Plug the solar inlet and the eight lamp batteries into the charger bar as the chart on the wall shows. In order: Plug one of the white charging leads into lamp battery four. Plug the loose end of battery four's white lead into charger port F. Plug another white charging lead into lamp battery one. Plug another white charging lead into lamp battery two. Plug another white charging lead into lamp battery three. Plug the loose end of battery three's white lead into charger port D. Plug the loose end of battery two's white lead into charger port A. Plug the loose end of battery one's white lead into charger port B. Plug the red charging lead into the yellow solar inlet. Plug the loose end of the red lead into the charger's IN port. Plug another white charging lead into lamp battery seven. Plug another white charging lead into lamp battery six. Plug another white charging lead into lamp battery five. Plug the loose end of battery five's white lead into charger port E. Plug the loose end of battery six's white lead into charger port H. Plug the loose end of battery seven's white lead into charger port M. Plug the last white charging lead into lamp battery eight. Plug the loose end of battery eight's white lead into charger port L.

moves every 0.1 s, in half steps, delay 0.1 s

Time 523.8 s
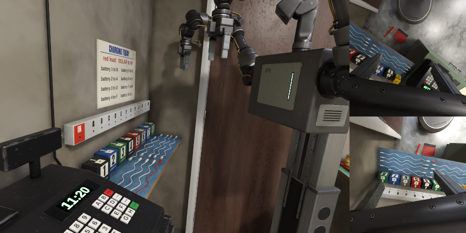C512 R520494567500600500519500402110e584423570 L543487442500600500519500402110e594411393

hold
B500500505
B500500516
B500500532
R498500495 L499500496 B500500547
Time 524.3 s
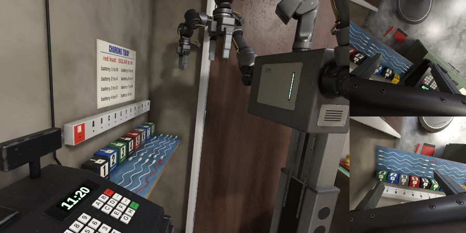C512 R515494562500600500524500403110e578423567 L544487438500600500523500403110e597411391

B500500558
R499498491 L499500491 B500500566
R500498494 B500500569
R501498498 L503500499 B500500569
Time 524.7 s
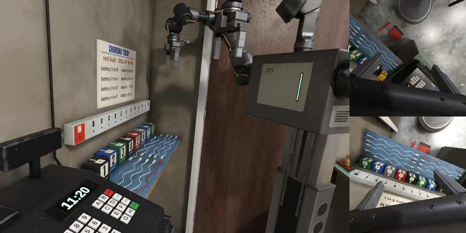C512 R498494538500600500539500408110e563423557 L548487422500600500539500408110e607411386

B500500565
B500500557
R501500503 B500500544
B500500530
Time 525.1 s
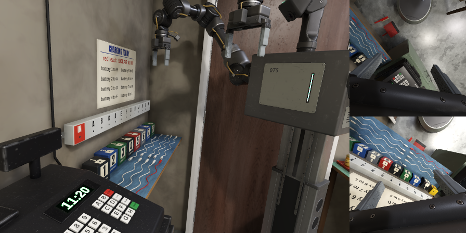C512 R485494511500600500556500417110e545423541 L556487405500600500555500417110e621411381

R501500504 B500500514
R502500507 L500500506
hold
hold
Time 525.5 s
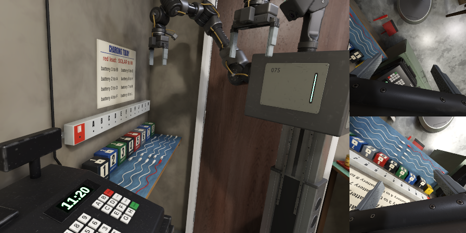C512 R484494505500600500559500419110e540423535 L558487402500600500559500419110e625411380

R500500500
hold
hold
hold
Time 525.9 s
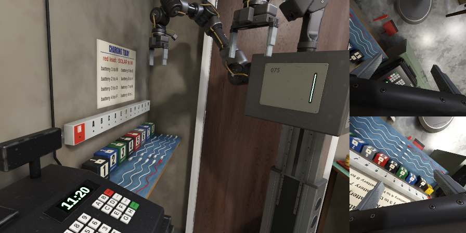C512 R484494506500600500559500419110e540423536 L558487403500600500558500419110e625411380

hold
R494520500501492503492
R484544499501482504474
R470572496501470509500
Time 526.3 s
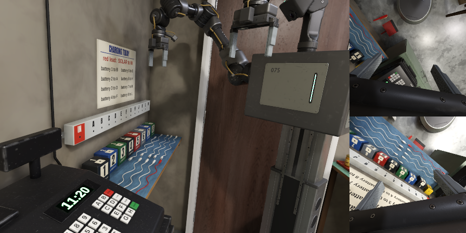C512 R483497506499600500562501422110e540424536 L558487403500600500558500419110e625411380

R460596493502460513460
R455612491503454516460
R452620492503452516460
R452620492503450516500
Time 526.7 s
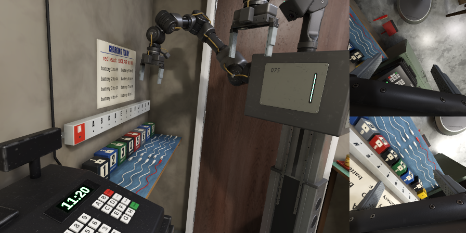C512 R473521504489599500585510447102e529436542 L557487403500600500558500419110e625411380

R453622490500450517460
R460622482493456519460
R472620471485464520460
R489614458469480521470
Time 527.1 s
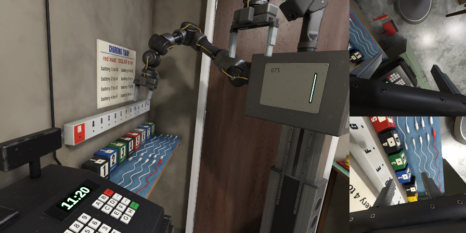C512 R465544501479597493595519474051e520447545 L557487403500600500558500419110e625411380

R504608446456494523500
R514598441448502522500
R518590441447504520500e528668586
R520580448449506518500e535638563
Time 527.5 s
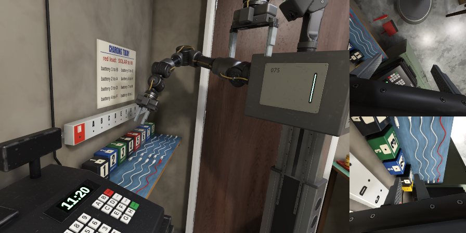C512 R465567490465586463592525471028e519475561 L557487403500600500558500419110e625411380

R526574456452508515500e529598538
R536550483462512512500e513522513
R547518529475518506500e498444493
R554494563485522501500
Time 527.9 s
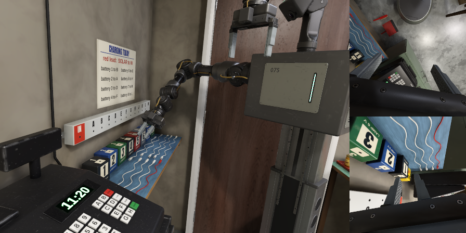C512 R472580485454568443587523457028e524494569 L557487403500600500558500419110e625411380

R545482583491524497500
R523478593496522494500
R470504574497514497500
R421542545
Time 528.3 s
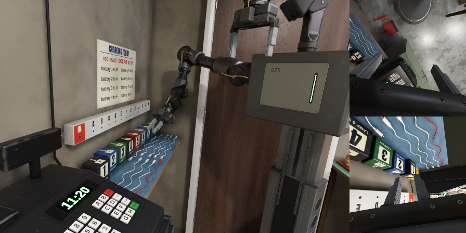C512 R479577502447566447580518442028e524476566 L558487403500600500558500419110e625411380

R409580524
R420600517
R440604513
R456596512
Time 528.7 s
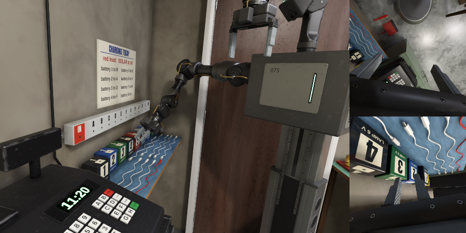C512 R461595507447565446579517442028e525495570 L557487403500600500558500419110e625411380

R475576506
R489552501
R499526497e511534499
Re504516499
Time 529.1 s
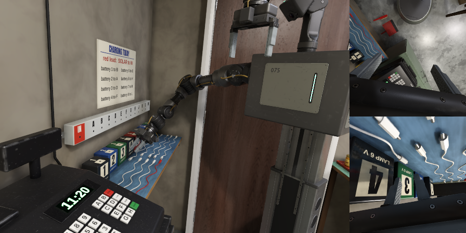C512 R456610508446565447579517442028e530519571 L558487403500600500558500419110e625411380

hold
hold
hold
hold
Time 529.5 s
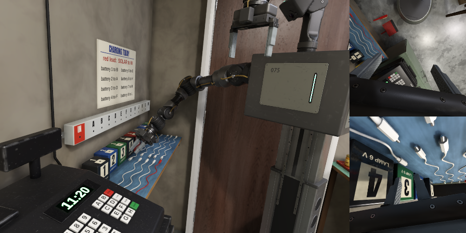C512 R456610508446565447579517442028e530519571 L558487403500600500558500419110e625411380

hold
R500498500
hold
R500498500
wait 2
R494512500501502498500
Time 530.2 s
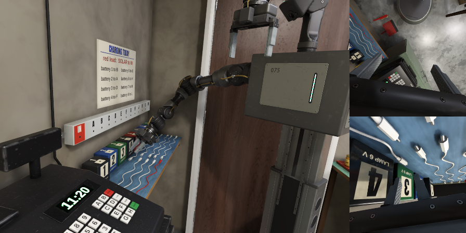C512 R456609508446565447579517441028e530519571 L558487403500600500558500419110e625411380

R489524501
R487534500500502500500
R487538500
R494530500
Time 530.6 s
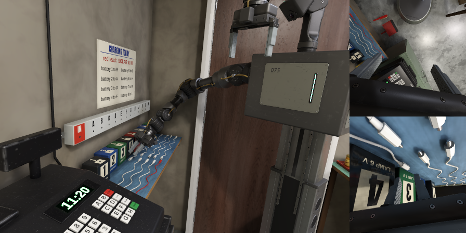C512 R454614509446566448579517441028e531525570 L558487403500600500558500419110e625411380

R498520499
R502514501
R500512500
R500506500
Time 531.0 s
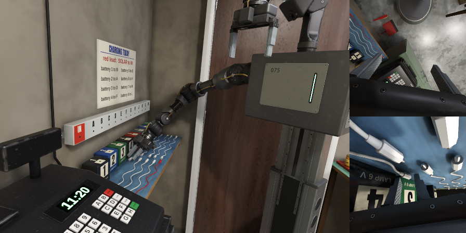C512 R453619509446566448579517440028e532530568 L558487403500600500558500419110e625411380

R500506500500500500471
hold
hold
hold
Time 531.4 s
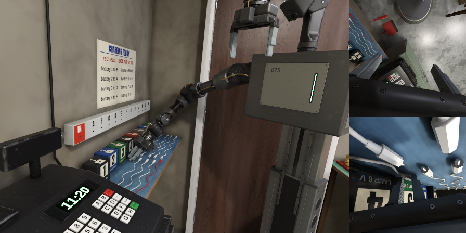C512 R453620509446566448578517440012e532531568 L558487403500600500558500419110e625411380

R501500498503500499500
R501482498504498499500
R499458496508494503500
R498430480515488505500
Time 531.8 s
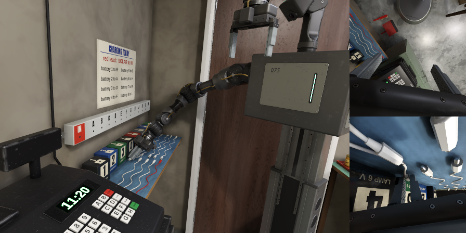C512 R453619509446567448579518441011e531530568 L557487403500600500558500419110e625411380

R498416457523482506500
R494420424530476506500
R493434398533472507500
R490440387535470508500
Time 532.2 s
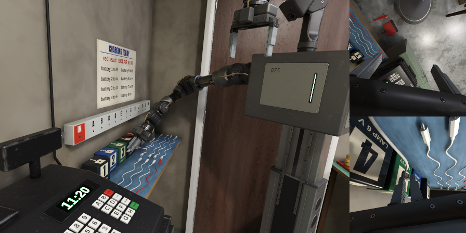C512 R453603500449572453584530455011e526519569 L558487403500600500558500419110e625411380

R492442394537468509500
R498448421541466510500
R506460458545464511500
R512474502545464511500
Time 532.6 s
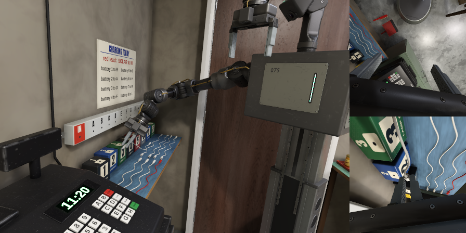C512 R451591478454581463589545487011e517527556 L557487403500600500558500419110e625411380

R519486536545464511500
R521494556545464511500
R521496562543466511500
R521494562543466511500
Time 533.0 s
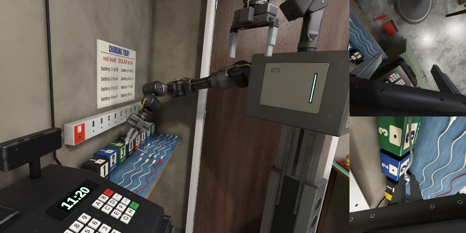C512 R454587483454586479582550527011e514524553 L558487403500600500558500419110e625411380

R520492560543464511500
R520494560545464511500
R520494560545464511500
R522492560545464511500
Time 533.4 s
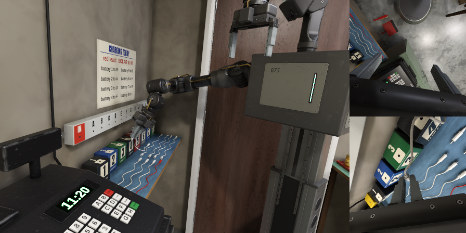C512 R459585497450587494566542562011e515518557 L557487403500600500558500419110e625411380

R520492560543466511500
R516492558543466511500
R511494555543466511500
R486504548538470511500
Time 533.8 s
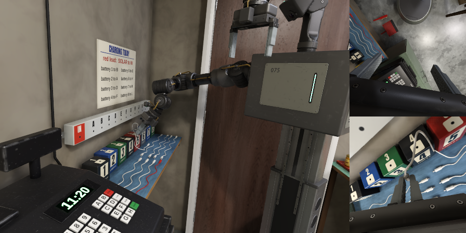C512 R463584510443582508543522588011e518513562 L558487403500600500558500419110e625411380

R461514539531476509500
R453516526521482505500
R459514515511490504500
R477508507505496504500
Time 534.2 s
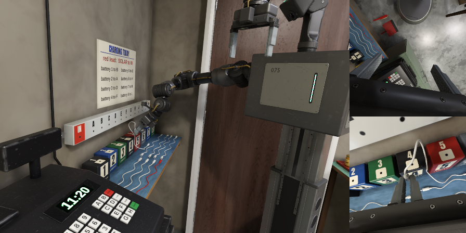C512 R457586518436576515525501597011e520512564 L558487403500600500558500419110e625411380

R494502500
hold
hold
hold
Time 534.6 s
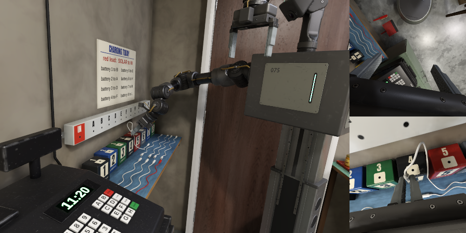C512 R454587519435574516523499597011e520512564 L558487403500600500558500419110e625411380

hold
hold
R501502498
hold
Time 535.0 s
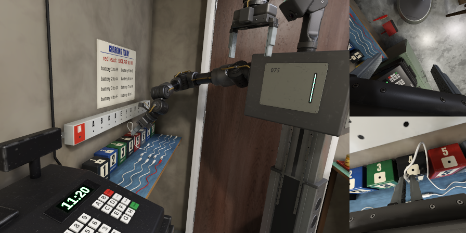C512 R454587519435574516523499597011e520512564 L557487403500600500558500419110e625411380

hold
hold
R488500511498498499500
R476500519
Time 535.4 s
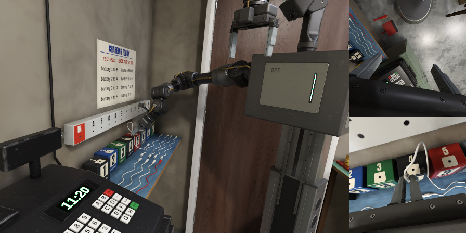C512 R453587519435574515523500597011e520512564 L558487403500600500558500419110e625411380

R471500524
R473500523
R482506515
R491512508
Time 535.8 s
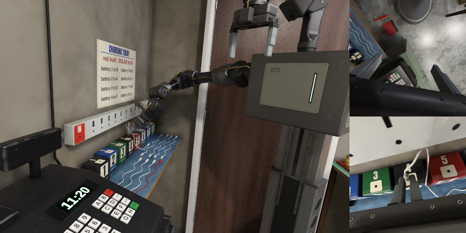C512 R448588524435575515522500598011e521510566 L558487403500600500558500419110e625411380

R497514503
R500514500
R503514499
R502514501
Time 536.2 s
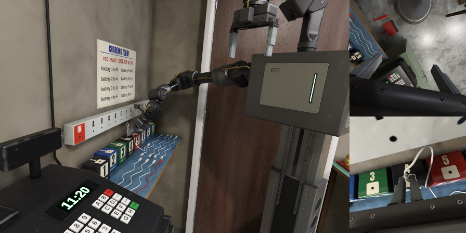C512 R447591524435574515522500598011e521511566 L558487403500600500558500419110e625411380

R500514500
R501514498
R501516498
R501520498
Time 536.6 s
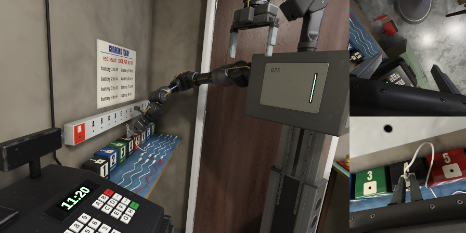C512 R447593525434574515522500597011e521513565 L558487403500600500558500419110e625411380

R501522498499498497500
R500524500
hold
hold
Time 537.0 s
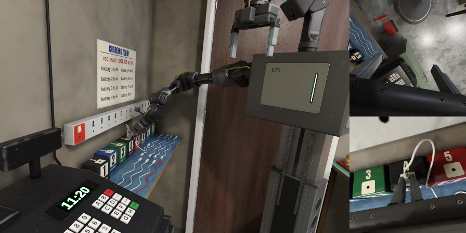C512 R447595524433573514522501598011e521513565 L558487403500600500558500419110e625411380

hold
R500508500499500497510
R500502500501500498513
R500500500
R498496499498500499500
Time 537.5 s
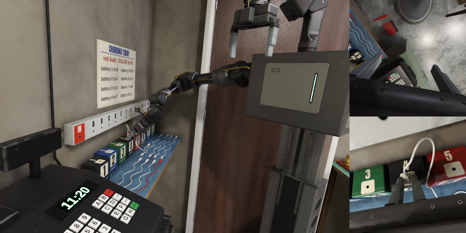C512 R447596524434573515522500598024e521513565 L558487403500600500558500419110e625411380

hold
R507496498
R523494495
R541490491
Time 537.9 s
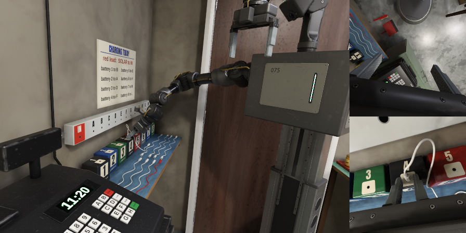C512 R447595524434574514522501598024e522513566 L558487403500600500558500419110e625411380

R564482486
R583472486500502500503
R593464500498510499500
R592464521494522498505
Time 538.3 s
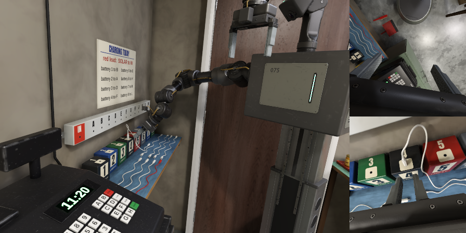C512 R460591522434574514522501598024e523508568 L557487403500600500558500419110e625411380

R565476556491540497500
R536492584487552495500
R523506599485558495500
R523514599485560495500
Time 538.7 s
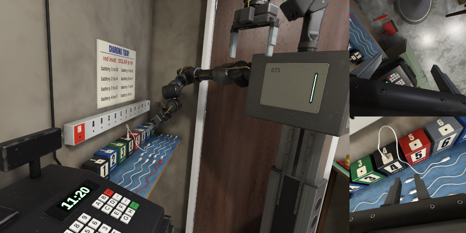C512 R475586532440576525546507588029e524503570 L558487403500600500558500419110e625411380

R519522593485558495500
R513530585485558495500
R496540568485558495500
R479552554485556495500
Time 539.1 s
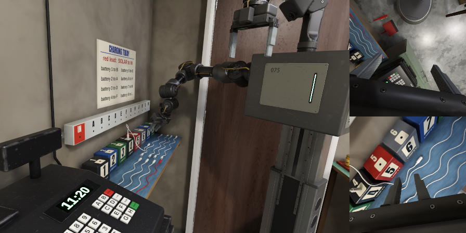C512 R479591552457582538579514559029e527496572 L558487403500600500558500419110e625411380

R466564543487552495500
R466570533489548496500
R477562517492532497500
R492546506496516501500
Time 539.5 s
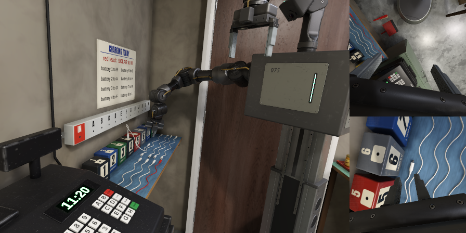C512 R473604562477587543596515522029e523507568 L557487403500600500558500419110e625411380

R500524500
hold
hold
hold
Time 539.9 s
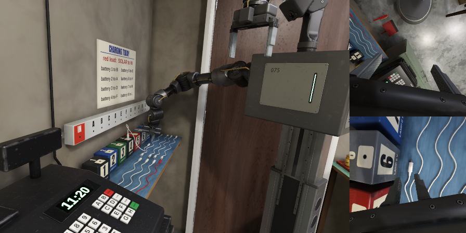C512 R472610563480588543598515514029e523513567 L558487403500600500558500419110e625411380

R497510514508500501500
R497520527515500501496
R496530535518500502500
R498532535518500504500
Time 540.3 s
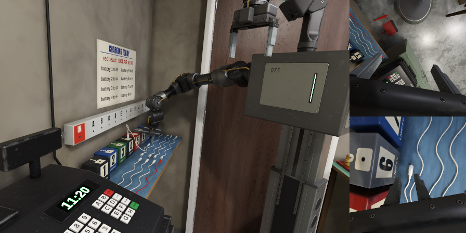C512 R471613566480586547598515515029e522515566 L558487403500600500558500419110e625411380

R500530523512500502500
R499524508
R500516500
R501510498
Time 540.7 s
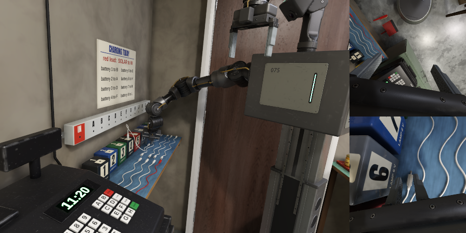C512 R471619571479581554598515516025e522521563 L557487403500600500558500419110e625411380

R501506498
R500504500499500502475
hold
R502504501500500500500
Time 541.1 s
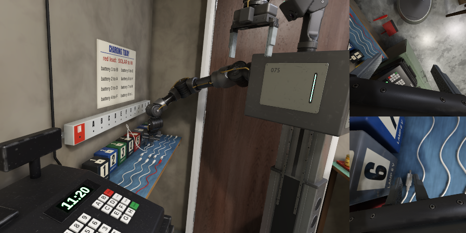C512 R471620571478581554597515516025e522522563 L558487403500600500558500419110e625411380

hold
R500498500
R500482500500498500500
R500456500500494500500
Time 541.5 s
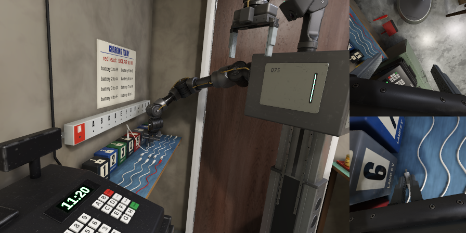C512 R471620571478581554597515517011e522521563 L557487403500600500558500419110e625411380

R504426495500488500500
R512404485500480500500
R524390474499466502500
R536386464497454501500
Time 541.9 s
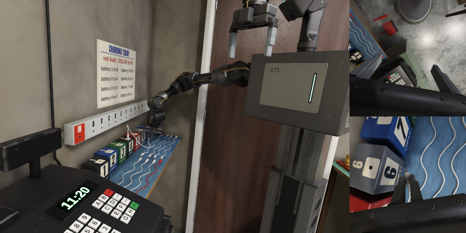C512 R472606569473581552595516525011e523511568 L557487403500600500558500419110e625411380

R543386456498450499500e546368533
R538388450498448499500e553374525
R525398434498446499500
R505416417498446499500
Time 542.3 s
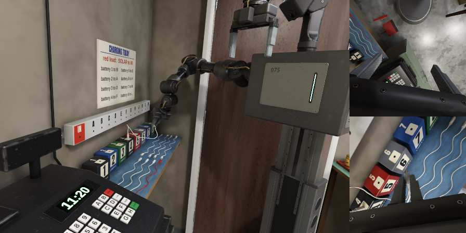C512 R479582560455581539580517557011e532483575 L558487403500600500559500419110e625411380

R479438395497444501500
R458458382497446501500
R445472377497448501500
R437482389497452501500
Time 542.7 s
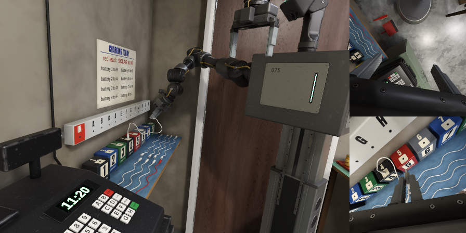C512 R477567540444581517551518584011e536476575 L558487403500600500558500419110e625411380

R428492427497462501500
R421500464497474501500
R435504492499484502500
R454504505499492502500
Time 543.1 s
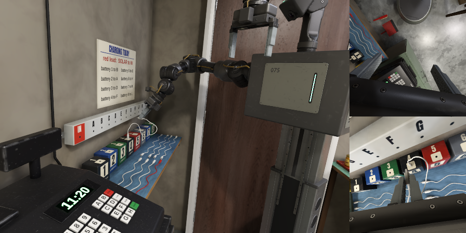C512 R461566523441581499525519595011e531486574 L557487403500600500558500419110e625411380

R477502507
hold
R500498500
hold
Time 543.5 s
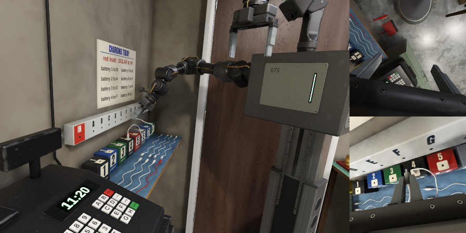C512 R455566524441581497522520596011e530488573 L557487403500600500558500419110e625411380

hold
hold
R493500502
R486498504499498502500
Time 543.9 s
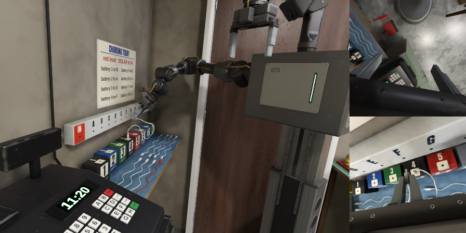C512 R455566524441581497522520596011e530488573 L558487403500600500558500419110e625411380

R484498505
R484500505500500500500
R482500502
R483500500
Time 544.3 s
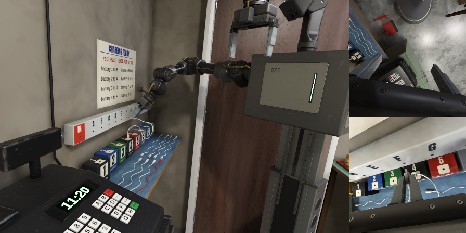C512 R451566525440580496521520596011e529489573 L558487403500600500558500419110e625411380

R484498503
R488498504
R489498502
R486500504
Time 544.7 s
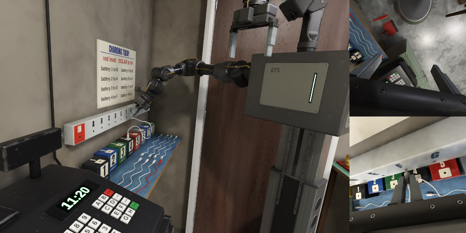C512 R448566525441580496521520596011e528491573 L557487403500600500558500419110e625411380

R482500504
R479500505
R477500505
R475500506
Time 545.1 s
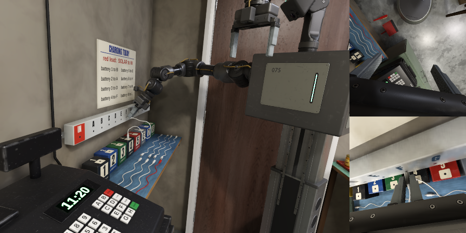C512 R447566525442581496521520596011e527492572 L558487403500600500558500419110e625411380

hold
hold
hold
hold
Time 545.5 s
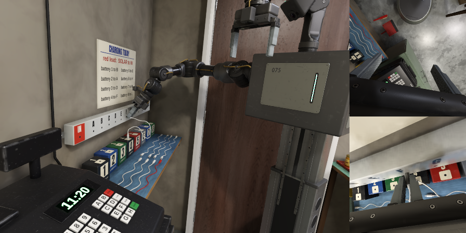C512 R446566526442581496521520596011e527493572 L558487403500600500558500419110e625411380

R491500501501500503510
R500498500500500500513
hold
R506498500
R515480501
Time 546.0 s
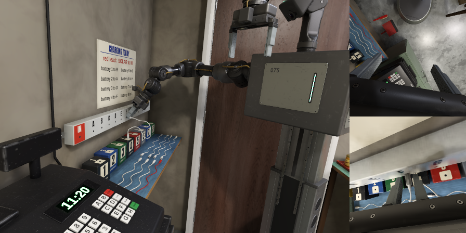C512 R445566526443582496521520596024e527492572 L557487403500600500559500419110e625411380

R527460501
R546446495
R565444489500498500500
R585464468494494492500
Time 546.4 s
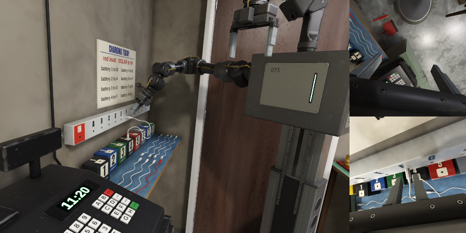C512 R451559525442581496521520596024e530486574 L558487403500600500558500419110e625411380

R597492447489488483500
R589536427482478473500
R578572415477470462503
R572590406474468457500
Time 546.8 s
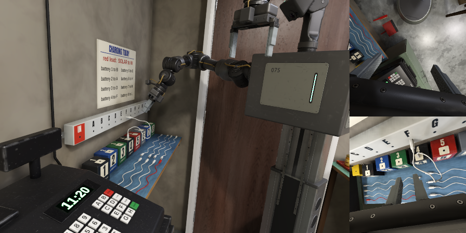C512 R470557515452586485514525596024e535479576 L558487403500600500558500419110e625411380

R570590408473468457500
R572588408472466459500
R576582410473468461500
R574578407474478472500
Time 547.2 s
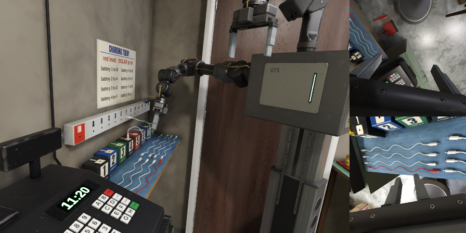C512 R485576496486591460502541591027e527493572 L557487403500600500558500419110e625411380

R568576407474488485500
R558572406475504504500
R555570401474520521500
R554564398472530531500
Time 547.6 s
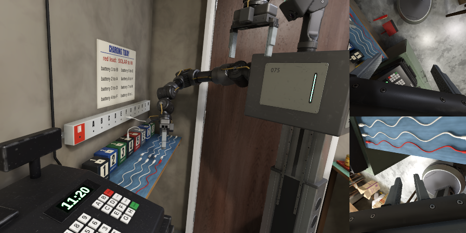C512 R500593476501582443499557582027e522510567 L557487403500600500558500419110e625411380

R553558402474534533500
R552558404476536534500
R550560405476536534500e600702450
R549562413476536534500e637708427
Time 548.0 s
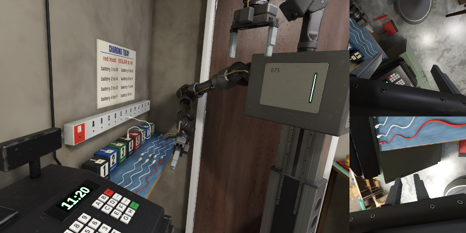C512 R512608451465564431501574568027e534549559 L558487403500600500559500419110e625411380

R550562418478538535500e661692401
R548556421478536533500
R548552423481532531500
R538540439485526525500
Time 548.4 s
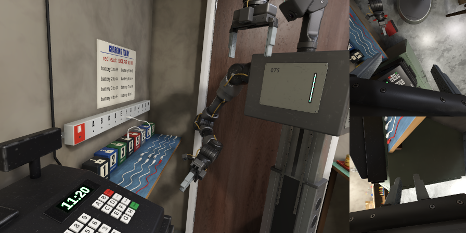C512 R521619435439543433498583555027e559576543 L558487403500600500558500419110e625411380

R526526460490518516500
R512512483495510509500
hold
R500502500
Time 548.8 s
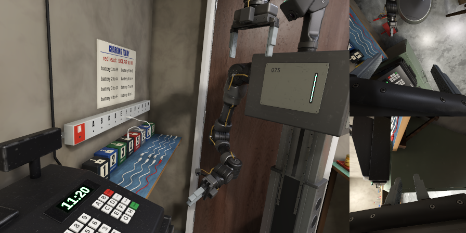C512 R527625425426529440494587549027e576587526 L558487402500600500558500419110e625411380

hold
R501498498
R500490500e496490501 L501490498e500490500
R500474500e496474501 L500474500e500474500
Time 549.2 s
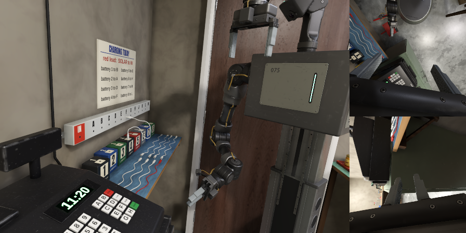C512 R527625425425529440494587549027e576587526 L558487403500600500558500419110e625410380

R500460500e498462499 L499460502e502460501
R500452500e499458502 L502452501e501456503
R500452500e499458502 L502452501e501458503
R500460500e500458500 L500460500e498460499
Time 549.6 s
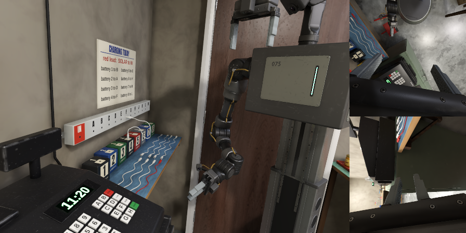C512 R527617425426529440494587549027e576580526 L558480403500600500558500419110e625404380

R500478500e501468498 L501478498e497470497
Re501486498
L498500499
hold
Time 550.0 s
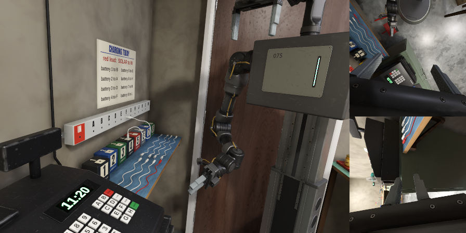C512 R527612425425529440494587549027e576574526 L558474403500600500559500419110e625398380

hold
hold
B500500498
B501500491
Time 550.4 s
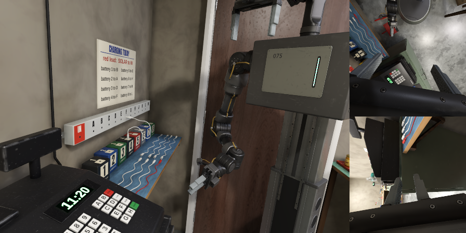C512 R527612425425529440494587549027e576574526 L557474403500600500558500419110e625398380

B503500481
B504500471
R497500503 B505500462
B506500453
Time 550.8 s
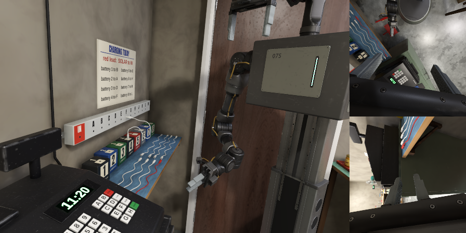C512 R525612430422529444497587549027e579574528 L554474406500600500554500416110e620398380

R499500502 L499500504 B506500446
B507500439
B509499432
B509499427
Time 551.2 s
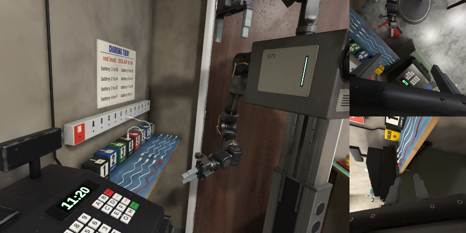C512 R519612451413529459506587549027e592574538 L544474421500600500538500407110e601398384

B509499424
R499500502 B510499422
B511499420
B510499420
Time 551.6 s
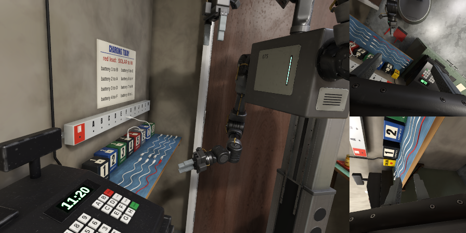C512 R517612473407529478516587547027e605574543 L535474440500600500518500402110e586398390

B510499421
B510499423
B509499428
B508499431
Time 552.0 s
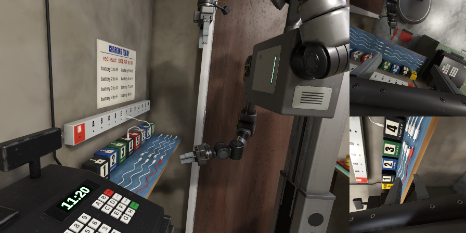C512 R521612500404529501527587542027e623574547 L531474463500600500494500400110e568398403

B508499437
B507499444
R501500498 B506499451
B505500460
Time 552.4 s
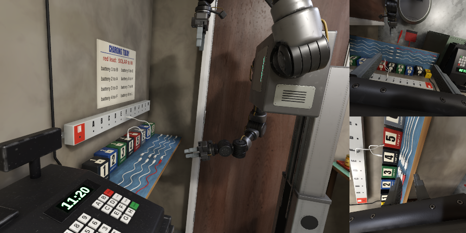C512 R530612522407529521535587535027e640574546 L531474484500600500473500404110e555398418

B504500469
B503500478
R499498497 L499500496 B501500487
hold
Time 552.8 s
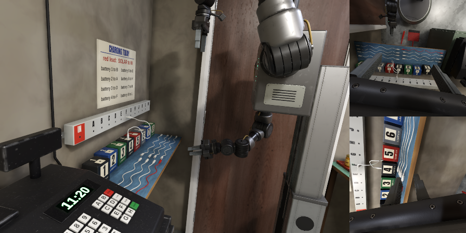C512 R535612529409529528537587532027e645574545 L533474491500600500465500406110e551398423

hold
hold
hold
hold
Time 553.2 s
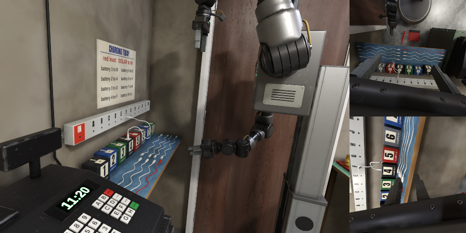C512 R535612529409529529538587532027e646574544 L533474491500600500464500407110e551398423

L501510496497492497493
L506522487496480492477
L510538478494466485500
L510550472490456480460
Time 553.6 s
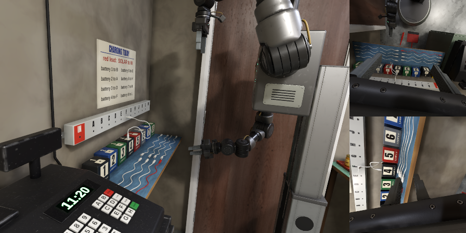C512 R535612530409529529538587532027e646574544 L534476490503600498471499404109e549399423

L510556470489452477500
L512558470489448477472
L515558469489446477500
L515558469489448477480
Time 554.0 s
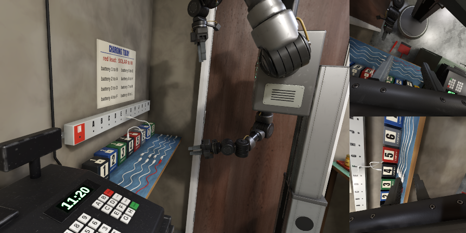C512 R535612530409529529538587532027e646574544 L536488484520598495506493400055e532406420

L514558471489448477500
L512554479489448475489
L505542498488448475500
L496530518486448474500
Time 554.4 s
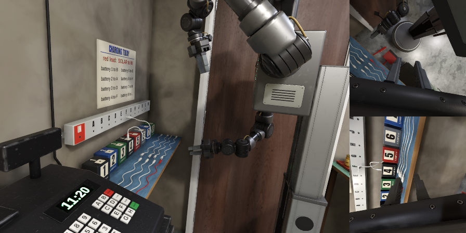C512 R535612529409529529538587532027e646574544 L539502478540591499545479413027e510424412

L489516543484450473500
L484506560484450473500
L481502567484450473500
L481502567484450471500
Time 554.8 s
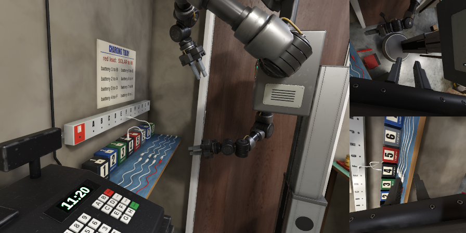C512 R535612529409529529538587532027e646574544 L537505486555583505566461435027e503434414

L479502567484452471500
L477502566484452471500
L475506561484450471500
L474512552484450473500
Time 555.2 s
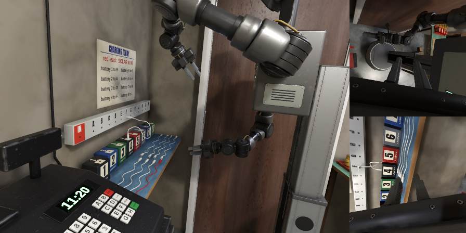C512 R535612529409529529538587532027e646574544 L533505501567572518573440468027e497448420

L470528526482452473500
L466544499480452472500
L462556474479452474500
L459564460479450474500
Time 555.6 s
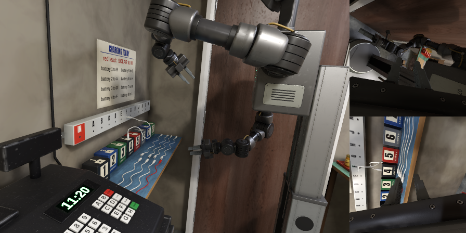C512 R535612530409529529538587532027e646574544 L526511508572561534564423504027e491464416

L458568456479452474500
L457570458477452473500
L459570460477452475500
L459570460477452475500e505562425
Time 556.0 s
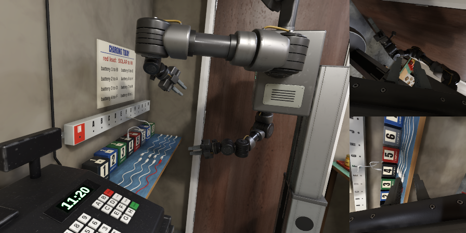C512 R535612529409529529538587532027e646574544 L517525499567554550540416536027e487482400

L458568462477452473500e509558431
L459566465479454474500e513552437
L468560476479454474500e513552450
L477550492477452473500
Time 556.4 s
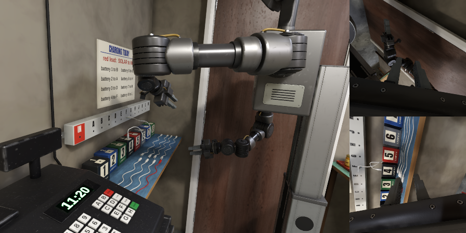C512 R535612529409529529538587532027e646574544 L508540491557551564506420559027e489495385

L487542508477452473500
L492538516480452472500
L495536520480452472500
L493534519480452472500
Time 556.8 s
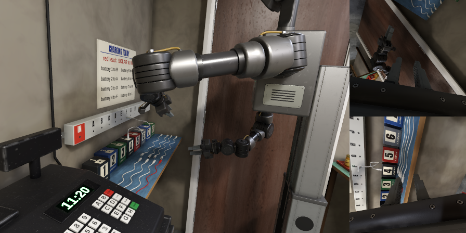C512 R535612530409529529538587532027e646574544 L504550491543552574467433567027e492505379

L493534519480454472500
L495534520480454472500
L495536520480452472500
L493536519480452472500
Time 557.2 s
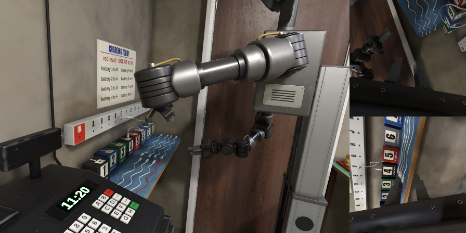C512 R535612529409529529538587532027e646574544 L503558495528556578433454558027e493513380

L496536518480452472500e502516526
L497536516478452471500
L495538515478454471500
L495540515479454474500
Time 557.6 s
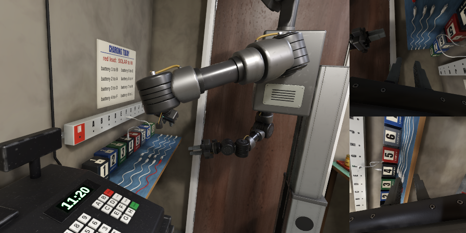C512 R535612529409529529538587532027e646574544 L502566500512565575407482530027e494518386

L494550513483458477500
L487564513486468480500
L457582513491482489500
L425592516
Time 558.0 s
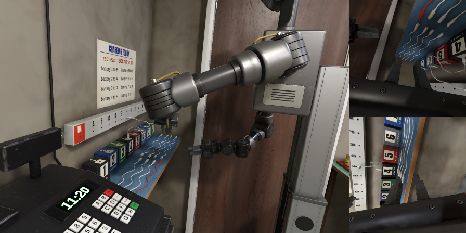C512 R535612530409529529538587532027e646574544 L500577502504572569400499507027e495522392

L407598519e510522546
L404594520
L404586520
L413578519
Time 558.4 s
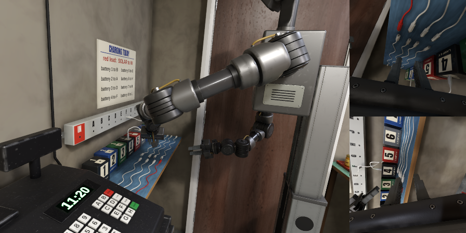C512 R535612529409529529538587532027e646574544 L482597507503573568400501504027e498528402

L434556513
L457534508
L477514505
hold
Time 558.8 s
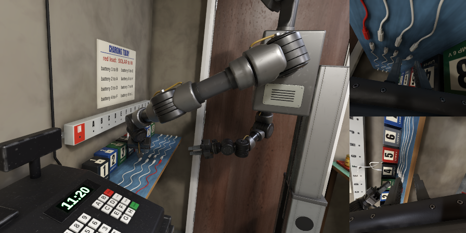C512 R535612530409529529538587532027e646574544 L468610510503573568400501504027e502530419

hold
hold
L499512504
L499526508
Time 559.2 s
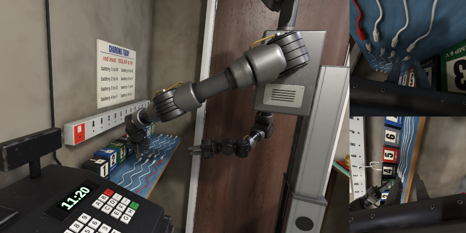C512 R535612529409529529538587532027e646574544 L467610510503573568400500504027e502530421

L501534511
L499534508
L499530504
L500522500499498502500
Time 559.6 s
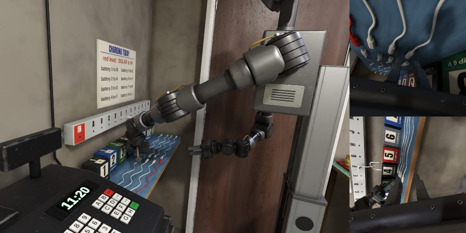C512 R535612530409529529538587532027e646574544 L467617512503573568400500504027e506532429

L500514500
L499510497
L500506500
L502506501500500500473
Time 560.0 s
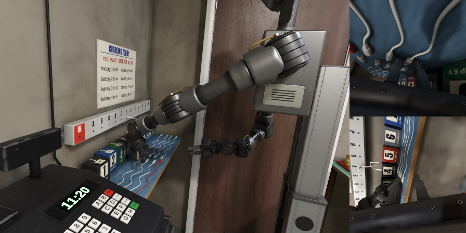C512 R535612529409529529538587532027e646574544 L466621512502573568400500503027e509534434

hold
hold
L496506501
L497504501
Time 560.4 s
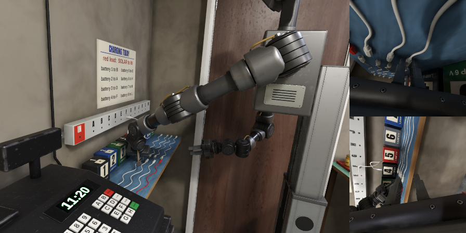C512 R535611529409529529538587532027e646574544 L467621512502573568400500503011e510534435

L498486499497502503500
L498462499494506506500
L498426499487512513500
L501404498481520519500
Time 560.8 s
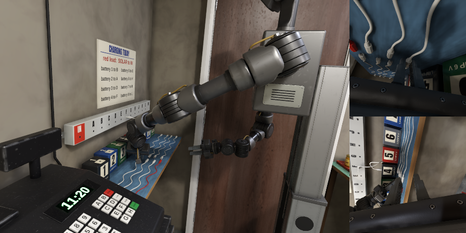C512 R535612530409529529538587532027e646574544 L466617512502575567400498505011e506532429

L500400500474526525500
L499408502471532530500
L498420495467534533500
L495430484466534533500e481412525
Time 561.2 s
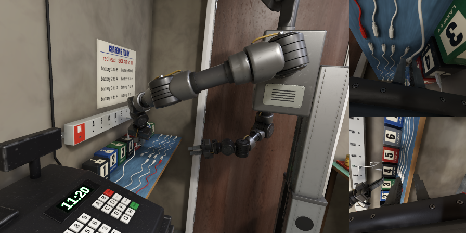C512 R535612529409529529538587532027e646574544 L466597512498585553405482525011e497517424

L492446461465534534500e483420513
L488464437465534534500
L486482417465532534500
L484494406467532533500
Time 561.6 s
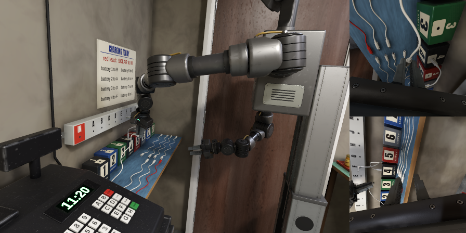C512 R535612530409529529538587532027e646574544 L465585504485593533421469553011e493501426

L483500401467534533500
L481498401466532533500
L483496403466532533500e490470467
L484496406467532533500e492472468
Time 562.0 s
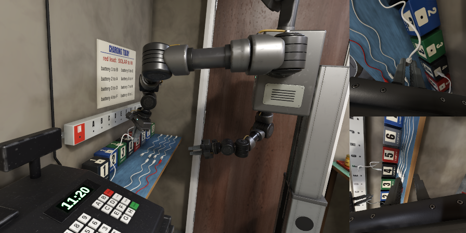C512 R535612529409529529538587532027e646574544 L460584480464592513449469580011e489492415

L482496405467532533500e494476468
L483496403467532535500e494480468
L481494407467532533500
L477496414467532533500e497506459
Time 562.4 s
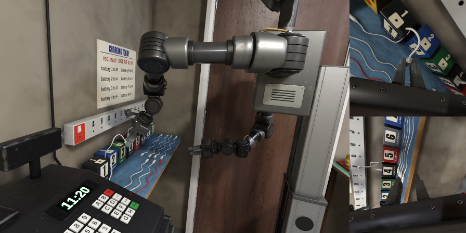C512 R535612530409529529538587532027e646574544 L457584462446584504474479594011e488489409

L459506440471526528500e497526461
L444516466477522524500e502534471
L443516489486516516500e503530478
L457514502492510510500
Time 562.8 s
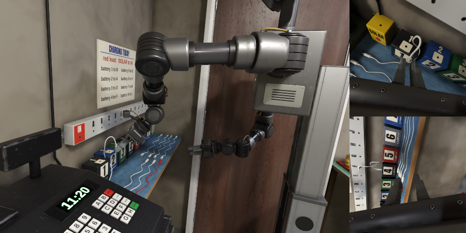C512 R535612529409529529538587532027e646574544 L447585448429570501499498600011e488494401

L477508505496504505500
hold
hold
hold
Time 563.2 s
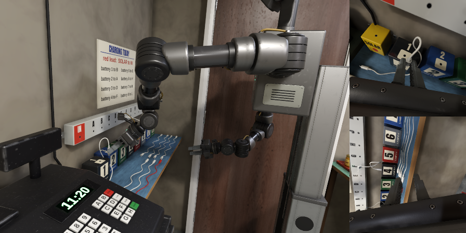C512 R535612530409529529538587532027e646574544 L443587449427568501502501600011e488495401

hold
L484502497
L468504493e500510481
L465504492503500499500e501512473
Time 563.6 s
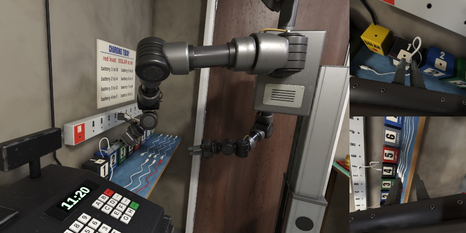C512 R535612529409529529538587532027e646574544 L441587449427568501502501600011e488495401

L467506491e501508479
L477508494
L488512498
L496514501
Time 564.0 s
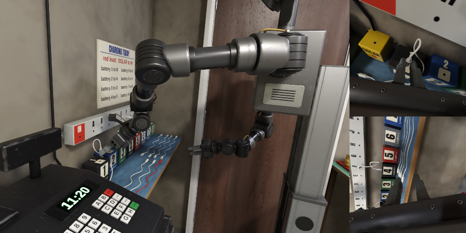C512 R535612529409529529538587532027e646574544 L434589447427568501502500600011e488497397

L498514499
L500514500
L502514501
L501516498
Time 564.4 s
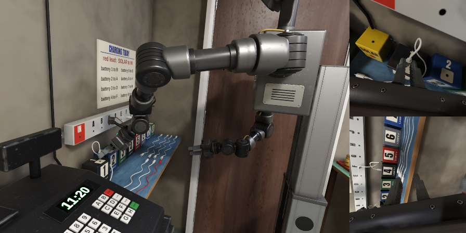C512 R535612530409529529538587532027e646574544 L434591447427568502502499600011e488499398

L500516500
L500516500
L500518500
L500522500
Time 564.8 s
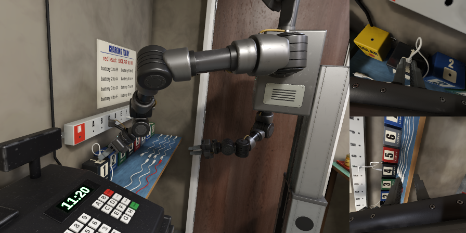C512 R535612530409529529538587532027e646574544 L434593447426568501501499600011e489501399

L500524500e503518497
hold
hold
hold
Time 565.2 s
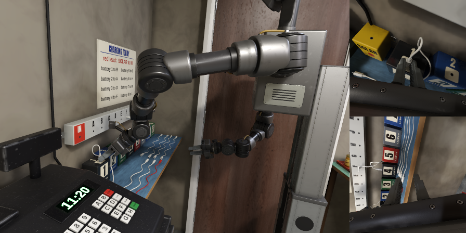C512 R535612529409529529538587532027e646574544 L434595447426567501501500600011e489503398

hold
L500508500501500498510
L500502500500500500513
L500500500
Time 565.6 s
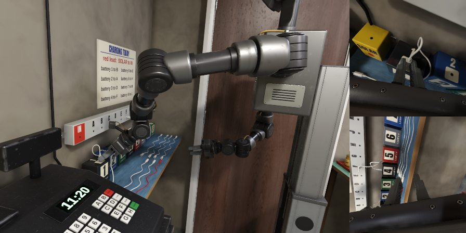C512 R535612529409529529538587532027e646574544 L434595447425567501501499600012e489503398

hold
hold
L504496499
L518494496
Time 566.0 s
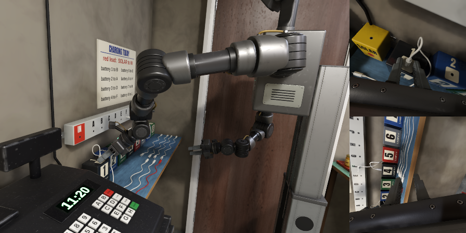C512 R535612530409529529538587532027e646574544 L434595447426567501501500600024e489503398

L539492492
L560484487
L579476485503498499500
L592468490506494494500e502504482
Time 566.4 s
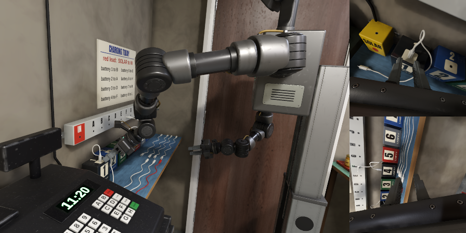C512 R535612530409529529538587532027e646574544 L444592445426567502501499600024e489503392

L594466505508490488500
L569478532516482478500
L539496558524474468500
L527504570528470461500
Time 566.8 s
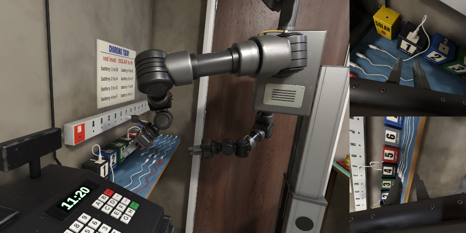C512 R535612529409529529538587532027e646574544 L460587447432573502494491599024e489504394

L525504574531470460500
L528502573530470462500
L528504573530470462500
L527506575530470462500
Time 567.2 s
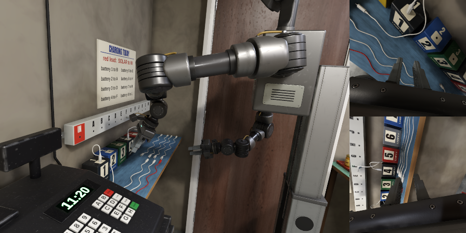C512 R535612529409529529538587532027e646574544 L466587464457590508464475590024e490506402

L525506574530472462500
L525510574530472462500e506518519
L523510574531470464500
L525510574532470462500
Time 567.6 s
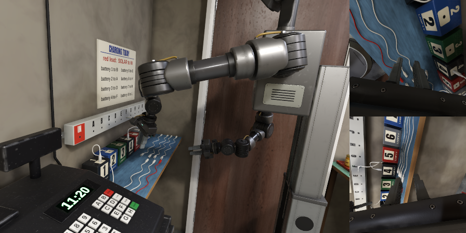C512 R535612530409529529538587532027e646574544 L471589478478596520441471575024e491509405

L524510572530472462500
L518516570529472464500
L515524567531470464500
L508538556532470462500
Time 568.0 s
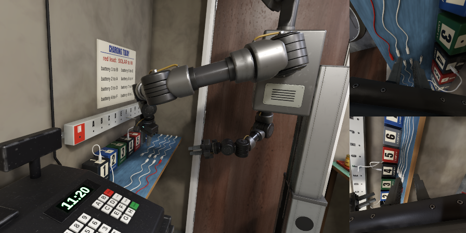C512 R535612529409529529538587532027e646574544 L476592494499592539419477553024e494516410

L501548547529472464500
L497556539529474465500
L496558535526474469500
L497554520517482481500
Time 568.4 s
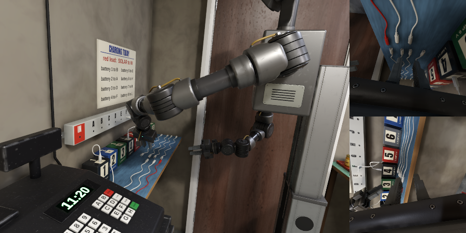C512 R535612529409529529538587532027e646574544 L477601505513580559405492531024e499528414

L499542508510492491500
L500524500
hold
hold
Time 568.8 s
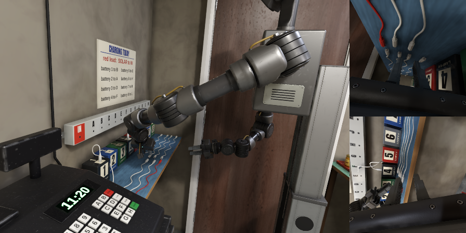C512 R535612530409529529538587532027e646574544 L476610508515573567402500522024e504533419

hold
L499514502
L501528504
L502536507
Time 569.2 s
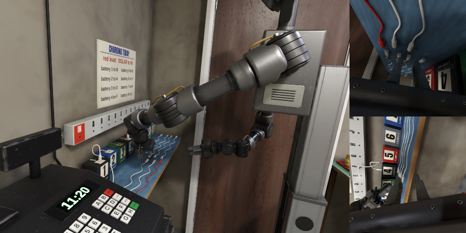C512 R535612529409529529538587532027e646574544 L476612508515573567402500522024e505534422

L500536506497500501500
L499530504
L498522499
L498514499
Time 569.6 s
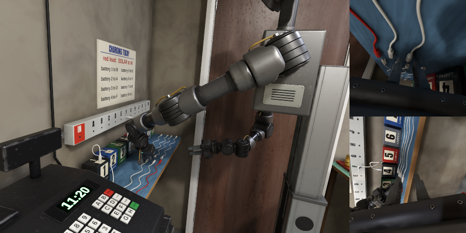C512 R535612530409529529538587532027e646574544 L477618509515573566403500522024e508534429

L500510500
L500506500
L500506500500500500476
hold
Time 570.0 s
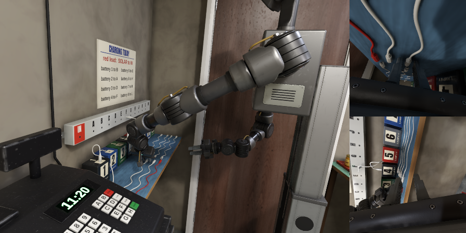C512 R535612529409529529538587532027e646574544 L476621509515573566403500522024e510534433

hold
hold
L500506500
hold
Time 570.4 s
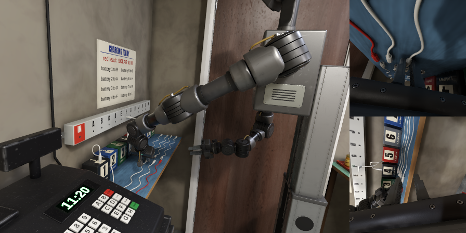C512 R535612529409529529538587532027e646574544 L476621509515573566403500523011e510534435

L500504500
L503486499497502503500
L501464498496506507500
L492436491491514514500
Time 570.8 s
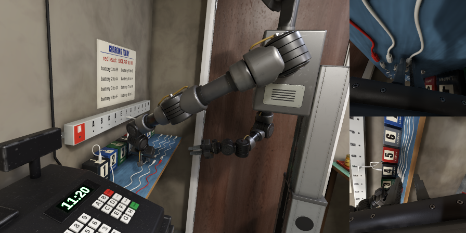C512 R535612530409529529538587532027e646574544 L477620509515574566403499523011e509534431

L491424482486522523500
L490440473481528531500
L485460469477530536500
L481470468474532540500
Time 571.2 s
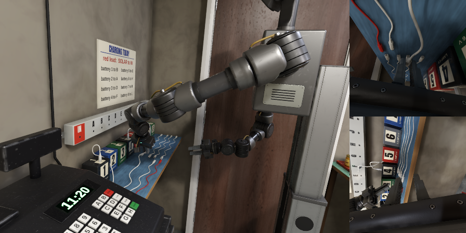C512 R535612529409529529538587532027e646574544 L475606506511582556408486537011e501528420

L480470466474534540500
L482470466474534538500e479452495
L480468466474532540500e480450497
L480468466474532540500e484454499
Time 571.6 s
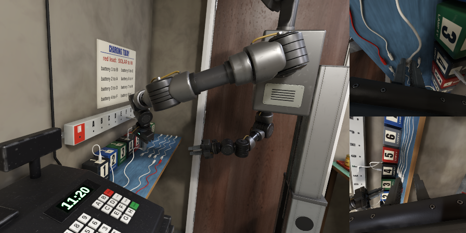C512 R535612530409529529538587532027e646574544 L471600499496592539427471562011e496519417

L479470468474532538500e486456497
L478470467474534540500e487462500
L478472465474532540500e490466499
L477474462476532538500
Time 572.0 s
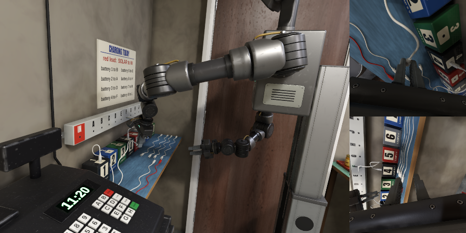C512 R535612530409529529538587532027e646574544 L466592490473594523459467585011e492508416

L475476462474532538500
L473478461474532540500
L474478464476532540500
L474478464476532540500
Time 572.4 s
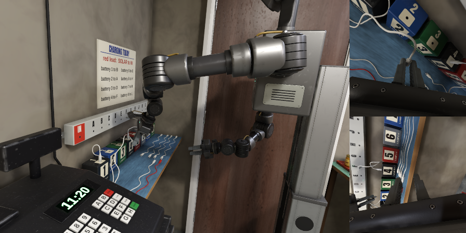C512 R535612529409529529538587532027e646574544 L460587482450586515490477597011e490502414

L469480466474530538500
L454492480478526533500
L441506492482522528500
L442512501489516519500
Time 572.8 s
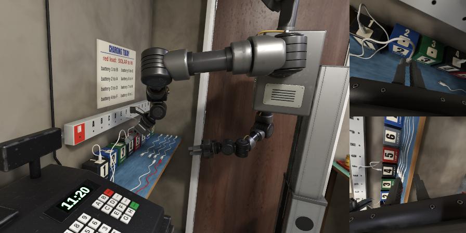C512 R535612529409529529538587532027e646574544 L453584476434574514513493599011e490500413

L455512508494510511500
L477508507
hold
hold
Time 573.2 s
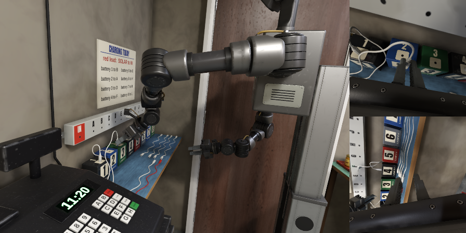C512 R535612530409529529538587532027e646574544 L444587477428568515521500598011e490500414

hold
L484500497
L468502493
L463502491502502501500
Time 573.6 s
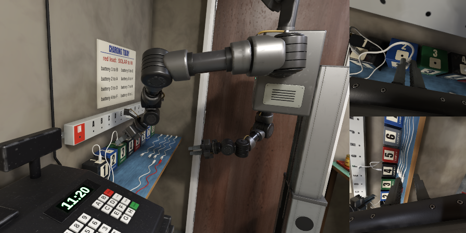C512 R535612530409529529538587532027e646574544 L442587477428568515521500598011e490500414

L467504491
L477506494
L489512496e502502507
L496516499
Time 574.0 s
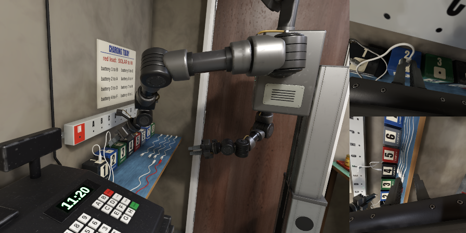C512 R535612529409529529538587532027e646574544 L436588475428568516522500598011e490500413

L499514502
L502514501
L500514500
L501514498
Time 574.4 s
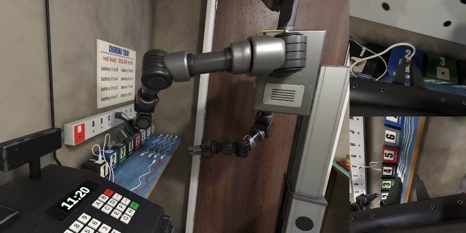C512 R535612530409529529538587532027e646574544 L435591475428568516522500598011e490502414

L501516498
L500516500
L500518500
L500522500
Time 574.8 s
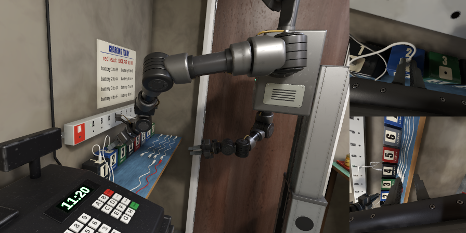C512 R535612529409529529538587532027e646574544 L435593475428567516522499598011e491504415

L500524500
hold
hold
hold
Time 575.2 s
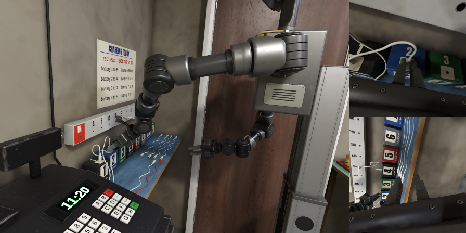C512 R535612529409529529538587532027e646574544 L435595475427567516522500598011e491505415

L500508500499500497510
L500502500500500500514
L500500500
L503494499
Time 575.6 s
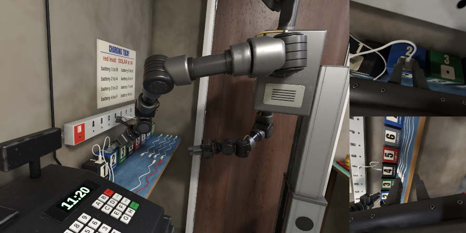C512 R535612529409529529538587532027e646574544 L435595476427567516522500598025e491505415

L521492495
L539488490
L560484487
L574476481
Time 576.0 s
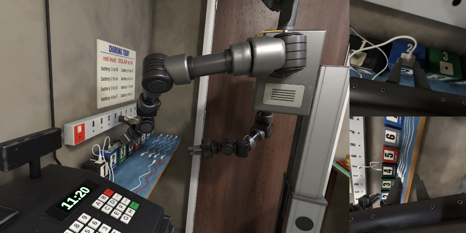C512 R535612530409529529538587532027e646574544 L439594474427567516522500598025e491504413

L588468471497506497500e494480468
L590464461489512494500
L561476445479522488500
L530494432469532481500
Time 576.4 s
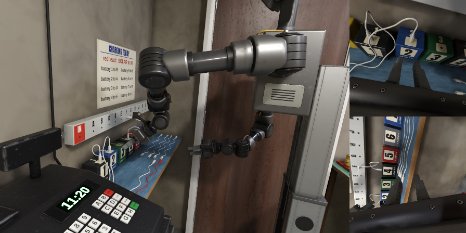C512 R535612530409529529538587532027e646574544 L459587467431570518528504596025e488498403

L513504424465536478500
L510504423464538477500
L512504424464538477500
L512502424464538477500e503480442
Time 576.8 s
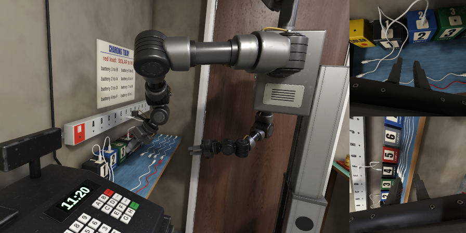C512 R535612529409529529538587532027e646574544 L462587453445582515551519584025e488490393

L512506424465538478500
L512510422465538478500
L510510423464538477500e503492473
L510512423464538477500e503498480
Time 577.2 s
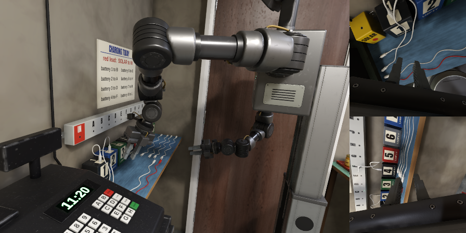C512 R535612529409529529538587532027e646574544 L465588434464593504579528555025e489486382

L510514421464538477500e500496487
L508512422465538479500e501500492
L506516428465536479500e500514500
L502526433465536478500
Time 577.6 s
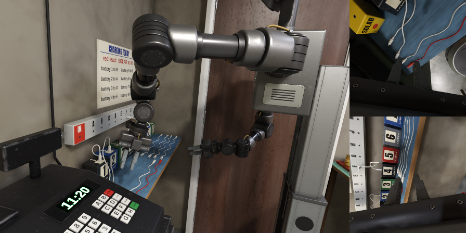C512 R535612530409529529538587532027e646574544 L467591420477597489593525527025e489486380

L492538444464538477500
L484550454463538479500e494542559
L482556466467536480500e499560559
L484560471470532483500
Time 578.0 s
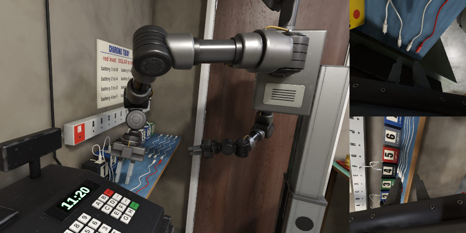C512 R535612529409529529538587532027e646574544 L465599407487594469599512494025e488492387

L492554480481522489500
L496542492489512494500
L499522497e506528508
L500508500e503514499
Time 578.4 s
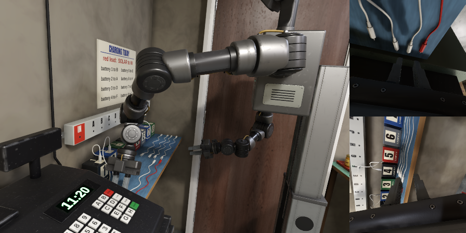C512 R535612529409529529538587532027e646574544 L463610403490589456597500477025e489503397

hold
hold
L499512502
L499524502
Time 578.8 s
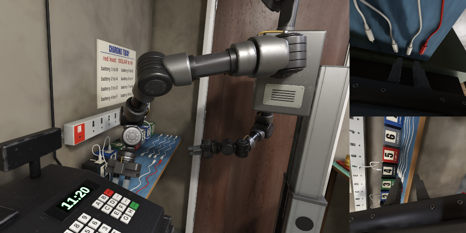C512 R535612529409529529538587532027e646574544 L463611403489589456597500476025e489505397

L501532503e508532507
L499534502499500502500e512538502
L502530501
L500520500
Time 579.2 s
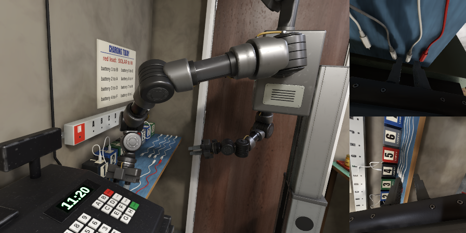C512 R535612530409529529538587532027e646574544 L463618403489589456597500477025e491511399

L500514500
L500510500
L500506500
L500504500500500500475
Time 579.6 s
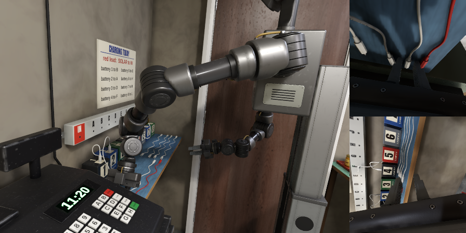C512 R535612530409529529538587532027e646574544 L463621403489589456597500477025e492514400

hold
hold
hold
hold
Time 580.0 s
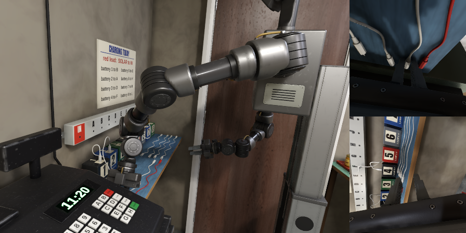C512 R535612530409529529538587532027e646574544 L463621403489589456597500477012e492514400

hold
L498500499502500501500
L498482499504498501500
L498458499507496504500
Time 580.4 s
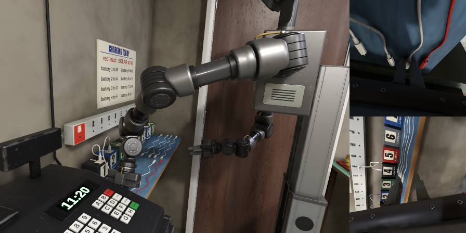C512 R535612530409529529538587532027e646574544 L463621403489589456597500477011e492514400

L496428501513492506500
L493406502518486508500
L485390501526480511500
L474380502533476516500
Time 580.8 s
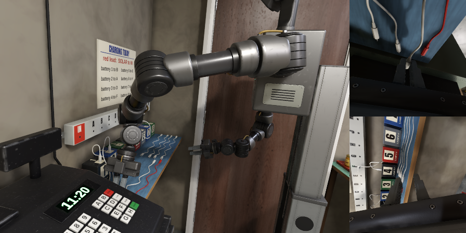C512 R535612530409529529538587532027e646574544 L461604404487593465598509485011e489498383

L469376504537474517500
L470380513540472518500
L478402539542470519500
L485428569542470521500
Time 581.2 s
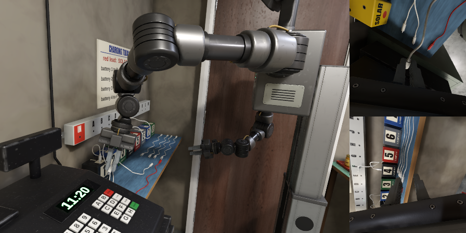C512 R535612529409529529538587532027e646574544 L456582405480597486598521505011e493486367

L495468602540472520500
L501498625540472520500e490520522
L508516636540472520500e484530541
L511518635538474519500e483542549
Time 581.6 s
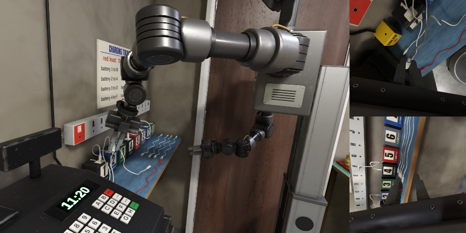C512 R535612529409529529538587532027e646574544 L455573425466594509589529534011e494486364

L511518633538476519500e486552559
L510518630538476519500
L511516633538474519500
L509516632538474519500
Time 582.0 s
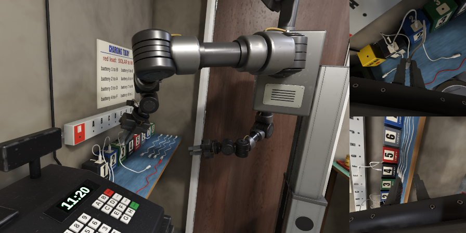C512 R535612529409529529538587532027e646574544 L457576453450583526576528558011e490496377

L509518632538474519500
L510518630538474519500e509564592
L511516629538474519500e514554602
L504516622537476521500
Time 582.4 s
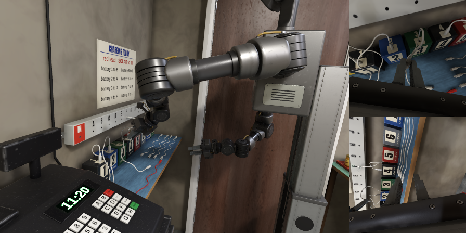C512 R535612530409529529538587532027e646574544 L459580482434567535560518578011e491510396

L483522600531478519500
L457524570526480515500
L450520540519488511500
L459514515512494508500
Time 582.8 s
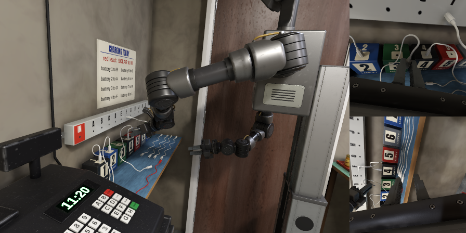C512 R535612530409529529538587532027e646574544 L455584503421549536543504590011e495517417

L478506503505498504500
L492502499
hold
hold
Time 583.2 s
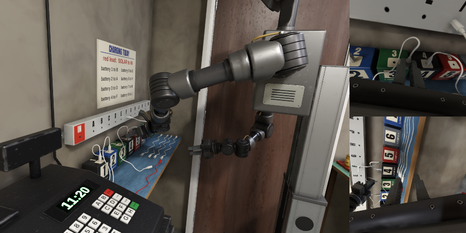C512 R535612529409529529538587532027e646574544 L449586505418545537541500591011e496518421

hold
hold
L484502490
L470504481
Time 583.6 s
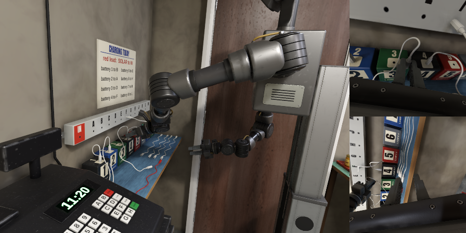C512 R535612530409529529538587532027e646574544 L449586506418545536541500591011e496518421

L464504477
L463504479
L473508486
L487512494
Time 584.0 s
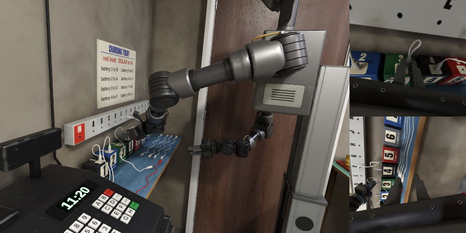C512 R535612529409529529538587532027e646574544 L442587501418545536541500591011e496517419

L497514497
L500516500
L500516500
L503514499
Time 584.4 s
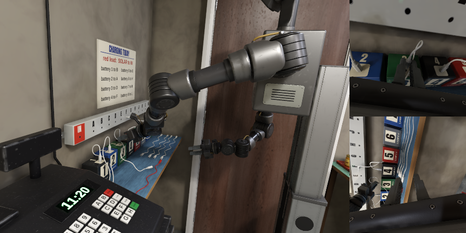C512 R535612530409529529538587532027e646574544 L440590500418545536541500591011e496519419

L501514498
L501516498
L500520500
L498524499
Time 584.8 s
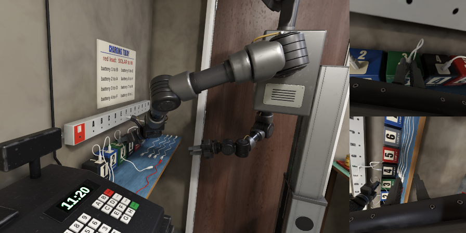C512 R535612529409529529538587532027e646574544 L440592500418544537541500591011e497520420

L498526499
L498528499498500495500
hold
hold
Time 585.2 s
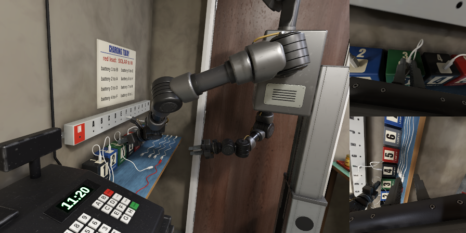C512 R536611529409529529538587532027e646574544 L440594500418543536540500592011e498522421

hold
hold
hold
L501512498499500497510
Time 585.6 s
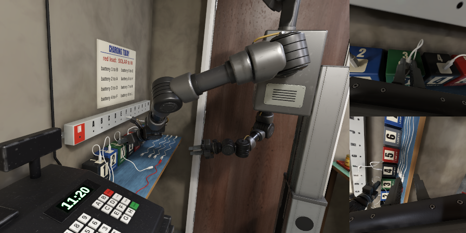C512 R536611529409529529538587532027e646574544 L440594500418543536540500592011e498522421

L501504498500500500514
L501502498
L502496505
hold
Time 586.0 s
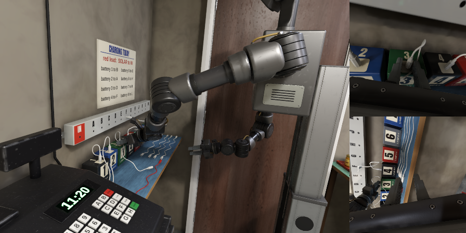C512 R535612529409529529538587532027e646574544 L440594500417543536540500592024e498522421

L504498501
L518494496
L539490490
L562482485
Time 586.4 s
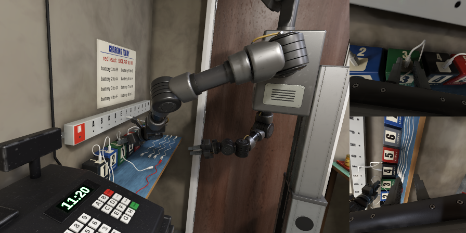C512 R535612530409529529538587532027e646574544 L442593500418543536540500592025e498521420

L579474481500502500500
L590466478496508499500
L591464474491518497503
L565474476485534495500
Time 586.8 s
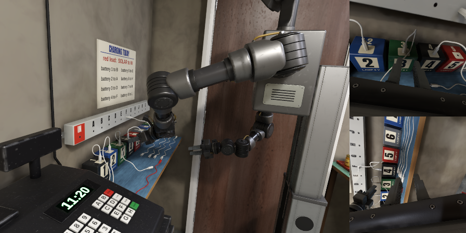C512 R535612530409529529538587532027e646574544 L458588496419544538543500590025e494516414

L536490476480546491505e476440452
L523500476476550490500e484460431
L523502476476552490500e493484415
L523502476476554490500e498488415
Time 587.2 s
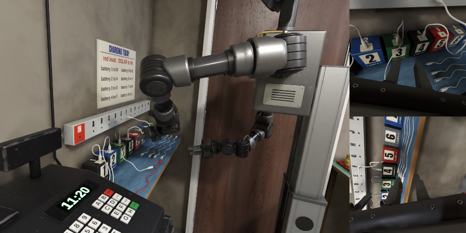C512 R535612530409529529538587532027e646574544 L469585491435555553567509573030e490506403

L524506474476554490500e497474442
L524510474476554490500e495464465
L524514474476554490500e497470472
L522516474476552490500e497472484
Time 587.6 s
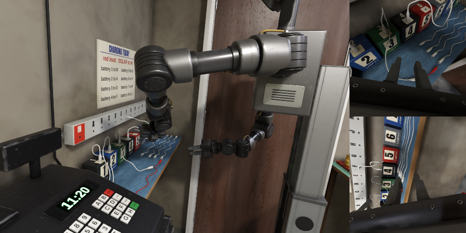C512 R535612529409529529538587532027e646574544 L474586486463569563591513539030e489501390

L517516474476552490500
L510518476476554490500e495478520
L503522480476552490500e496488530
L496526486476548490500e496492547
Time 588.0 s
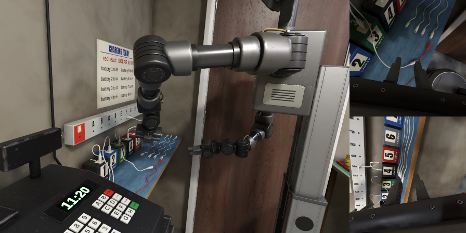C512 R535612529409529529538587532027e646574544 L478590480492581558599510499030e488495390

L492526491478544490500e496492566
L494520494486534493500e501494553
L498518495491522497500e503504535
L501514496494510498500e502510520
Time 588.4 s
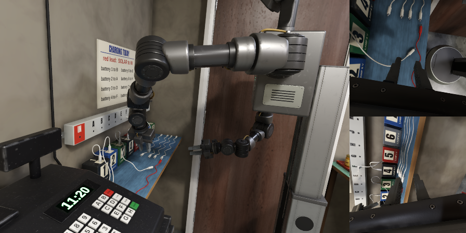C512 R535612530409529529538587532027e646574544 L477595478515588544594501465030e488495402

hold
L498498499
hold
hold
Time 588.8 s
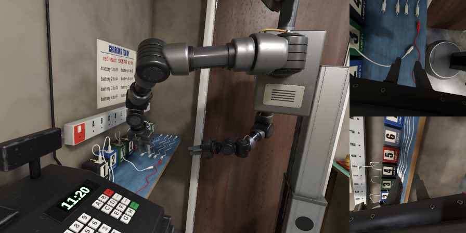C512 R535612529409529529538587532027e646574544 L477597477517589542593500463030e488495403

hold
L506514508500504500500
L511532517500510500500
L519548525500514500500
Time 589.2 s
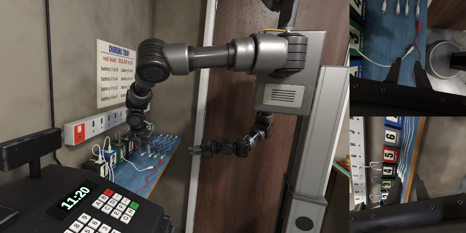C512 R535612529409529529538587532027e646574544 L477598478517589542593500462030e488496404

L522558533500516500500e517554544
L524562536500516500500e522558548
L521562531500514500500e523554550
L514550520499510502500
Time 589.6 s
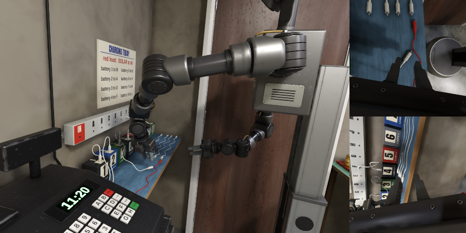C512 R535612530409529529538587532027e646574544 L481609485522589540588499452030e491506414

L508540509499506502500
L501528503
L500524500
L500516500
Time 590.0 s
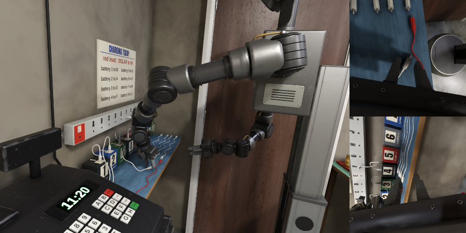C512 R535612530409529529538587532027e646574544 L483619487524589538585500447030e495514421

L500512500
L500506500
L500504500500500500470
hold
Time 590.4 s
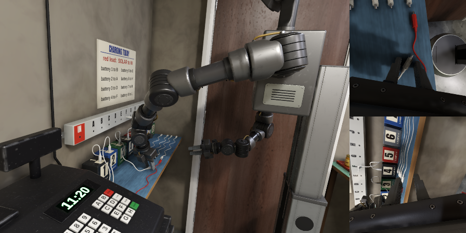C512 R535612529409529529538587532027e646574544 L483621487524589538585500447029e496516422

hold
hold
hold
hold
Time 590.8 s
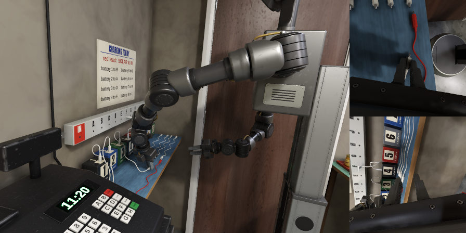C512 R535612529409529529538587532027e646574544 L483621487524589538585500447011e496516422

L500500500
L500482500500496500500
L500456500503490499500
L498426499503478497500
L498410499502464494500
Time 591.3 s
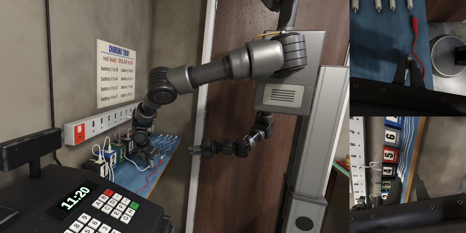C512 R535612530409529529538587532027e646574544 L483615487522589540588500452011e492510415

L497412501502452494500
L495426502503444492500
L494432504503442492500
L494434504504442493500
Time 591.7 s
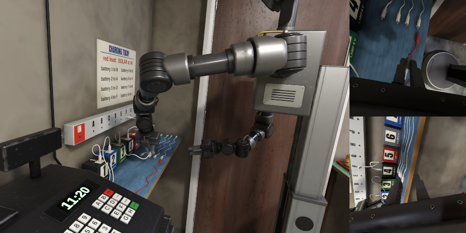C512 R535612529409529529538587532027e646574544 L482599488511588547598497482011e489503405

L495434502504442495500
L494434500503442492500
L494434500503442492500
L491436501503442492500
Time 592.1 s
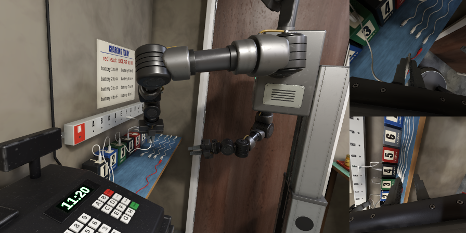C512 R535612529409529529538587532027e646574544 L481583488492586550595491531011e488497396

L484442503503440492500e495466509
L473450504503440492500e496464524
L459460507502440494500
L448468510502440494500
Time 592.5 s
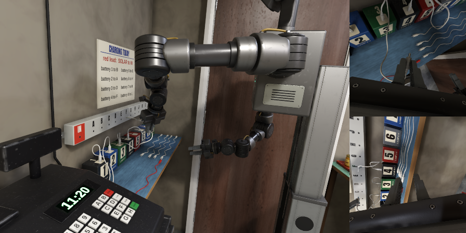C512 R535612529409529529538587532027e646574544 L477572488477586546576486564011e488492398

L439476511502442494500
L434480513502446494500
L423490516502452494500
L416500516501464496500
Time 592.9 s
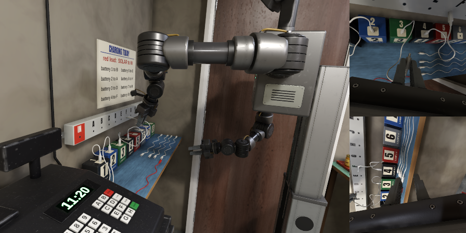C512 R535612529409529529538587532027e646574544 L465566491464587534541482589011e488489407

L428506513501476498500
L448504510502486501500
L473502505
hold
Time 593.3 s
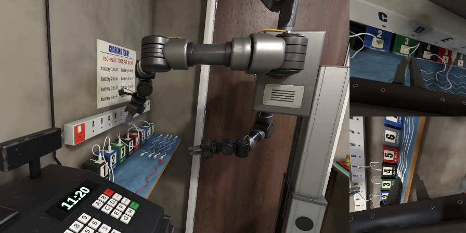C512 R535612530409529529538587532027e646574544 L449567494460587527521480596011e489490417

hold
hold
hold
L491502501498500499500
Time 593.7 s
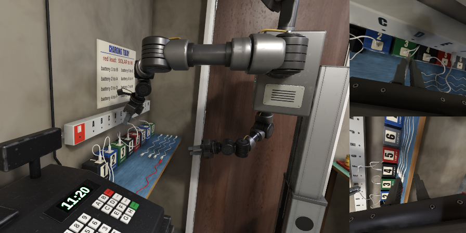C512 R535612529409529529538587532027e646574544 L449567494459587528522480596011e489490417

L484502503
L479500505
L479500505
L484500505
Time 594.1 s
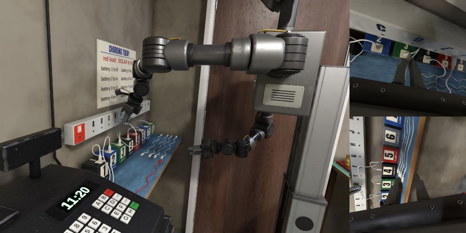C512 R535612530409529529538587532027e646574544 L446567494460587527521481596011e490490419

L486500504
L485498501
L485500501
L486500504
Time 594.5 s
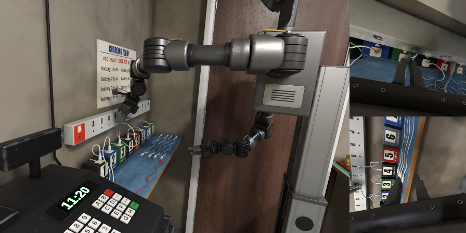C512 R535612530409529529538587532027e646574544 L442567495459587527522481596011e490490421

L488500504
L484500503
L482500504
L480500504
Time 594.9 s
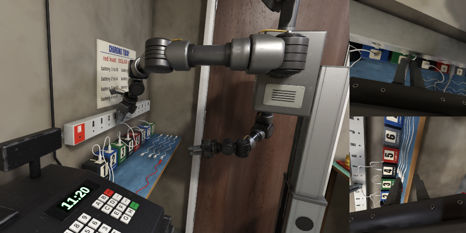C512 R535611529409529529538587532027e646574544 L440567496460588527522481596011e491490423

L480500504
hold
hold
hold
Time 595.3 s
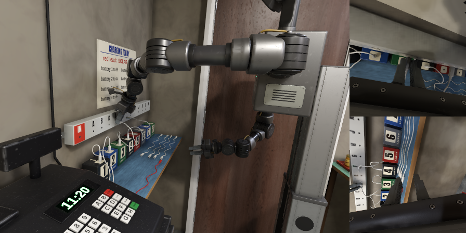C512 R535611529409529529538587532027e646574544 L439567496461588527522481596011e491490424

hold
L493502502500500500510
L498502499498500499513
L500502500
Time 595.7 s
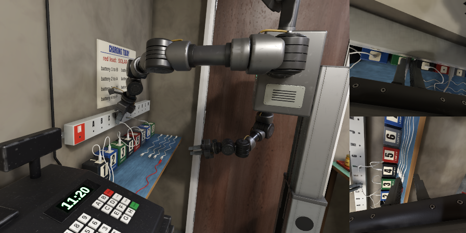C512 R535611529409529529538587532027e646574544 L439567496461588527522481596011e491490424

hold
hold
L504494499
L511480493
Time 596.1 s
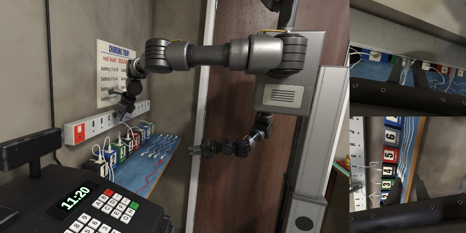C512 R535612530409529529538587532027e646574544 L439567496461588526522481596024e491490424

L521462488
L544446483
L566440474500498500503e490454454
L573446447498488499500
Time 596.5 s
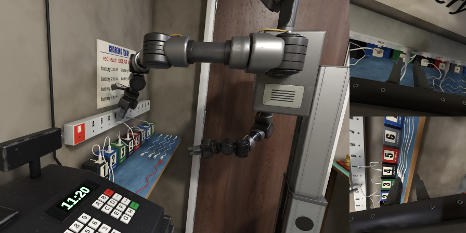C512 R535612530409529529538587532027e646574544 L444560494461588526522481596024e490485419

L567464417497474497505
L541486387495462496500e496456444
L515502365493452496500e502430450
L506512354493446496500e507424454
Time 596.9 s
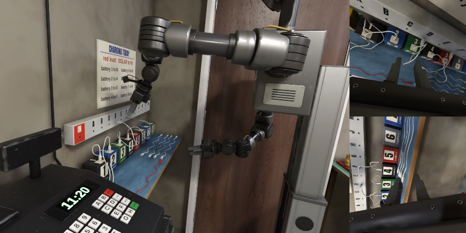C512 R535612529409529529538587532027e646574544 L457552474457589515501483599029e488472404

L507516350493446496500e509442456
L509520351491446495500e507466449
L508528355491444495500e505484455
L505544362491442495500e501506460
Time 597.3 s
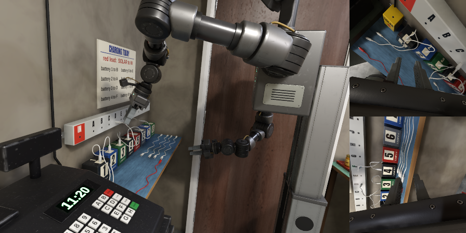C512 R535612530409529529538587532027e646574544 L459555446457590497467488593029e489464395

L502564376491442495500e496532475
L497594406491442495500e489564501
L493618440491444497500e487586531
L490632461491444497500e489604551
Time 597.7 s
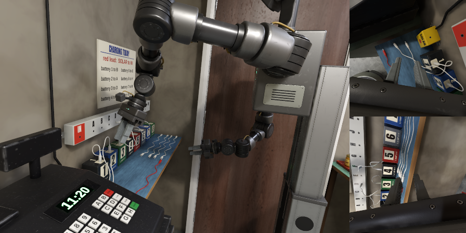C512 R535611529409529529538587532027e646574544 L459568421466591475431494572029e489471390

L489632471492446497500
L491628476494452498500
L495618479494458498500
L498588487496472499500
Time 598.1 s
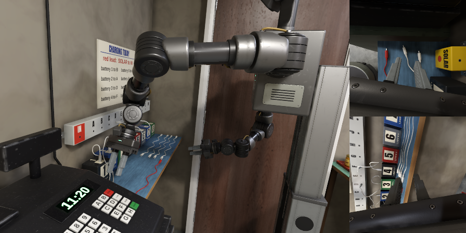C512 R535612530409529529538587532027e646574544 L457597414482590459408499539029e488494401

L499556496499488502500
L500528500499496502500
hold
hold
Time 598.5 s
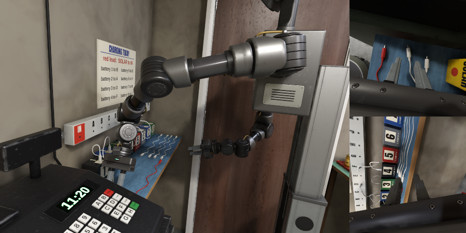C512 R535612529409529529538587532027e646574544 L456611411489589455403501526029e491507408

hold
L496510488502502501500
L491522476
L490532467503502499500
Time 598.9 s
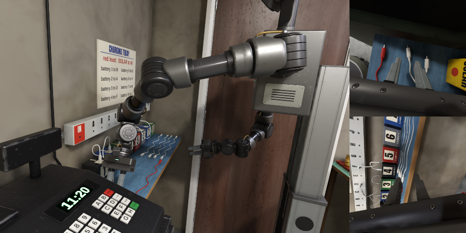C512 R535612530409529529538587532027e646574544 L456611411488589456404500526029e491508407

L490536467e508534475
L494532481502502501500e508536482
L498526493e508528494
L500516500e506518502
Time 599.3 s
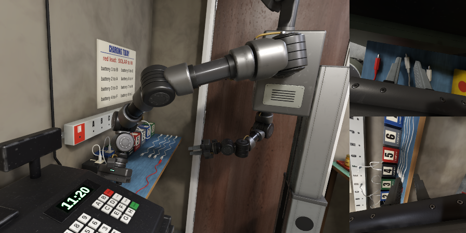C512 R535612529409529529538587532027e646574544 L454619405488589457404500527029e492514403

L502510501e504514501
L501506503e504510501
L500506500500500500471
hold
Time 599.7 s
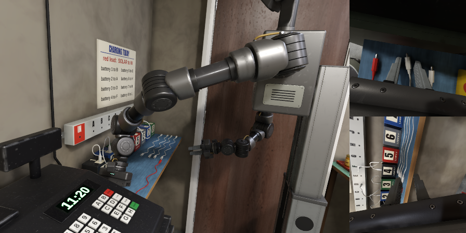C512 R535612530409529529538587532027e646574544 L454621405488589457404500528029e493517404

hold
hold
L501500498
L499482497500502500500
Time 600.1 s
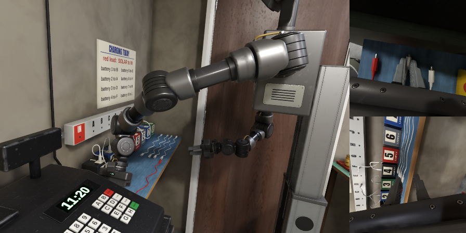C512 R535612530409529529538587532027e646574544 L454621405488589457404500528011e494517404

L498458499500506500500
L497428503500516500500
L500406506500526500500
L499398510500540500500
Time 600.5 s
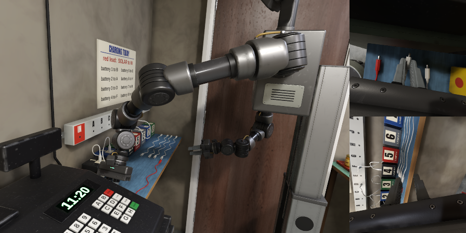C512 R535612529409529529538587532027e646574544 L454613405485589458406500534011e491510398

L499402516500550500500
L499404521500554500500e493416458
L499406523500556500500
L499410527498556499500
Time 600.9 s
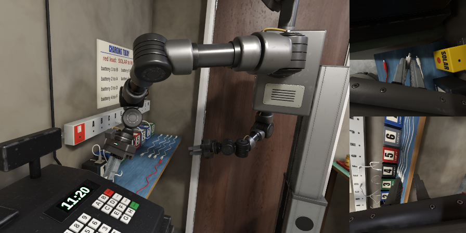C512 R535612529409529529538587532027e646574544 L453591408471589466423499564011e488492387

L499416534498556499500
L496430547500556500500
L495446564500556500500
L495462583500556500500
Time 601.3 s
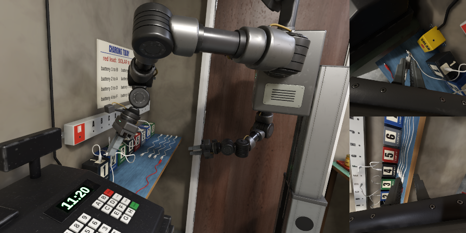C512 R535612529409529529538587532027e646574544 L453572418458589483461500592011e489477379

L493472595501554498500
L489478600500554500500e497486528
L482484595502552501500e497488528
L460492573502542501500e497500522
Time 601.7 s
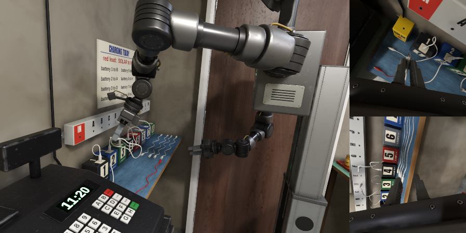C512 R535612530409529529538587532027e646574544 L452567435455589498496500600011e489474384

L438500551502530501500e497506520
L440508528502518501500
L455508514502510501500
L477504505
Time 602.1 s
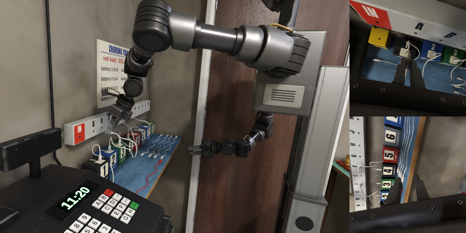C512 R535612529409529529538587532027e646574544 L441566447456589510520500598011e488475389

L494500500500500500500
hold
hold
hold
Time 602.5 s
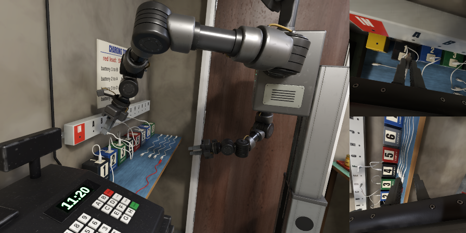C512 R535612529409529529538587532027e646574544 L438567448456589511522499598011e488476390

L492500504
L485502506
L483502507
L482500504
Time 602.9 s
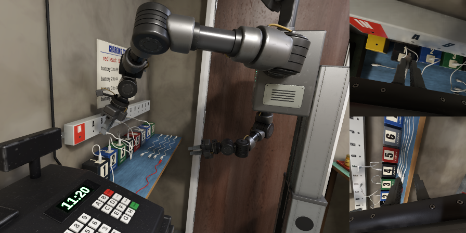C512 R535612529409529529538587532027e646574544 L437567449456589510522499598011e488476391

L482498504
L484500503
L486500504499500502500
L486500504
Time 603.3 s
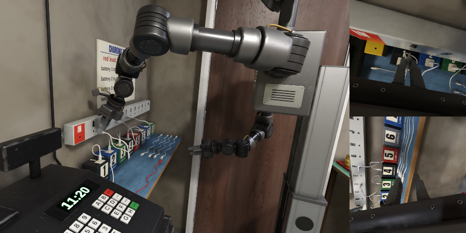C512 R535612529409529529538587532027e646574544 L432567450456589510522499598011e488477394

L486500504
L488500504
L484500503
L482500502
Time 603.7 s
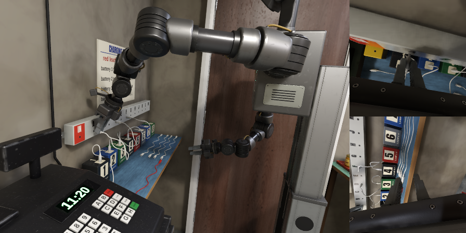C512 R535612529409529529538587532027e646574544 L431567450456589510522500598011e488478395

L480500504
L480500504
L480500504
hold
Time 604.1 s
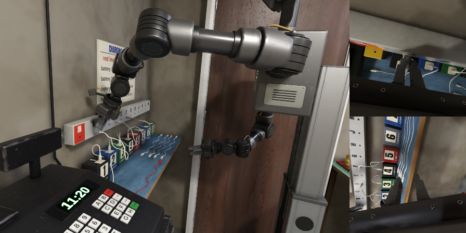C512 R536611529409529529538587532027e646574544 L429567451456589510522500598011e488478397

hold
hold
L494500500499500502510
L498500499500500500513
L500500500
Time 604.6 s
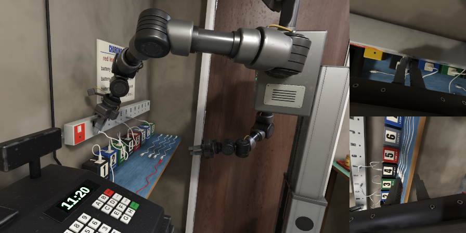C512 R535612529409529529538587532027e646574544 L429567451457590510522500598011e487478397

hold
hold
L504494499
L510482497
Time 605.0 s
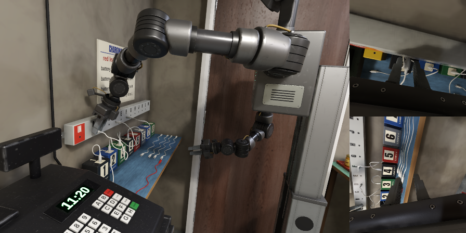C512 R535612530409529529538587532027e646574544 L429567451457590510522500598024e487478396

L521466495
L539450490
L558442484500498500503
L574446464500490500500e512452453
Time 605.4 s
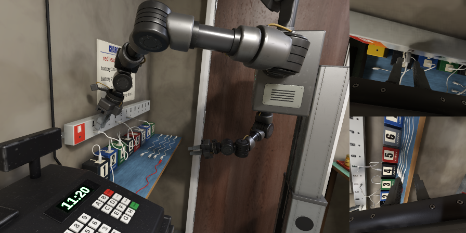C512 R535612530409529529538587532027e646574544 L435559449456589510522500598024e489470390

L576462444500478500507
L550494422498464499500
L519526409499450497500
L501554416501444498500
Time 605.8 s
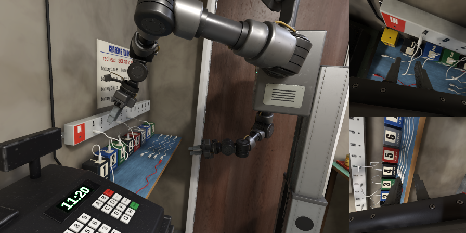C512 R535612529409529529538587532027e646574544 L447552438455589503507500600031e490466382

L498572432500444500500
L496584456498444499500
L495594477498444499500e485560562
L496598488497444501500
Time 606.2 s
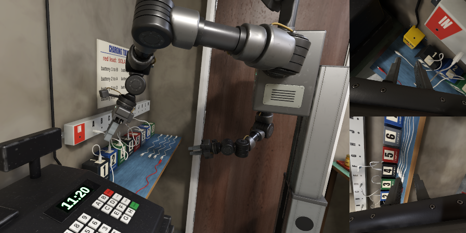C512 R535612529409529529538587532027e646574544 L447569423459590483461500592031e488478387

L495600490499444502500
L495602490500444500500
L495602490500446500500
L496600492499450502500
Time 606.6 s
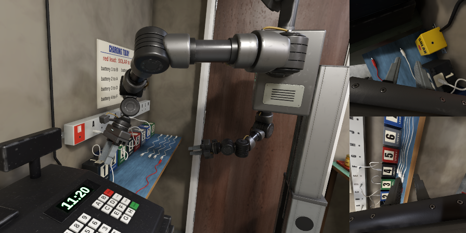C512 R535612530409529529538587532027e646574544 L446588421468589468430500571031e488491398

L499594496499456502500
L500570500499472502500
L499546502500488500500
L500522500500496500500
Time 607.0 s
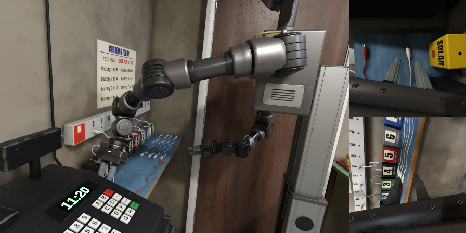C512 R535612530409529529538587532027e646574544 L445608420479589459411500546031e492510412

L500508500
hold
hold
L493508489503500503500
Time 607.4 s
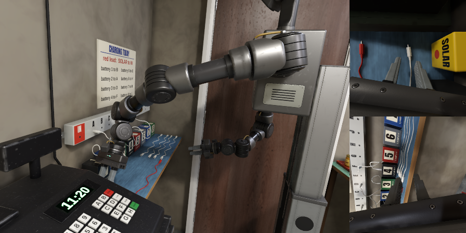C512 R535612529409529529538587532027e646574544 L445611420480589459410500544031e493513415

L487518476504500508500
L486530468504500508500
L486534468506502508500
L488530479
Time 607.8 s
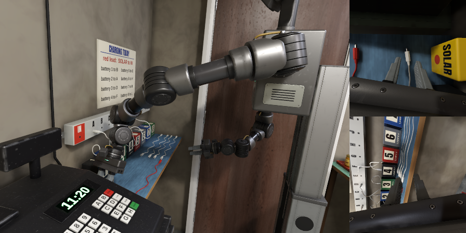C512 R535612530409529529538587532027e646574544 L443615416477589461410496544031e493514410

L496524494
L501516503
L501510503
L500508500
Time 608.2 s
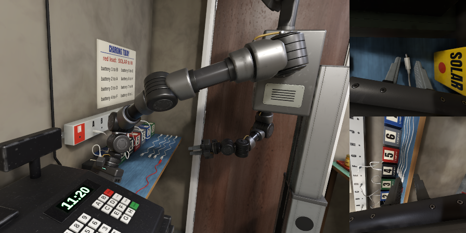C512 R535612530409529529538587532027e646574544 L442620413474589462411493545031e494518409

L498506499500500500469
hold
hold
L498502499
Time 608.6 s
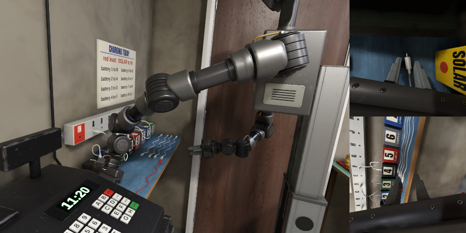C512 R535612529409529529538587532027e646574544 L442621413475589462411493545020e495519410

hold
hold
L500498500
L500480500500502500500
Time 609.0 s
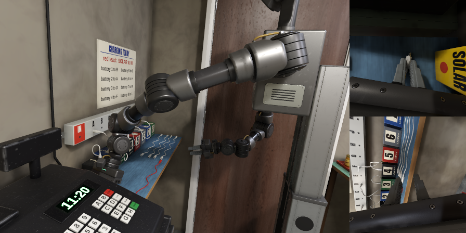C512 R535612529409529529538587532027e646574544 L442621413474589462411493545011e495519410

L500454500500506500500
L506424502500516500500e470424452
L513400505498526499500
L525388513496538499500
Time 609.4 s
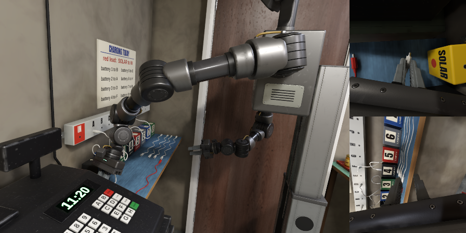C512 R535612529409529529538587532027e646574544 L442609414470589465415493552011e491510403

L535380521497550497500
L540380526497556497500
L540386533497558497500
L533402552496558499500e504420476
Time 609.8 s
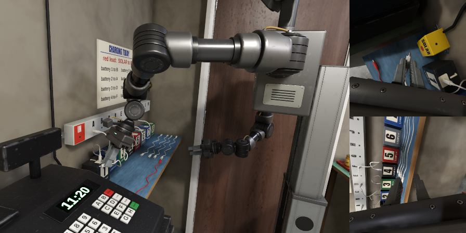C512 R535612529409529529538587532027e646574544 L450584418460588476440495580011e488489389

L525422574496558499500
L514446600497558497500
L505462620497558497500
L500474629496556499500
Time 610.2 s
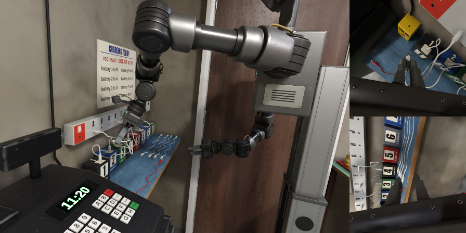C512 R535612529409529529538587532027e646574544 L455569436454589493480497598011e488475388

L491482624498554499500e499486565
L468492599498544499500e500496549
L443498567500532500500e499508534
L441504535500518500500
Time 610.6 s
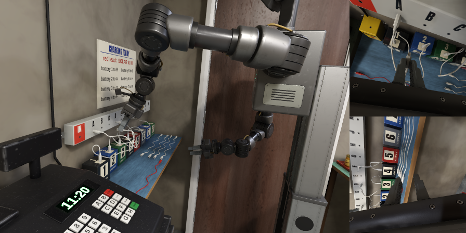C512 R535612530409529529538587532027e646574544 L450565460455589507515500599011e488473401

L452506515502510501500
L473504504
L492500499
hold
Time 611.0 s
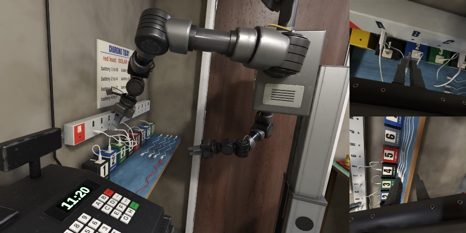C512 R535612529409529529538587532027e646574544 L442566463456589511522500597011e488475404

hold
hold
L496502499
L491502501498500499500
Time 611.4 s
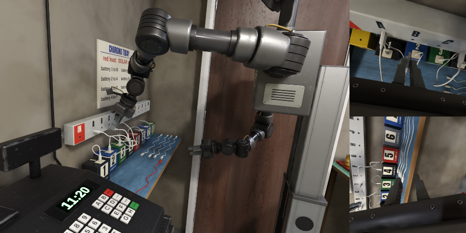C512 R535612530409529529538587532027e646574544 L442566463455589511522500598011e488475404

L486502504
L481500506
L481500506
L482500504
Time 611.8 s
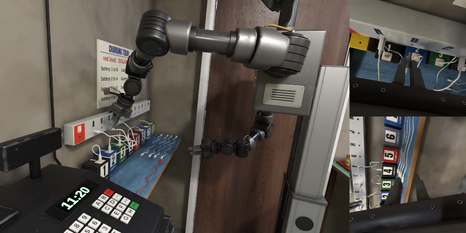C512 R535612530409529529538587532027e646574544 L438567464456589510522500598011e488476407

L484500503
L486500504
L486498504
L486498504
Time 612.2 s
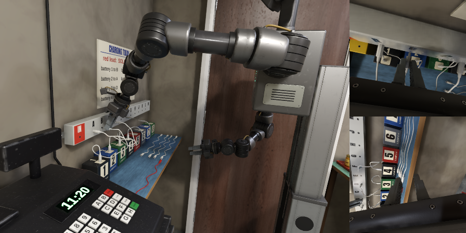C512 R535612529409529529538587532027e646574544 L435567465456589510522500598011e488477408

L486498504
L484498503
L480500504
L477500505
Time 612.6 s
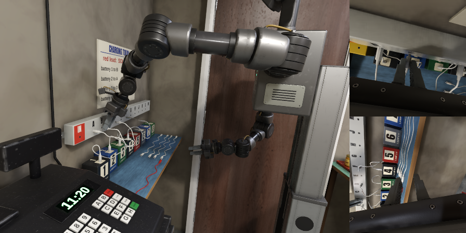C512 R536611529409529529538587532027e646574544 L434567465457590510522500597011e488478410

L477500505
hold
L484500503
hold
hold
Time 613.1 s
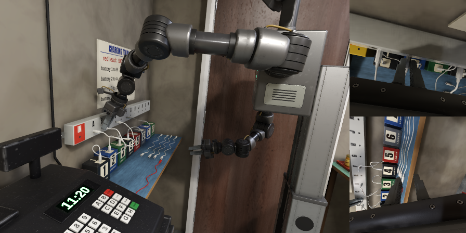C512 R536611529409529529538587532027e646574544 L433567466457590509522500597011e488478411

L491500501501500503510
L498500499500500500513
L503502499
L506496500
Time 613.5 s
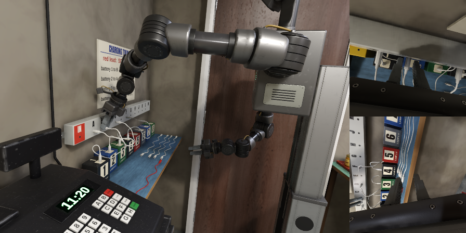C512 R535612530409529529538587532027e646574544 L432567466458590509522500597024e488478411

L514478496
L525462494
L544448490
L563444484498502499500
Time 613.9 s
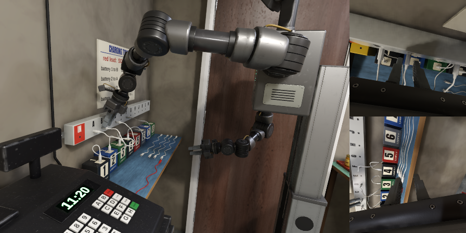C512 R535612530409529529538587532027e646574544 L436561465457590509522500597024e488472406

L579448466493508496500e507442454
L591460445488516492500e510444446
L580482420480528485500
L565502402471540479500
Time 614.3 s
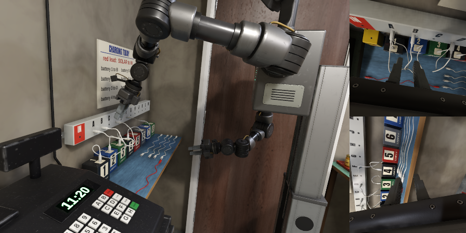C512 R535612530409529529538587532027e646574544 L451552458460591508528504596024e490463398

L555516394467544478500
L552520393467544478500
L554524394467544478500
L555526396467544478500
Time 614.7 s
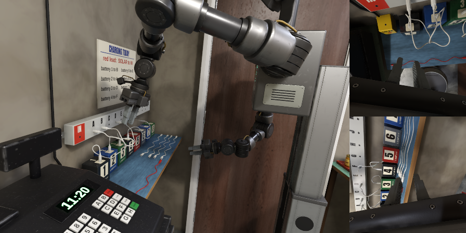C512 R535612529409529529538587532027e646574544 L465554434475597496561519577024e492459382

L550534403467546478500e504502476
L540546414467544478500
L523566434467544478500
L507584454467544478500
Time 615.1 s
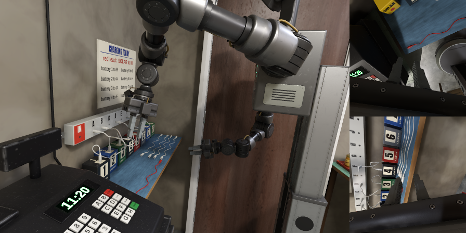C512 R535612529409529529538587532027e646574544 L474561416485597481583523551024e492461379

L498598470467544480500
L492604480469544481500
L489604483469544481500
L489604483470542481500e497598577
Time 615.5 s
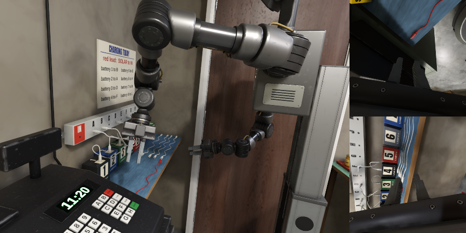C512 R535612530409529529538587532027e646574544 L474584408491591460598515511024e487480397

L489604483472540482500e504604573
L490598486475536485500e513604561
L494576494482526490500e515588535
L499552497491514495500
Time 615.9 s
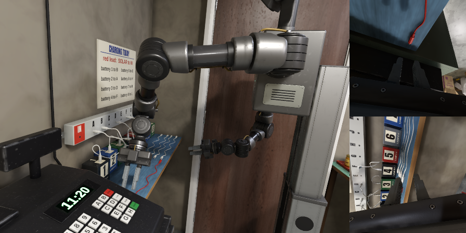C512 R535612529409529529538587532027e646574544 L471604405489584446599503484024e489497408

L499524497
hold
hold
hold
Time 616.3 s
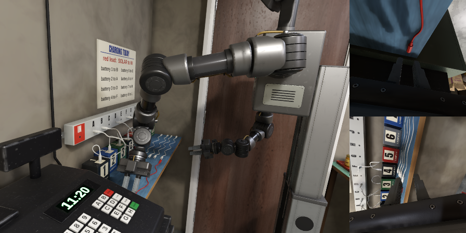C512 R535612529409529529538587532027e646574544 L471611404488582444598499478024e490505410

hold
hold
L500512500506500500500
L499522502513500498500e499510466
L499532502518500496500e500518449
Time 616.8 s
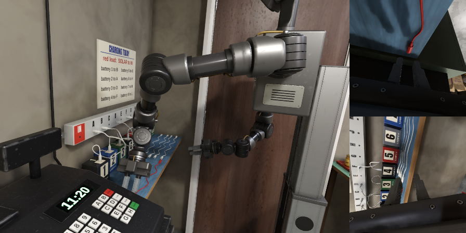C512 R535612530409529529538587532027e646574544 L471611404488583445598500478024e490505409

L498538499518500496500e504524446
L501534498511500498500e506524464
L500524500e507520486
L499516502
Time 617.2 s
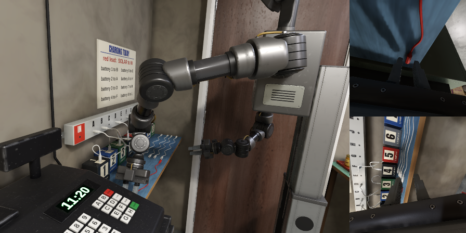C512 R535612529409529529538587532027e646574544 L471619404490589455598500478024e491510400

L501510503
L502508501
L501506498502500501476
hold
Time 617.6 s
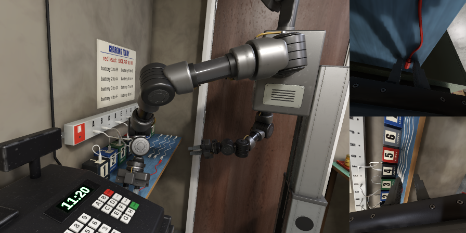C512 R535612530409529529538587532027e646574544 L471621405490589455598500478024e492512401

hold
hold
L496504499
hold
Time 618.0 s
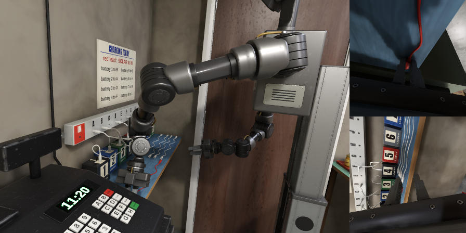C512 R535612530409529529538587532027e646574544 L471621405490589456598500478011e491512400

L496500499
L498484499501498503500
L498460499504494506500
L498430499513488511500
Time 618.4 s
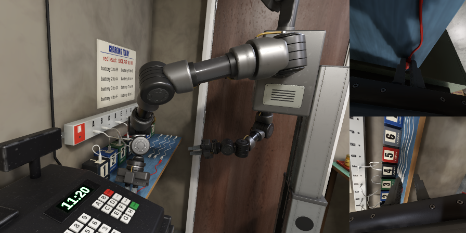C512 R535612529409529529538587532027e646574544 L471619405489589457598502479011e491511399

L499408497520482515500
L498402495527474520500
L496408492532468524500
L492410491534466524500
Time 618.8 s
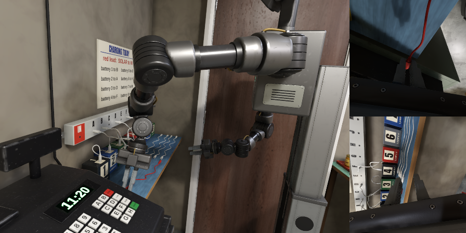C512 R535612529409529529538587532027e646574544 L470598404481594472598519500011e490493377

L492408491535466527500
L492408491535466527500
L492408491535466527500
L492408491535464527500e543458418
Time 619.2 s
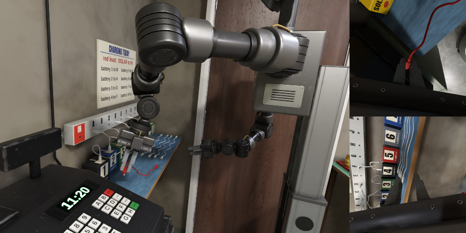C512 R535612529409529529538587532027e646574544 L469580402469594489591533527011e495485360

L490412492535466527500
L482428496535466527500
L476450502535466527500
L464484511533468526500
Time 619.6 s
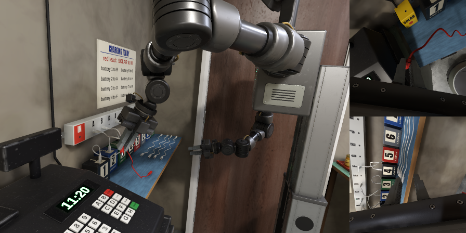C512 R535612529409529529538587532027e646574544 L466563401452587503572538558011e505479344

L453514520533468526500
L444540527535466529500
L438556532536466529500
L438562532535466529500e494570513
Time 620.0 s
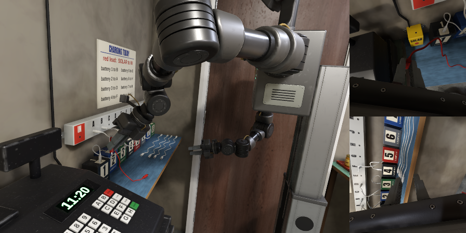C512 R535612529409529529538587532027e646574544 L455567406434575509547532583011e507486340

L440562528535466529500e490568524
L440560528535468529500e484570539
L438558527533470528500
L430552525528472524500
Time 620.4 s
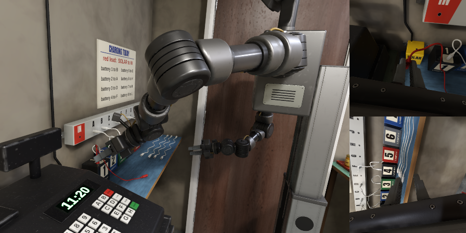C512 R535612529409529529538587532027e646574544 L442580412419558507519515597011e504500346

L429542522523478520500
L441530518516486514500
L460520512508492509500
L479508505
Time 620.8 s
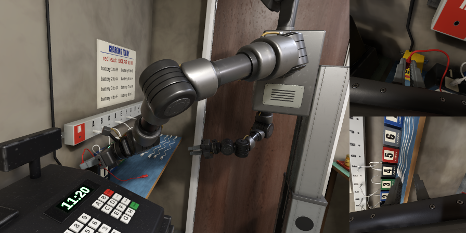C512 R535612530409529529538587532027e646574544 L428588415411546502503501600011e501512359

L494502504502500501500
L499500502
hold
hold
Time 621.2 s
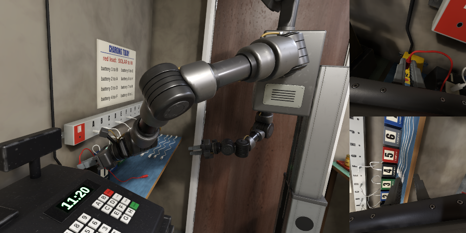C512 R535612529409529529538587532027e646574544 L427589416411545502502500600011e500514361

L488502511
L476502521
L473504524
L475506523
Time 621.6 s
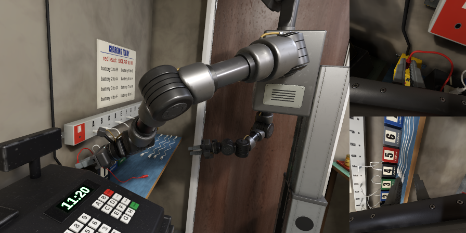C512 R535612529409529529538587532027e646574544 L422589419411545502502500600011e499515365

L481508517
L492512510
L497514503
L500514500
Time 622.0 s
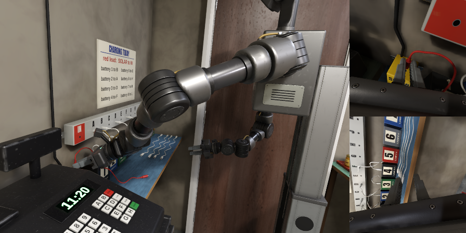C512 R535612530409529529538587532027e646574544 L420592422411545502502500600011e498517368

L500514500
L500514500
L500514500
L503518499
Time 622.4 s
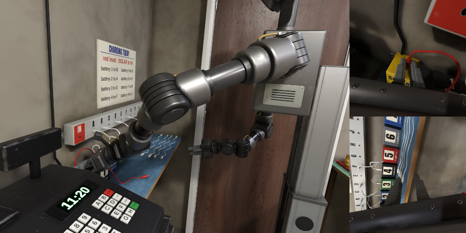C512 R535612530409529529538587532027e646574544 L420594422411545502502500600011e499519370

L503520499
L501524498
L501526498
L501528498
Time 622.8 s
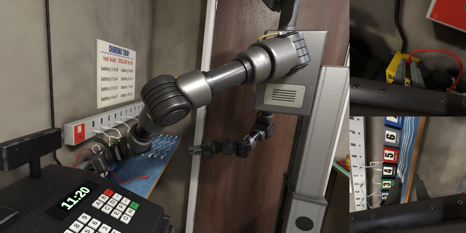C512 R536612530409529529538587532027e646574544 L420596422410544502502499600011e499520371

L501522498
hold
hold
hold
L500512500499502497510
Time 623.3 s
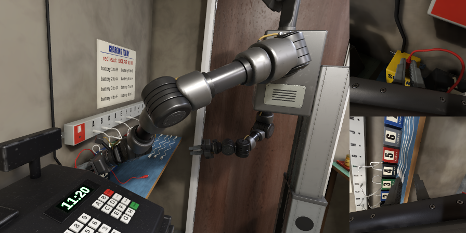C512 R536612530409529529537587532027e646574544 L420596422410543502502499600011e499521372

L500504500500500500514
L500502500
L498496499
hold
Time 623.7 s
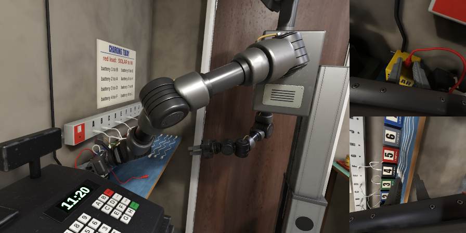C512 R535612529409529529538587532027e646574544 L419597422410543502502499600025e499521372

L506496500
L521494495
L542490489
L565482484e500472468
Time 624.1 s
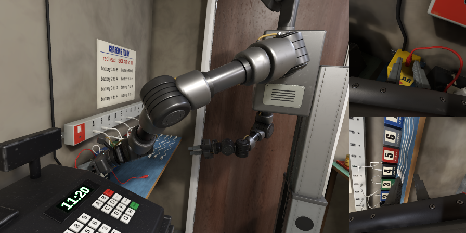C512 R535612530409529529538587532027e646574544 L424595421410543502502499600025e499520369

L584472484498502499500e502470465
L600466492496512499500e507478460
L608468501492524497503e518492455
L589480518487536495500e525504452
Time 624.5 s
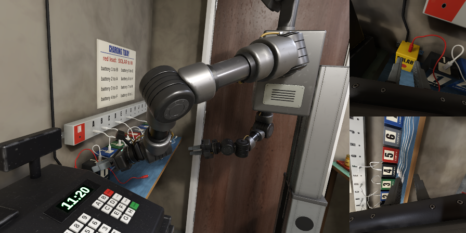C512 R535612530409529529538587532027e646574544 L442589419411544507508501600025e500515362

L569494534483548494503e531506447
L561500544481556493500e531500447
L562500547481558493500e525486452
L564502547482558492500e512474464
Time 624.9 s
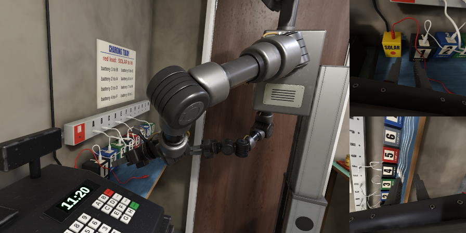C512 R535612529409529529538587532027e646574544 L458588426420551531543513590029e506515351

L566504548482558492500e508472471
L568506547480558491500e505474479
L567510544480558491500
L569514541481558489500
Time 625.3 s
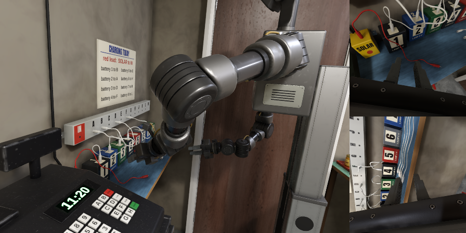C512 R535612530409529529538587532027e646574544 L472588436441561552576521562029e508510345

L569516541481558489500
L569514541480558491500
L567516538480558491500e477484530
L553518535481558489500
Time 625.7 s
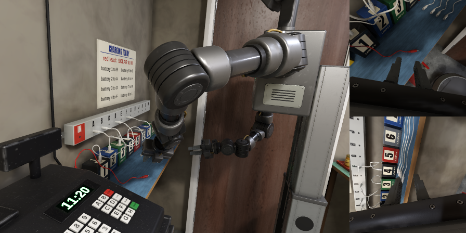C512 R535612529409529529538587532027e646574544 L487592444469572562595521522029e504505348

L533522533479558488500
L502528530478558490500
L478534526480558491500
L464536526480556491500
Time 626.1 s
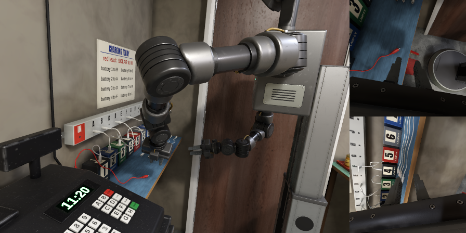C512 R535612529409529529538587532027e646574544 L491597451500582557596515478029e497501360

L456536523480556491500
L446540522480552491500
L440546520484544492500
L450540517489528496500
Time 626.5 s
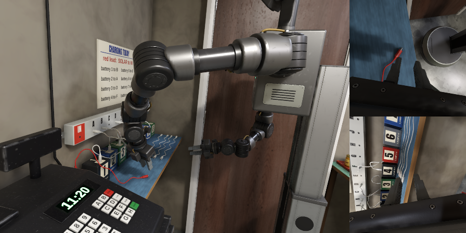C512 R535612529409529529538587532027e646574544 L481606456526588539580503440029e489500385

L463532508494514500500
L480518502
hold
hold
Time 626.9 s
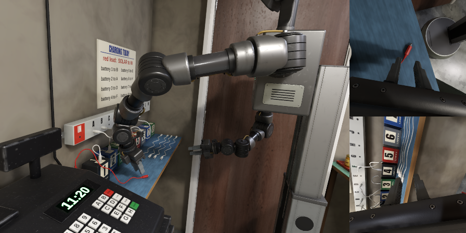C512 R535612529409529529538587532027e646574544 L474611458530589533574500433029e490505402

L500500500
hold
L502502505500498500500
L512510515500496500500
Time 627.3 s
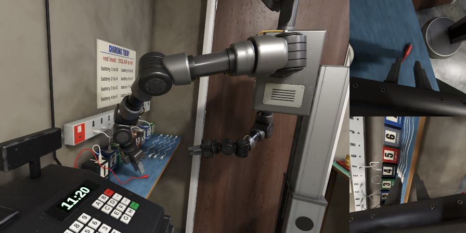C512 R535612530409529529538587532027e646574544 L474611458530589533574500433029e490505402

L519520524501492498500
L525530532503490499500
L522532529502490501500
L515530518
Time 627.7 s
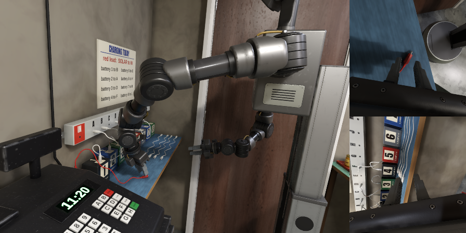C512 R535612529409529529538587532027e646574544 L478616463529589536578500437029e491508403

L504524506
L500518500500498500500
L498510499
L500506500
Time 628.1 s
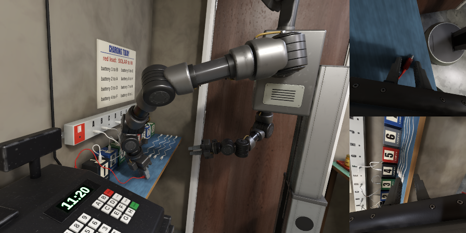C512 R535612529409529529538587532027e646574544 L479621465528589536580500439029e492513405

L500504500500500500472
hold
hold
hold
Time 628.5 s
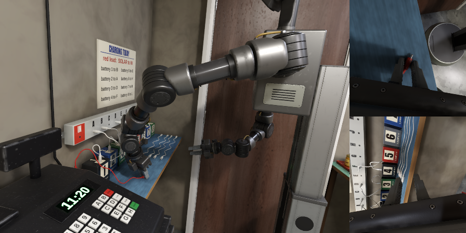C512 R535612529409529529538587532027e646574544 L479621465528589536580500439012e492514405

hold
hold
L501498498
L500478500499496502500
L500452500499488502500
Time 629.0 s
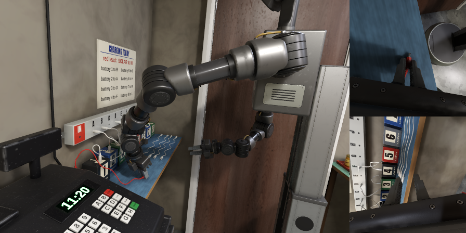C512 R535612529409529529538587532027e646574544 L479621464528589536580500439011e492513405

L502422494499478502500
L508404488499468504500
L515402482499456504500e493432411
L523410476499448504500e500442413
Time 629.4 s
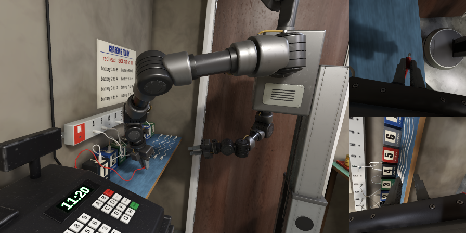C512 R535612530409529529538587532027e646574544 L480606463519590539588502453011e489502393

L524412474498444506500
L521414476498444506500
L520416473498444506500
L514422471498444506500
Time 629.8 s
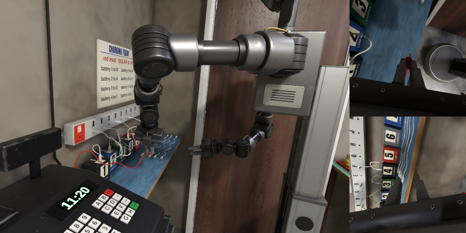C512 R535612529409529529538587532027e646574544 L484587458498591542600506492011e490491376

L495432466496444505500
L472448459496444505500
L448466455496444505500e504462495
L431480449498442506500e503468497
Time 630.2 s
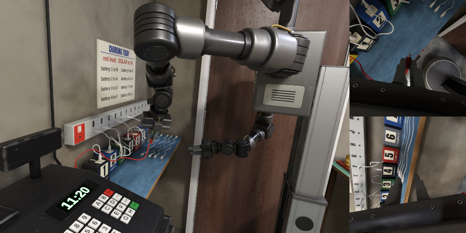C512 R535612530409529529538587532027e646575544 L482571449476591534592511538011e492480370

L420486445496442505500e503478499
L416488444496444505500e499488504
L415488441496444507500e497490509
L416488442497444508500e498486512
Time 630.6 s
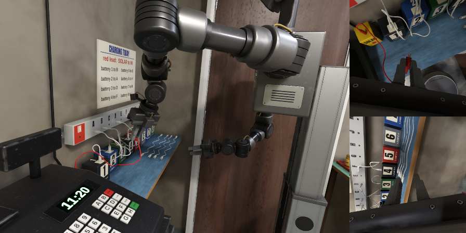C512 R535612529409529529538587532027e646574544 L467568439462590521571514569011e492477369

L417488446497444508500e495490521
L414490456496448505500
L409498477496458505500
L415508494497470503500
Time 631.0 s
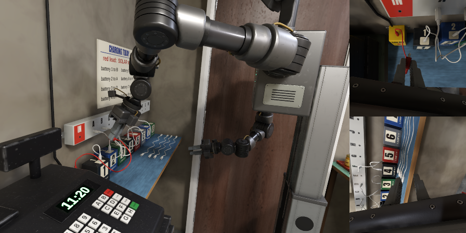C512 R535611529409529529538587532027e646574544 L449565427453588502537518591011e491475373

L435508505499482504500
L458506507499490502500
L482504504
hold
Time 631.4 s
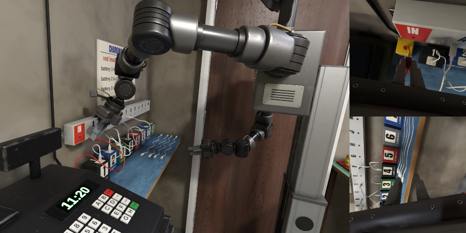C512 R535612530409529529538587532027e646574544 L434567427452588493522520596011e489477382

hold
hold
hold
L492500504
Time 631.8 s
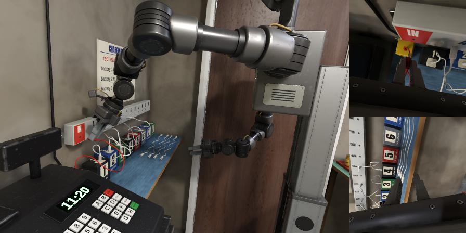C512 R535612529409529529538587532027e646574544 L434567427452587493521520596011e489478383

L483498507
L480498508499500502500
L481500506
L482500504
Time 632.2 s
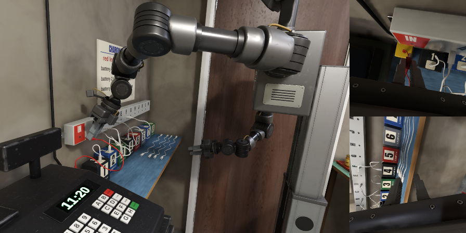C512 R535612529409529529538587532027e646574544 L430567428452587492521520596011e488478385

L484500503
L486500504
L486500504
L487498502
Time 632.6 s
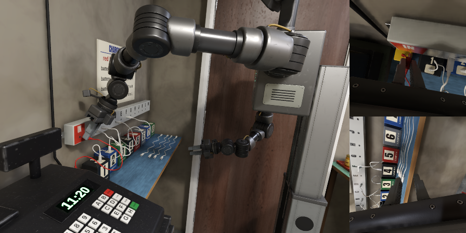C512 R535612529409529529538587532027e646574544 L427567429452587493521520596011e488479387

L489500502
L484500505
L482500504
L479500505
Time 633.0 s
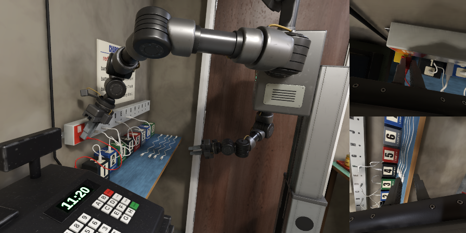C512 R535611529409529529538587532027e646574544 L425567429452588492521520596011e488479389

L479500505
hold
hold
hold
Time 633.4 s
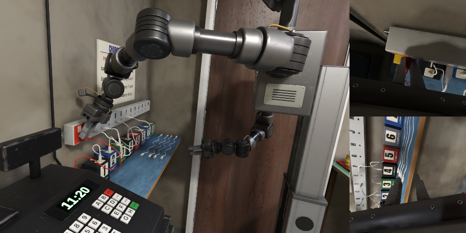C512 R535611529409529529538587532027e646574544 L424567430453588492521520596011e488479390

L493500502501500503510
L497500501500500500513
L500500500
L500500500
hold
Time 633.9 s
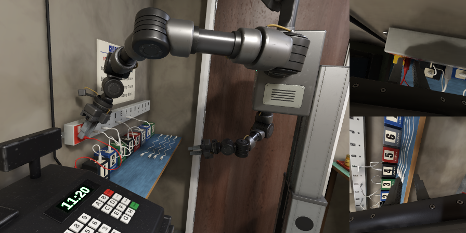C512 R535612530409529529538587532027e646574544 L424567430453588492522520596024e488479390

L503496499
L510484501
L520470503
L536456500e507458479
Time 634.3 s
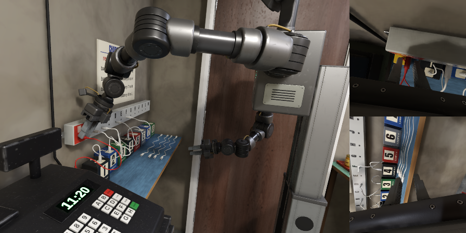C512 R535612529409529529538587532027e646574544 L425565430453588492521520596024e488478389

L553446495e508456471
L572440489502500501500e513454456
L584438484506500502503
L575434492514502507500
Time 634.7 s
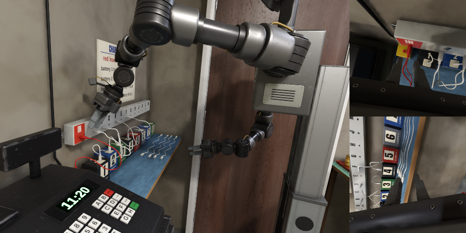C512 R535612530409529529538587532027e646574544 L438553429452587493521519596024e491467379

L552430503521506512500
L532444505519508513500
L516464503511508510500
L506484502
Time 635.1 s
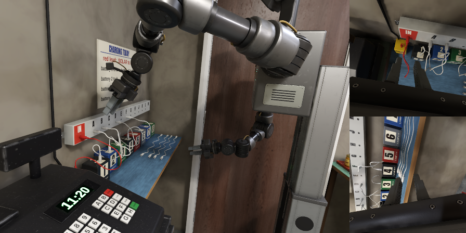C512 R535612529409529529538587532027e646574544 L448541428445583505524510597027e495463368

L501494503502502501500
L499500502
hold
hold
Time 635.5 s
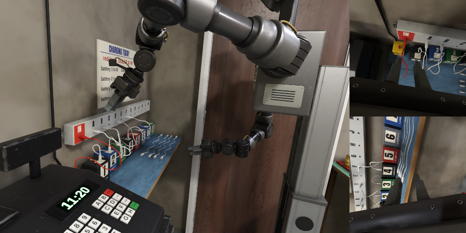C512 R535612530409529529538587532027e646574544 L448539429444582509526508596027e496463366

B500500505
B500500515
B499500526
L501500496 B499500536
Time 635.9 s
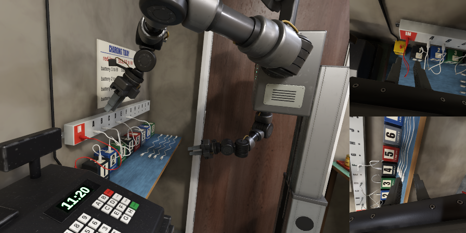C512 R534612528408529527537587532027e644574545 L449539426444582507524508597027e497463363

R499498496 L502500494 B499500545
B499500554
L501500498 B499500561
L501498498 B499500568
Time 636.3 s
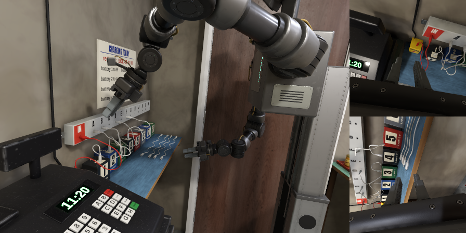C512 R525612515405529515533587537027e632574547 L455539403443582500511508599027e511463347

B498500572
B498500577
R501500498 L503500499 B498500578
L503500499 B498500579
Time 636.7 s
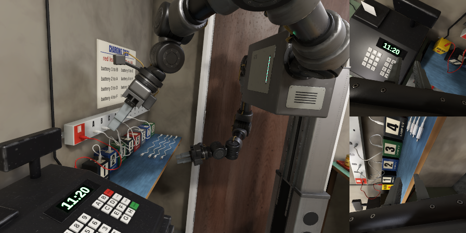C512 R514612493404529494524587543027e612574546 L470539367444582488490508599027e537463326

B498500579
B498500577
B498500574
B499500568
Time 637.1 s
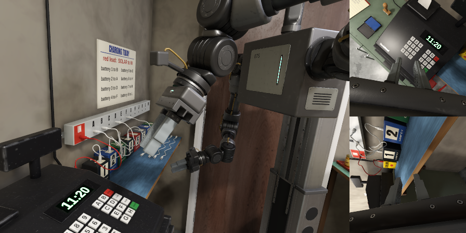C512 R508612463409529469511587548027e587574539 L499539330450582474464508593027e579463306

B499500562
L497500501 B499500554
R499500502 L497500503 B499500547
B499500538
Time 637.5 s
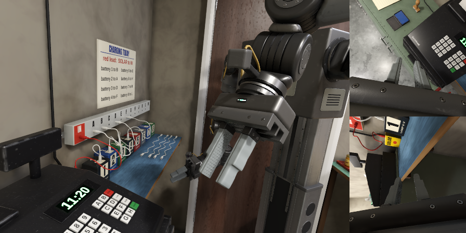C512 R509612444416529455503587549027e575574534 L521539311455582466449508586027e600463302

B499500528
R501500504 B499500517
L497500503
hold
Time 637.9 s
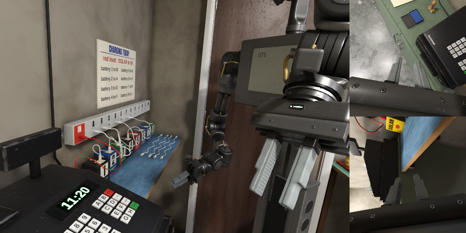C512 R511612434420529448499587549027e569574529 L535539303458582462442508581027e614463300

R497500501
hold
hold
hold
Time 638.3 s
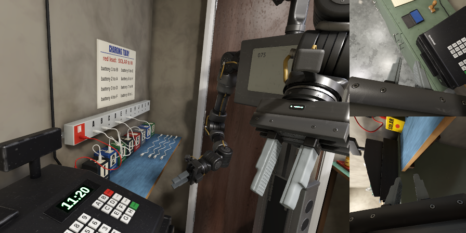C512 R510612434420529447499587549027e569574530 L534539303458582462442508581027e613463300

R492492516494500492500
R481484536487500483500
R468474563480500472500
R461464582473502463500
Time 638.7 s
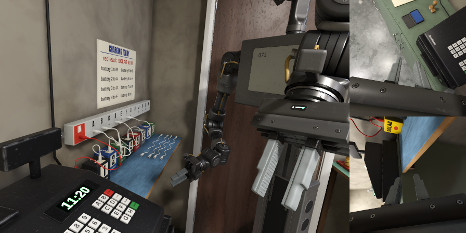C512 R508609439423532446507590544027e564570540 L535539303458582462442508581027e613463300

R467458595471506456500
R479460598472508452500
R491462599475510451500
R500462597475512449500e428368600
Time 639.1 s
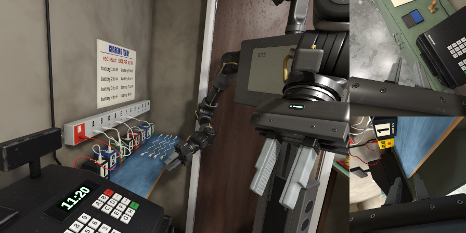C512 R502601460433545441539589523027e550549564 L534539304458582462442508581027e613463300

R507464596477512450500
R507464596478512448500
R507462597478512448500
R505460597478514448500
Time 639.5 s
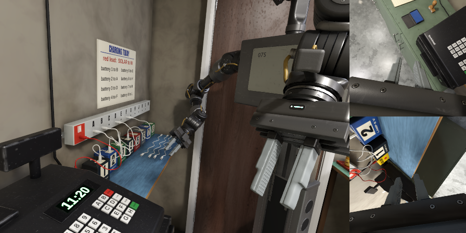C512 R503594478445556438568573507027e539525577 L535539303458582462442508581027e613463300

R502456600482514447500
R495450600487516447500
R489442604489516445500
R486446601491518446500
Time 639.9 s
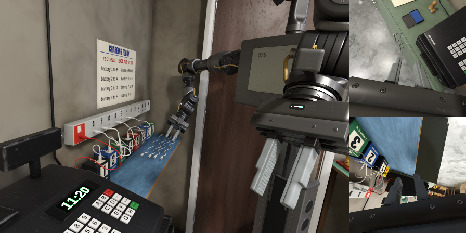C512 R504584500462566435590542490027e525486580 L535539304458582462442508581027e613463300

R481474586493518453500
R475512566495516466500
R450554546495516479500
R422582530498516489500
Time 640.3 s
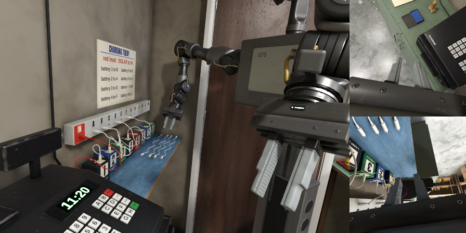C512 R500579518478573435597509477027e519466574 L535539303458582462442508581027e613463300

R407592523498514493500
R404590522499514496500
R409584519501514498500
R418574518501510498500
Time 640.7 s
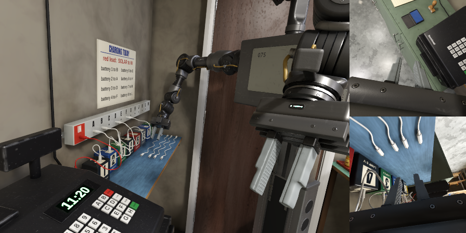C512 R481597524476573436594501466027e525489580 L534539304458582462442508581027e613463300

R439554513501506498500
R459534507
R480516504
hold
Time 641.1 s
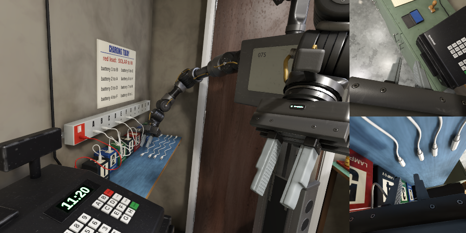C512 R468610527474573437592499461027e528509578 L535539303458582462442508581027e613463300

hold
hold
hold
hold
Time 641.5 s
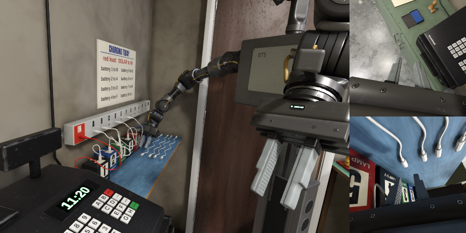C512 R467610527474573437592500461027e528510578 L535539303458582462442508581027e613463300

R500512500500498500497
R498526499500494500496
R498534499500494500500
R498536499500496500500
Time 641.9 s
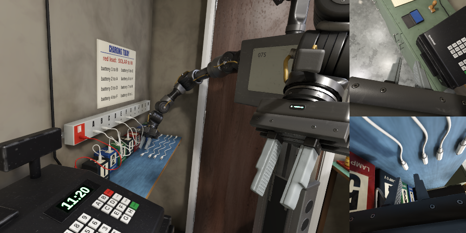C512 R467613527475573437593500463023e528513577 L535539303458582462442508581027e613463300

R500530500
R500522500
R502514501
R500510500
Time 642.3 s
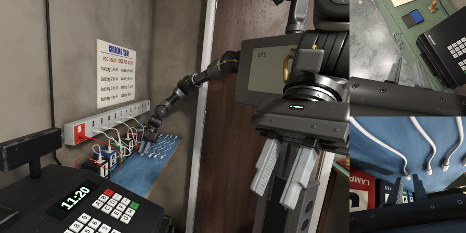C512 R466619527476573436594500465023e527519574 L534539303458582462442508581027e613463300

R500506500
R500504500500500500477
hold
R500504500
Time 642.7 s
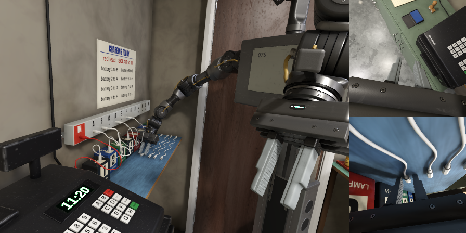C512 R467621527476573436594500465019e527521573 L535539303458582462442508581027e613463300

hold
R499500502
R503486510504498501500
R504464520508494503500
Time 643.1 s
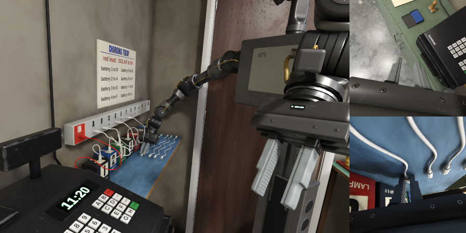C512 R467621527476573436594500465011e527521573 L535539303458582462442508581027e613463300

R507432530514488507500
R508410532524482510500
R505396523533474514500
R501392511539470516500
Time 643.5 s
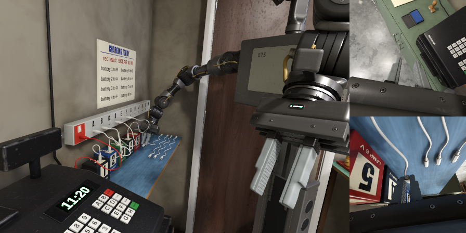C512 R468605534477580445596510476011e526504579 L535539304458582462442508581027e613463300

R500392506543468517500
R498392506543466517500
R499396510543466517500
R500404519542468519500
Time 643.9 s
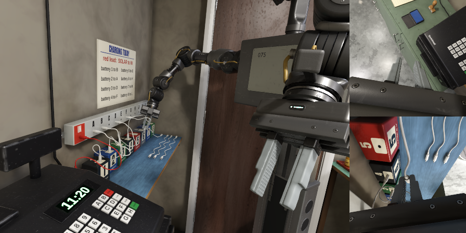C512 R468582535477592467596526505011e523475578 L534539303458582462442508581027e613463300

R505428535542468519500
R511456553545468518500
R517492574543468517500
R519516591542468519500
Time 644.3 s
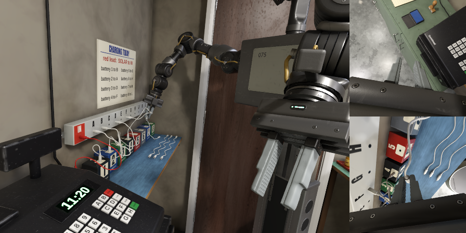C512 R469569544469595492587532538011e523455573 L535539303458582462442508581027e613463300

R524530601542470519500
R527532607544470519500
R527534605544468519500
R526534602544468519500
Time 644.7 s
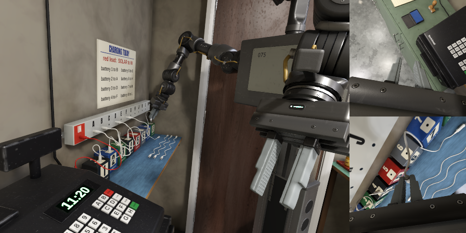C512 R475576569454588514568525569011e525455575 L535539304458582462442508581027e613463300

R524532601544468519500
R515532596542470519500
R492532580537474515500
R465534560531478513500
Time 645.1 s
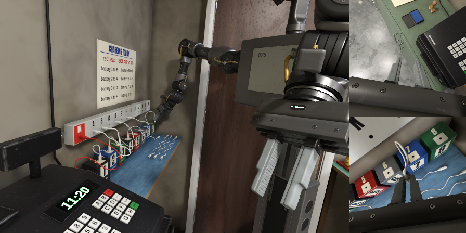C512 R478582587440576526550509586011e525463578 L535539303458582462442508581027e613463300

R455526533520486509500
R459518514511492506500
R476508502
hold
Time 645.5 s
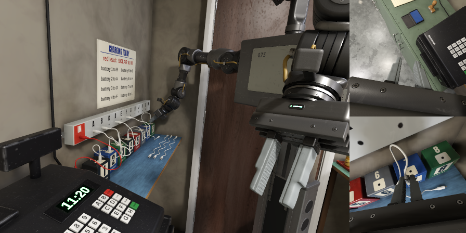C512 R470587594434569530541500591011e525474580 L534539304458582462442508581027e613463300

hold
hold
hold
R497500501
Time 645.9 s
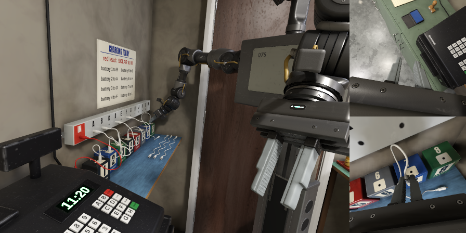C512 R470587594433568530541500591011e525475580 L535539303458582462442508581027e613463300

R486502510
R477502517
R474502521501500503500
R473504523
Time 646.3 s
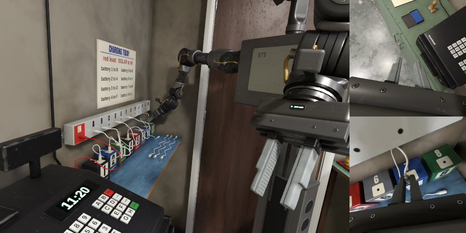C512 R466587596433568530541500591011e525476580 L535539303458582462442508581027e613463300

R480508516500500500500
R491512508
R497514501
R500514500
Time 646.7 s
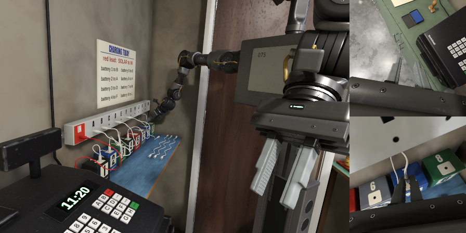C512 R463589599433568530541500591011e526479581 L534539303458582462442508581027e613463300

R500514500
R500514500
R500514500
R500516500
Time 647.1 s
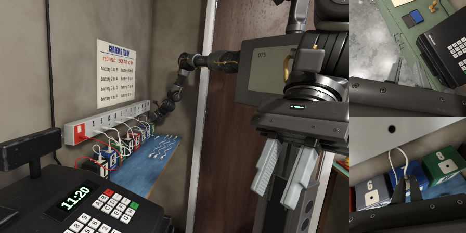C512 R463592599433568530541500591011e526483581 L535539303458582462442508581027e613463300

R500520500
R500524500
R500526500
R500528500
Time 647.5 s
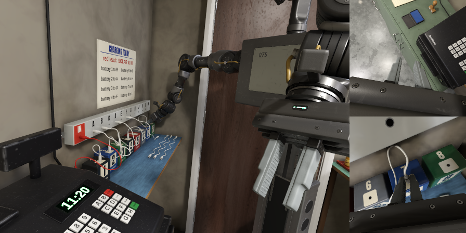C512 R463593599432566531541500591011e526485581 L535539303458582462442508581027e613463300

hold
hold
hold
hold
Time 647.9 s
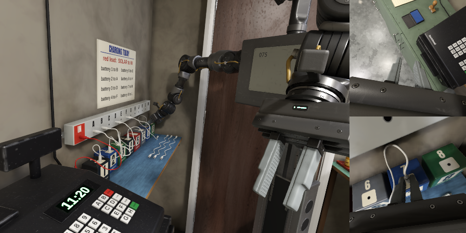C512 R463594599432566531541500591011e526486581 L535539303458582462442508581027e613463300

R500510500499500497510
R500502500500500500513
R500500500
hold
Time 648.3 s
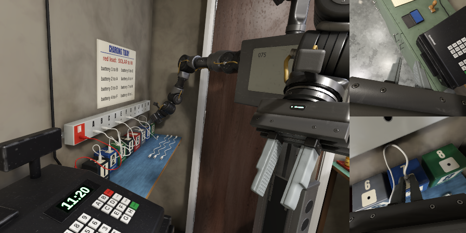C512 R463594599432566531541500591018e526486581 L535539303458582462442508581027e613463300

hold
R505496498
R520494496
R539492492
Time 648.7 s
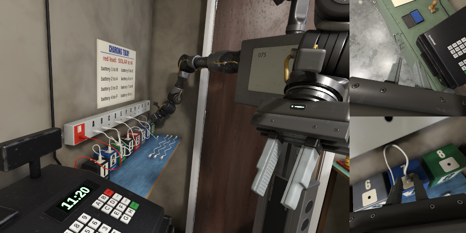C512 R463594599432566531541500591024e526485581 L535539303458582462442508581027e613463300

R560484487
R578476482
R589468469494504498500
R587466456485510495500
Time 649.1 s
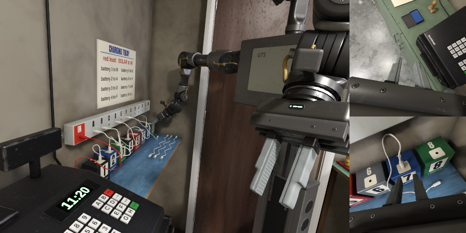C512 R477590596432567531542500591024e526480581 L534539304458582462442508581027e613463300

R552478442472518488500
R516496429462524481500
R497504423457528477500
R495504422457530477500
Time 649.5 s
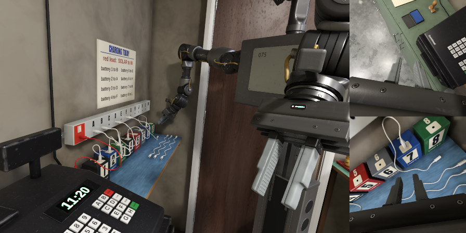C512 R487587582443579524555515582024e525469579 L535539303458582462441508581027e613463300

R496502420455530476500
R498502419455530476500
R500506420457530477500
R496508418455530478500
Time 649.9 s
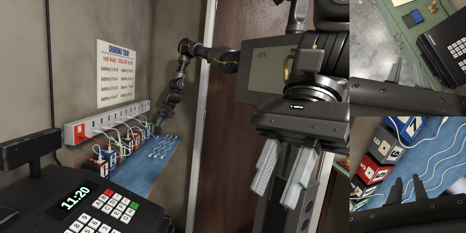C512 R486587565461592507575527561024e524462577 L535539303458582462442508581027e613463300

R494510420455530478500
R494512420457530477500
R496512418457530477500
R495510422457528479500
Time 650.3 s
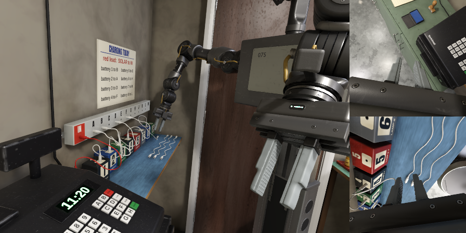C512 R485590548476596483590529532024e524466578 L534539303458582462442508581027e613463300

R491516427455528478500
R489526433455528478500
R485538446457528479500
R481548456458530479500
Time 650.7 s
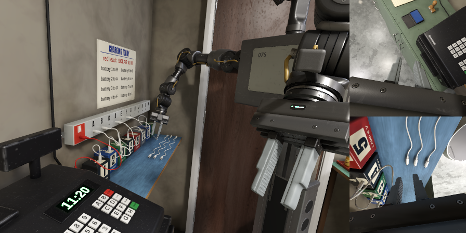C512 R483594532484589456598519503024e524477580 L535539303458582462442508581027e613463300

R481558464460528480500
R483560471463524483500
R488554481474516489500
R496540492487510495500
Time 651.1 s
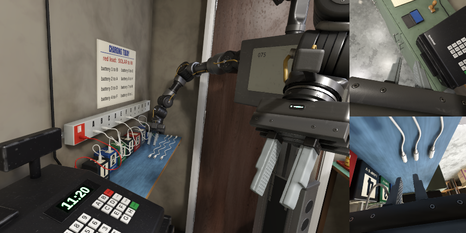C512 R479606525486575436598502481024e525498579 L534539303458582462442508581027e613463300

R499522497
hold
hold
hold
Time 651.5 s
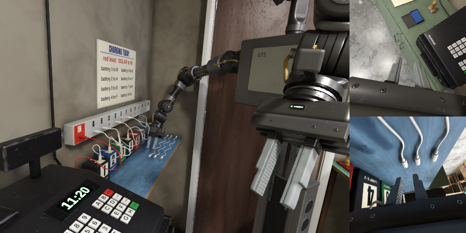C512 R479610524485573433598501478024e526505578 L535539303458582462442508581027e613463300

R500514500
R500526500501500498500
R500534500
R498534499
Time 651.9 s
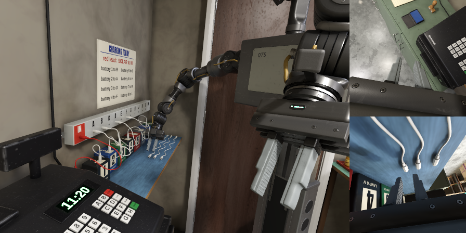C512 R478614524485573433598500478024e526508577 L535539303458582462442508581027e613463300

R500528500
R500520500
R500514500502500501500
R501510498
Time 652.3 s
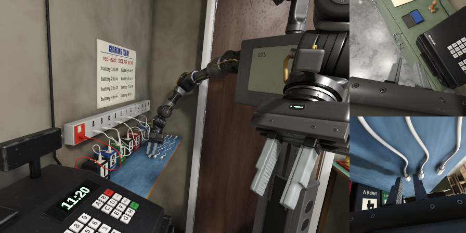C512 R478620524485573433598500478024e526514575 L535539303458582462442508581027e613463300

R499506502
R501504503500500500476
hold
hold
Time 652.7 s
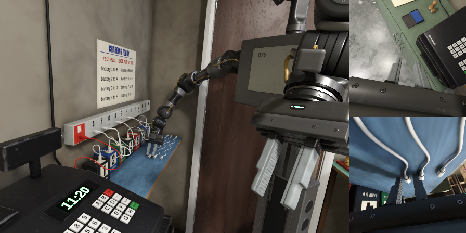C512 R478621524485573433598500478022e526515575 L535539303458582462442508581027e613463300

R497504501
R497502501
R501484511504498501500
R504464525509494503500
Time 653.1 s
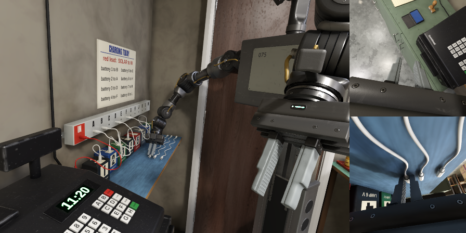C512 R479621525485573434598500478011e526515575 L535539303458582462442508581027e613463300

R504442537520486509500
R507434542529480514500
R505440542538474519500
R501456534542468521500
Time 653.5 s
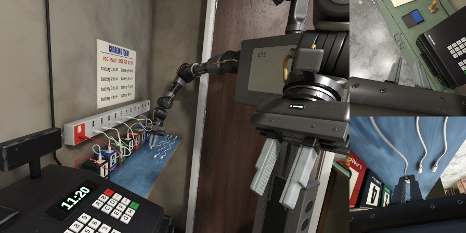C512 R480609533486583446599511491011e525500579 L535539304458582462442508581027e613463300

R496464530543466521500
R493464532545468522500
R495462534545468522500
R497462533545468522500
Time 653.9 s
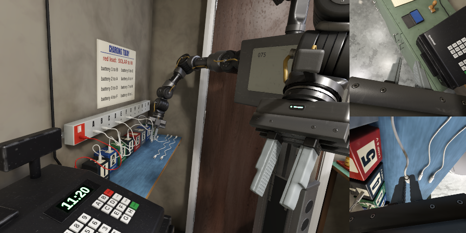C512 R479599541480595475593526525010e524483580 L534539303458582462442508581027e613463300

R495462534545468522500
R494462536545468522500
R494466542545468522500
R493472546545468524500
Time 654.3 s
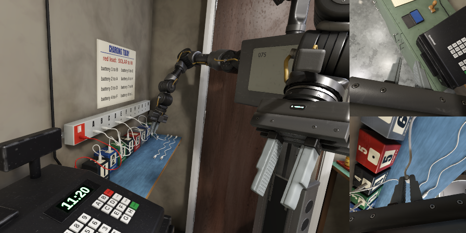C512 R478592548469595498581528552011e525478580 L535539303458582462442508581027e613463300

R493474551547468524500
R495476551545468524500
R495474551545468524500
R491476552543470521500
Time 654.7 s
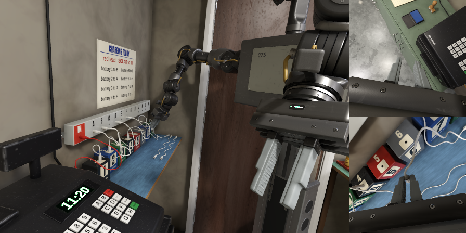C512 R476586560448583521558516580011e525472579 L535539303458582462442508581027e613463300

R470490545540474520500
R449504537534478518500
R447512524521484512500
R455514514513490506500
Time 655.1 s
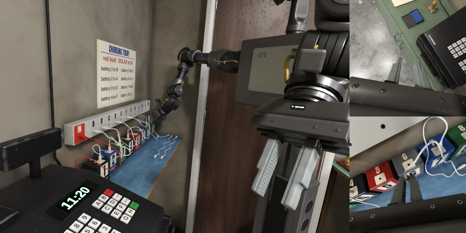C512 R469585568436571530544502590011e525476580 L535539303458582462442508581027e613463300

R473508505
R492502499
hold
hold
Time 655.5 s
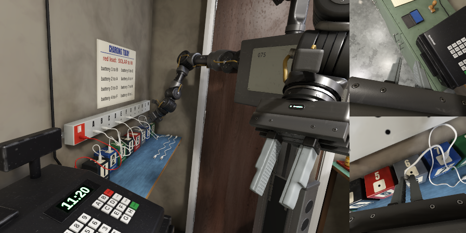C512 R464587569434568530541499591011e525481580 L534539303458582462442508581027e613463300

hold
hold
R488502511
R476504519
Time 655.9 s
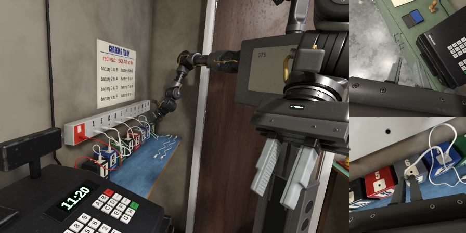C512 R464587569434568530541499591011e525481580 L535539303458582462442508581027e613463300

R471504524
R473504523499500502500
R480508516
R491512508
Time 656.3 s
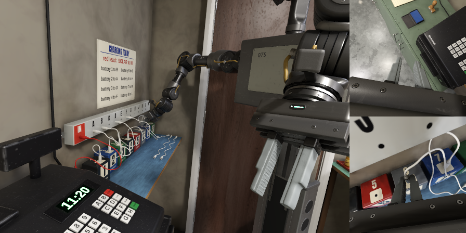C512 R458588574433568530541500591011e525482580 L535539303458582462442508581027e613463300

R497514503
R500514500
R500514500
R500514500
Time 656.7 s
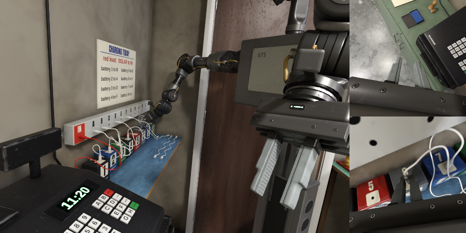C512 R457591574433568530541500591011e525485580 L535539303458582462442508581027e613463300

R500514500
R500516500
R500520500
R500524500
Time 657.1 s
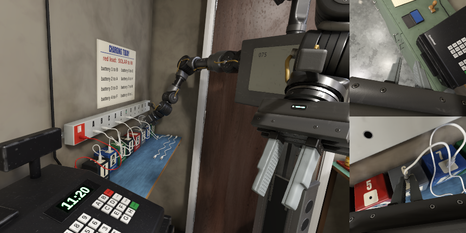C512 R457593574433567531541500591010e525488580 L535539303458582462442508581027e613463300

R500526500
R500528500
hold
hold
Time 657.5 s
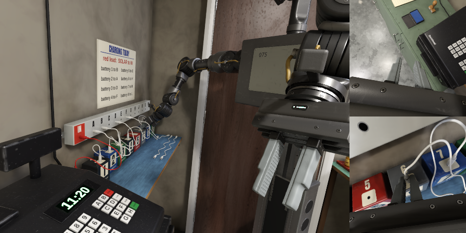C512 R457594574432566531541500591011e525491580 L535539303458582462442508581027e613463300

R498522499498498495500 L495500502
R500522500
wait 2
R499512502499500497510
R499504502500500500514
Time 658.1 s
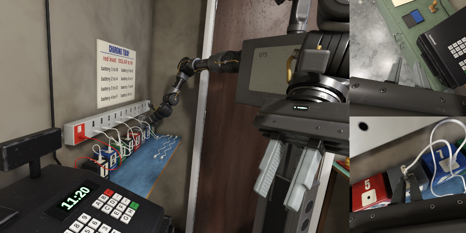C512 R457594574431566531541500591013e525491580 L535539303458582462441508581027e613463300

R497500501
R503494499 L499498502
R523490493
R544486490
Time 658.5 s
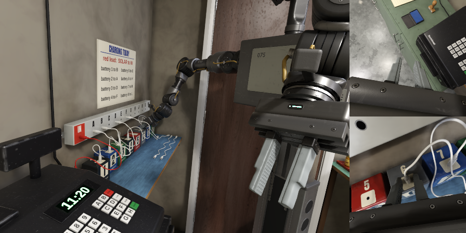C512 R458595574431566531541500591025e525490580 L534539304458582462442508581027e613463300

R561482487
R575478484
R589470474492504497500
R591466464486510493500
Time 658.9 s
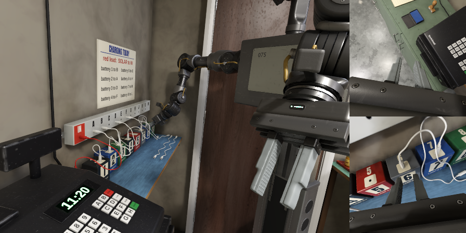C512 R472590571432566531541500591025e525484581 L534539304458582462442508581027e613463300

R562478454473518486500
R532496445462526481500
R517504445457530479500
R514504446457530477500
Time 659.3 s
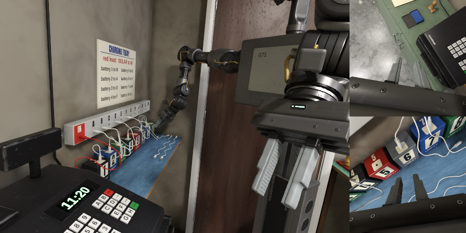C512 R484586560443579524555515582025e524474579 L535539303458582462441508581027e613463300

R514504446457530477500
R515506444455530476500
R516508442455530476500
R514510441457530477500
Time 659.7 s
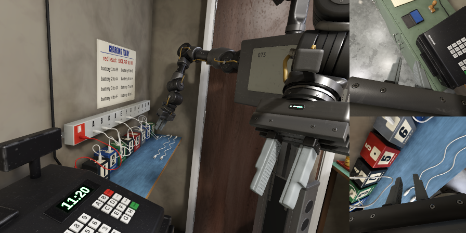C512 R487588548461592506575528560025e524470578 L535539304458582462442508581027e613463300

R511512443457530477500
R509514442455530476500
R509514444455530478500
R507518449457528479500
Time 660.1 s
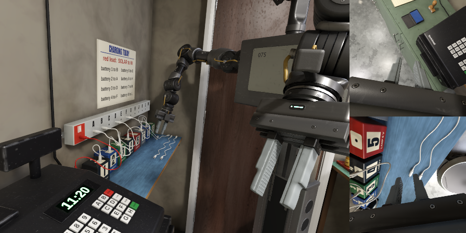C512 R489590536476596482590528532025e524472579 L534539303458582462442508581027e613463300

R502524458457528479500
R497532467457530479500
R490538473457530479500
R486544478457528479500
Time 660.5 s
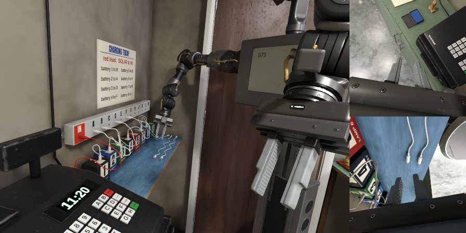C512 R489597526485587453599517499025e525482580 L535539303458582462442508581027e613463300

R485548482458526479500
R489548483463524483500
R495546490476518490500
R499538496487510494500
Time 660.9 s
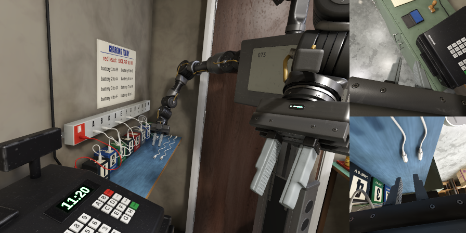C512 R486606523486575436598503481025e525495580 L534539304458582462442508581027e613463300

R501524498
hold
hold
hold
R498512499
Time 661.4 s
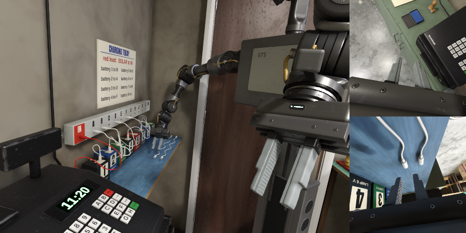C512 R486611523485573433598500478025e526502579 L535539303458582462442508581027e613463300

R498524499
R499532497
R498534499
R500528500
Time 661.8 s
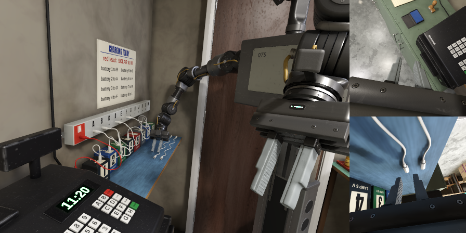C512 R486615523485573433598500478025e527507578 L535539304458582462442508581027e613463300

R500520500
R500514500
R500510500
R500506500
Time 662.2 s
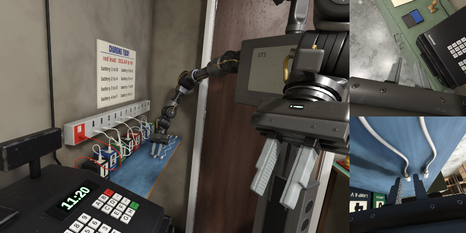C512 R486620523485573433598500478025e527512577 L535539304458582462442508581027e613463300

R500504500500502500475
hold
hold
hold
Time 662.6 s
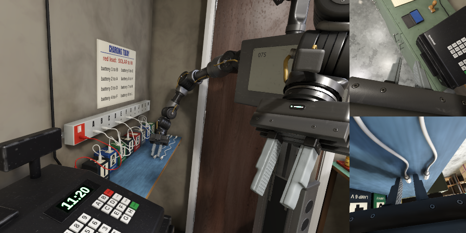C512 R486621523485573433597500478021e527512577 L535539303458582462442508581027e613463300

R500502500
hold
R499500502502498501500
R502482511503496503500
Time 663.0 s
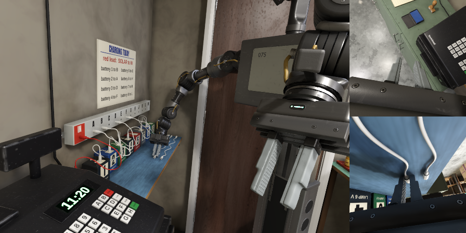C512 R486621523485573434598500478011e527512577 L535539303458582462442508581027e613463300

R505460523506494506500
R507436528515486512500
R507422528525476519500
R504420518532468524500
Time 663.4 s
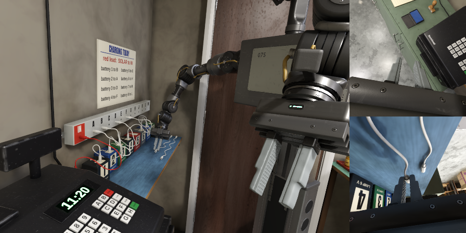C512 R487609528484579441599511489011e526496580 L535539304458582462442508581027e613463300

R502428505535464527500
R498432499537462528500
R497432501539462528500
R497434501536464529500
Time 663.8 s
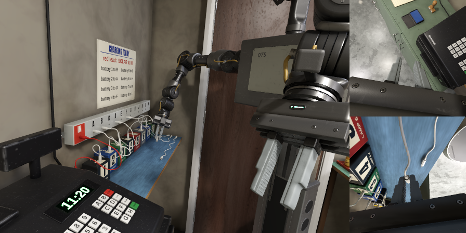C512 R487593529481590460593530522011e525477580 L535539303458582462442508581027e613463300

R496432501536464529500
R496432501537464528500
R494432500537464528500
R491440501536464529500
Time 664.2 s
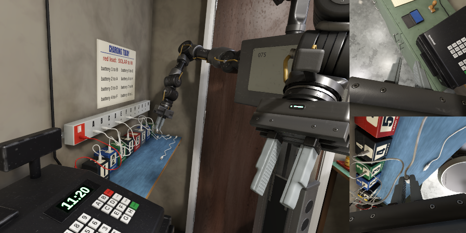C512 R486580530471593476577538551011e525466578 L535539304458582462442508581027e613463300

R487450506536464529500
R480472514536464529500
R471496522537464528500
R463520527538464530500
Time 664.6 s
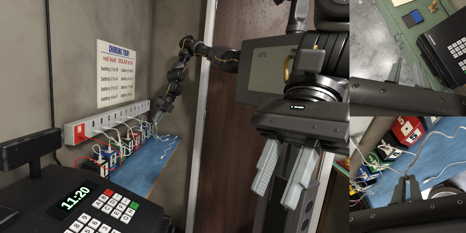C512 R483572531455589492551534579011e526459577 L535539303458582462442508581027e613463300

R459534532536464529500
R456540536536464529500
R452540534536464529500
R443538531533470526500
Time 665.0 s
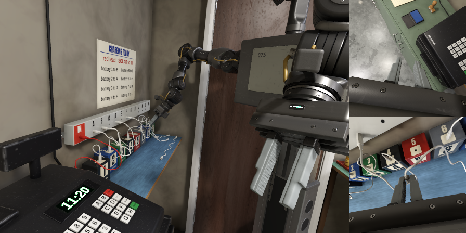C512 R474579538438578500521517596011e525470579 L534539304458582462442508581027e613463300

R431536527526474522500
R438528519518482517500
R452520511509490510500
R473510504504496506500
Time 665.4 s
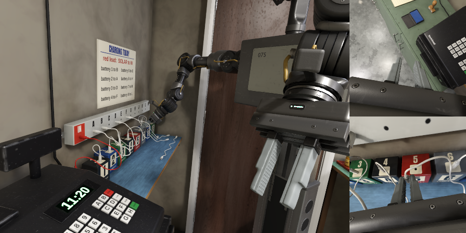C512 R461586544427569502504501600011e525484580 L535539304458582462442508581027e613463300

hold
R502498501500500500500
hold
hold
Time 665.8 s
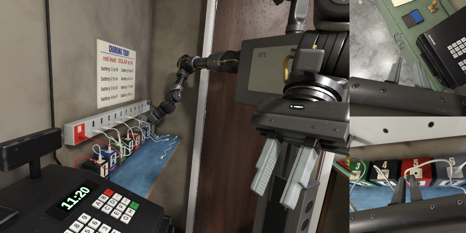C512 R459586544427568502502500600011e525487580 L535539303458582462442508581027e613463300

hold
R489502509
R476504519
R471504522
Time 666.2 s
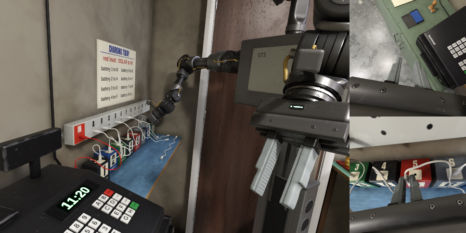C512 R457587545427568502502500600011e525487580 L535539304458582462442508581027e613463300

R474504521
R480508514
R489512509498498499500
R497514503
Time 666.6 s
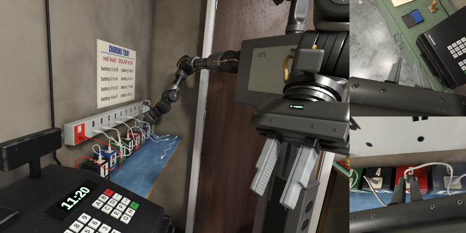C512 R452589549427568502502500600011e525488580 L535539304458582462442508581027e613463300

R500516500500500500500
R500514500
R500512500
R502514501
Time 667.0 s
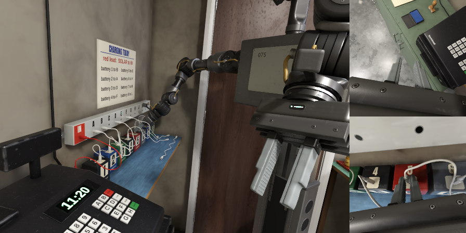C512 R451592549427568501502500600011e525491580 L535539304458582462442508581027e613463300

R503516499
R502520501
R500524500
R500526500
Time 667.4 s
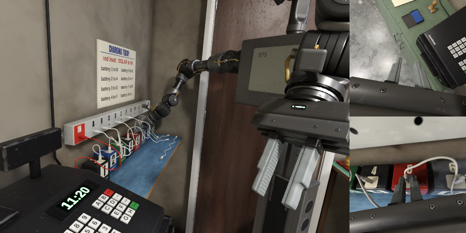C512 R452593549426567501502500600011e525494580 L535539303458582462442508581027e613463300

R500526500
R502520501
hold
R501520498 L496500501
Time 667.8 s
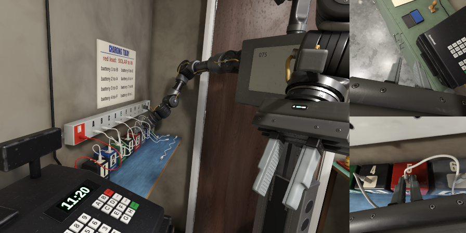C512 R452594549425566502502500600011e525495580 L535539303458582462442508581027e613463300

hold
R500520500
hold
R500520500500498494510
R500512500499500496507
R500502500500500500514
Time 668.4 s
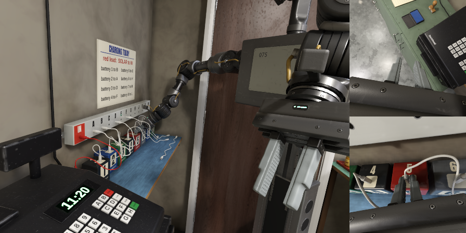C512 R452594549425566502502500600011e525495580 L535539303458582462442508581027e613463300

R498498499 L495500502
hold
hold
R505496498
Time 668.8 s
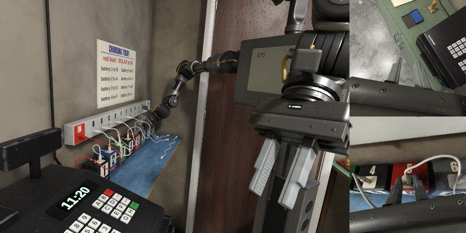C512 R451595549425566502502500600025e525495580 L534539304458582462442508581027e613463300

R520494496
R539492492
R560484487
R577474484
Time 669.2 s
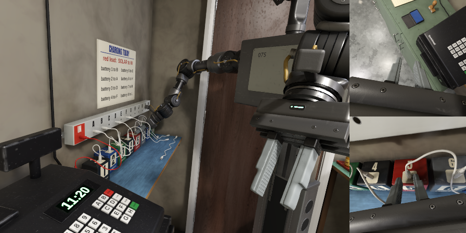C512 R456593548425566502502500600025e525493580 L534539303458582462442508581027e613463300

R597466489498508499500
R602462497496518499503
R588474522493534496500
R568490547491548495504
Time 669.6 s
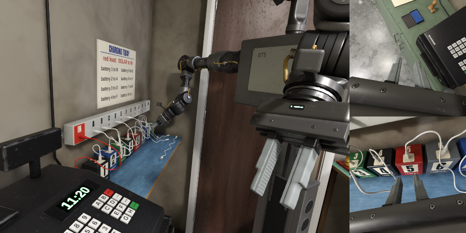C512 R475586546426567505508501600025e526486581 L535539303458582462442508581027e613463300

R561498557489554494500
R557498556489554494500
R550498547491548495500
R545500536493542496500
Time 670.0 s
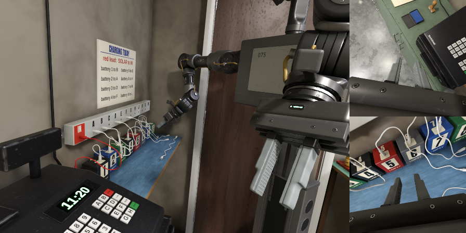C512 R489585557435572526544507589029e526482581 L534539304458582462442508581027e613463300

R540500533494536494500
R538502532494534494500e486466487
R537504534495534496500e489486490
R536504536495532496500e489502494
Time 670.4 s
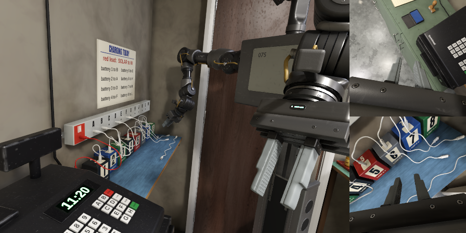C512 R498585564447576538567510573029e524475579 L535539303458582462442508581027e613463300

R540506537494536494500e496516499
R551508547492544493500
R558510554492554493500
R555512555492558493500
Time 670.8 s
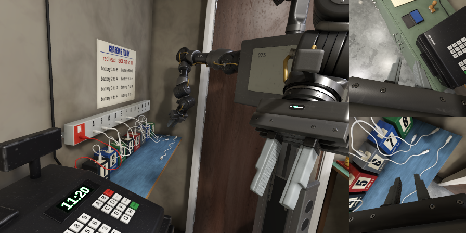C512 R508586573464580548587511548029e523476578 L534539303458582462442508581027e613463300

R542514550490558492500
R516516546491556490500
R488518540491556490500
R467520535490556492500
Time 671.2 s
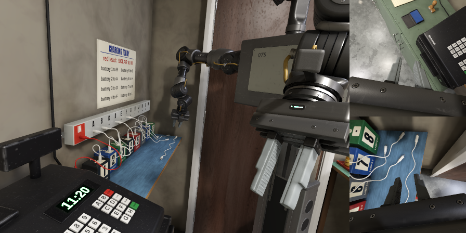C512 R515590583490585552599507507029e522475578 L535539303458582462442508581027e613463300

R451522532489554494500
R439524530490552492500
R437522525491542495500
R447516518495526496500
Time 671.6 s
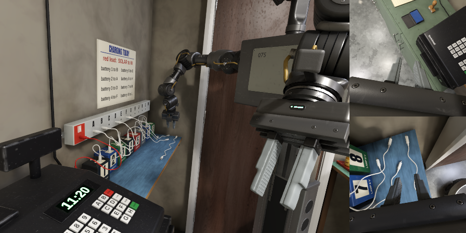C512 R505594589511588546596502472029e523482579 L535539303458582462442508581027e613463300

R464510511498512499500
R482504502
R496500501502500501500
hold
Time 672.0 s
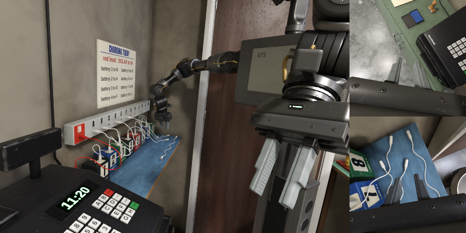C512 R497597592519589541591499459029e524492579 L534539304458582462442508581027e613463300

hold
R503514510
R507530522500502500500
R514544534
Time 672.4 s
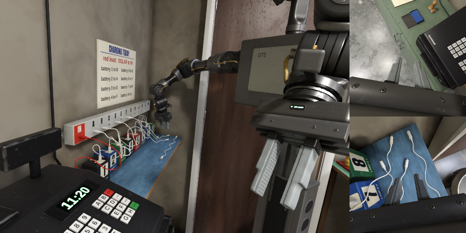C512 R497599593519589541591500460029e524494579 L535539303458582462442508581027e613463300

R515554543500502500500
R515558543501504503500
R514556541
R511552529
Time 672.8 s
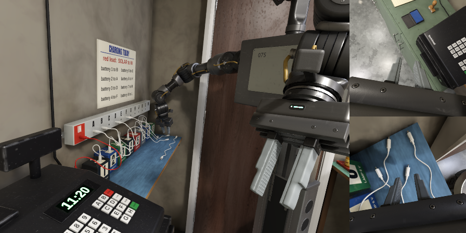C512 R500609600519589541590500457029e525501579 L535539303458582462442508581027e613463300

R506544513500500500500
R501534503
R500526500
R498518499
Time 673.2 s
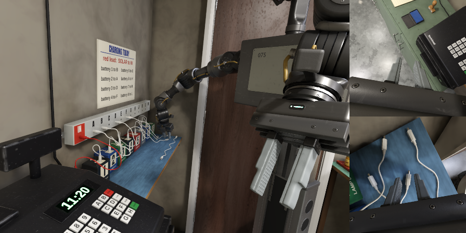C512 R502618604520589541590500457029e527510578 L535539304458582462442508581027e613463300

R500512500
R500506500
R500504500500500500471
hold
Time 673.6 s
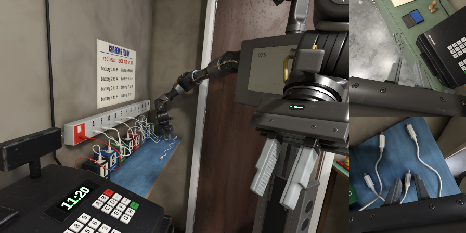C512 R501621604519589541590500457029e527513577 L535539303458582462442508581027e613463300

hold
hold
R499504502
hold
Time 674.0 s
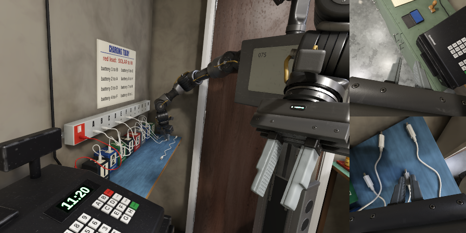C512 R501621604520589541590500457011e527513576 L535539303458582462442508581027e613463300

R499500502
R499480502500496500500
R499454502499492502500
R503422492499484502500
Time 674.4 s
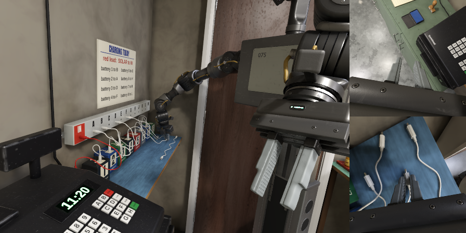C512 R501620604519589541591500458011e527511577 L534539303458582462442508581027e613463300

R506400477499474504500
R516390455499462504500
R524388436497456503500
R527388429495452502500
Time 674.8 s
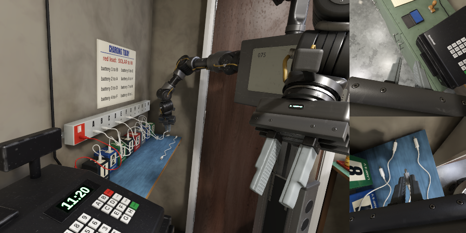C512 R503601600508589544597503476011e523483579 L535539304458582461442508581027e613463300

R524392426494450504500
R507404413496448505500
R486418400496446505500
R459446386496446505500
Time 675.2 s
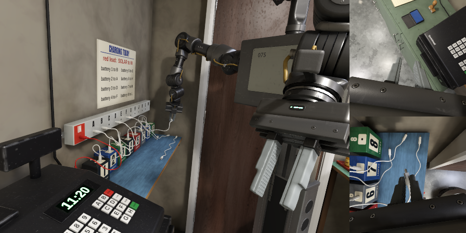C512 R506578583489590541599506513011e519453570 L535539303458582462442508581027e613463300

R438472379496446507500
R426486377497448508500
R425490379498450506500e466524482
R428490378496450505500e462522474
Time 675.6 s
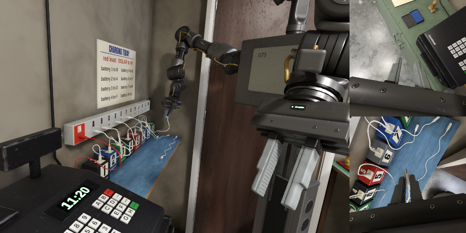C512 R495569558470590531586511550011e517450566 L535539303458582462442508581027e613463300

R429490374496450507500e459518467
R429488374496450507500
R428488376496450505500
R428490378496452505500
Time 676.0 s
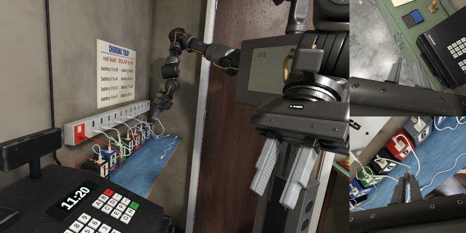C512 R480567531458589516561515578011e508454558 L535539303458582462442508581027e613463300

R425492387496454507500
R418496425496460505500
R415502464496468505500
R429504492497480503500
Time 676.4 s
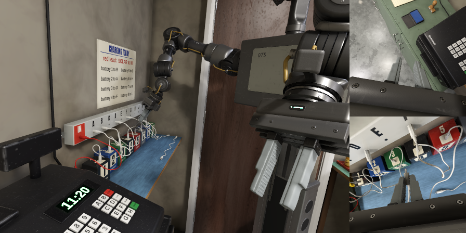C512 R464566509453588500532517593011e501455550 L534539303458582462442508581027e613463300

R449504508497488503500
R472500507
R490498503
R498498499
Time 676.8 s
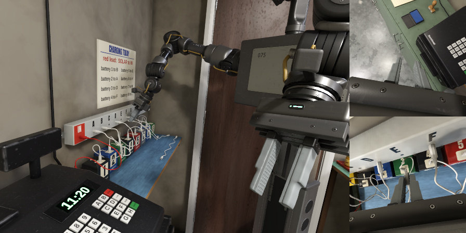C512 R452567509452587492521520596011e501459553 L534539304458582462442508581027e613463300

hold
hold
R492500504
R484500505
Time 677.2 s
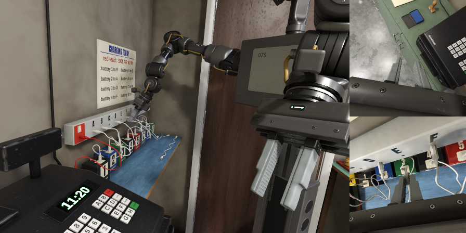C512 R452567508452587493521520596011e501459553 L535539303458582462442508581027e613463300

R480498504
R480498504
R482500502
R484500503
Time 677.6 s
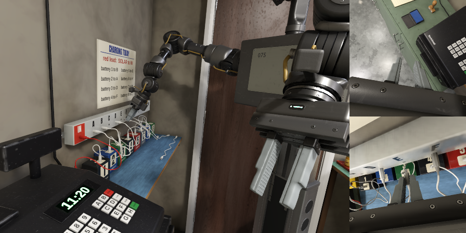C512 R448567509452587493521520596011e501459552 L534539303458582462442508581027e613463300

R486500504
R488500504
R486500504
R486498504
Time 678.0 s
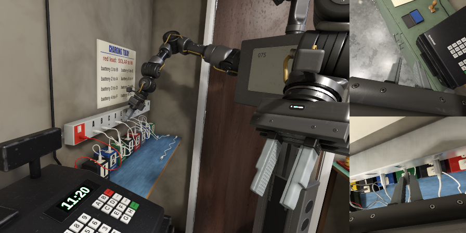C512 R445567510452587493521520596011e500459551 L535539303458582462442508581027e613463300

R482500502
R480500504
R478500503
R477500505
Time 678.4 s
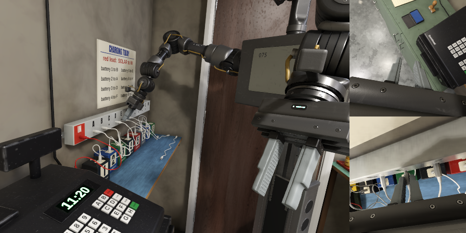C512 R444567510453588492521520596011e500459551 L535539303458582462442508581027e613463300

R477500505
hold
hold
R493500502501500503510
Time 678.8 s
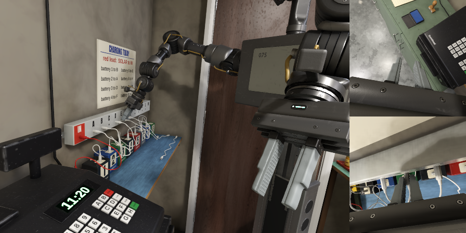C512 R443567511453588492521520596011e500459550 L535539303458582462442508581027e613463300

R498500499500500500513
R501500498
R504498499
R515480501
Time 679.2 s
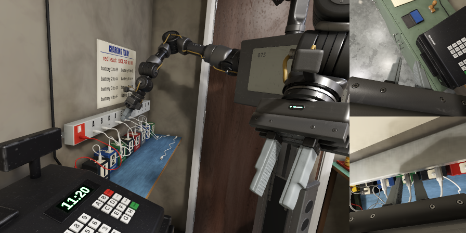C512 R442567510454588492521520596024e500459550 L534539303458582462442508581027e613463300

R527462501
R547448497e529462521
R565442497500502500500e535458522
R578446512503508499500
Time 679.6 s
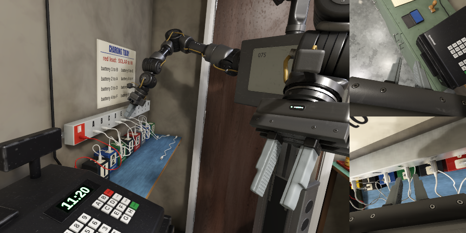C512 R448560510453588492521520596024e504455554 L535539303458582462442508581027e613463300

R589458537503518497503
R574480579505530498500
R556498614507540498505e551488543
R546506630508544496500e551484537
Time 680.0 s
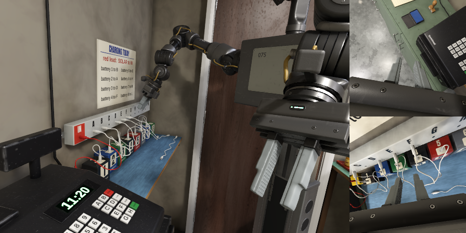C512 R465551518453588500533518593027e514448563 L535539303458582462442508581027e613463300

R544506636508544496500e550476528
R547506635508544496500e546472520
R549506633508544496500e542472514
R552510632508544496500
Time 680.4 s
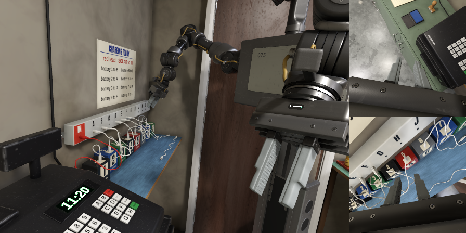C512 R475553546458589518561513578029e526444570 L534539304458582462442508581027e613463300

R549512633508544496500
R548514631508544496500
R548516631508544496500
R549518629508544496500
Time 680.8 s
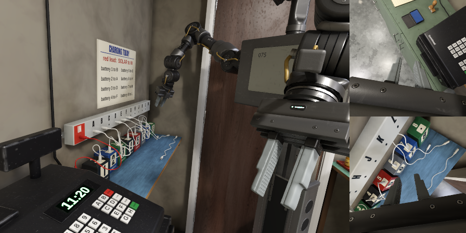C512 R485555575469589534583508555029e533441573 L535539303458582462442508581027e613463300

R549522627510544497500
R544542617510546497500
R535568601508548496500
R521598579508548496500
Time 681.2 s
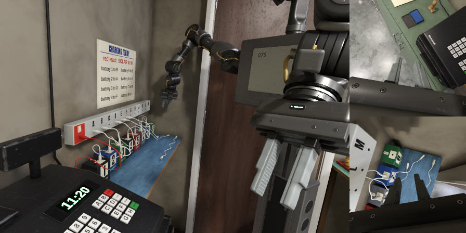C512 R497563604487587548598503521029e532449576 L535539303458582462442508581027e613463300

R510618558508546496500
R503626546508544496500
R503624539508542496500
R506620532508540496500
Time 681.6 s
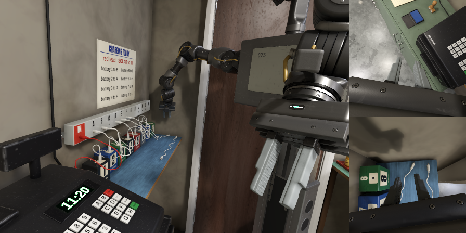C512 R498584616504585553600501491029e526471580 L534539304458582462442508581027e613463300

R507610523507534498500
R506582513504522499500
R504554501504512499500
R501526498502506501500
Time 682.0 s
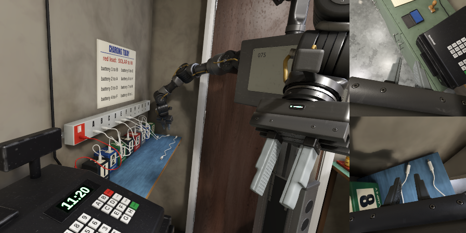C512 R500607622519582553594500467029e524502578 L534539304458582462442508581027e613463300

hold
hold
hold
R505510516
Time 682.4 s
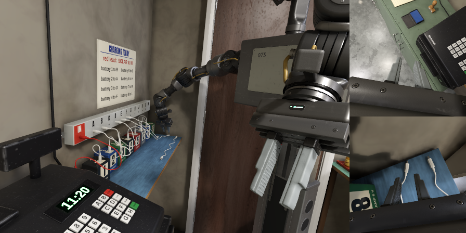C512 R500610621520582554593500464029e524506577 L535539303458582462442508581027e613463300

R511522536
R515532543
R514536541
R509534524
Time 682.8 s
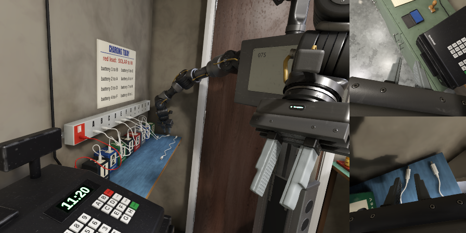C512 R502614628521582553593500464029e525511576 L534539303458582462442508581027e613463300

R504526508
R500518500
R501512498
R500508500
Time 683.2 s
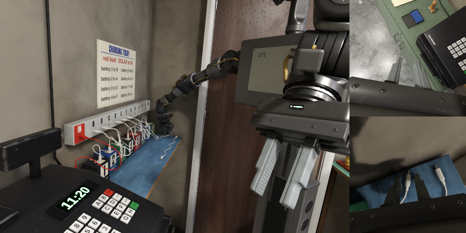C512 R503620631520582553593500464029e525518573 L535539303458582462442508581027e613463300

R500504500500498500471
R500502500
hold
hold
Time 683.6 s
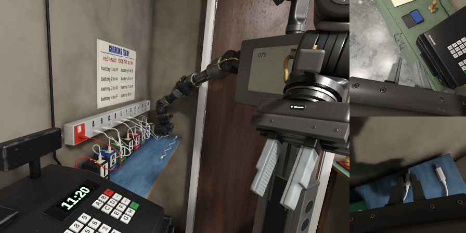C512 R503621631520582554594500465012e525519572 L535539303458582462442508581027e613463300

R499498502
R499482502500498500500
R499458502502494501500
R498426495500484500500
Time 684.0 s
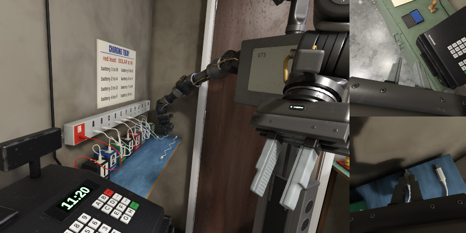C512 R503620631520582554594500466011e525517573 L534539303458582462442508581027e613463300

R496404486500474500500
R495390473500464500500
R493386458498454499500
R492384449499448497500
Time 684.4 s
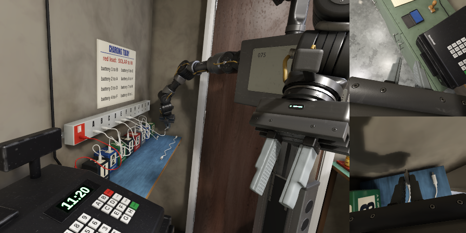C512 R502601628509581558599501484011e525491580 L535539304458582462442508581027e613463300

R490386442499446497500
R484400431498446499500
R476418418498444499500e511398474
R466444402500442500500
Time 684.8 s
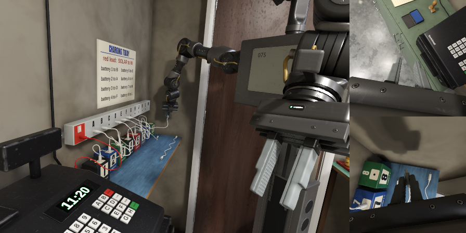C512 R499578615487582556597500523011e523459575 L534539303458582462442508581027e613463300

R458466388500442500500
R451480379500444500500
R447486376500444500500
R450488375498444499500
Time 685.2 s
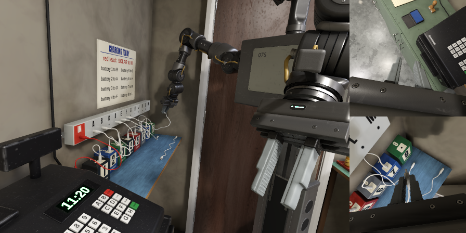C512 R491569592465582546579499561011e525449572 L535539303458582462441508581027e613463300

R451488371498444499500
R449490372499446502500
R445492384499448502500
R432498420498456499500e492520504
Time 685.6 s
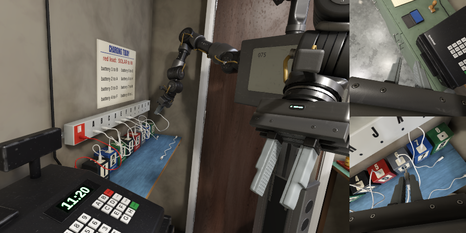C512 R479566561449582526544499590011e524451573 L535539303458582462442508581027e613463300

R421504458498466499500
R432506489500478500500
R451506502499488502500
R475502506
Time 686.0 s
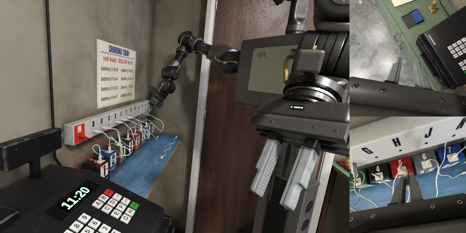C512 R465566553445582514524499597011e523455573 L534539303458582462442508581027e613463300

hold
R500498500500500500500
hold
hold
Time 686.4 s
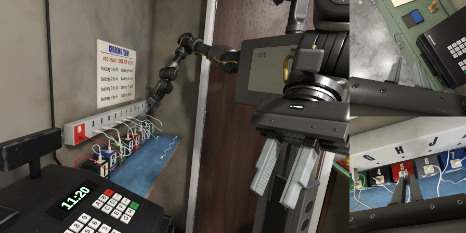C512 R462567554444582513522500598011e523456574 L535539303458582462442508581027e613463300

hold
R491500501
R484498503
R480498504
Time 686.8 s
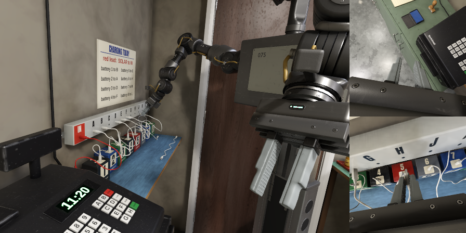C512 R461567554444582513522500598011e523456574 L534539303458582462442508581027e613463300

R480500504
R482500504
R484500503
R486500504
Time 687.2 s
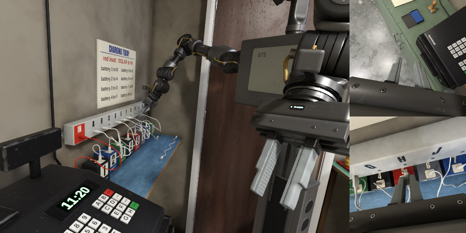C512 R457567555444582513522500598011e522458574 L534539303458582462442508581027e613463300

R489500502
R487498502
R484498503
R482498504
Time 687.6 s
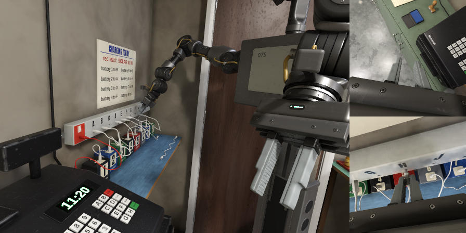C512 R454567555445582513522500598011e522460574 L535539303458582462442508581027e613463300

R480498504
R477498505
R475498504 L497500501
hold
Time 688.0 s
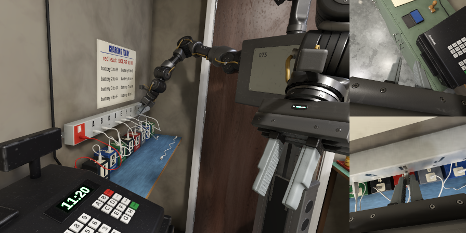C512 R453567556445583512522500598011e521461574 L535539303458582462442508581027e613463300

R482498502
hold
hold
hold
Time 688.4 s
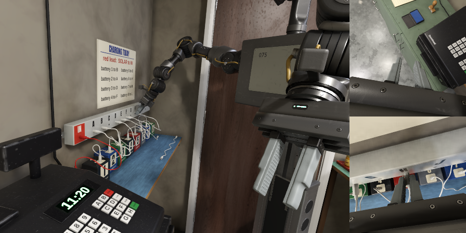C512 R453567556446583513522499598011e521461574 L535539303458582462442508581027e613463300

R491500501499500502510
R496500499500500500513
R500500500 L494502500
hold
hold
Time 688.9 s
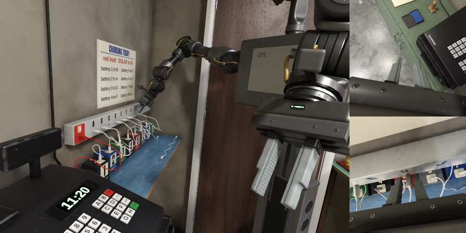C512 R452567556446583512522499598024e521461574 L534539303458582462441508581027e613463300

R504496499
R511480498 L502498501
R523462495
R544446490
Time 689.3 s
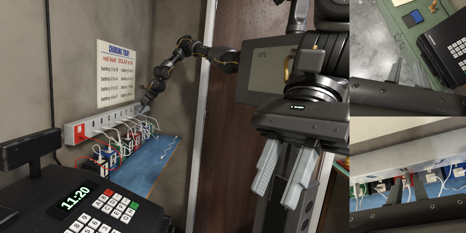C512 R454564556446583513522499598024e523455573 L534539304458582462442508581027e613463300

R567440489500502500503
R582446513498510499500
R587462549498522499505
R568488591496534499500
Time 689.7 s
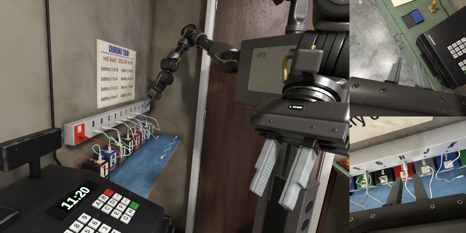C512 R466554555446583514525500597025e529442571 L534539303458582462442508581027e613463300

R546508624494542498500e532482507
R533522636494544498500e518498508
R532532634494544498500
R534548622494546498500
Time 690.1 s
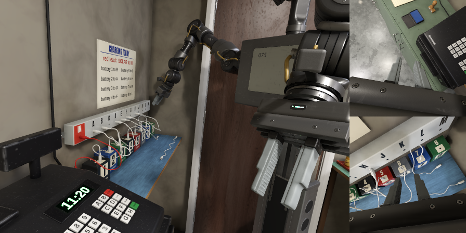C512 R478554579453584525551503586029e536437572 L535539303458582462442508581027e613463300

R531568608494550498500
R519596579494550498500
R507622553494548498500
R499632534496546499500
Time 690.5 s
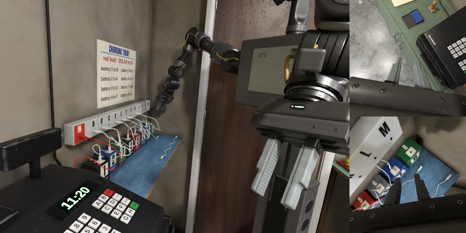C512 R484569602465586536578506562029e533450578 L535539303458582462442508581027e613463300

R500636525496546499500
R500628519496542499500
R502616513496536499500
R502586505498524499500
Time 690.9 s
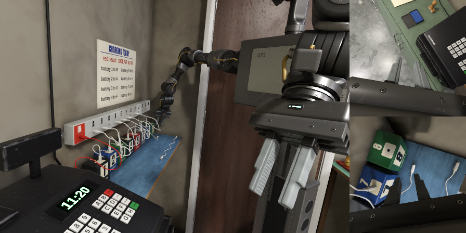C512 R484597609479588542594507532029e527478581 L534539304458582462442508581027e613463300

R501556498500512500500 L503500499
R499526497
R499508497
R500500500
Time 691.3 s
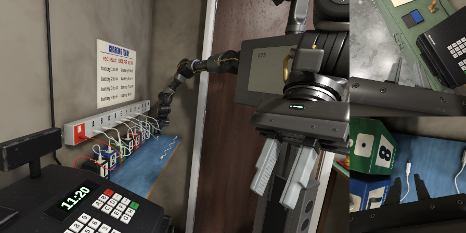C512 R484611610484589543597507521029e525493580 L534539303458582462442508581027e613463300

hold
R499502502
R498510512
R496520524
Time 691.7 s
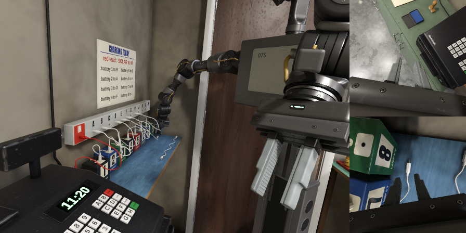C512 R484611610484589543597507521029e525493580 L535539303458582462442508581027e613463300

R495532534
R495536534
R497534522
R499524508500500500500
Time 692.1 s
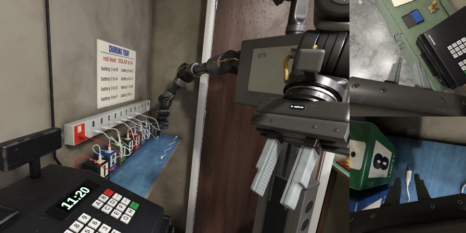C512 R483617616484589543597507521029e525501579 L535539303458582462442508581027e613463300

R500516500
R501510498
R500506500
R500504500500500500471
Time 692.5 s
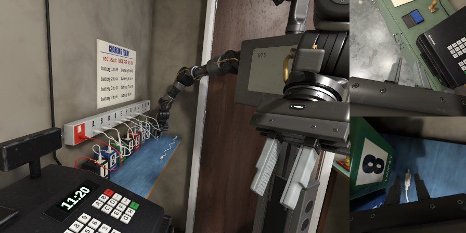C512 R483621617484589543597507521029e525505578 L535539303458582462442508581027e613463300

hold
hold
R500504500
hold
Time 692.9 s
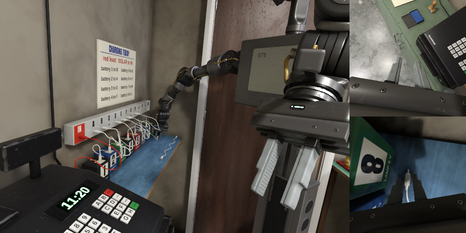C512 R483621617485589543597507521014e525506578 L535539303458582462442508581027e613463300

hold
R500498500
R500482500500498500500
R501460503503494499500
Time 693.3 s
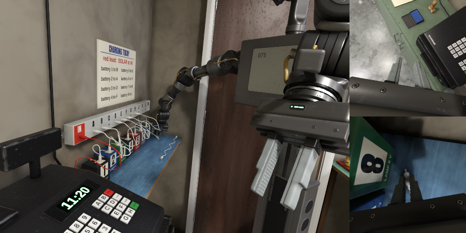C512 R483621617484589543597507521010e525506578 L535539303458582462442508581027e613463300

R506430502504488495500
R511408498507478492500
R520406496513466487500
R528414493514456484500
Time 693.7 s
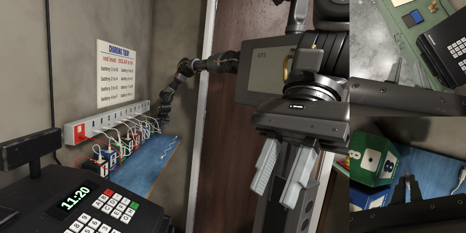C512 R485605617482588545594501534010e526491580 L535539303458582462442508581027e613463300

R530420493515452482500
R532422494517452482500
R530422491517452482500
R530422491517452482500
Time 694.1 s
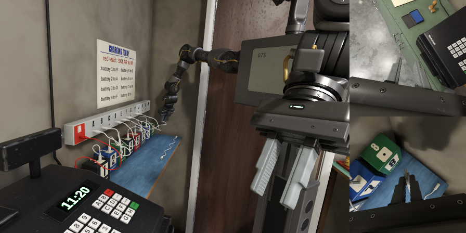C512 R491588615477584548575484564010e527470580 L534539304458582462442508581027e613463300

R522422491517452482500
R510426491516452484500
R482436490516452484500
R454448493516454484500
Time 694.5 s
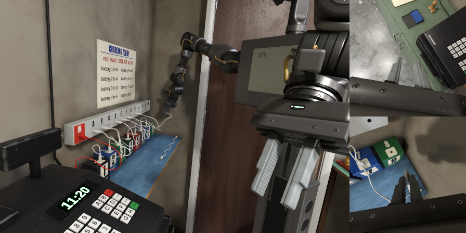C512 R495571613469582549545467583010e528453576 L535539303458582462442508581027e613463300

R430472501511464487500
R418492510507478492500
R433504511504488495500
R454506510503494499500
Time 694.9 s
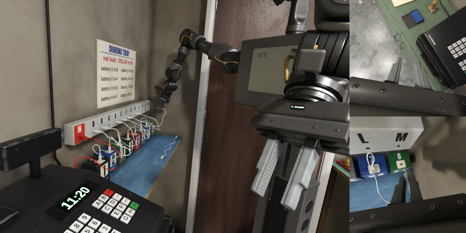C512 R480566614465581548522458588010e526450573 L535539303458582462442508581027e613463300

R479502505
R496498501
hold
hold
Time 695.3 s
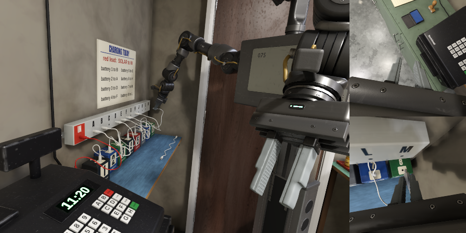C512 R476567615464580548520457588010e525452573 L535539304458582462442508581027e613463300

hold
hold
R491502501501498498500
R483500500
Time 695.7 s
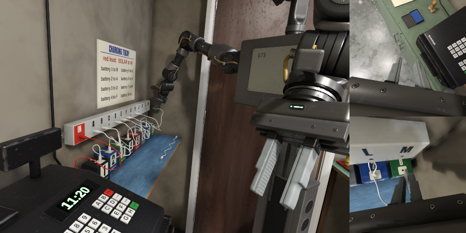C512 R475567615464580548520457588010e525452573 L534539303458582462442508581027e613463300

R480500502
R482500504
R482500504
R484500505
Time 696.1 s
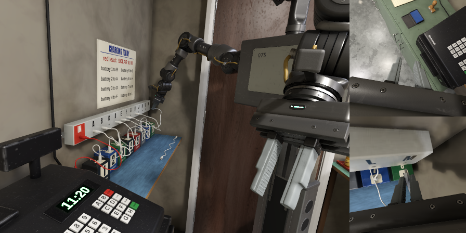C512 R471567615465581548519456588010e524454574 L535539303458582462442508581027e613463300

R486500504
R487500502
R487498502
R485498501
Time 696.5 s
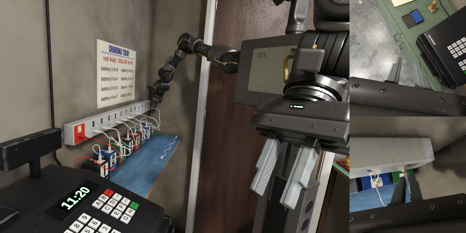C512 R468567616465581548519456588011e523456574 L535539303458582462442508581027e613463300

R482500504
R478500503
R478500503
R475500504 L497500501
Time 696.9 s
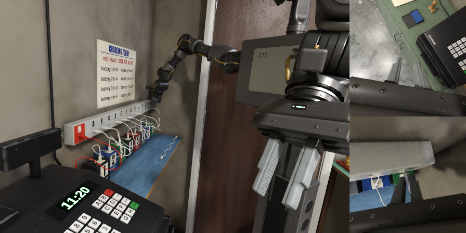C512 R467567616466581548519456588011e523457574 L535539303458582462442508581027e613463300

R475500504
hold
hold
R491500501501498503510
R496500499500498500513
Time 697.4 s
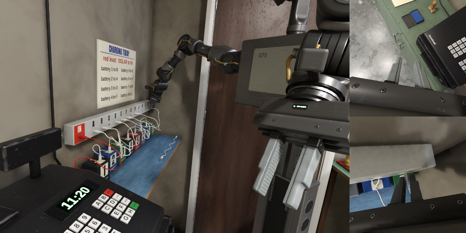C512 R466567617466581548519456588011e523458574 L535539303458582462442508581027e613463300

R498500499
R504502501500500500500 L498502499
L500500500
R505496498
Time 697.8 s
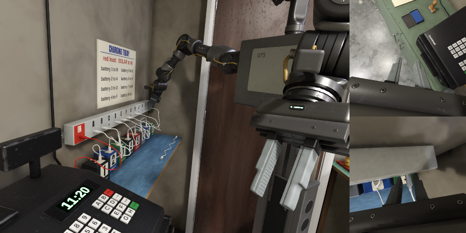C512 R465567616466581548519456588024e522458574 L534539303458582462441508581027e614463300

R510484491
R517468482 L500500500
R536452476
R559444476501500498500
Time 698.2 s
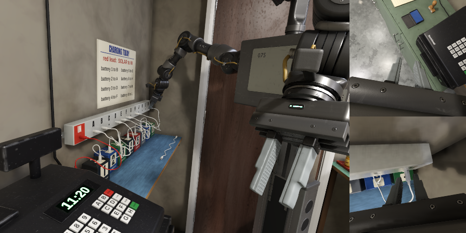C512 R469563614466581547519456588024e523453573 L534539304458582461442508581027e613463300

R586446485503496492500
R605456496503490486500
R606480511507480475500
R600502522509472463500
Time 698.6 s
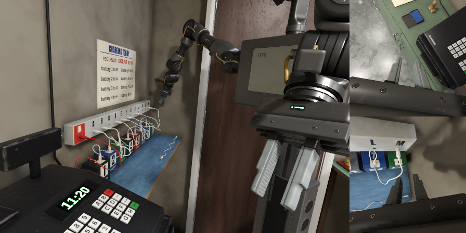C512 R488552611469582548511453588024e529438569 L535539303458582462442508581027e613463300

R595518526511468455500
R591526525511466455500
R587532524513466456500
R581536522512468458500
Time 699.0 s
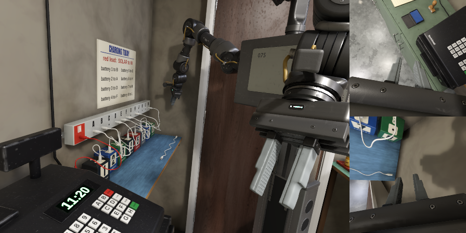C512 R508556617484586549474448582024e530435567 L534539304458582462442508581027e613463300

R565550520513468456500
R543564517513468456500
R519578513511468455500
R502586511511468457500
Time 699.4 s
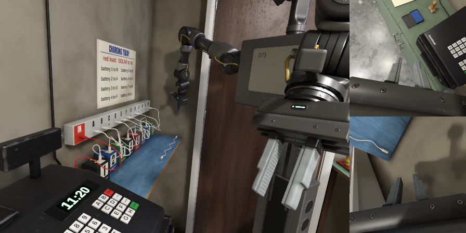C512 R520568621499583555439456566024e523446569 L535539303458582462442508581027e613463300

R497590509512468458500
R497590509512466458500
R499590510512466458500
R497586509514468460500
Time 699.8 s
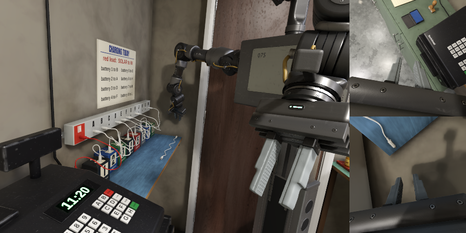C512 R519588623510577563414475544024e519468575 L534539303458582462442508581027e613463300

R497588508513470462500
R496584507512474466500
R497568503508482477500
R499546497504490489500
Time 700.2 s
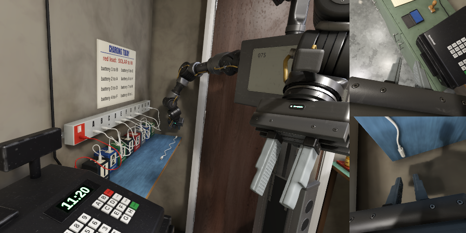C512 R519606625517568571403498524024e528497581 L534539304458582462442508581027e613463300

R499522497
hold
hold
hold
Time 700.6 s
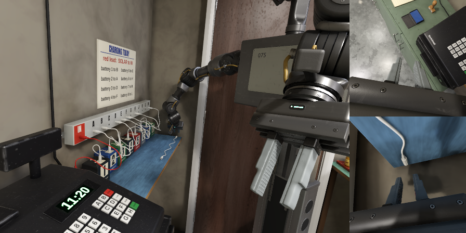C512 R519610625516567573402500522024e531506581 L535539303458582462442508581027e613463300

hold
hold
R498512499
R499526497
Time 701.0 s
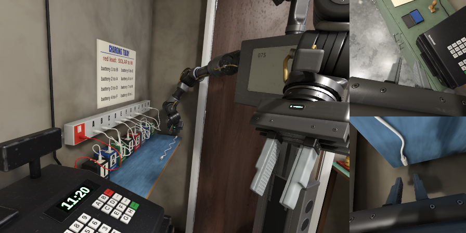C512 R519610625516567573402500522024e531506581 L534539304458582462442508581027e613463300

R499534497
R498534499
R501530498
R501522498
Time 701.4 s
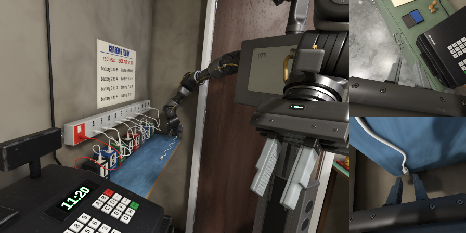C512 R519618625516567573402500522024e533513580 L535539303458582462442508581027e613463300

R500514500
R500510500
R500506500
R500504500500500500476
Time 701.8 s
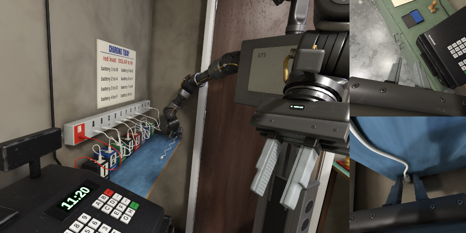C512 R519621624516567573402500522024e534517579 L535539303458582462442508581027e613463300

hold
hold
hold
hold
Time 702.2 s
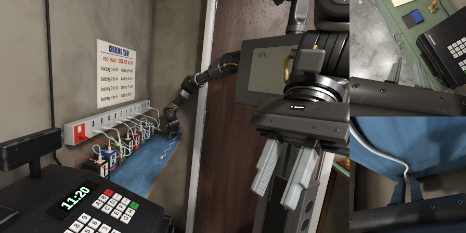C512 R519621624516567573402500522011e534518578 L535539303458582462442508581027e613463300

hold
R502500501
R502482501497504503500
R499456502497508509500
R499426504494514517500
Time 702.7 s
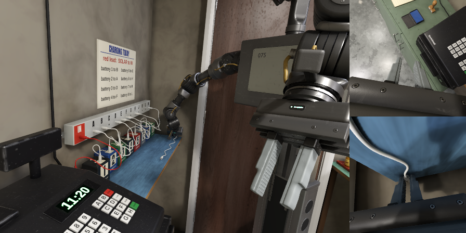C512 R519620624516567572403499523011e533516579 L534539303458582462442508581027e613463300

R501408503491522526500
R502410501486532533500
R500418500484538539500
R499422502484538541500e453376465
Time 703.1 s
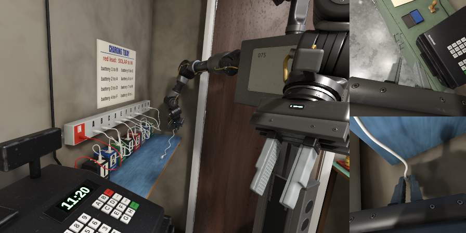C512 R519602625514574566409483538011e526490581 L535539304458582462442508581027e613463300

R499422504483538543500
R500420506483538543500
R500420506483538543500
R500420506483538543500
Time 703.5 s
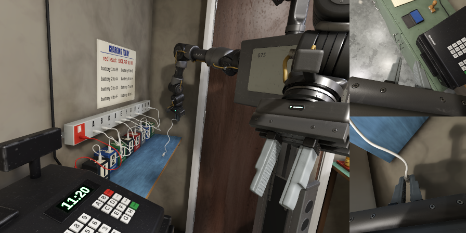C512 R518586626506584554432464564010e518466573 L534539303458582462442508581027e613463300

R497420508483540543500
R492428506484538541500
R487440506483538543500
R475466504485538543500
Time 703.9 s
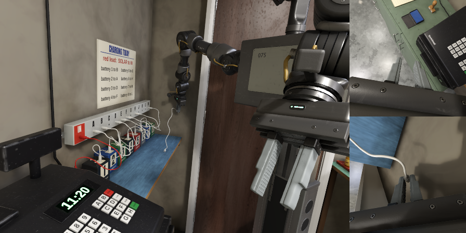C512 R518569627492590544466457584011e522449570 L535539303458582462442508581027e613463300

R463494502485538543500
R448522499486536542500
R437540497486536542500
R433550498486538542500
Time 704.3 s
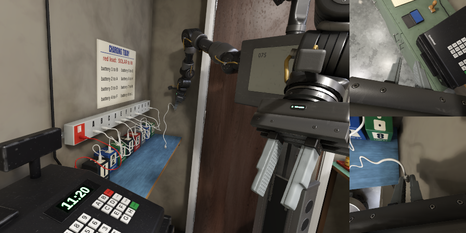C512 R509568627473589537510464593011e529450575 L535539303458582462442508581027e613463300

R434552496485538543500
R436548497486536542500
R433546498488536540500
R427544504490532537500
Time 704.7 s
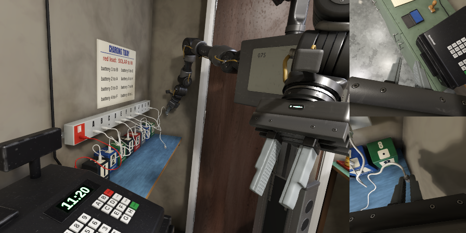C512 R496577627459583537541480589011e531460580 L534539304458582462442508581027e613463300

R423542509490526530500
R435530509493518521500
R453518507497512514500
R477508505
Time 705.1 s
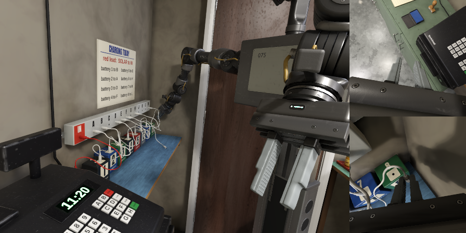C512 R480586628449576540560498580011e530473583 L534539304458582462442508581027e613463300

hold
hold
hold
hold
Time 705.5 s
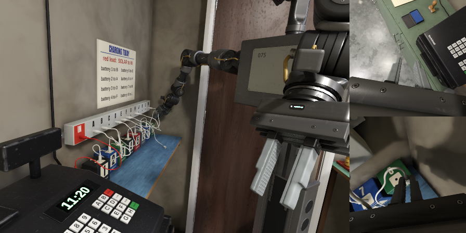C512 R478587629448574542562500578011e530476583 L535539303458582462442508581027e613463300

R484500492
R469502485
R464502481498500499500
R465502479
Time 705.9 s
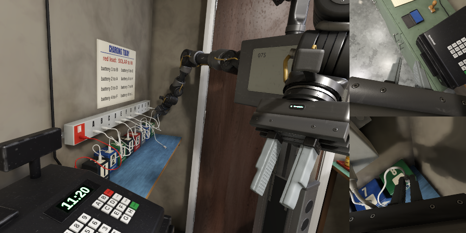C512 R474587627448574542562500578011e529477583 L535539304458582462442508581027e613463300

R474506485
R486512493
R492516497
R496518499
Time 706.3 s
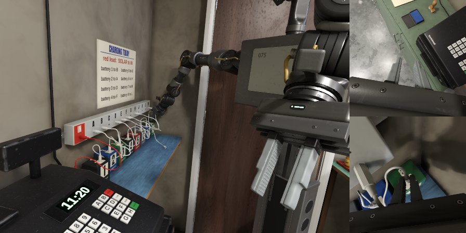C512 R469589624447574541562501579011e529480582 L535539303458582462442508581027e613463300

R498518499 L500500500
R498518499
R500518500
R501516503
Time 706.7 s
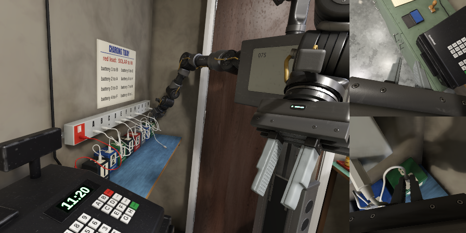C512 R468592624447575541562501579011e528482582 L535539303458582462442508581027e613463300

R500518500
R500522500 L497500501
R500524500
R500526500
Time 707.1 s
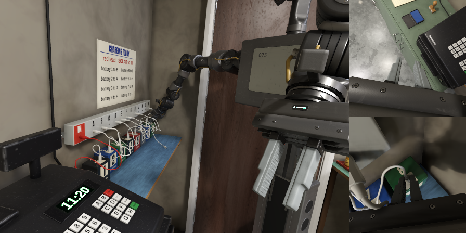C512 R468593624447574542562500578011e528485582 L535539303458582462441508581027e613463300

hold
hold
hold
hold
R500508500499500497510
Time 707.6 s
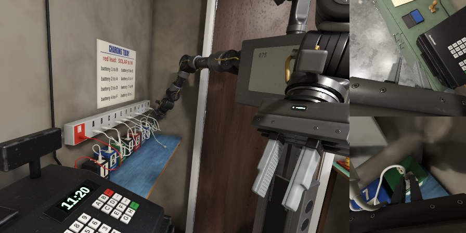C512 R468595624447573542562500578011e528486582 L535539303458582462442508581027e613463300

R500500500498500499514
hold
R500498500
hold
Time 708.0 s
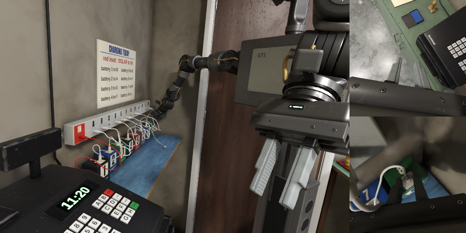C512 R468595624447574542562501578025e528485582 L534539304458582462442508581027e613463300

R505496498
R520494496
R541490493
R563482488
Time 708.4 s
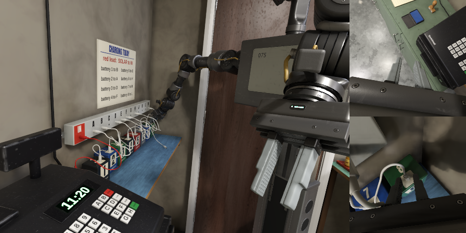C512 R470594623447574541562501578025e528484582 L535539303458582462442508581027e613463300

R583474480
R596466466496502499500
R602466450487508494504
R596478423475518485500
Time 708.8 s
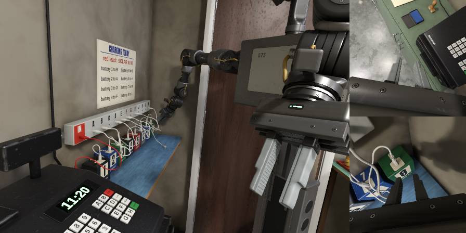C512 R487589619447574541563501578025e530473582 L534539304458582462442508581027e613463300

R582496397464524477506
R574506384456528474500
R573510381456530474500
R574514377455530472500
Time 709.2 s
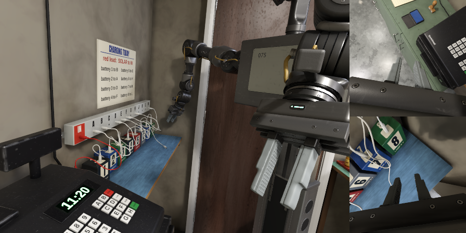C512 R505586599464589529575509565031e531460580 L535539303458582462442508581027e613463300

R571520381455530472500
R552528393457530472500
R526536405454530474500
R481550432454530474500
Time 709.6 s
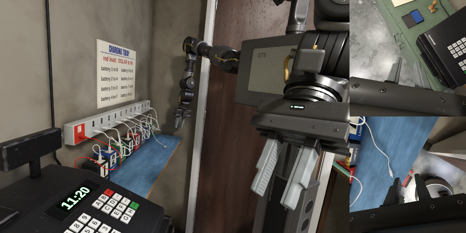C512 R520590574487599504589510544031e531459580 L535539303458582462442508581027e613463300

R442562455457530472500
R417568476462526476500
R414566492470520483500
R435552499482512490500
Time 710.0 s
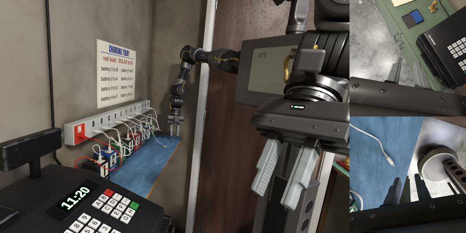C512 R510603563503596474598503521031e528475582 L535539303458582462442508581027e613463300

R460532501
R480514502
hold
R500498500500500500500
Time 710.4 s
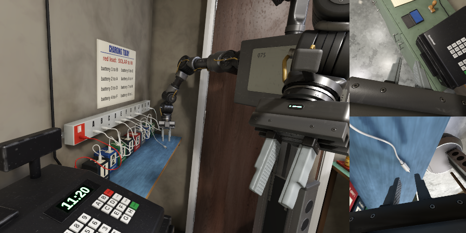C512 R500611564506594466599500516031e526488581 L534539304458582462442508581027e613463300

hold
hold
R499514504
R497528503501502503500
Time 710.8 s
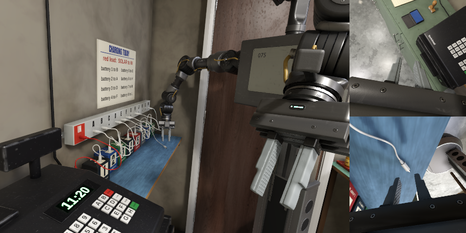C512 R500611564506594466599500516031e526489581 L534539304458582462442508581027e613463300

R497536503
R498538506500502500500
R499532502
R500522500
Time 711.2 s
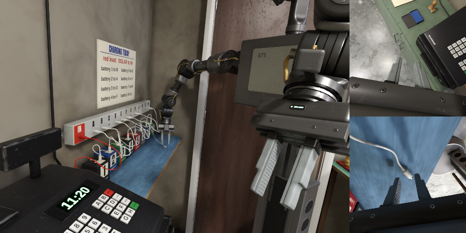C512 R499618564505594466599500515031e526495580 L535539303458582462442508581027e613463300

R500514500502500501500
R500510500
R500506500
R500504500500500500469
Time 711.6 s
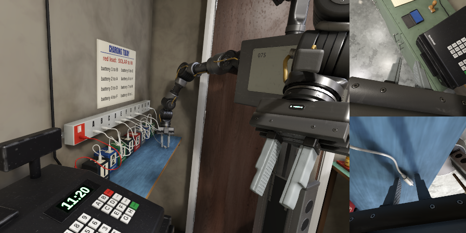C512 R499622565505594466599500514031e526498579 L534539303458582462442508581027e613463300

hold
hold
hold
hold
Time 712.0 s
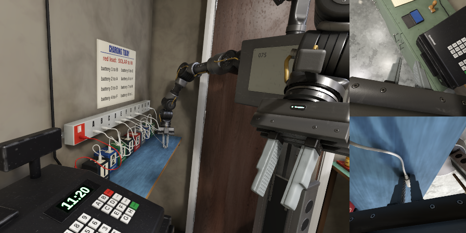C512 R499622565505594466599500514011e526499579 L535539303458582462442508581027e613463300

hold
R498502499
R498484499499504502500
R498460499499508502500
R503430503502518501500
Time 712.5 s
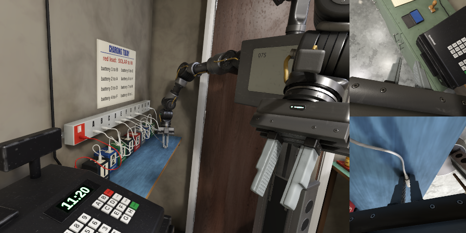C512 R499621565504594466599500513011e526497580 L535539303458582462442508581027e613463300

R509412503504530501500
R520408503503542503500
R527414503502550505500e525402507
R528420505502554505500e530408504
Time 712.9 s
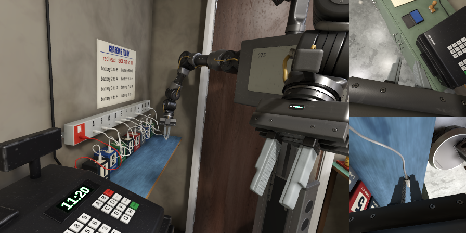C512 R501604565496595469600502492011e527478582 L534539303458582462442508581027e613463300

R527420507502556505500
R529422508502554505500
R527424507505554504500
R519428511505554504500
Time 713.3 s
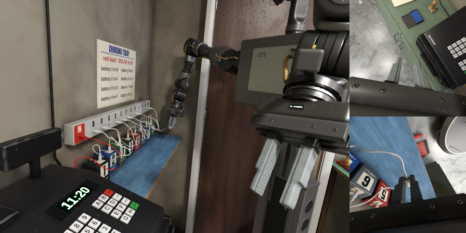C512 R507586567480595476588507453011e534458581 L534539304458582462442508581027e613463300

R508436520504554506500
R489450532504554506500
R469464546503556503500
R453476558503556503500
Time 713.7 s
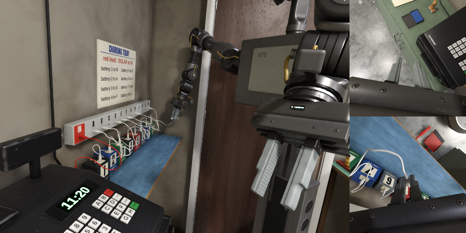C512 R509573571470595491562512422011e541445579 L535539303458582462442508581027e613463300

R442484563505554504500
R438484563506554506500
R438484563506554506500
R438486563505554504500
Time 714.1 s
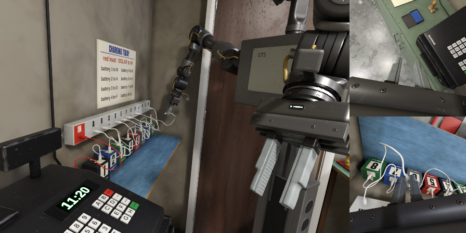C512 R497568584466594507525516404011e540443578 L534539304458582462442508581027e613463300

R436490558505550504500
R427496547505540504500
R422502535503530503500
R437506523502520501500
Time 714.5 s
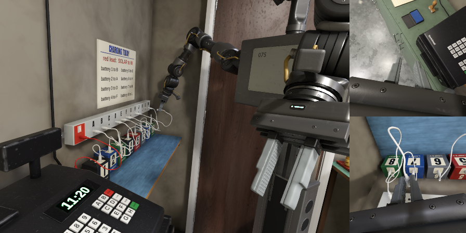C512 R483566596469592522489519402011e536447578 L535539303458582462442508581027e613463300

R456506512502512501500
R480502504
R496500501
hold
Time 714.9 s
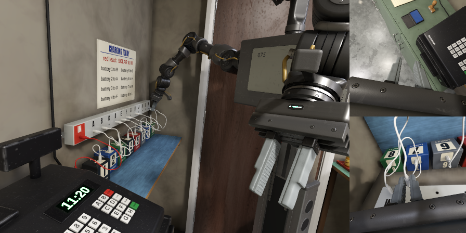C512 R472567600471592526478520404011e531453578 L534539304458582462442508581027e613463300

hold
hold
R498500499
R492500499e491500495
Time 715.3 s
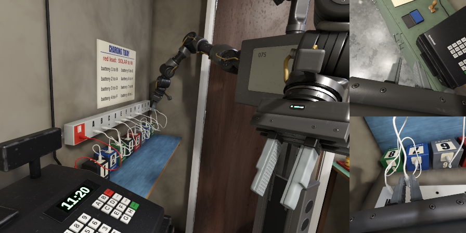C512 R473567600470592526479520404011e531453578 L535539303458582462442508581027e613463300

R485498501
R480498502
R480500504
R480500504
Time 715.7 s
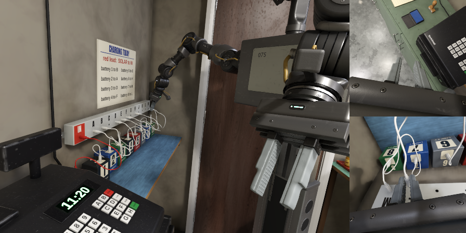C512 R469567600471592526479520404011e529455578 L535539303458582462442508581027e613463300

R484500505
R487500502
R487498502
R487498502
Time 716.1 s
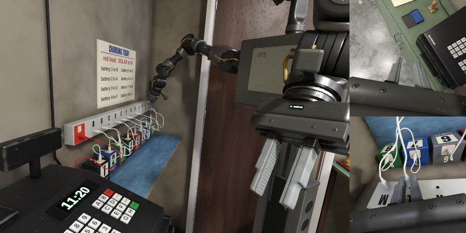C512 R466567601471592526479520404011e528457578 L534539304458582462442508581027e613463300

R484500503
R482500504
R478500503 L500500500
R475500504
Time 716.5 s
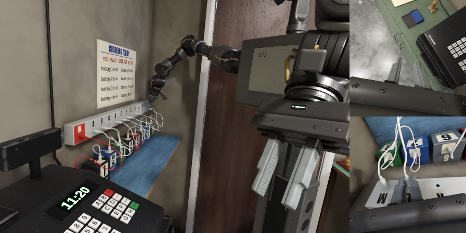C512 R465567601472592526479520404011e527458578 L535539303458582462442508581027e613463300

R473500505
hold
hold
hold
R489500501501500503510
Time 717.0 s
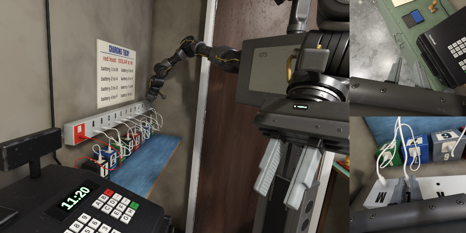C512 R463567601472593525479520404011e527460578 L535539303458582462442508581027e613463300

R496500499500500500513
R498500499
R500500500
R504498499 L500500500
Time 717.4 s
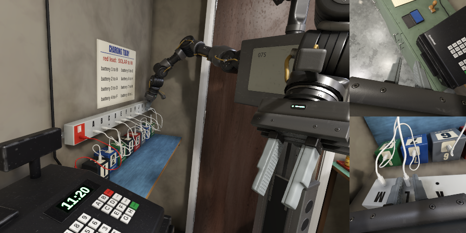C512 R462568601473593525479520404024e527459577 L535539303458582461441508581027e614463300

R506494500
R510484497
R516472491
R531458485
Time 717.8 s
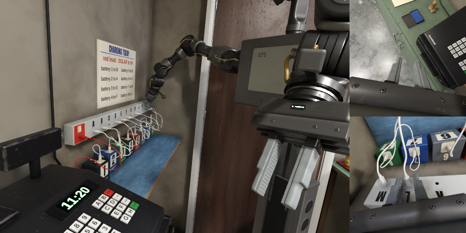C512 R464566601472593525479520404024e527457577 L535539303458582462441508581027e613463300

R546446482
R568442481
R586446483
R597450483e563422484
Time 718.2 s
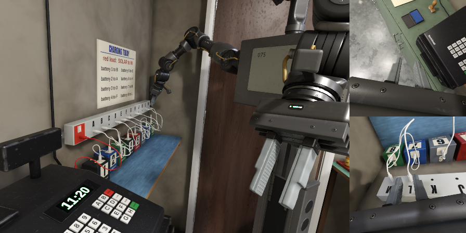C512 R473556597472593526479520404024e535444576 L534539303458582462442508581027e613463300

R599452481
R594456479
R582464482
R560474487
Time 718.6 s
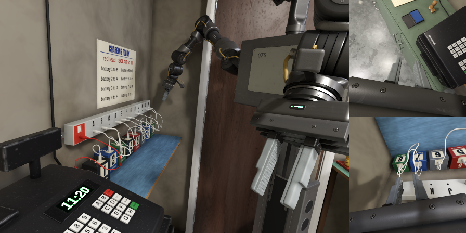C512 R494545593472592526479520404024e549429572 L535539304458582462442508581027e613463300

R537484492
R516494497
hold
hold
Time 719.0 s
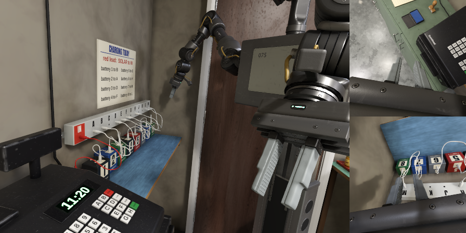C512 R504541591472593526479520404024e556424571 L535539303458582462442508581027e613463300

hold
hold
hold
hold
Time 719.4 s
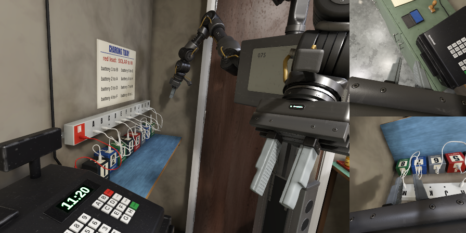C512 R503541591472593525479520404024e556424571 L535539304458582462442508581027e613463300

hold
R500500500
hold
hold
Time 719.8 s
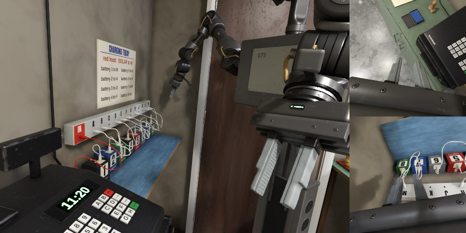C512 R503541591472593525479520404024e556424571 L535539304458582462442508581027e613463300

hold
hold
hold
hold
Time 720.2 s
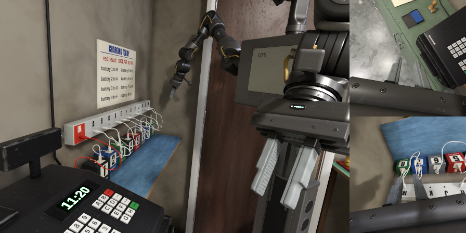C512 R503541591472593525479520404024e556424571 L535539303458582462442508581027e613463300

hold
hold
hold
hold
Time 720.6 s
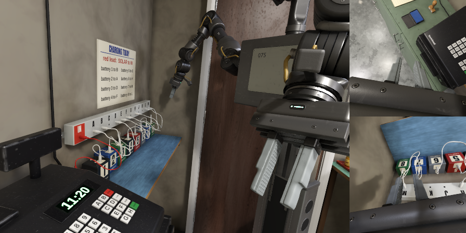C512 R503541591472593525479520404024e556424571 L535539303458582462442508581027e613463300

done
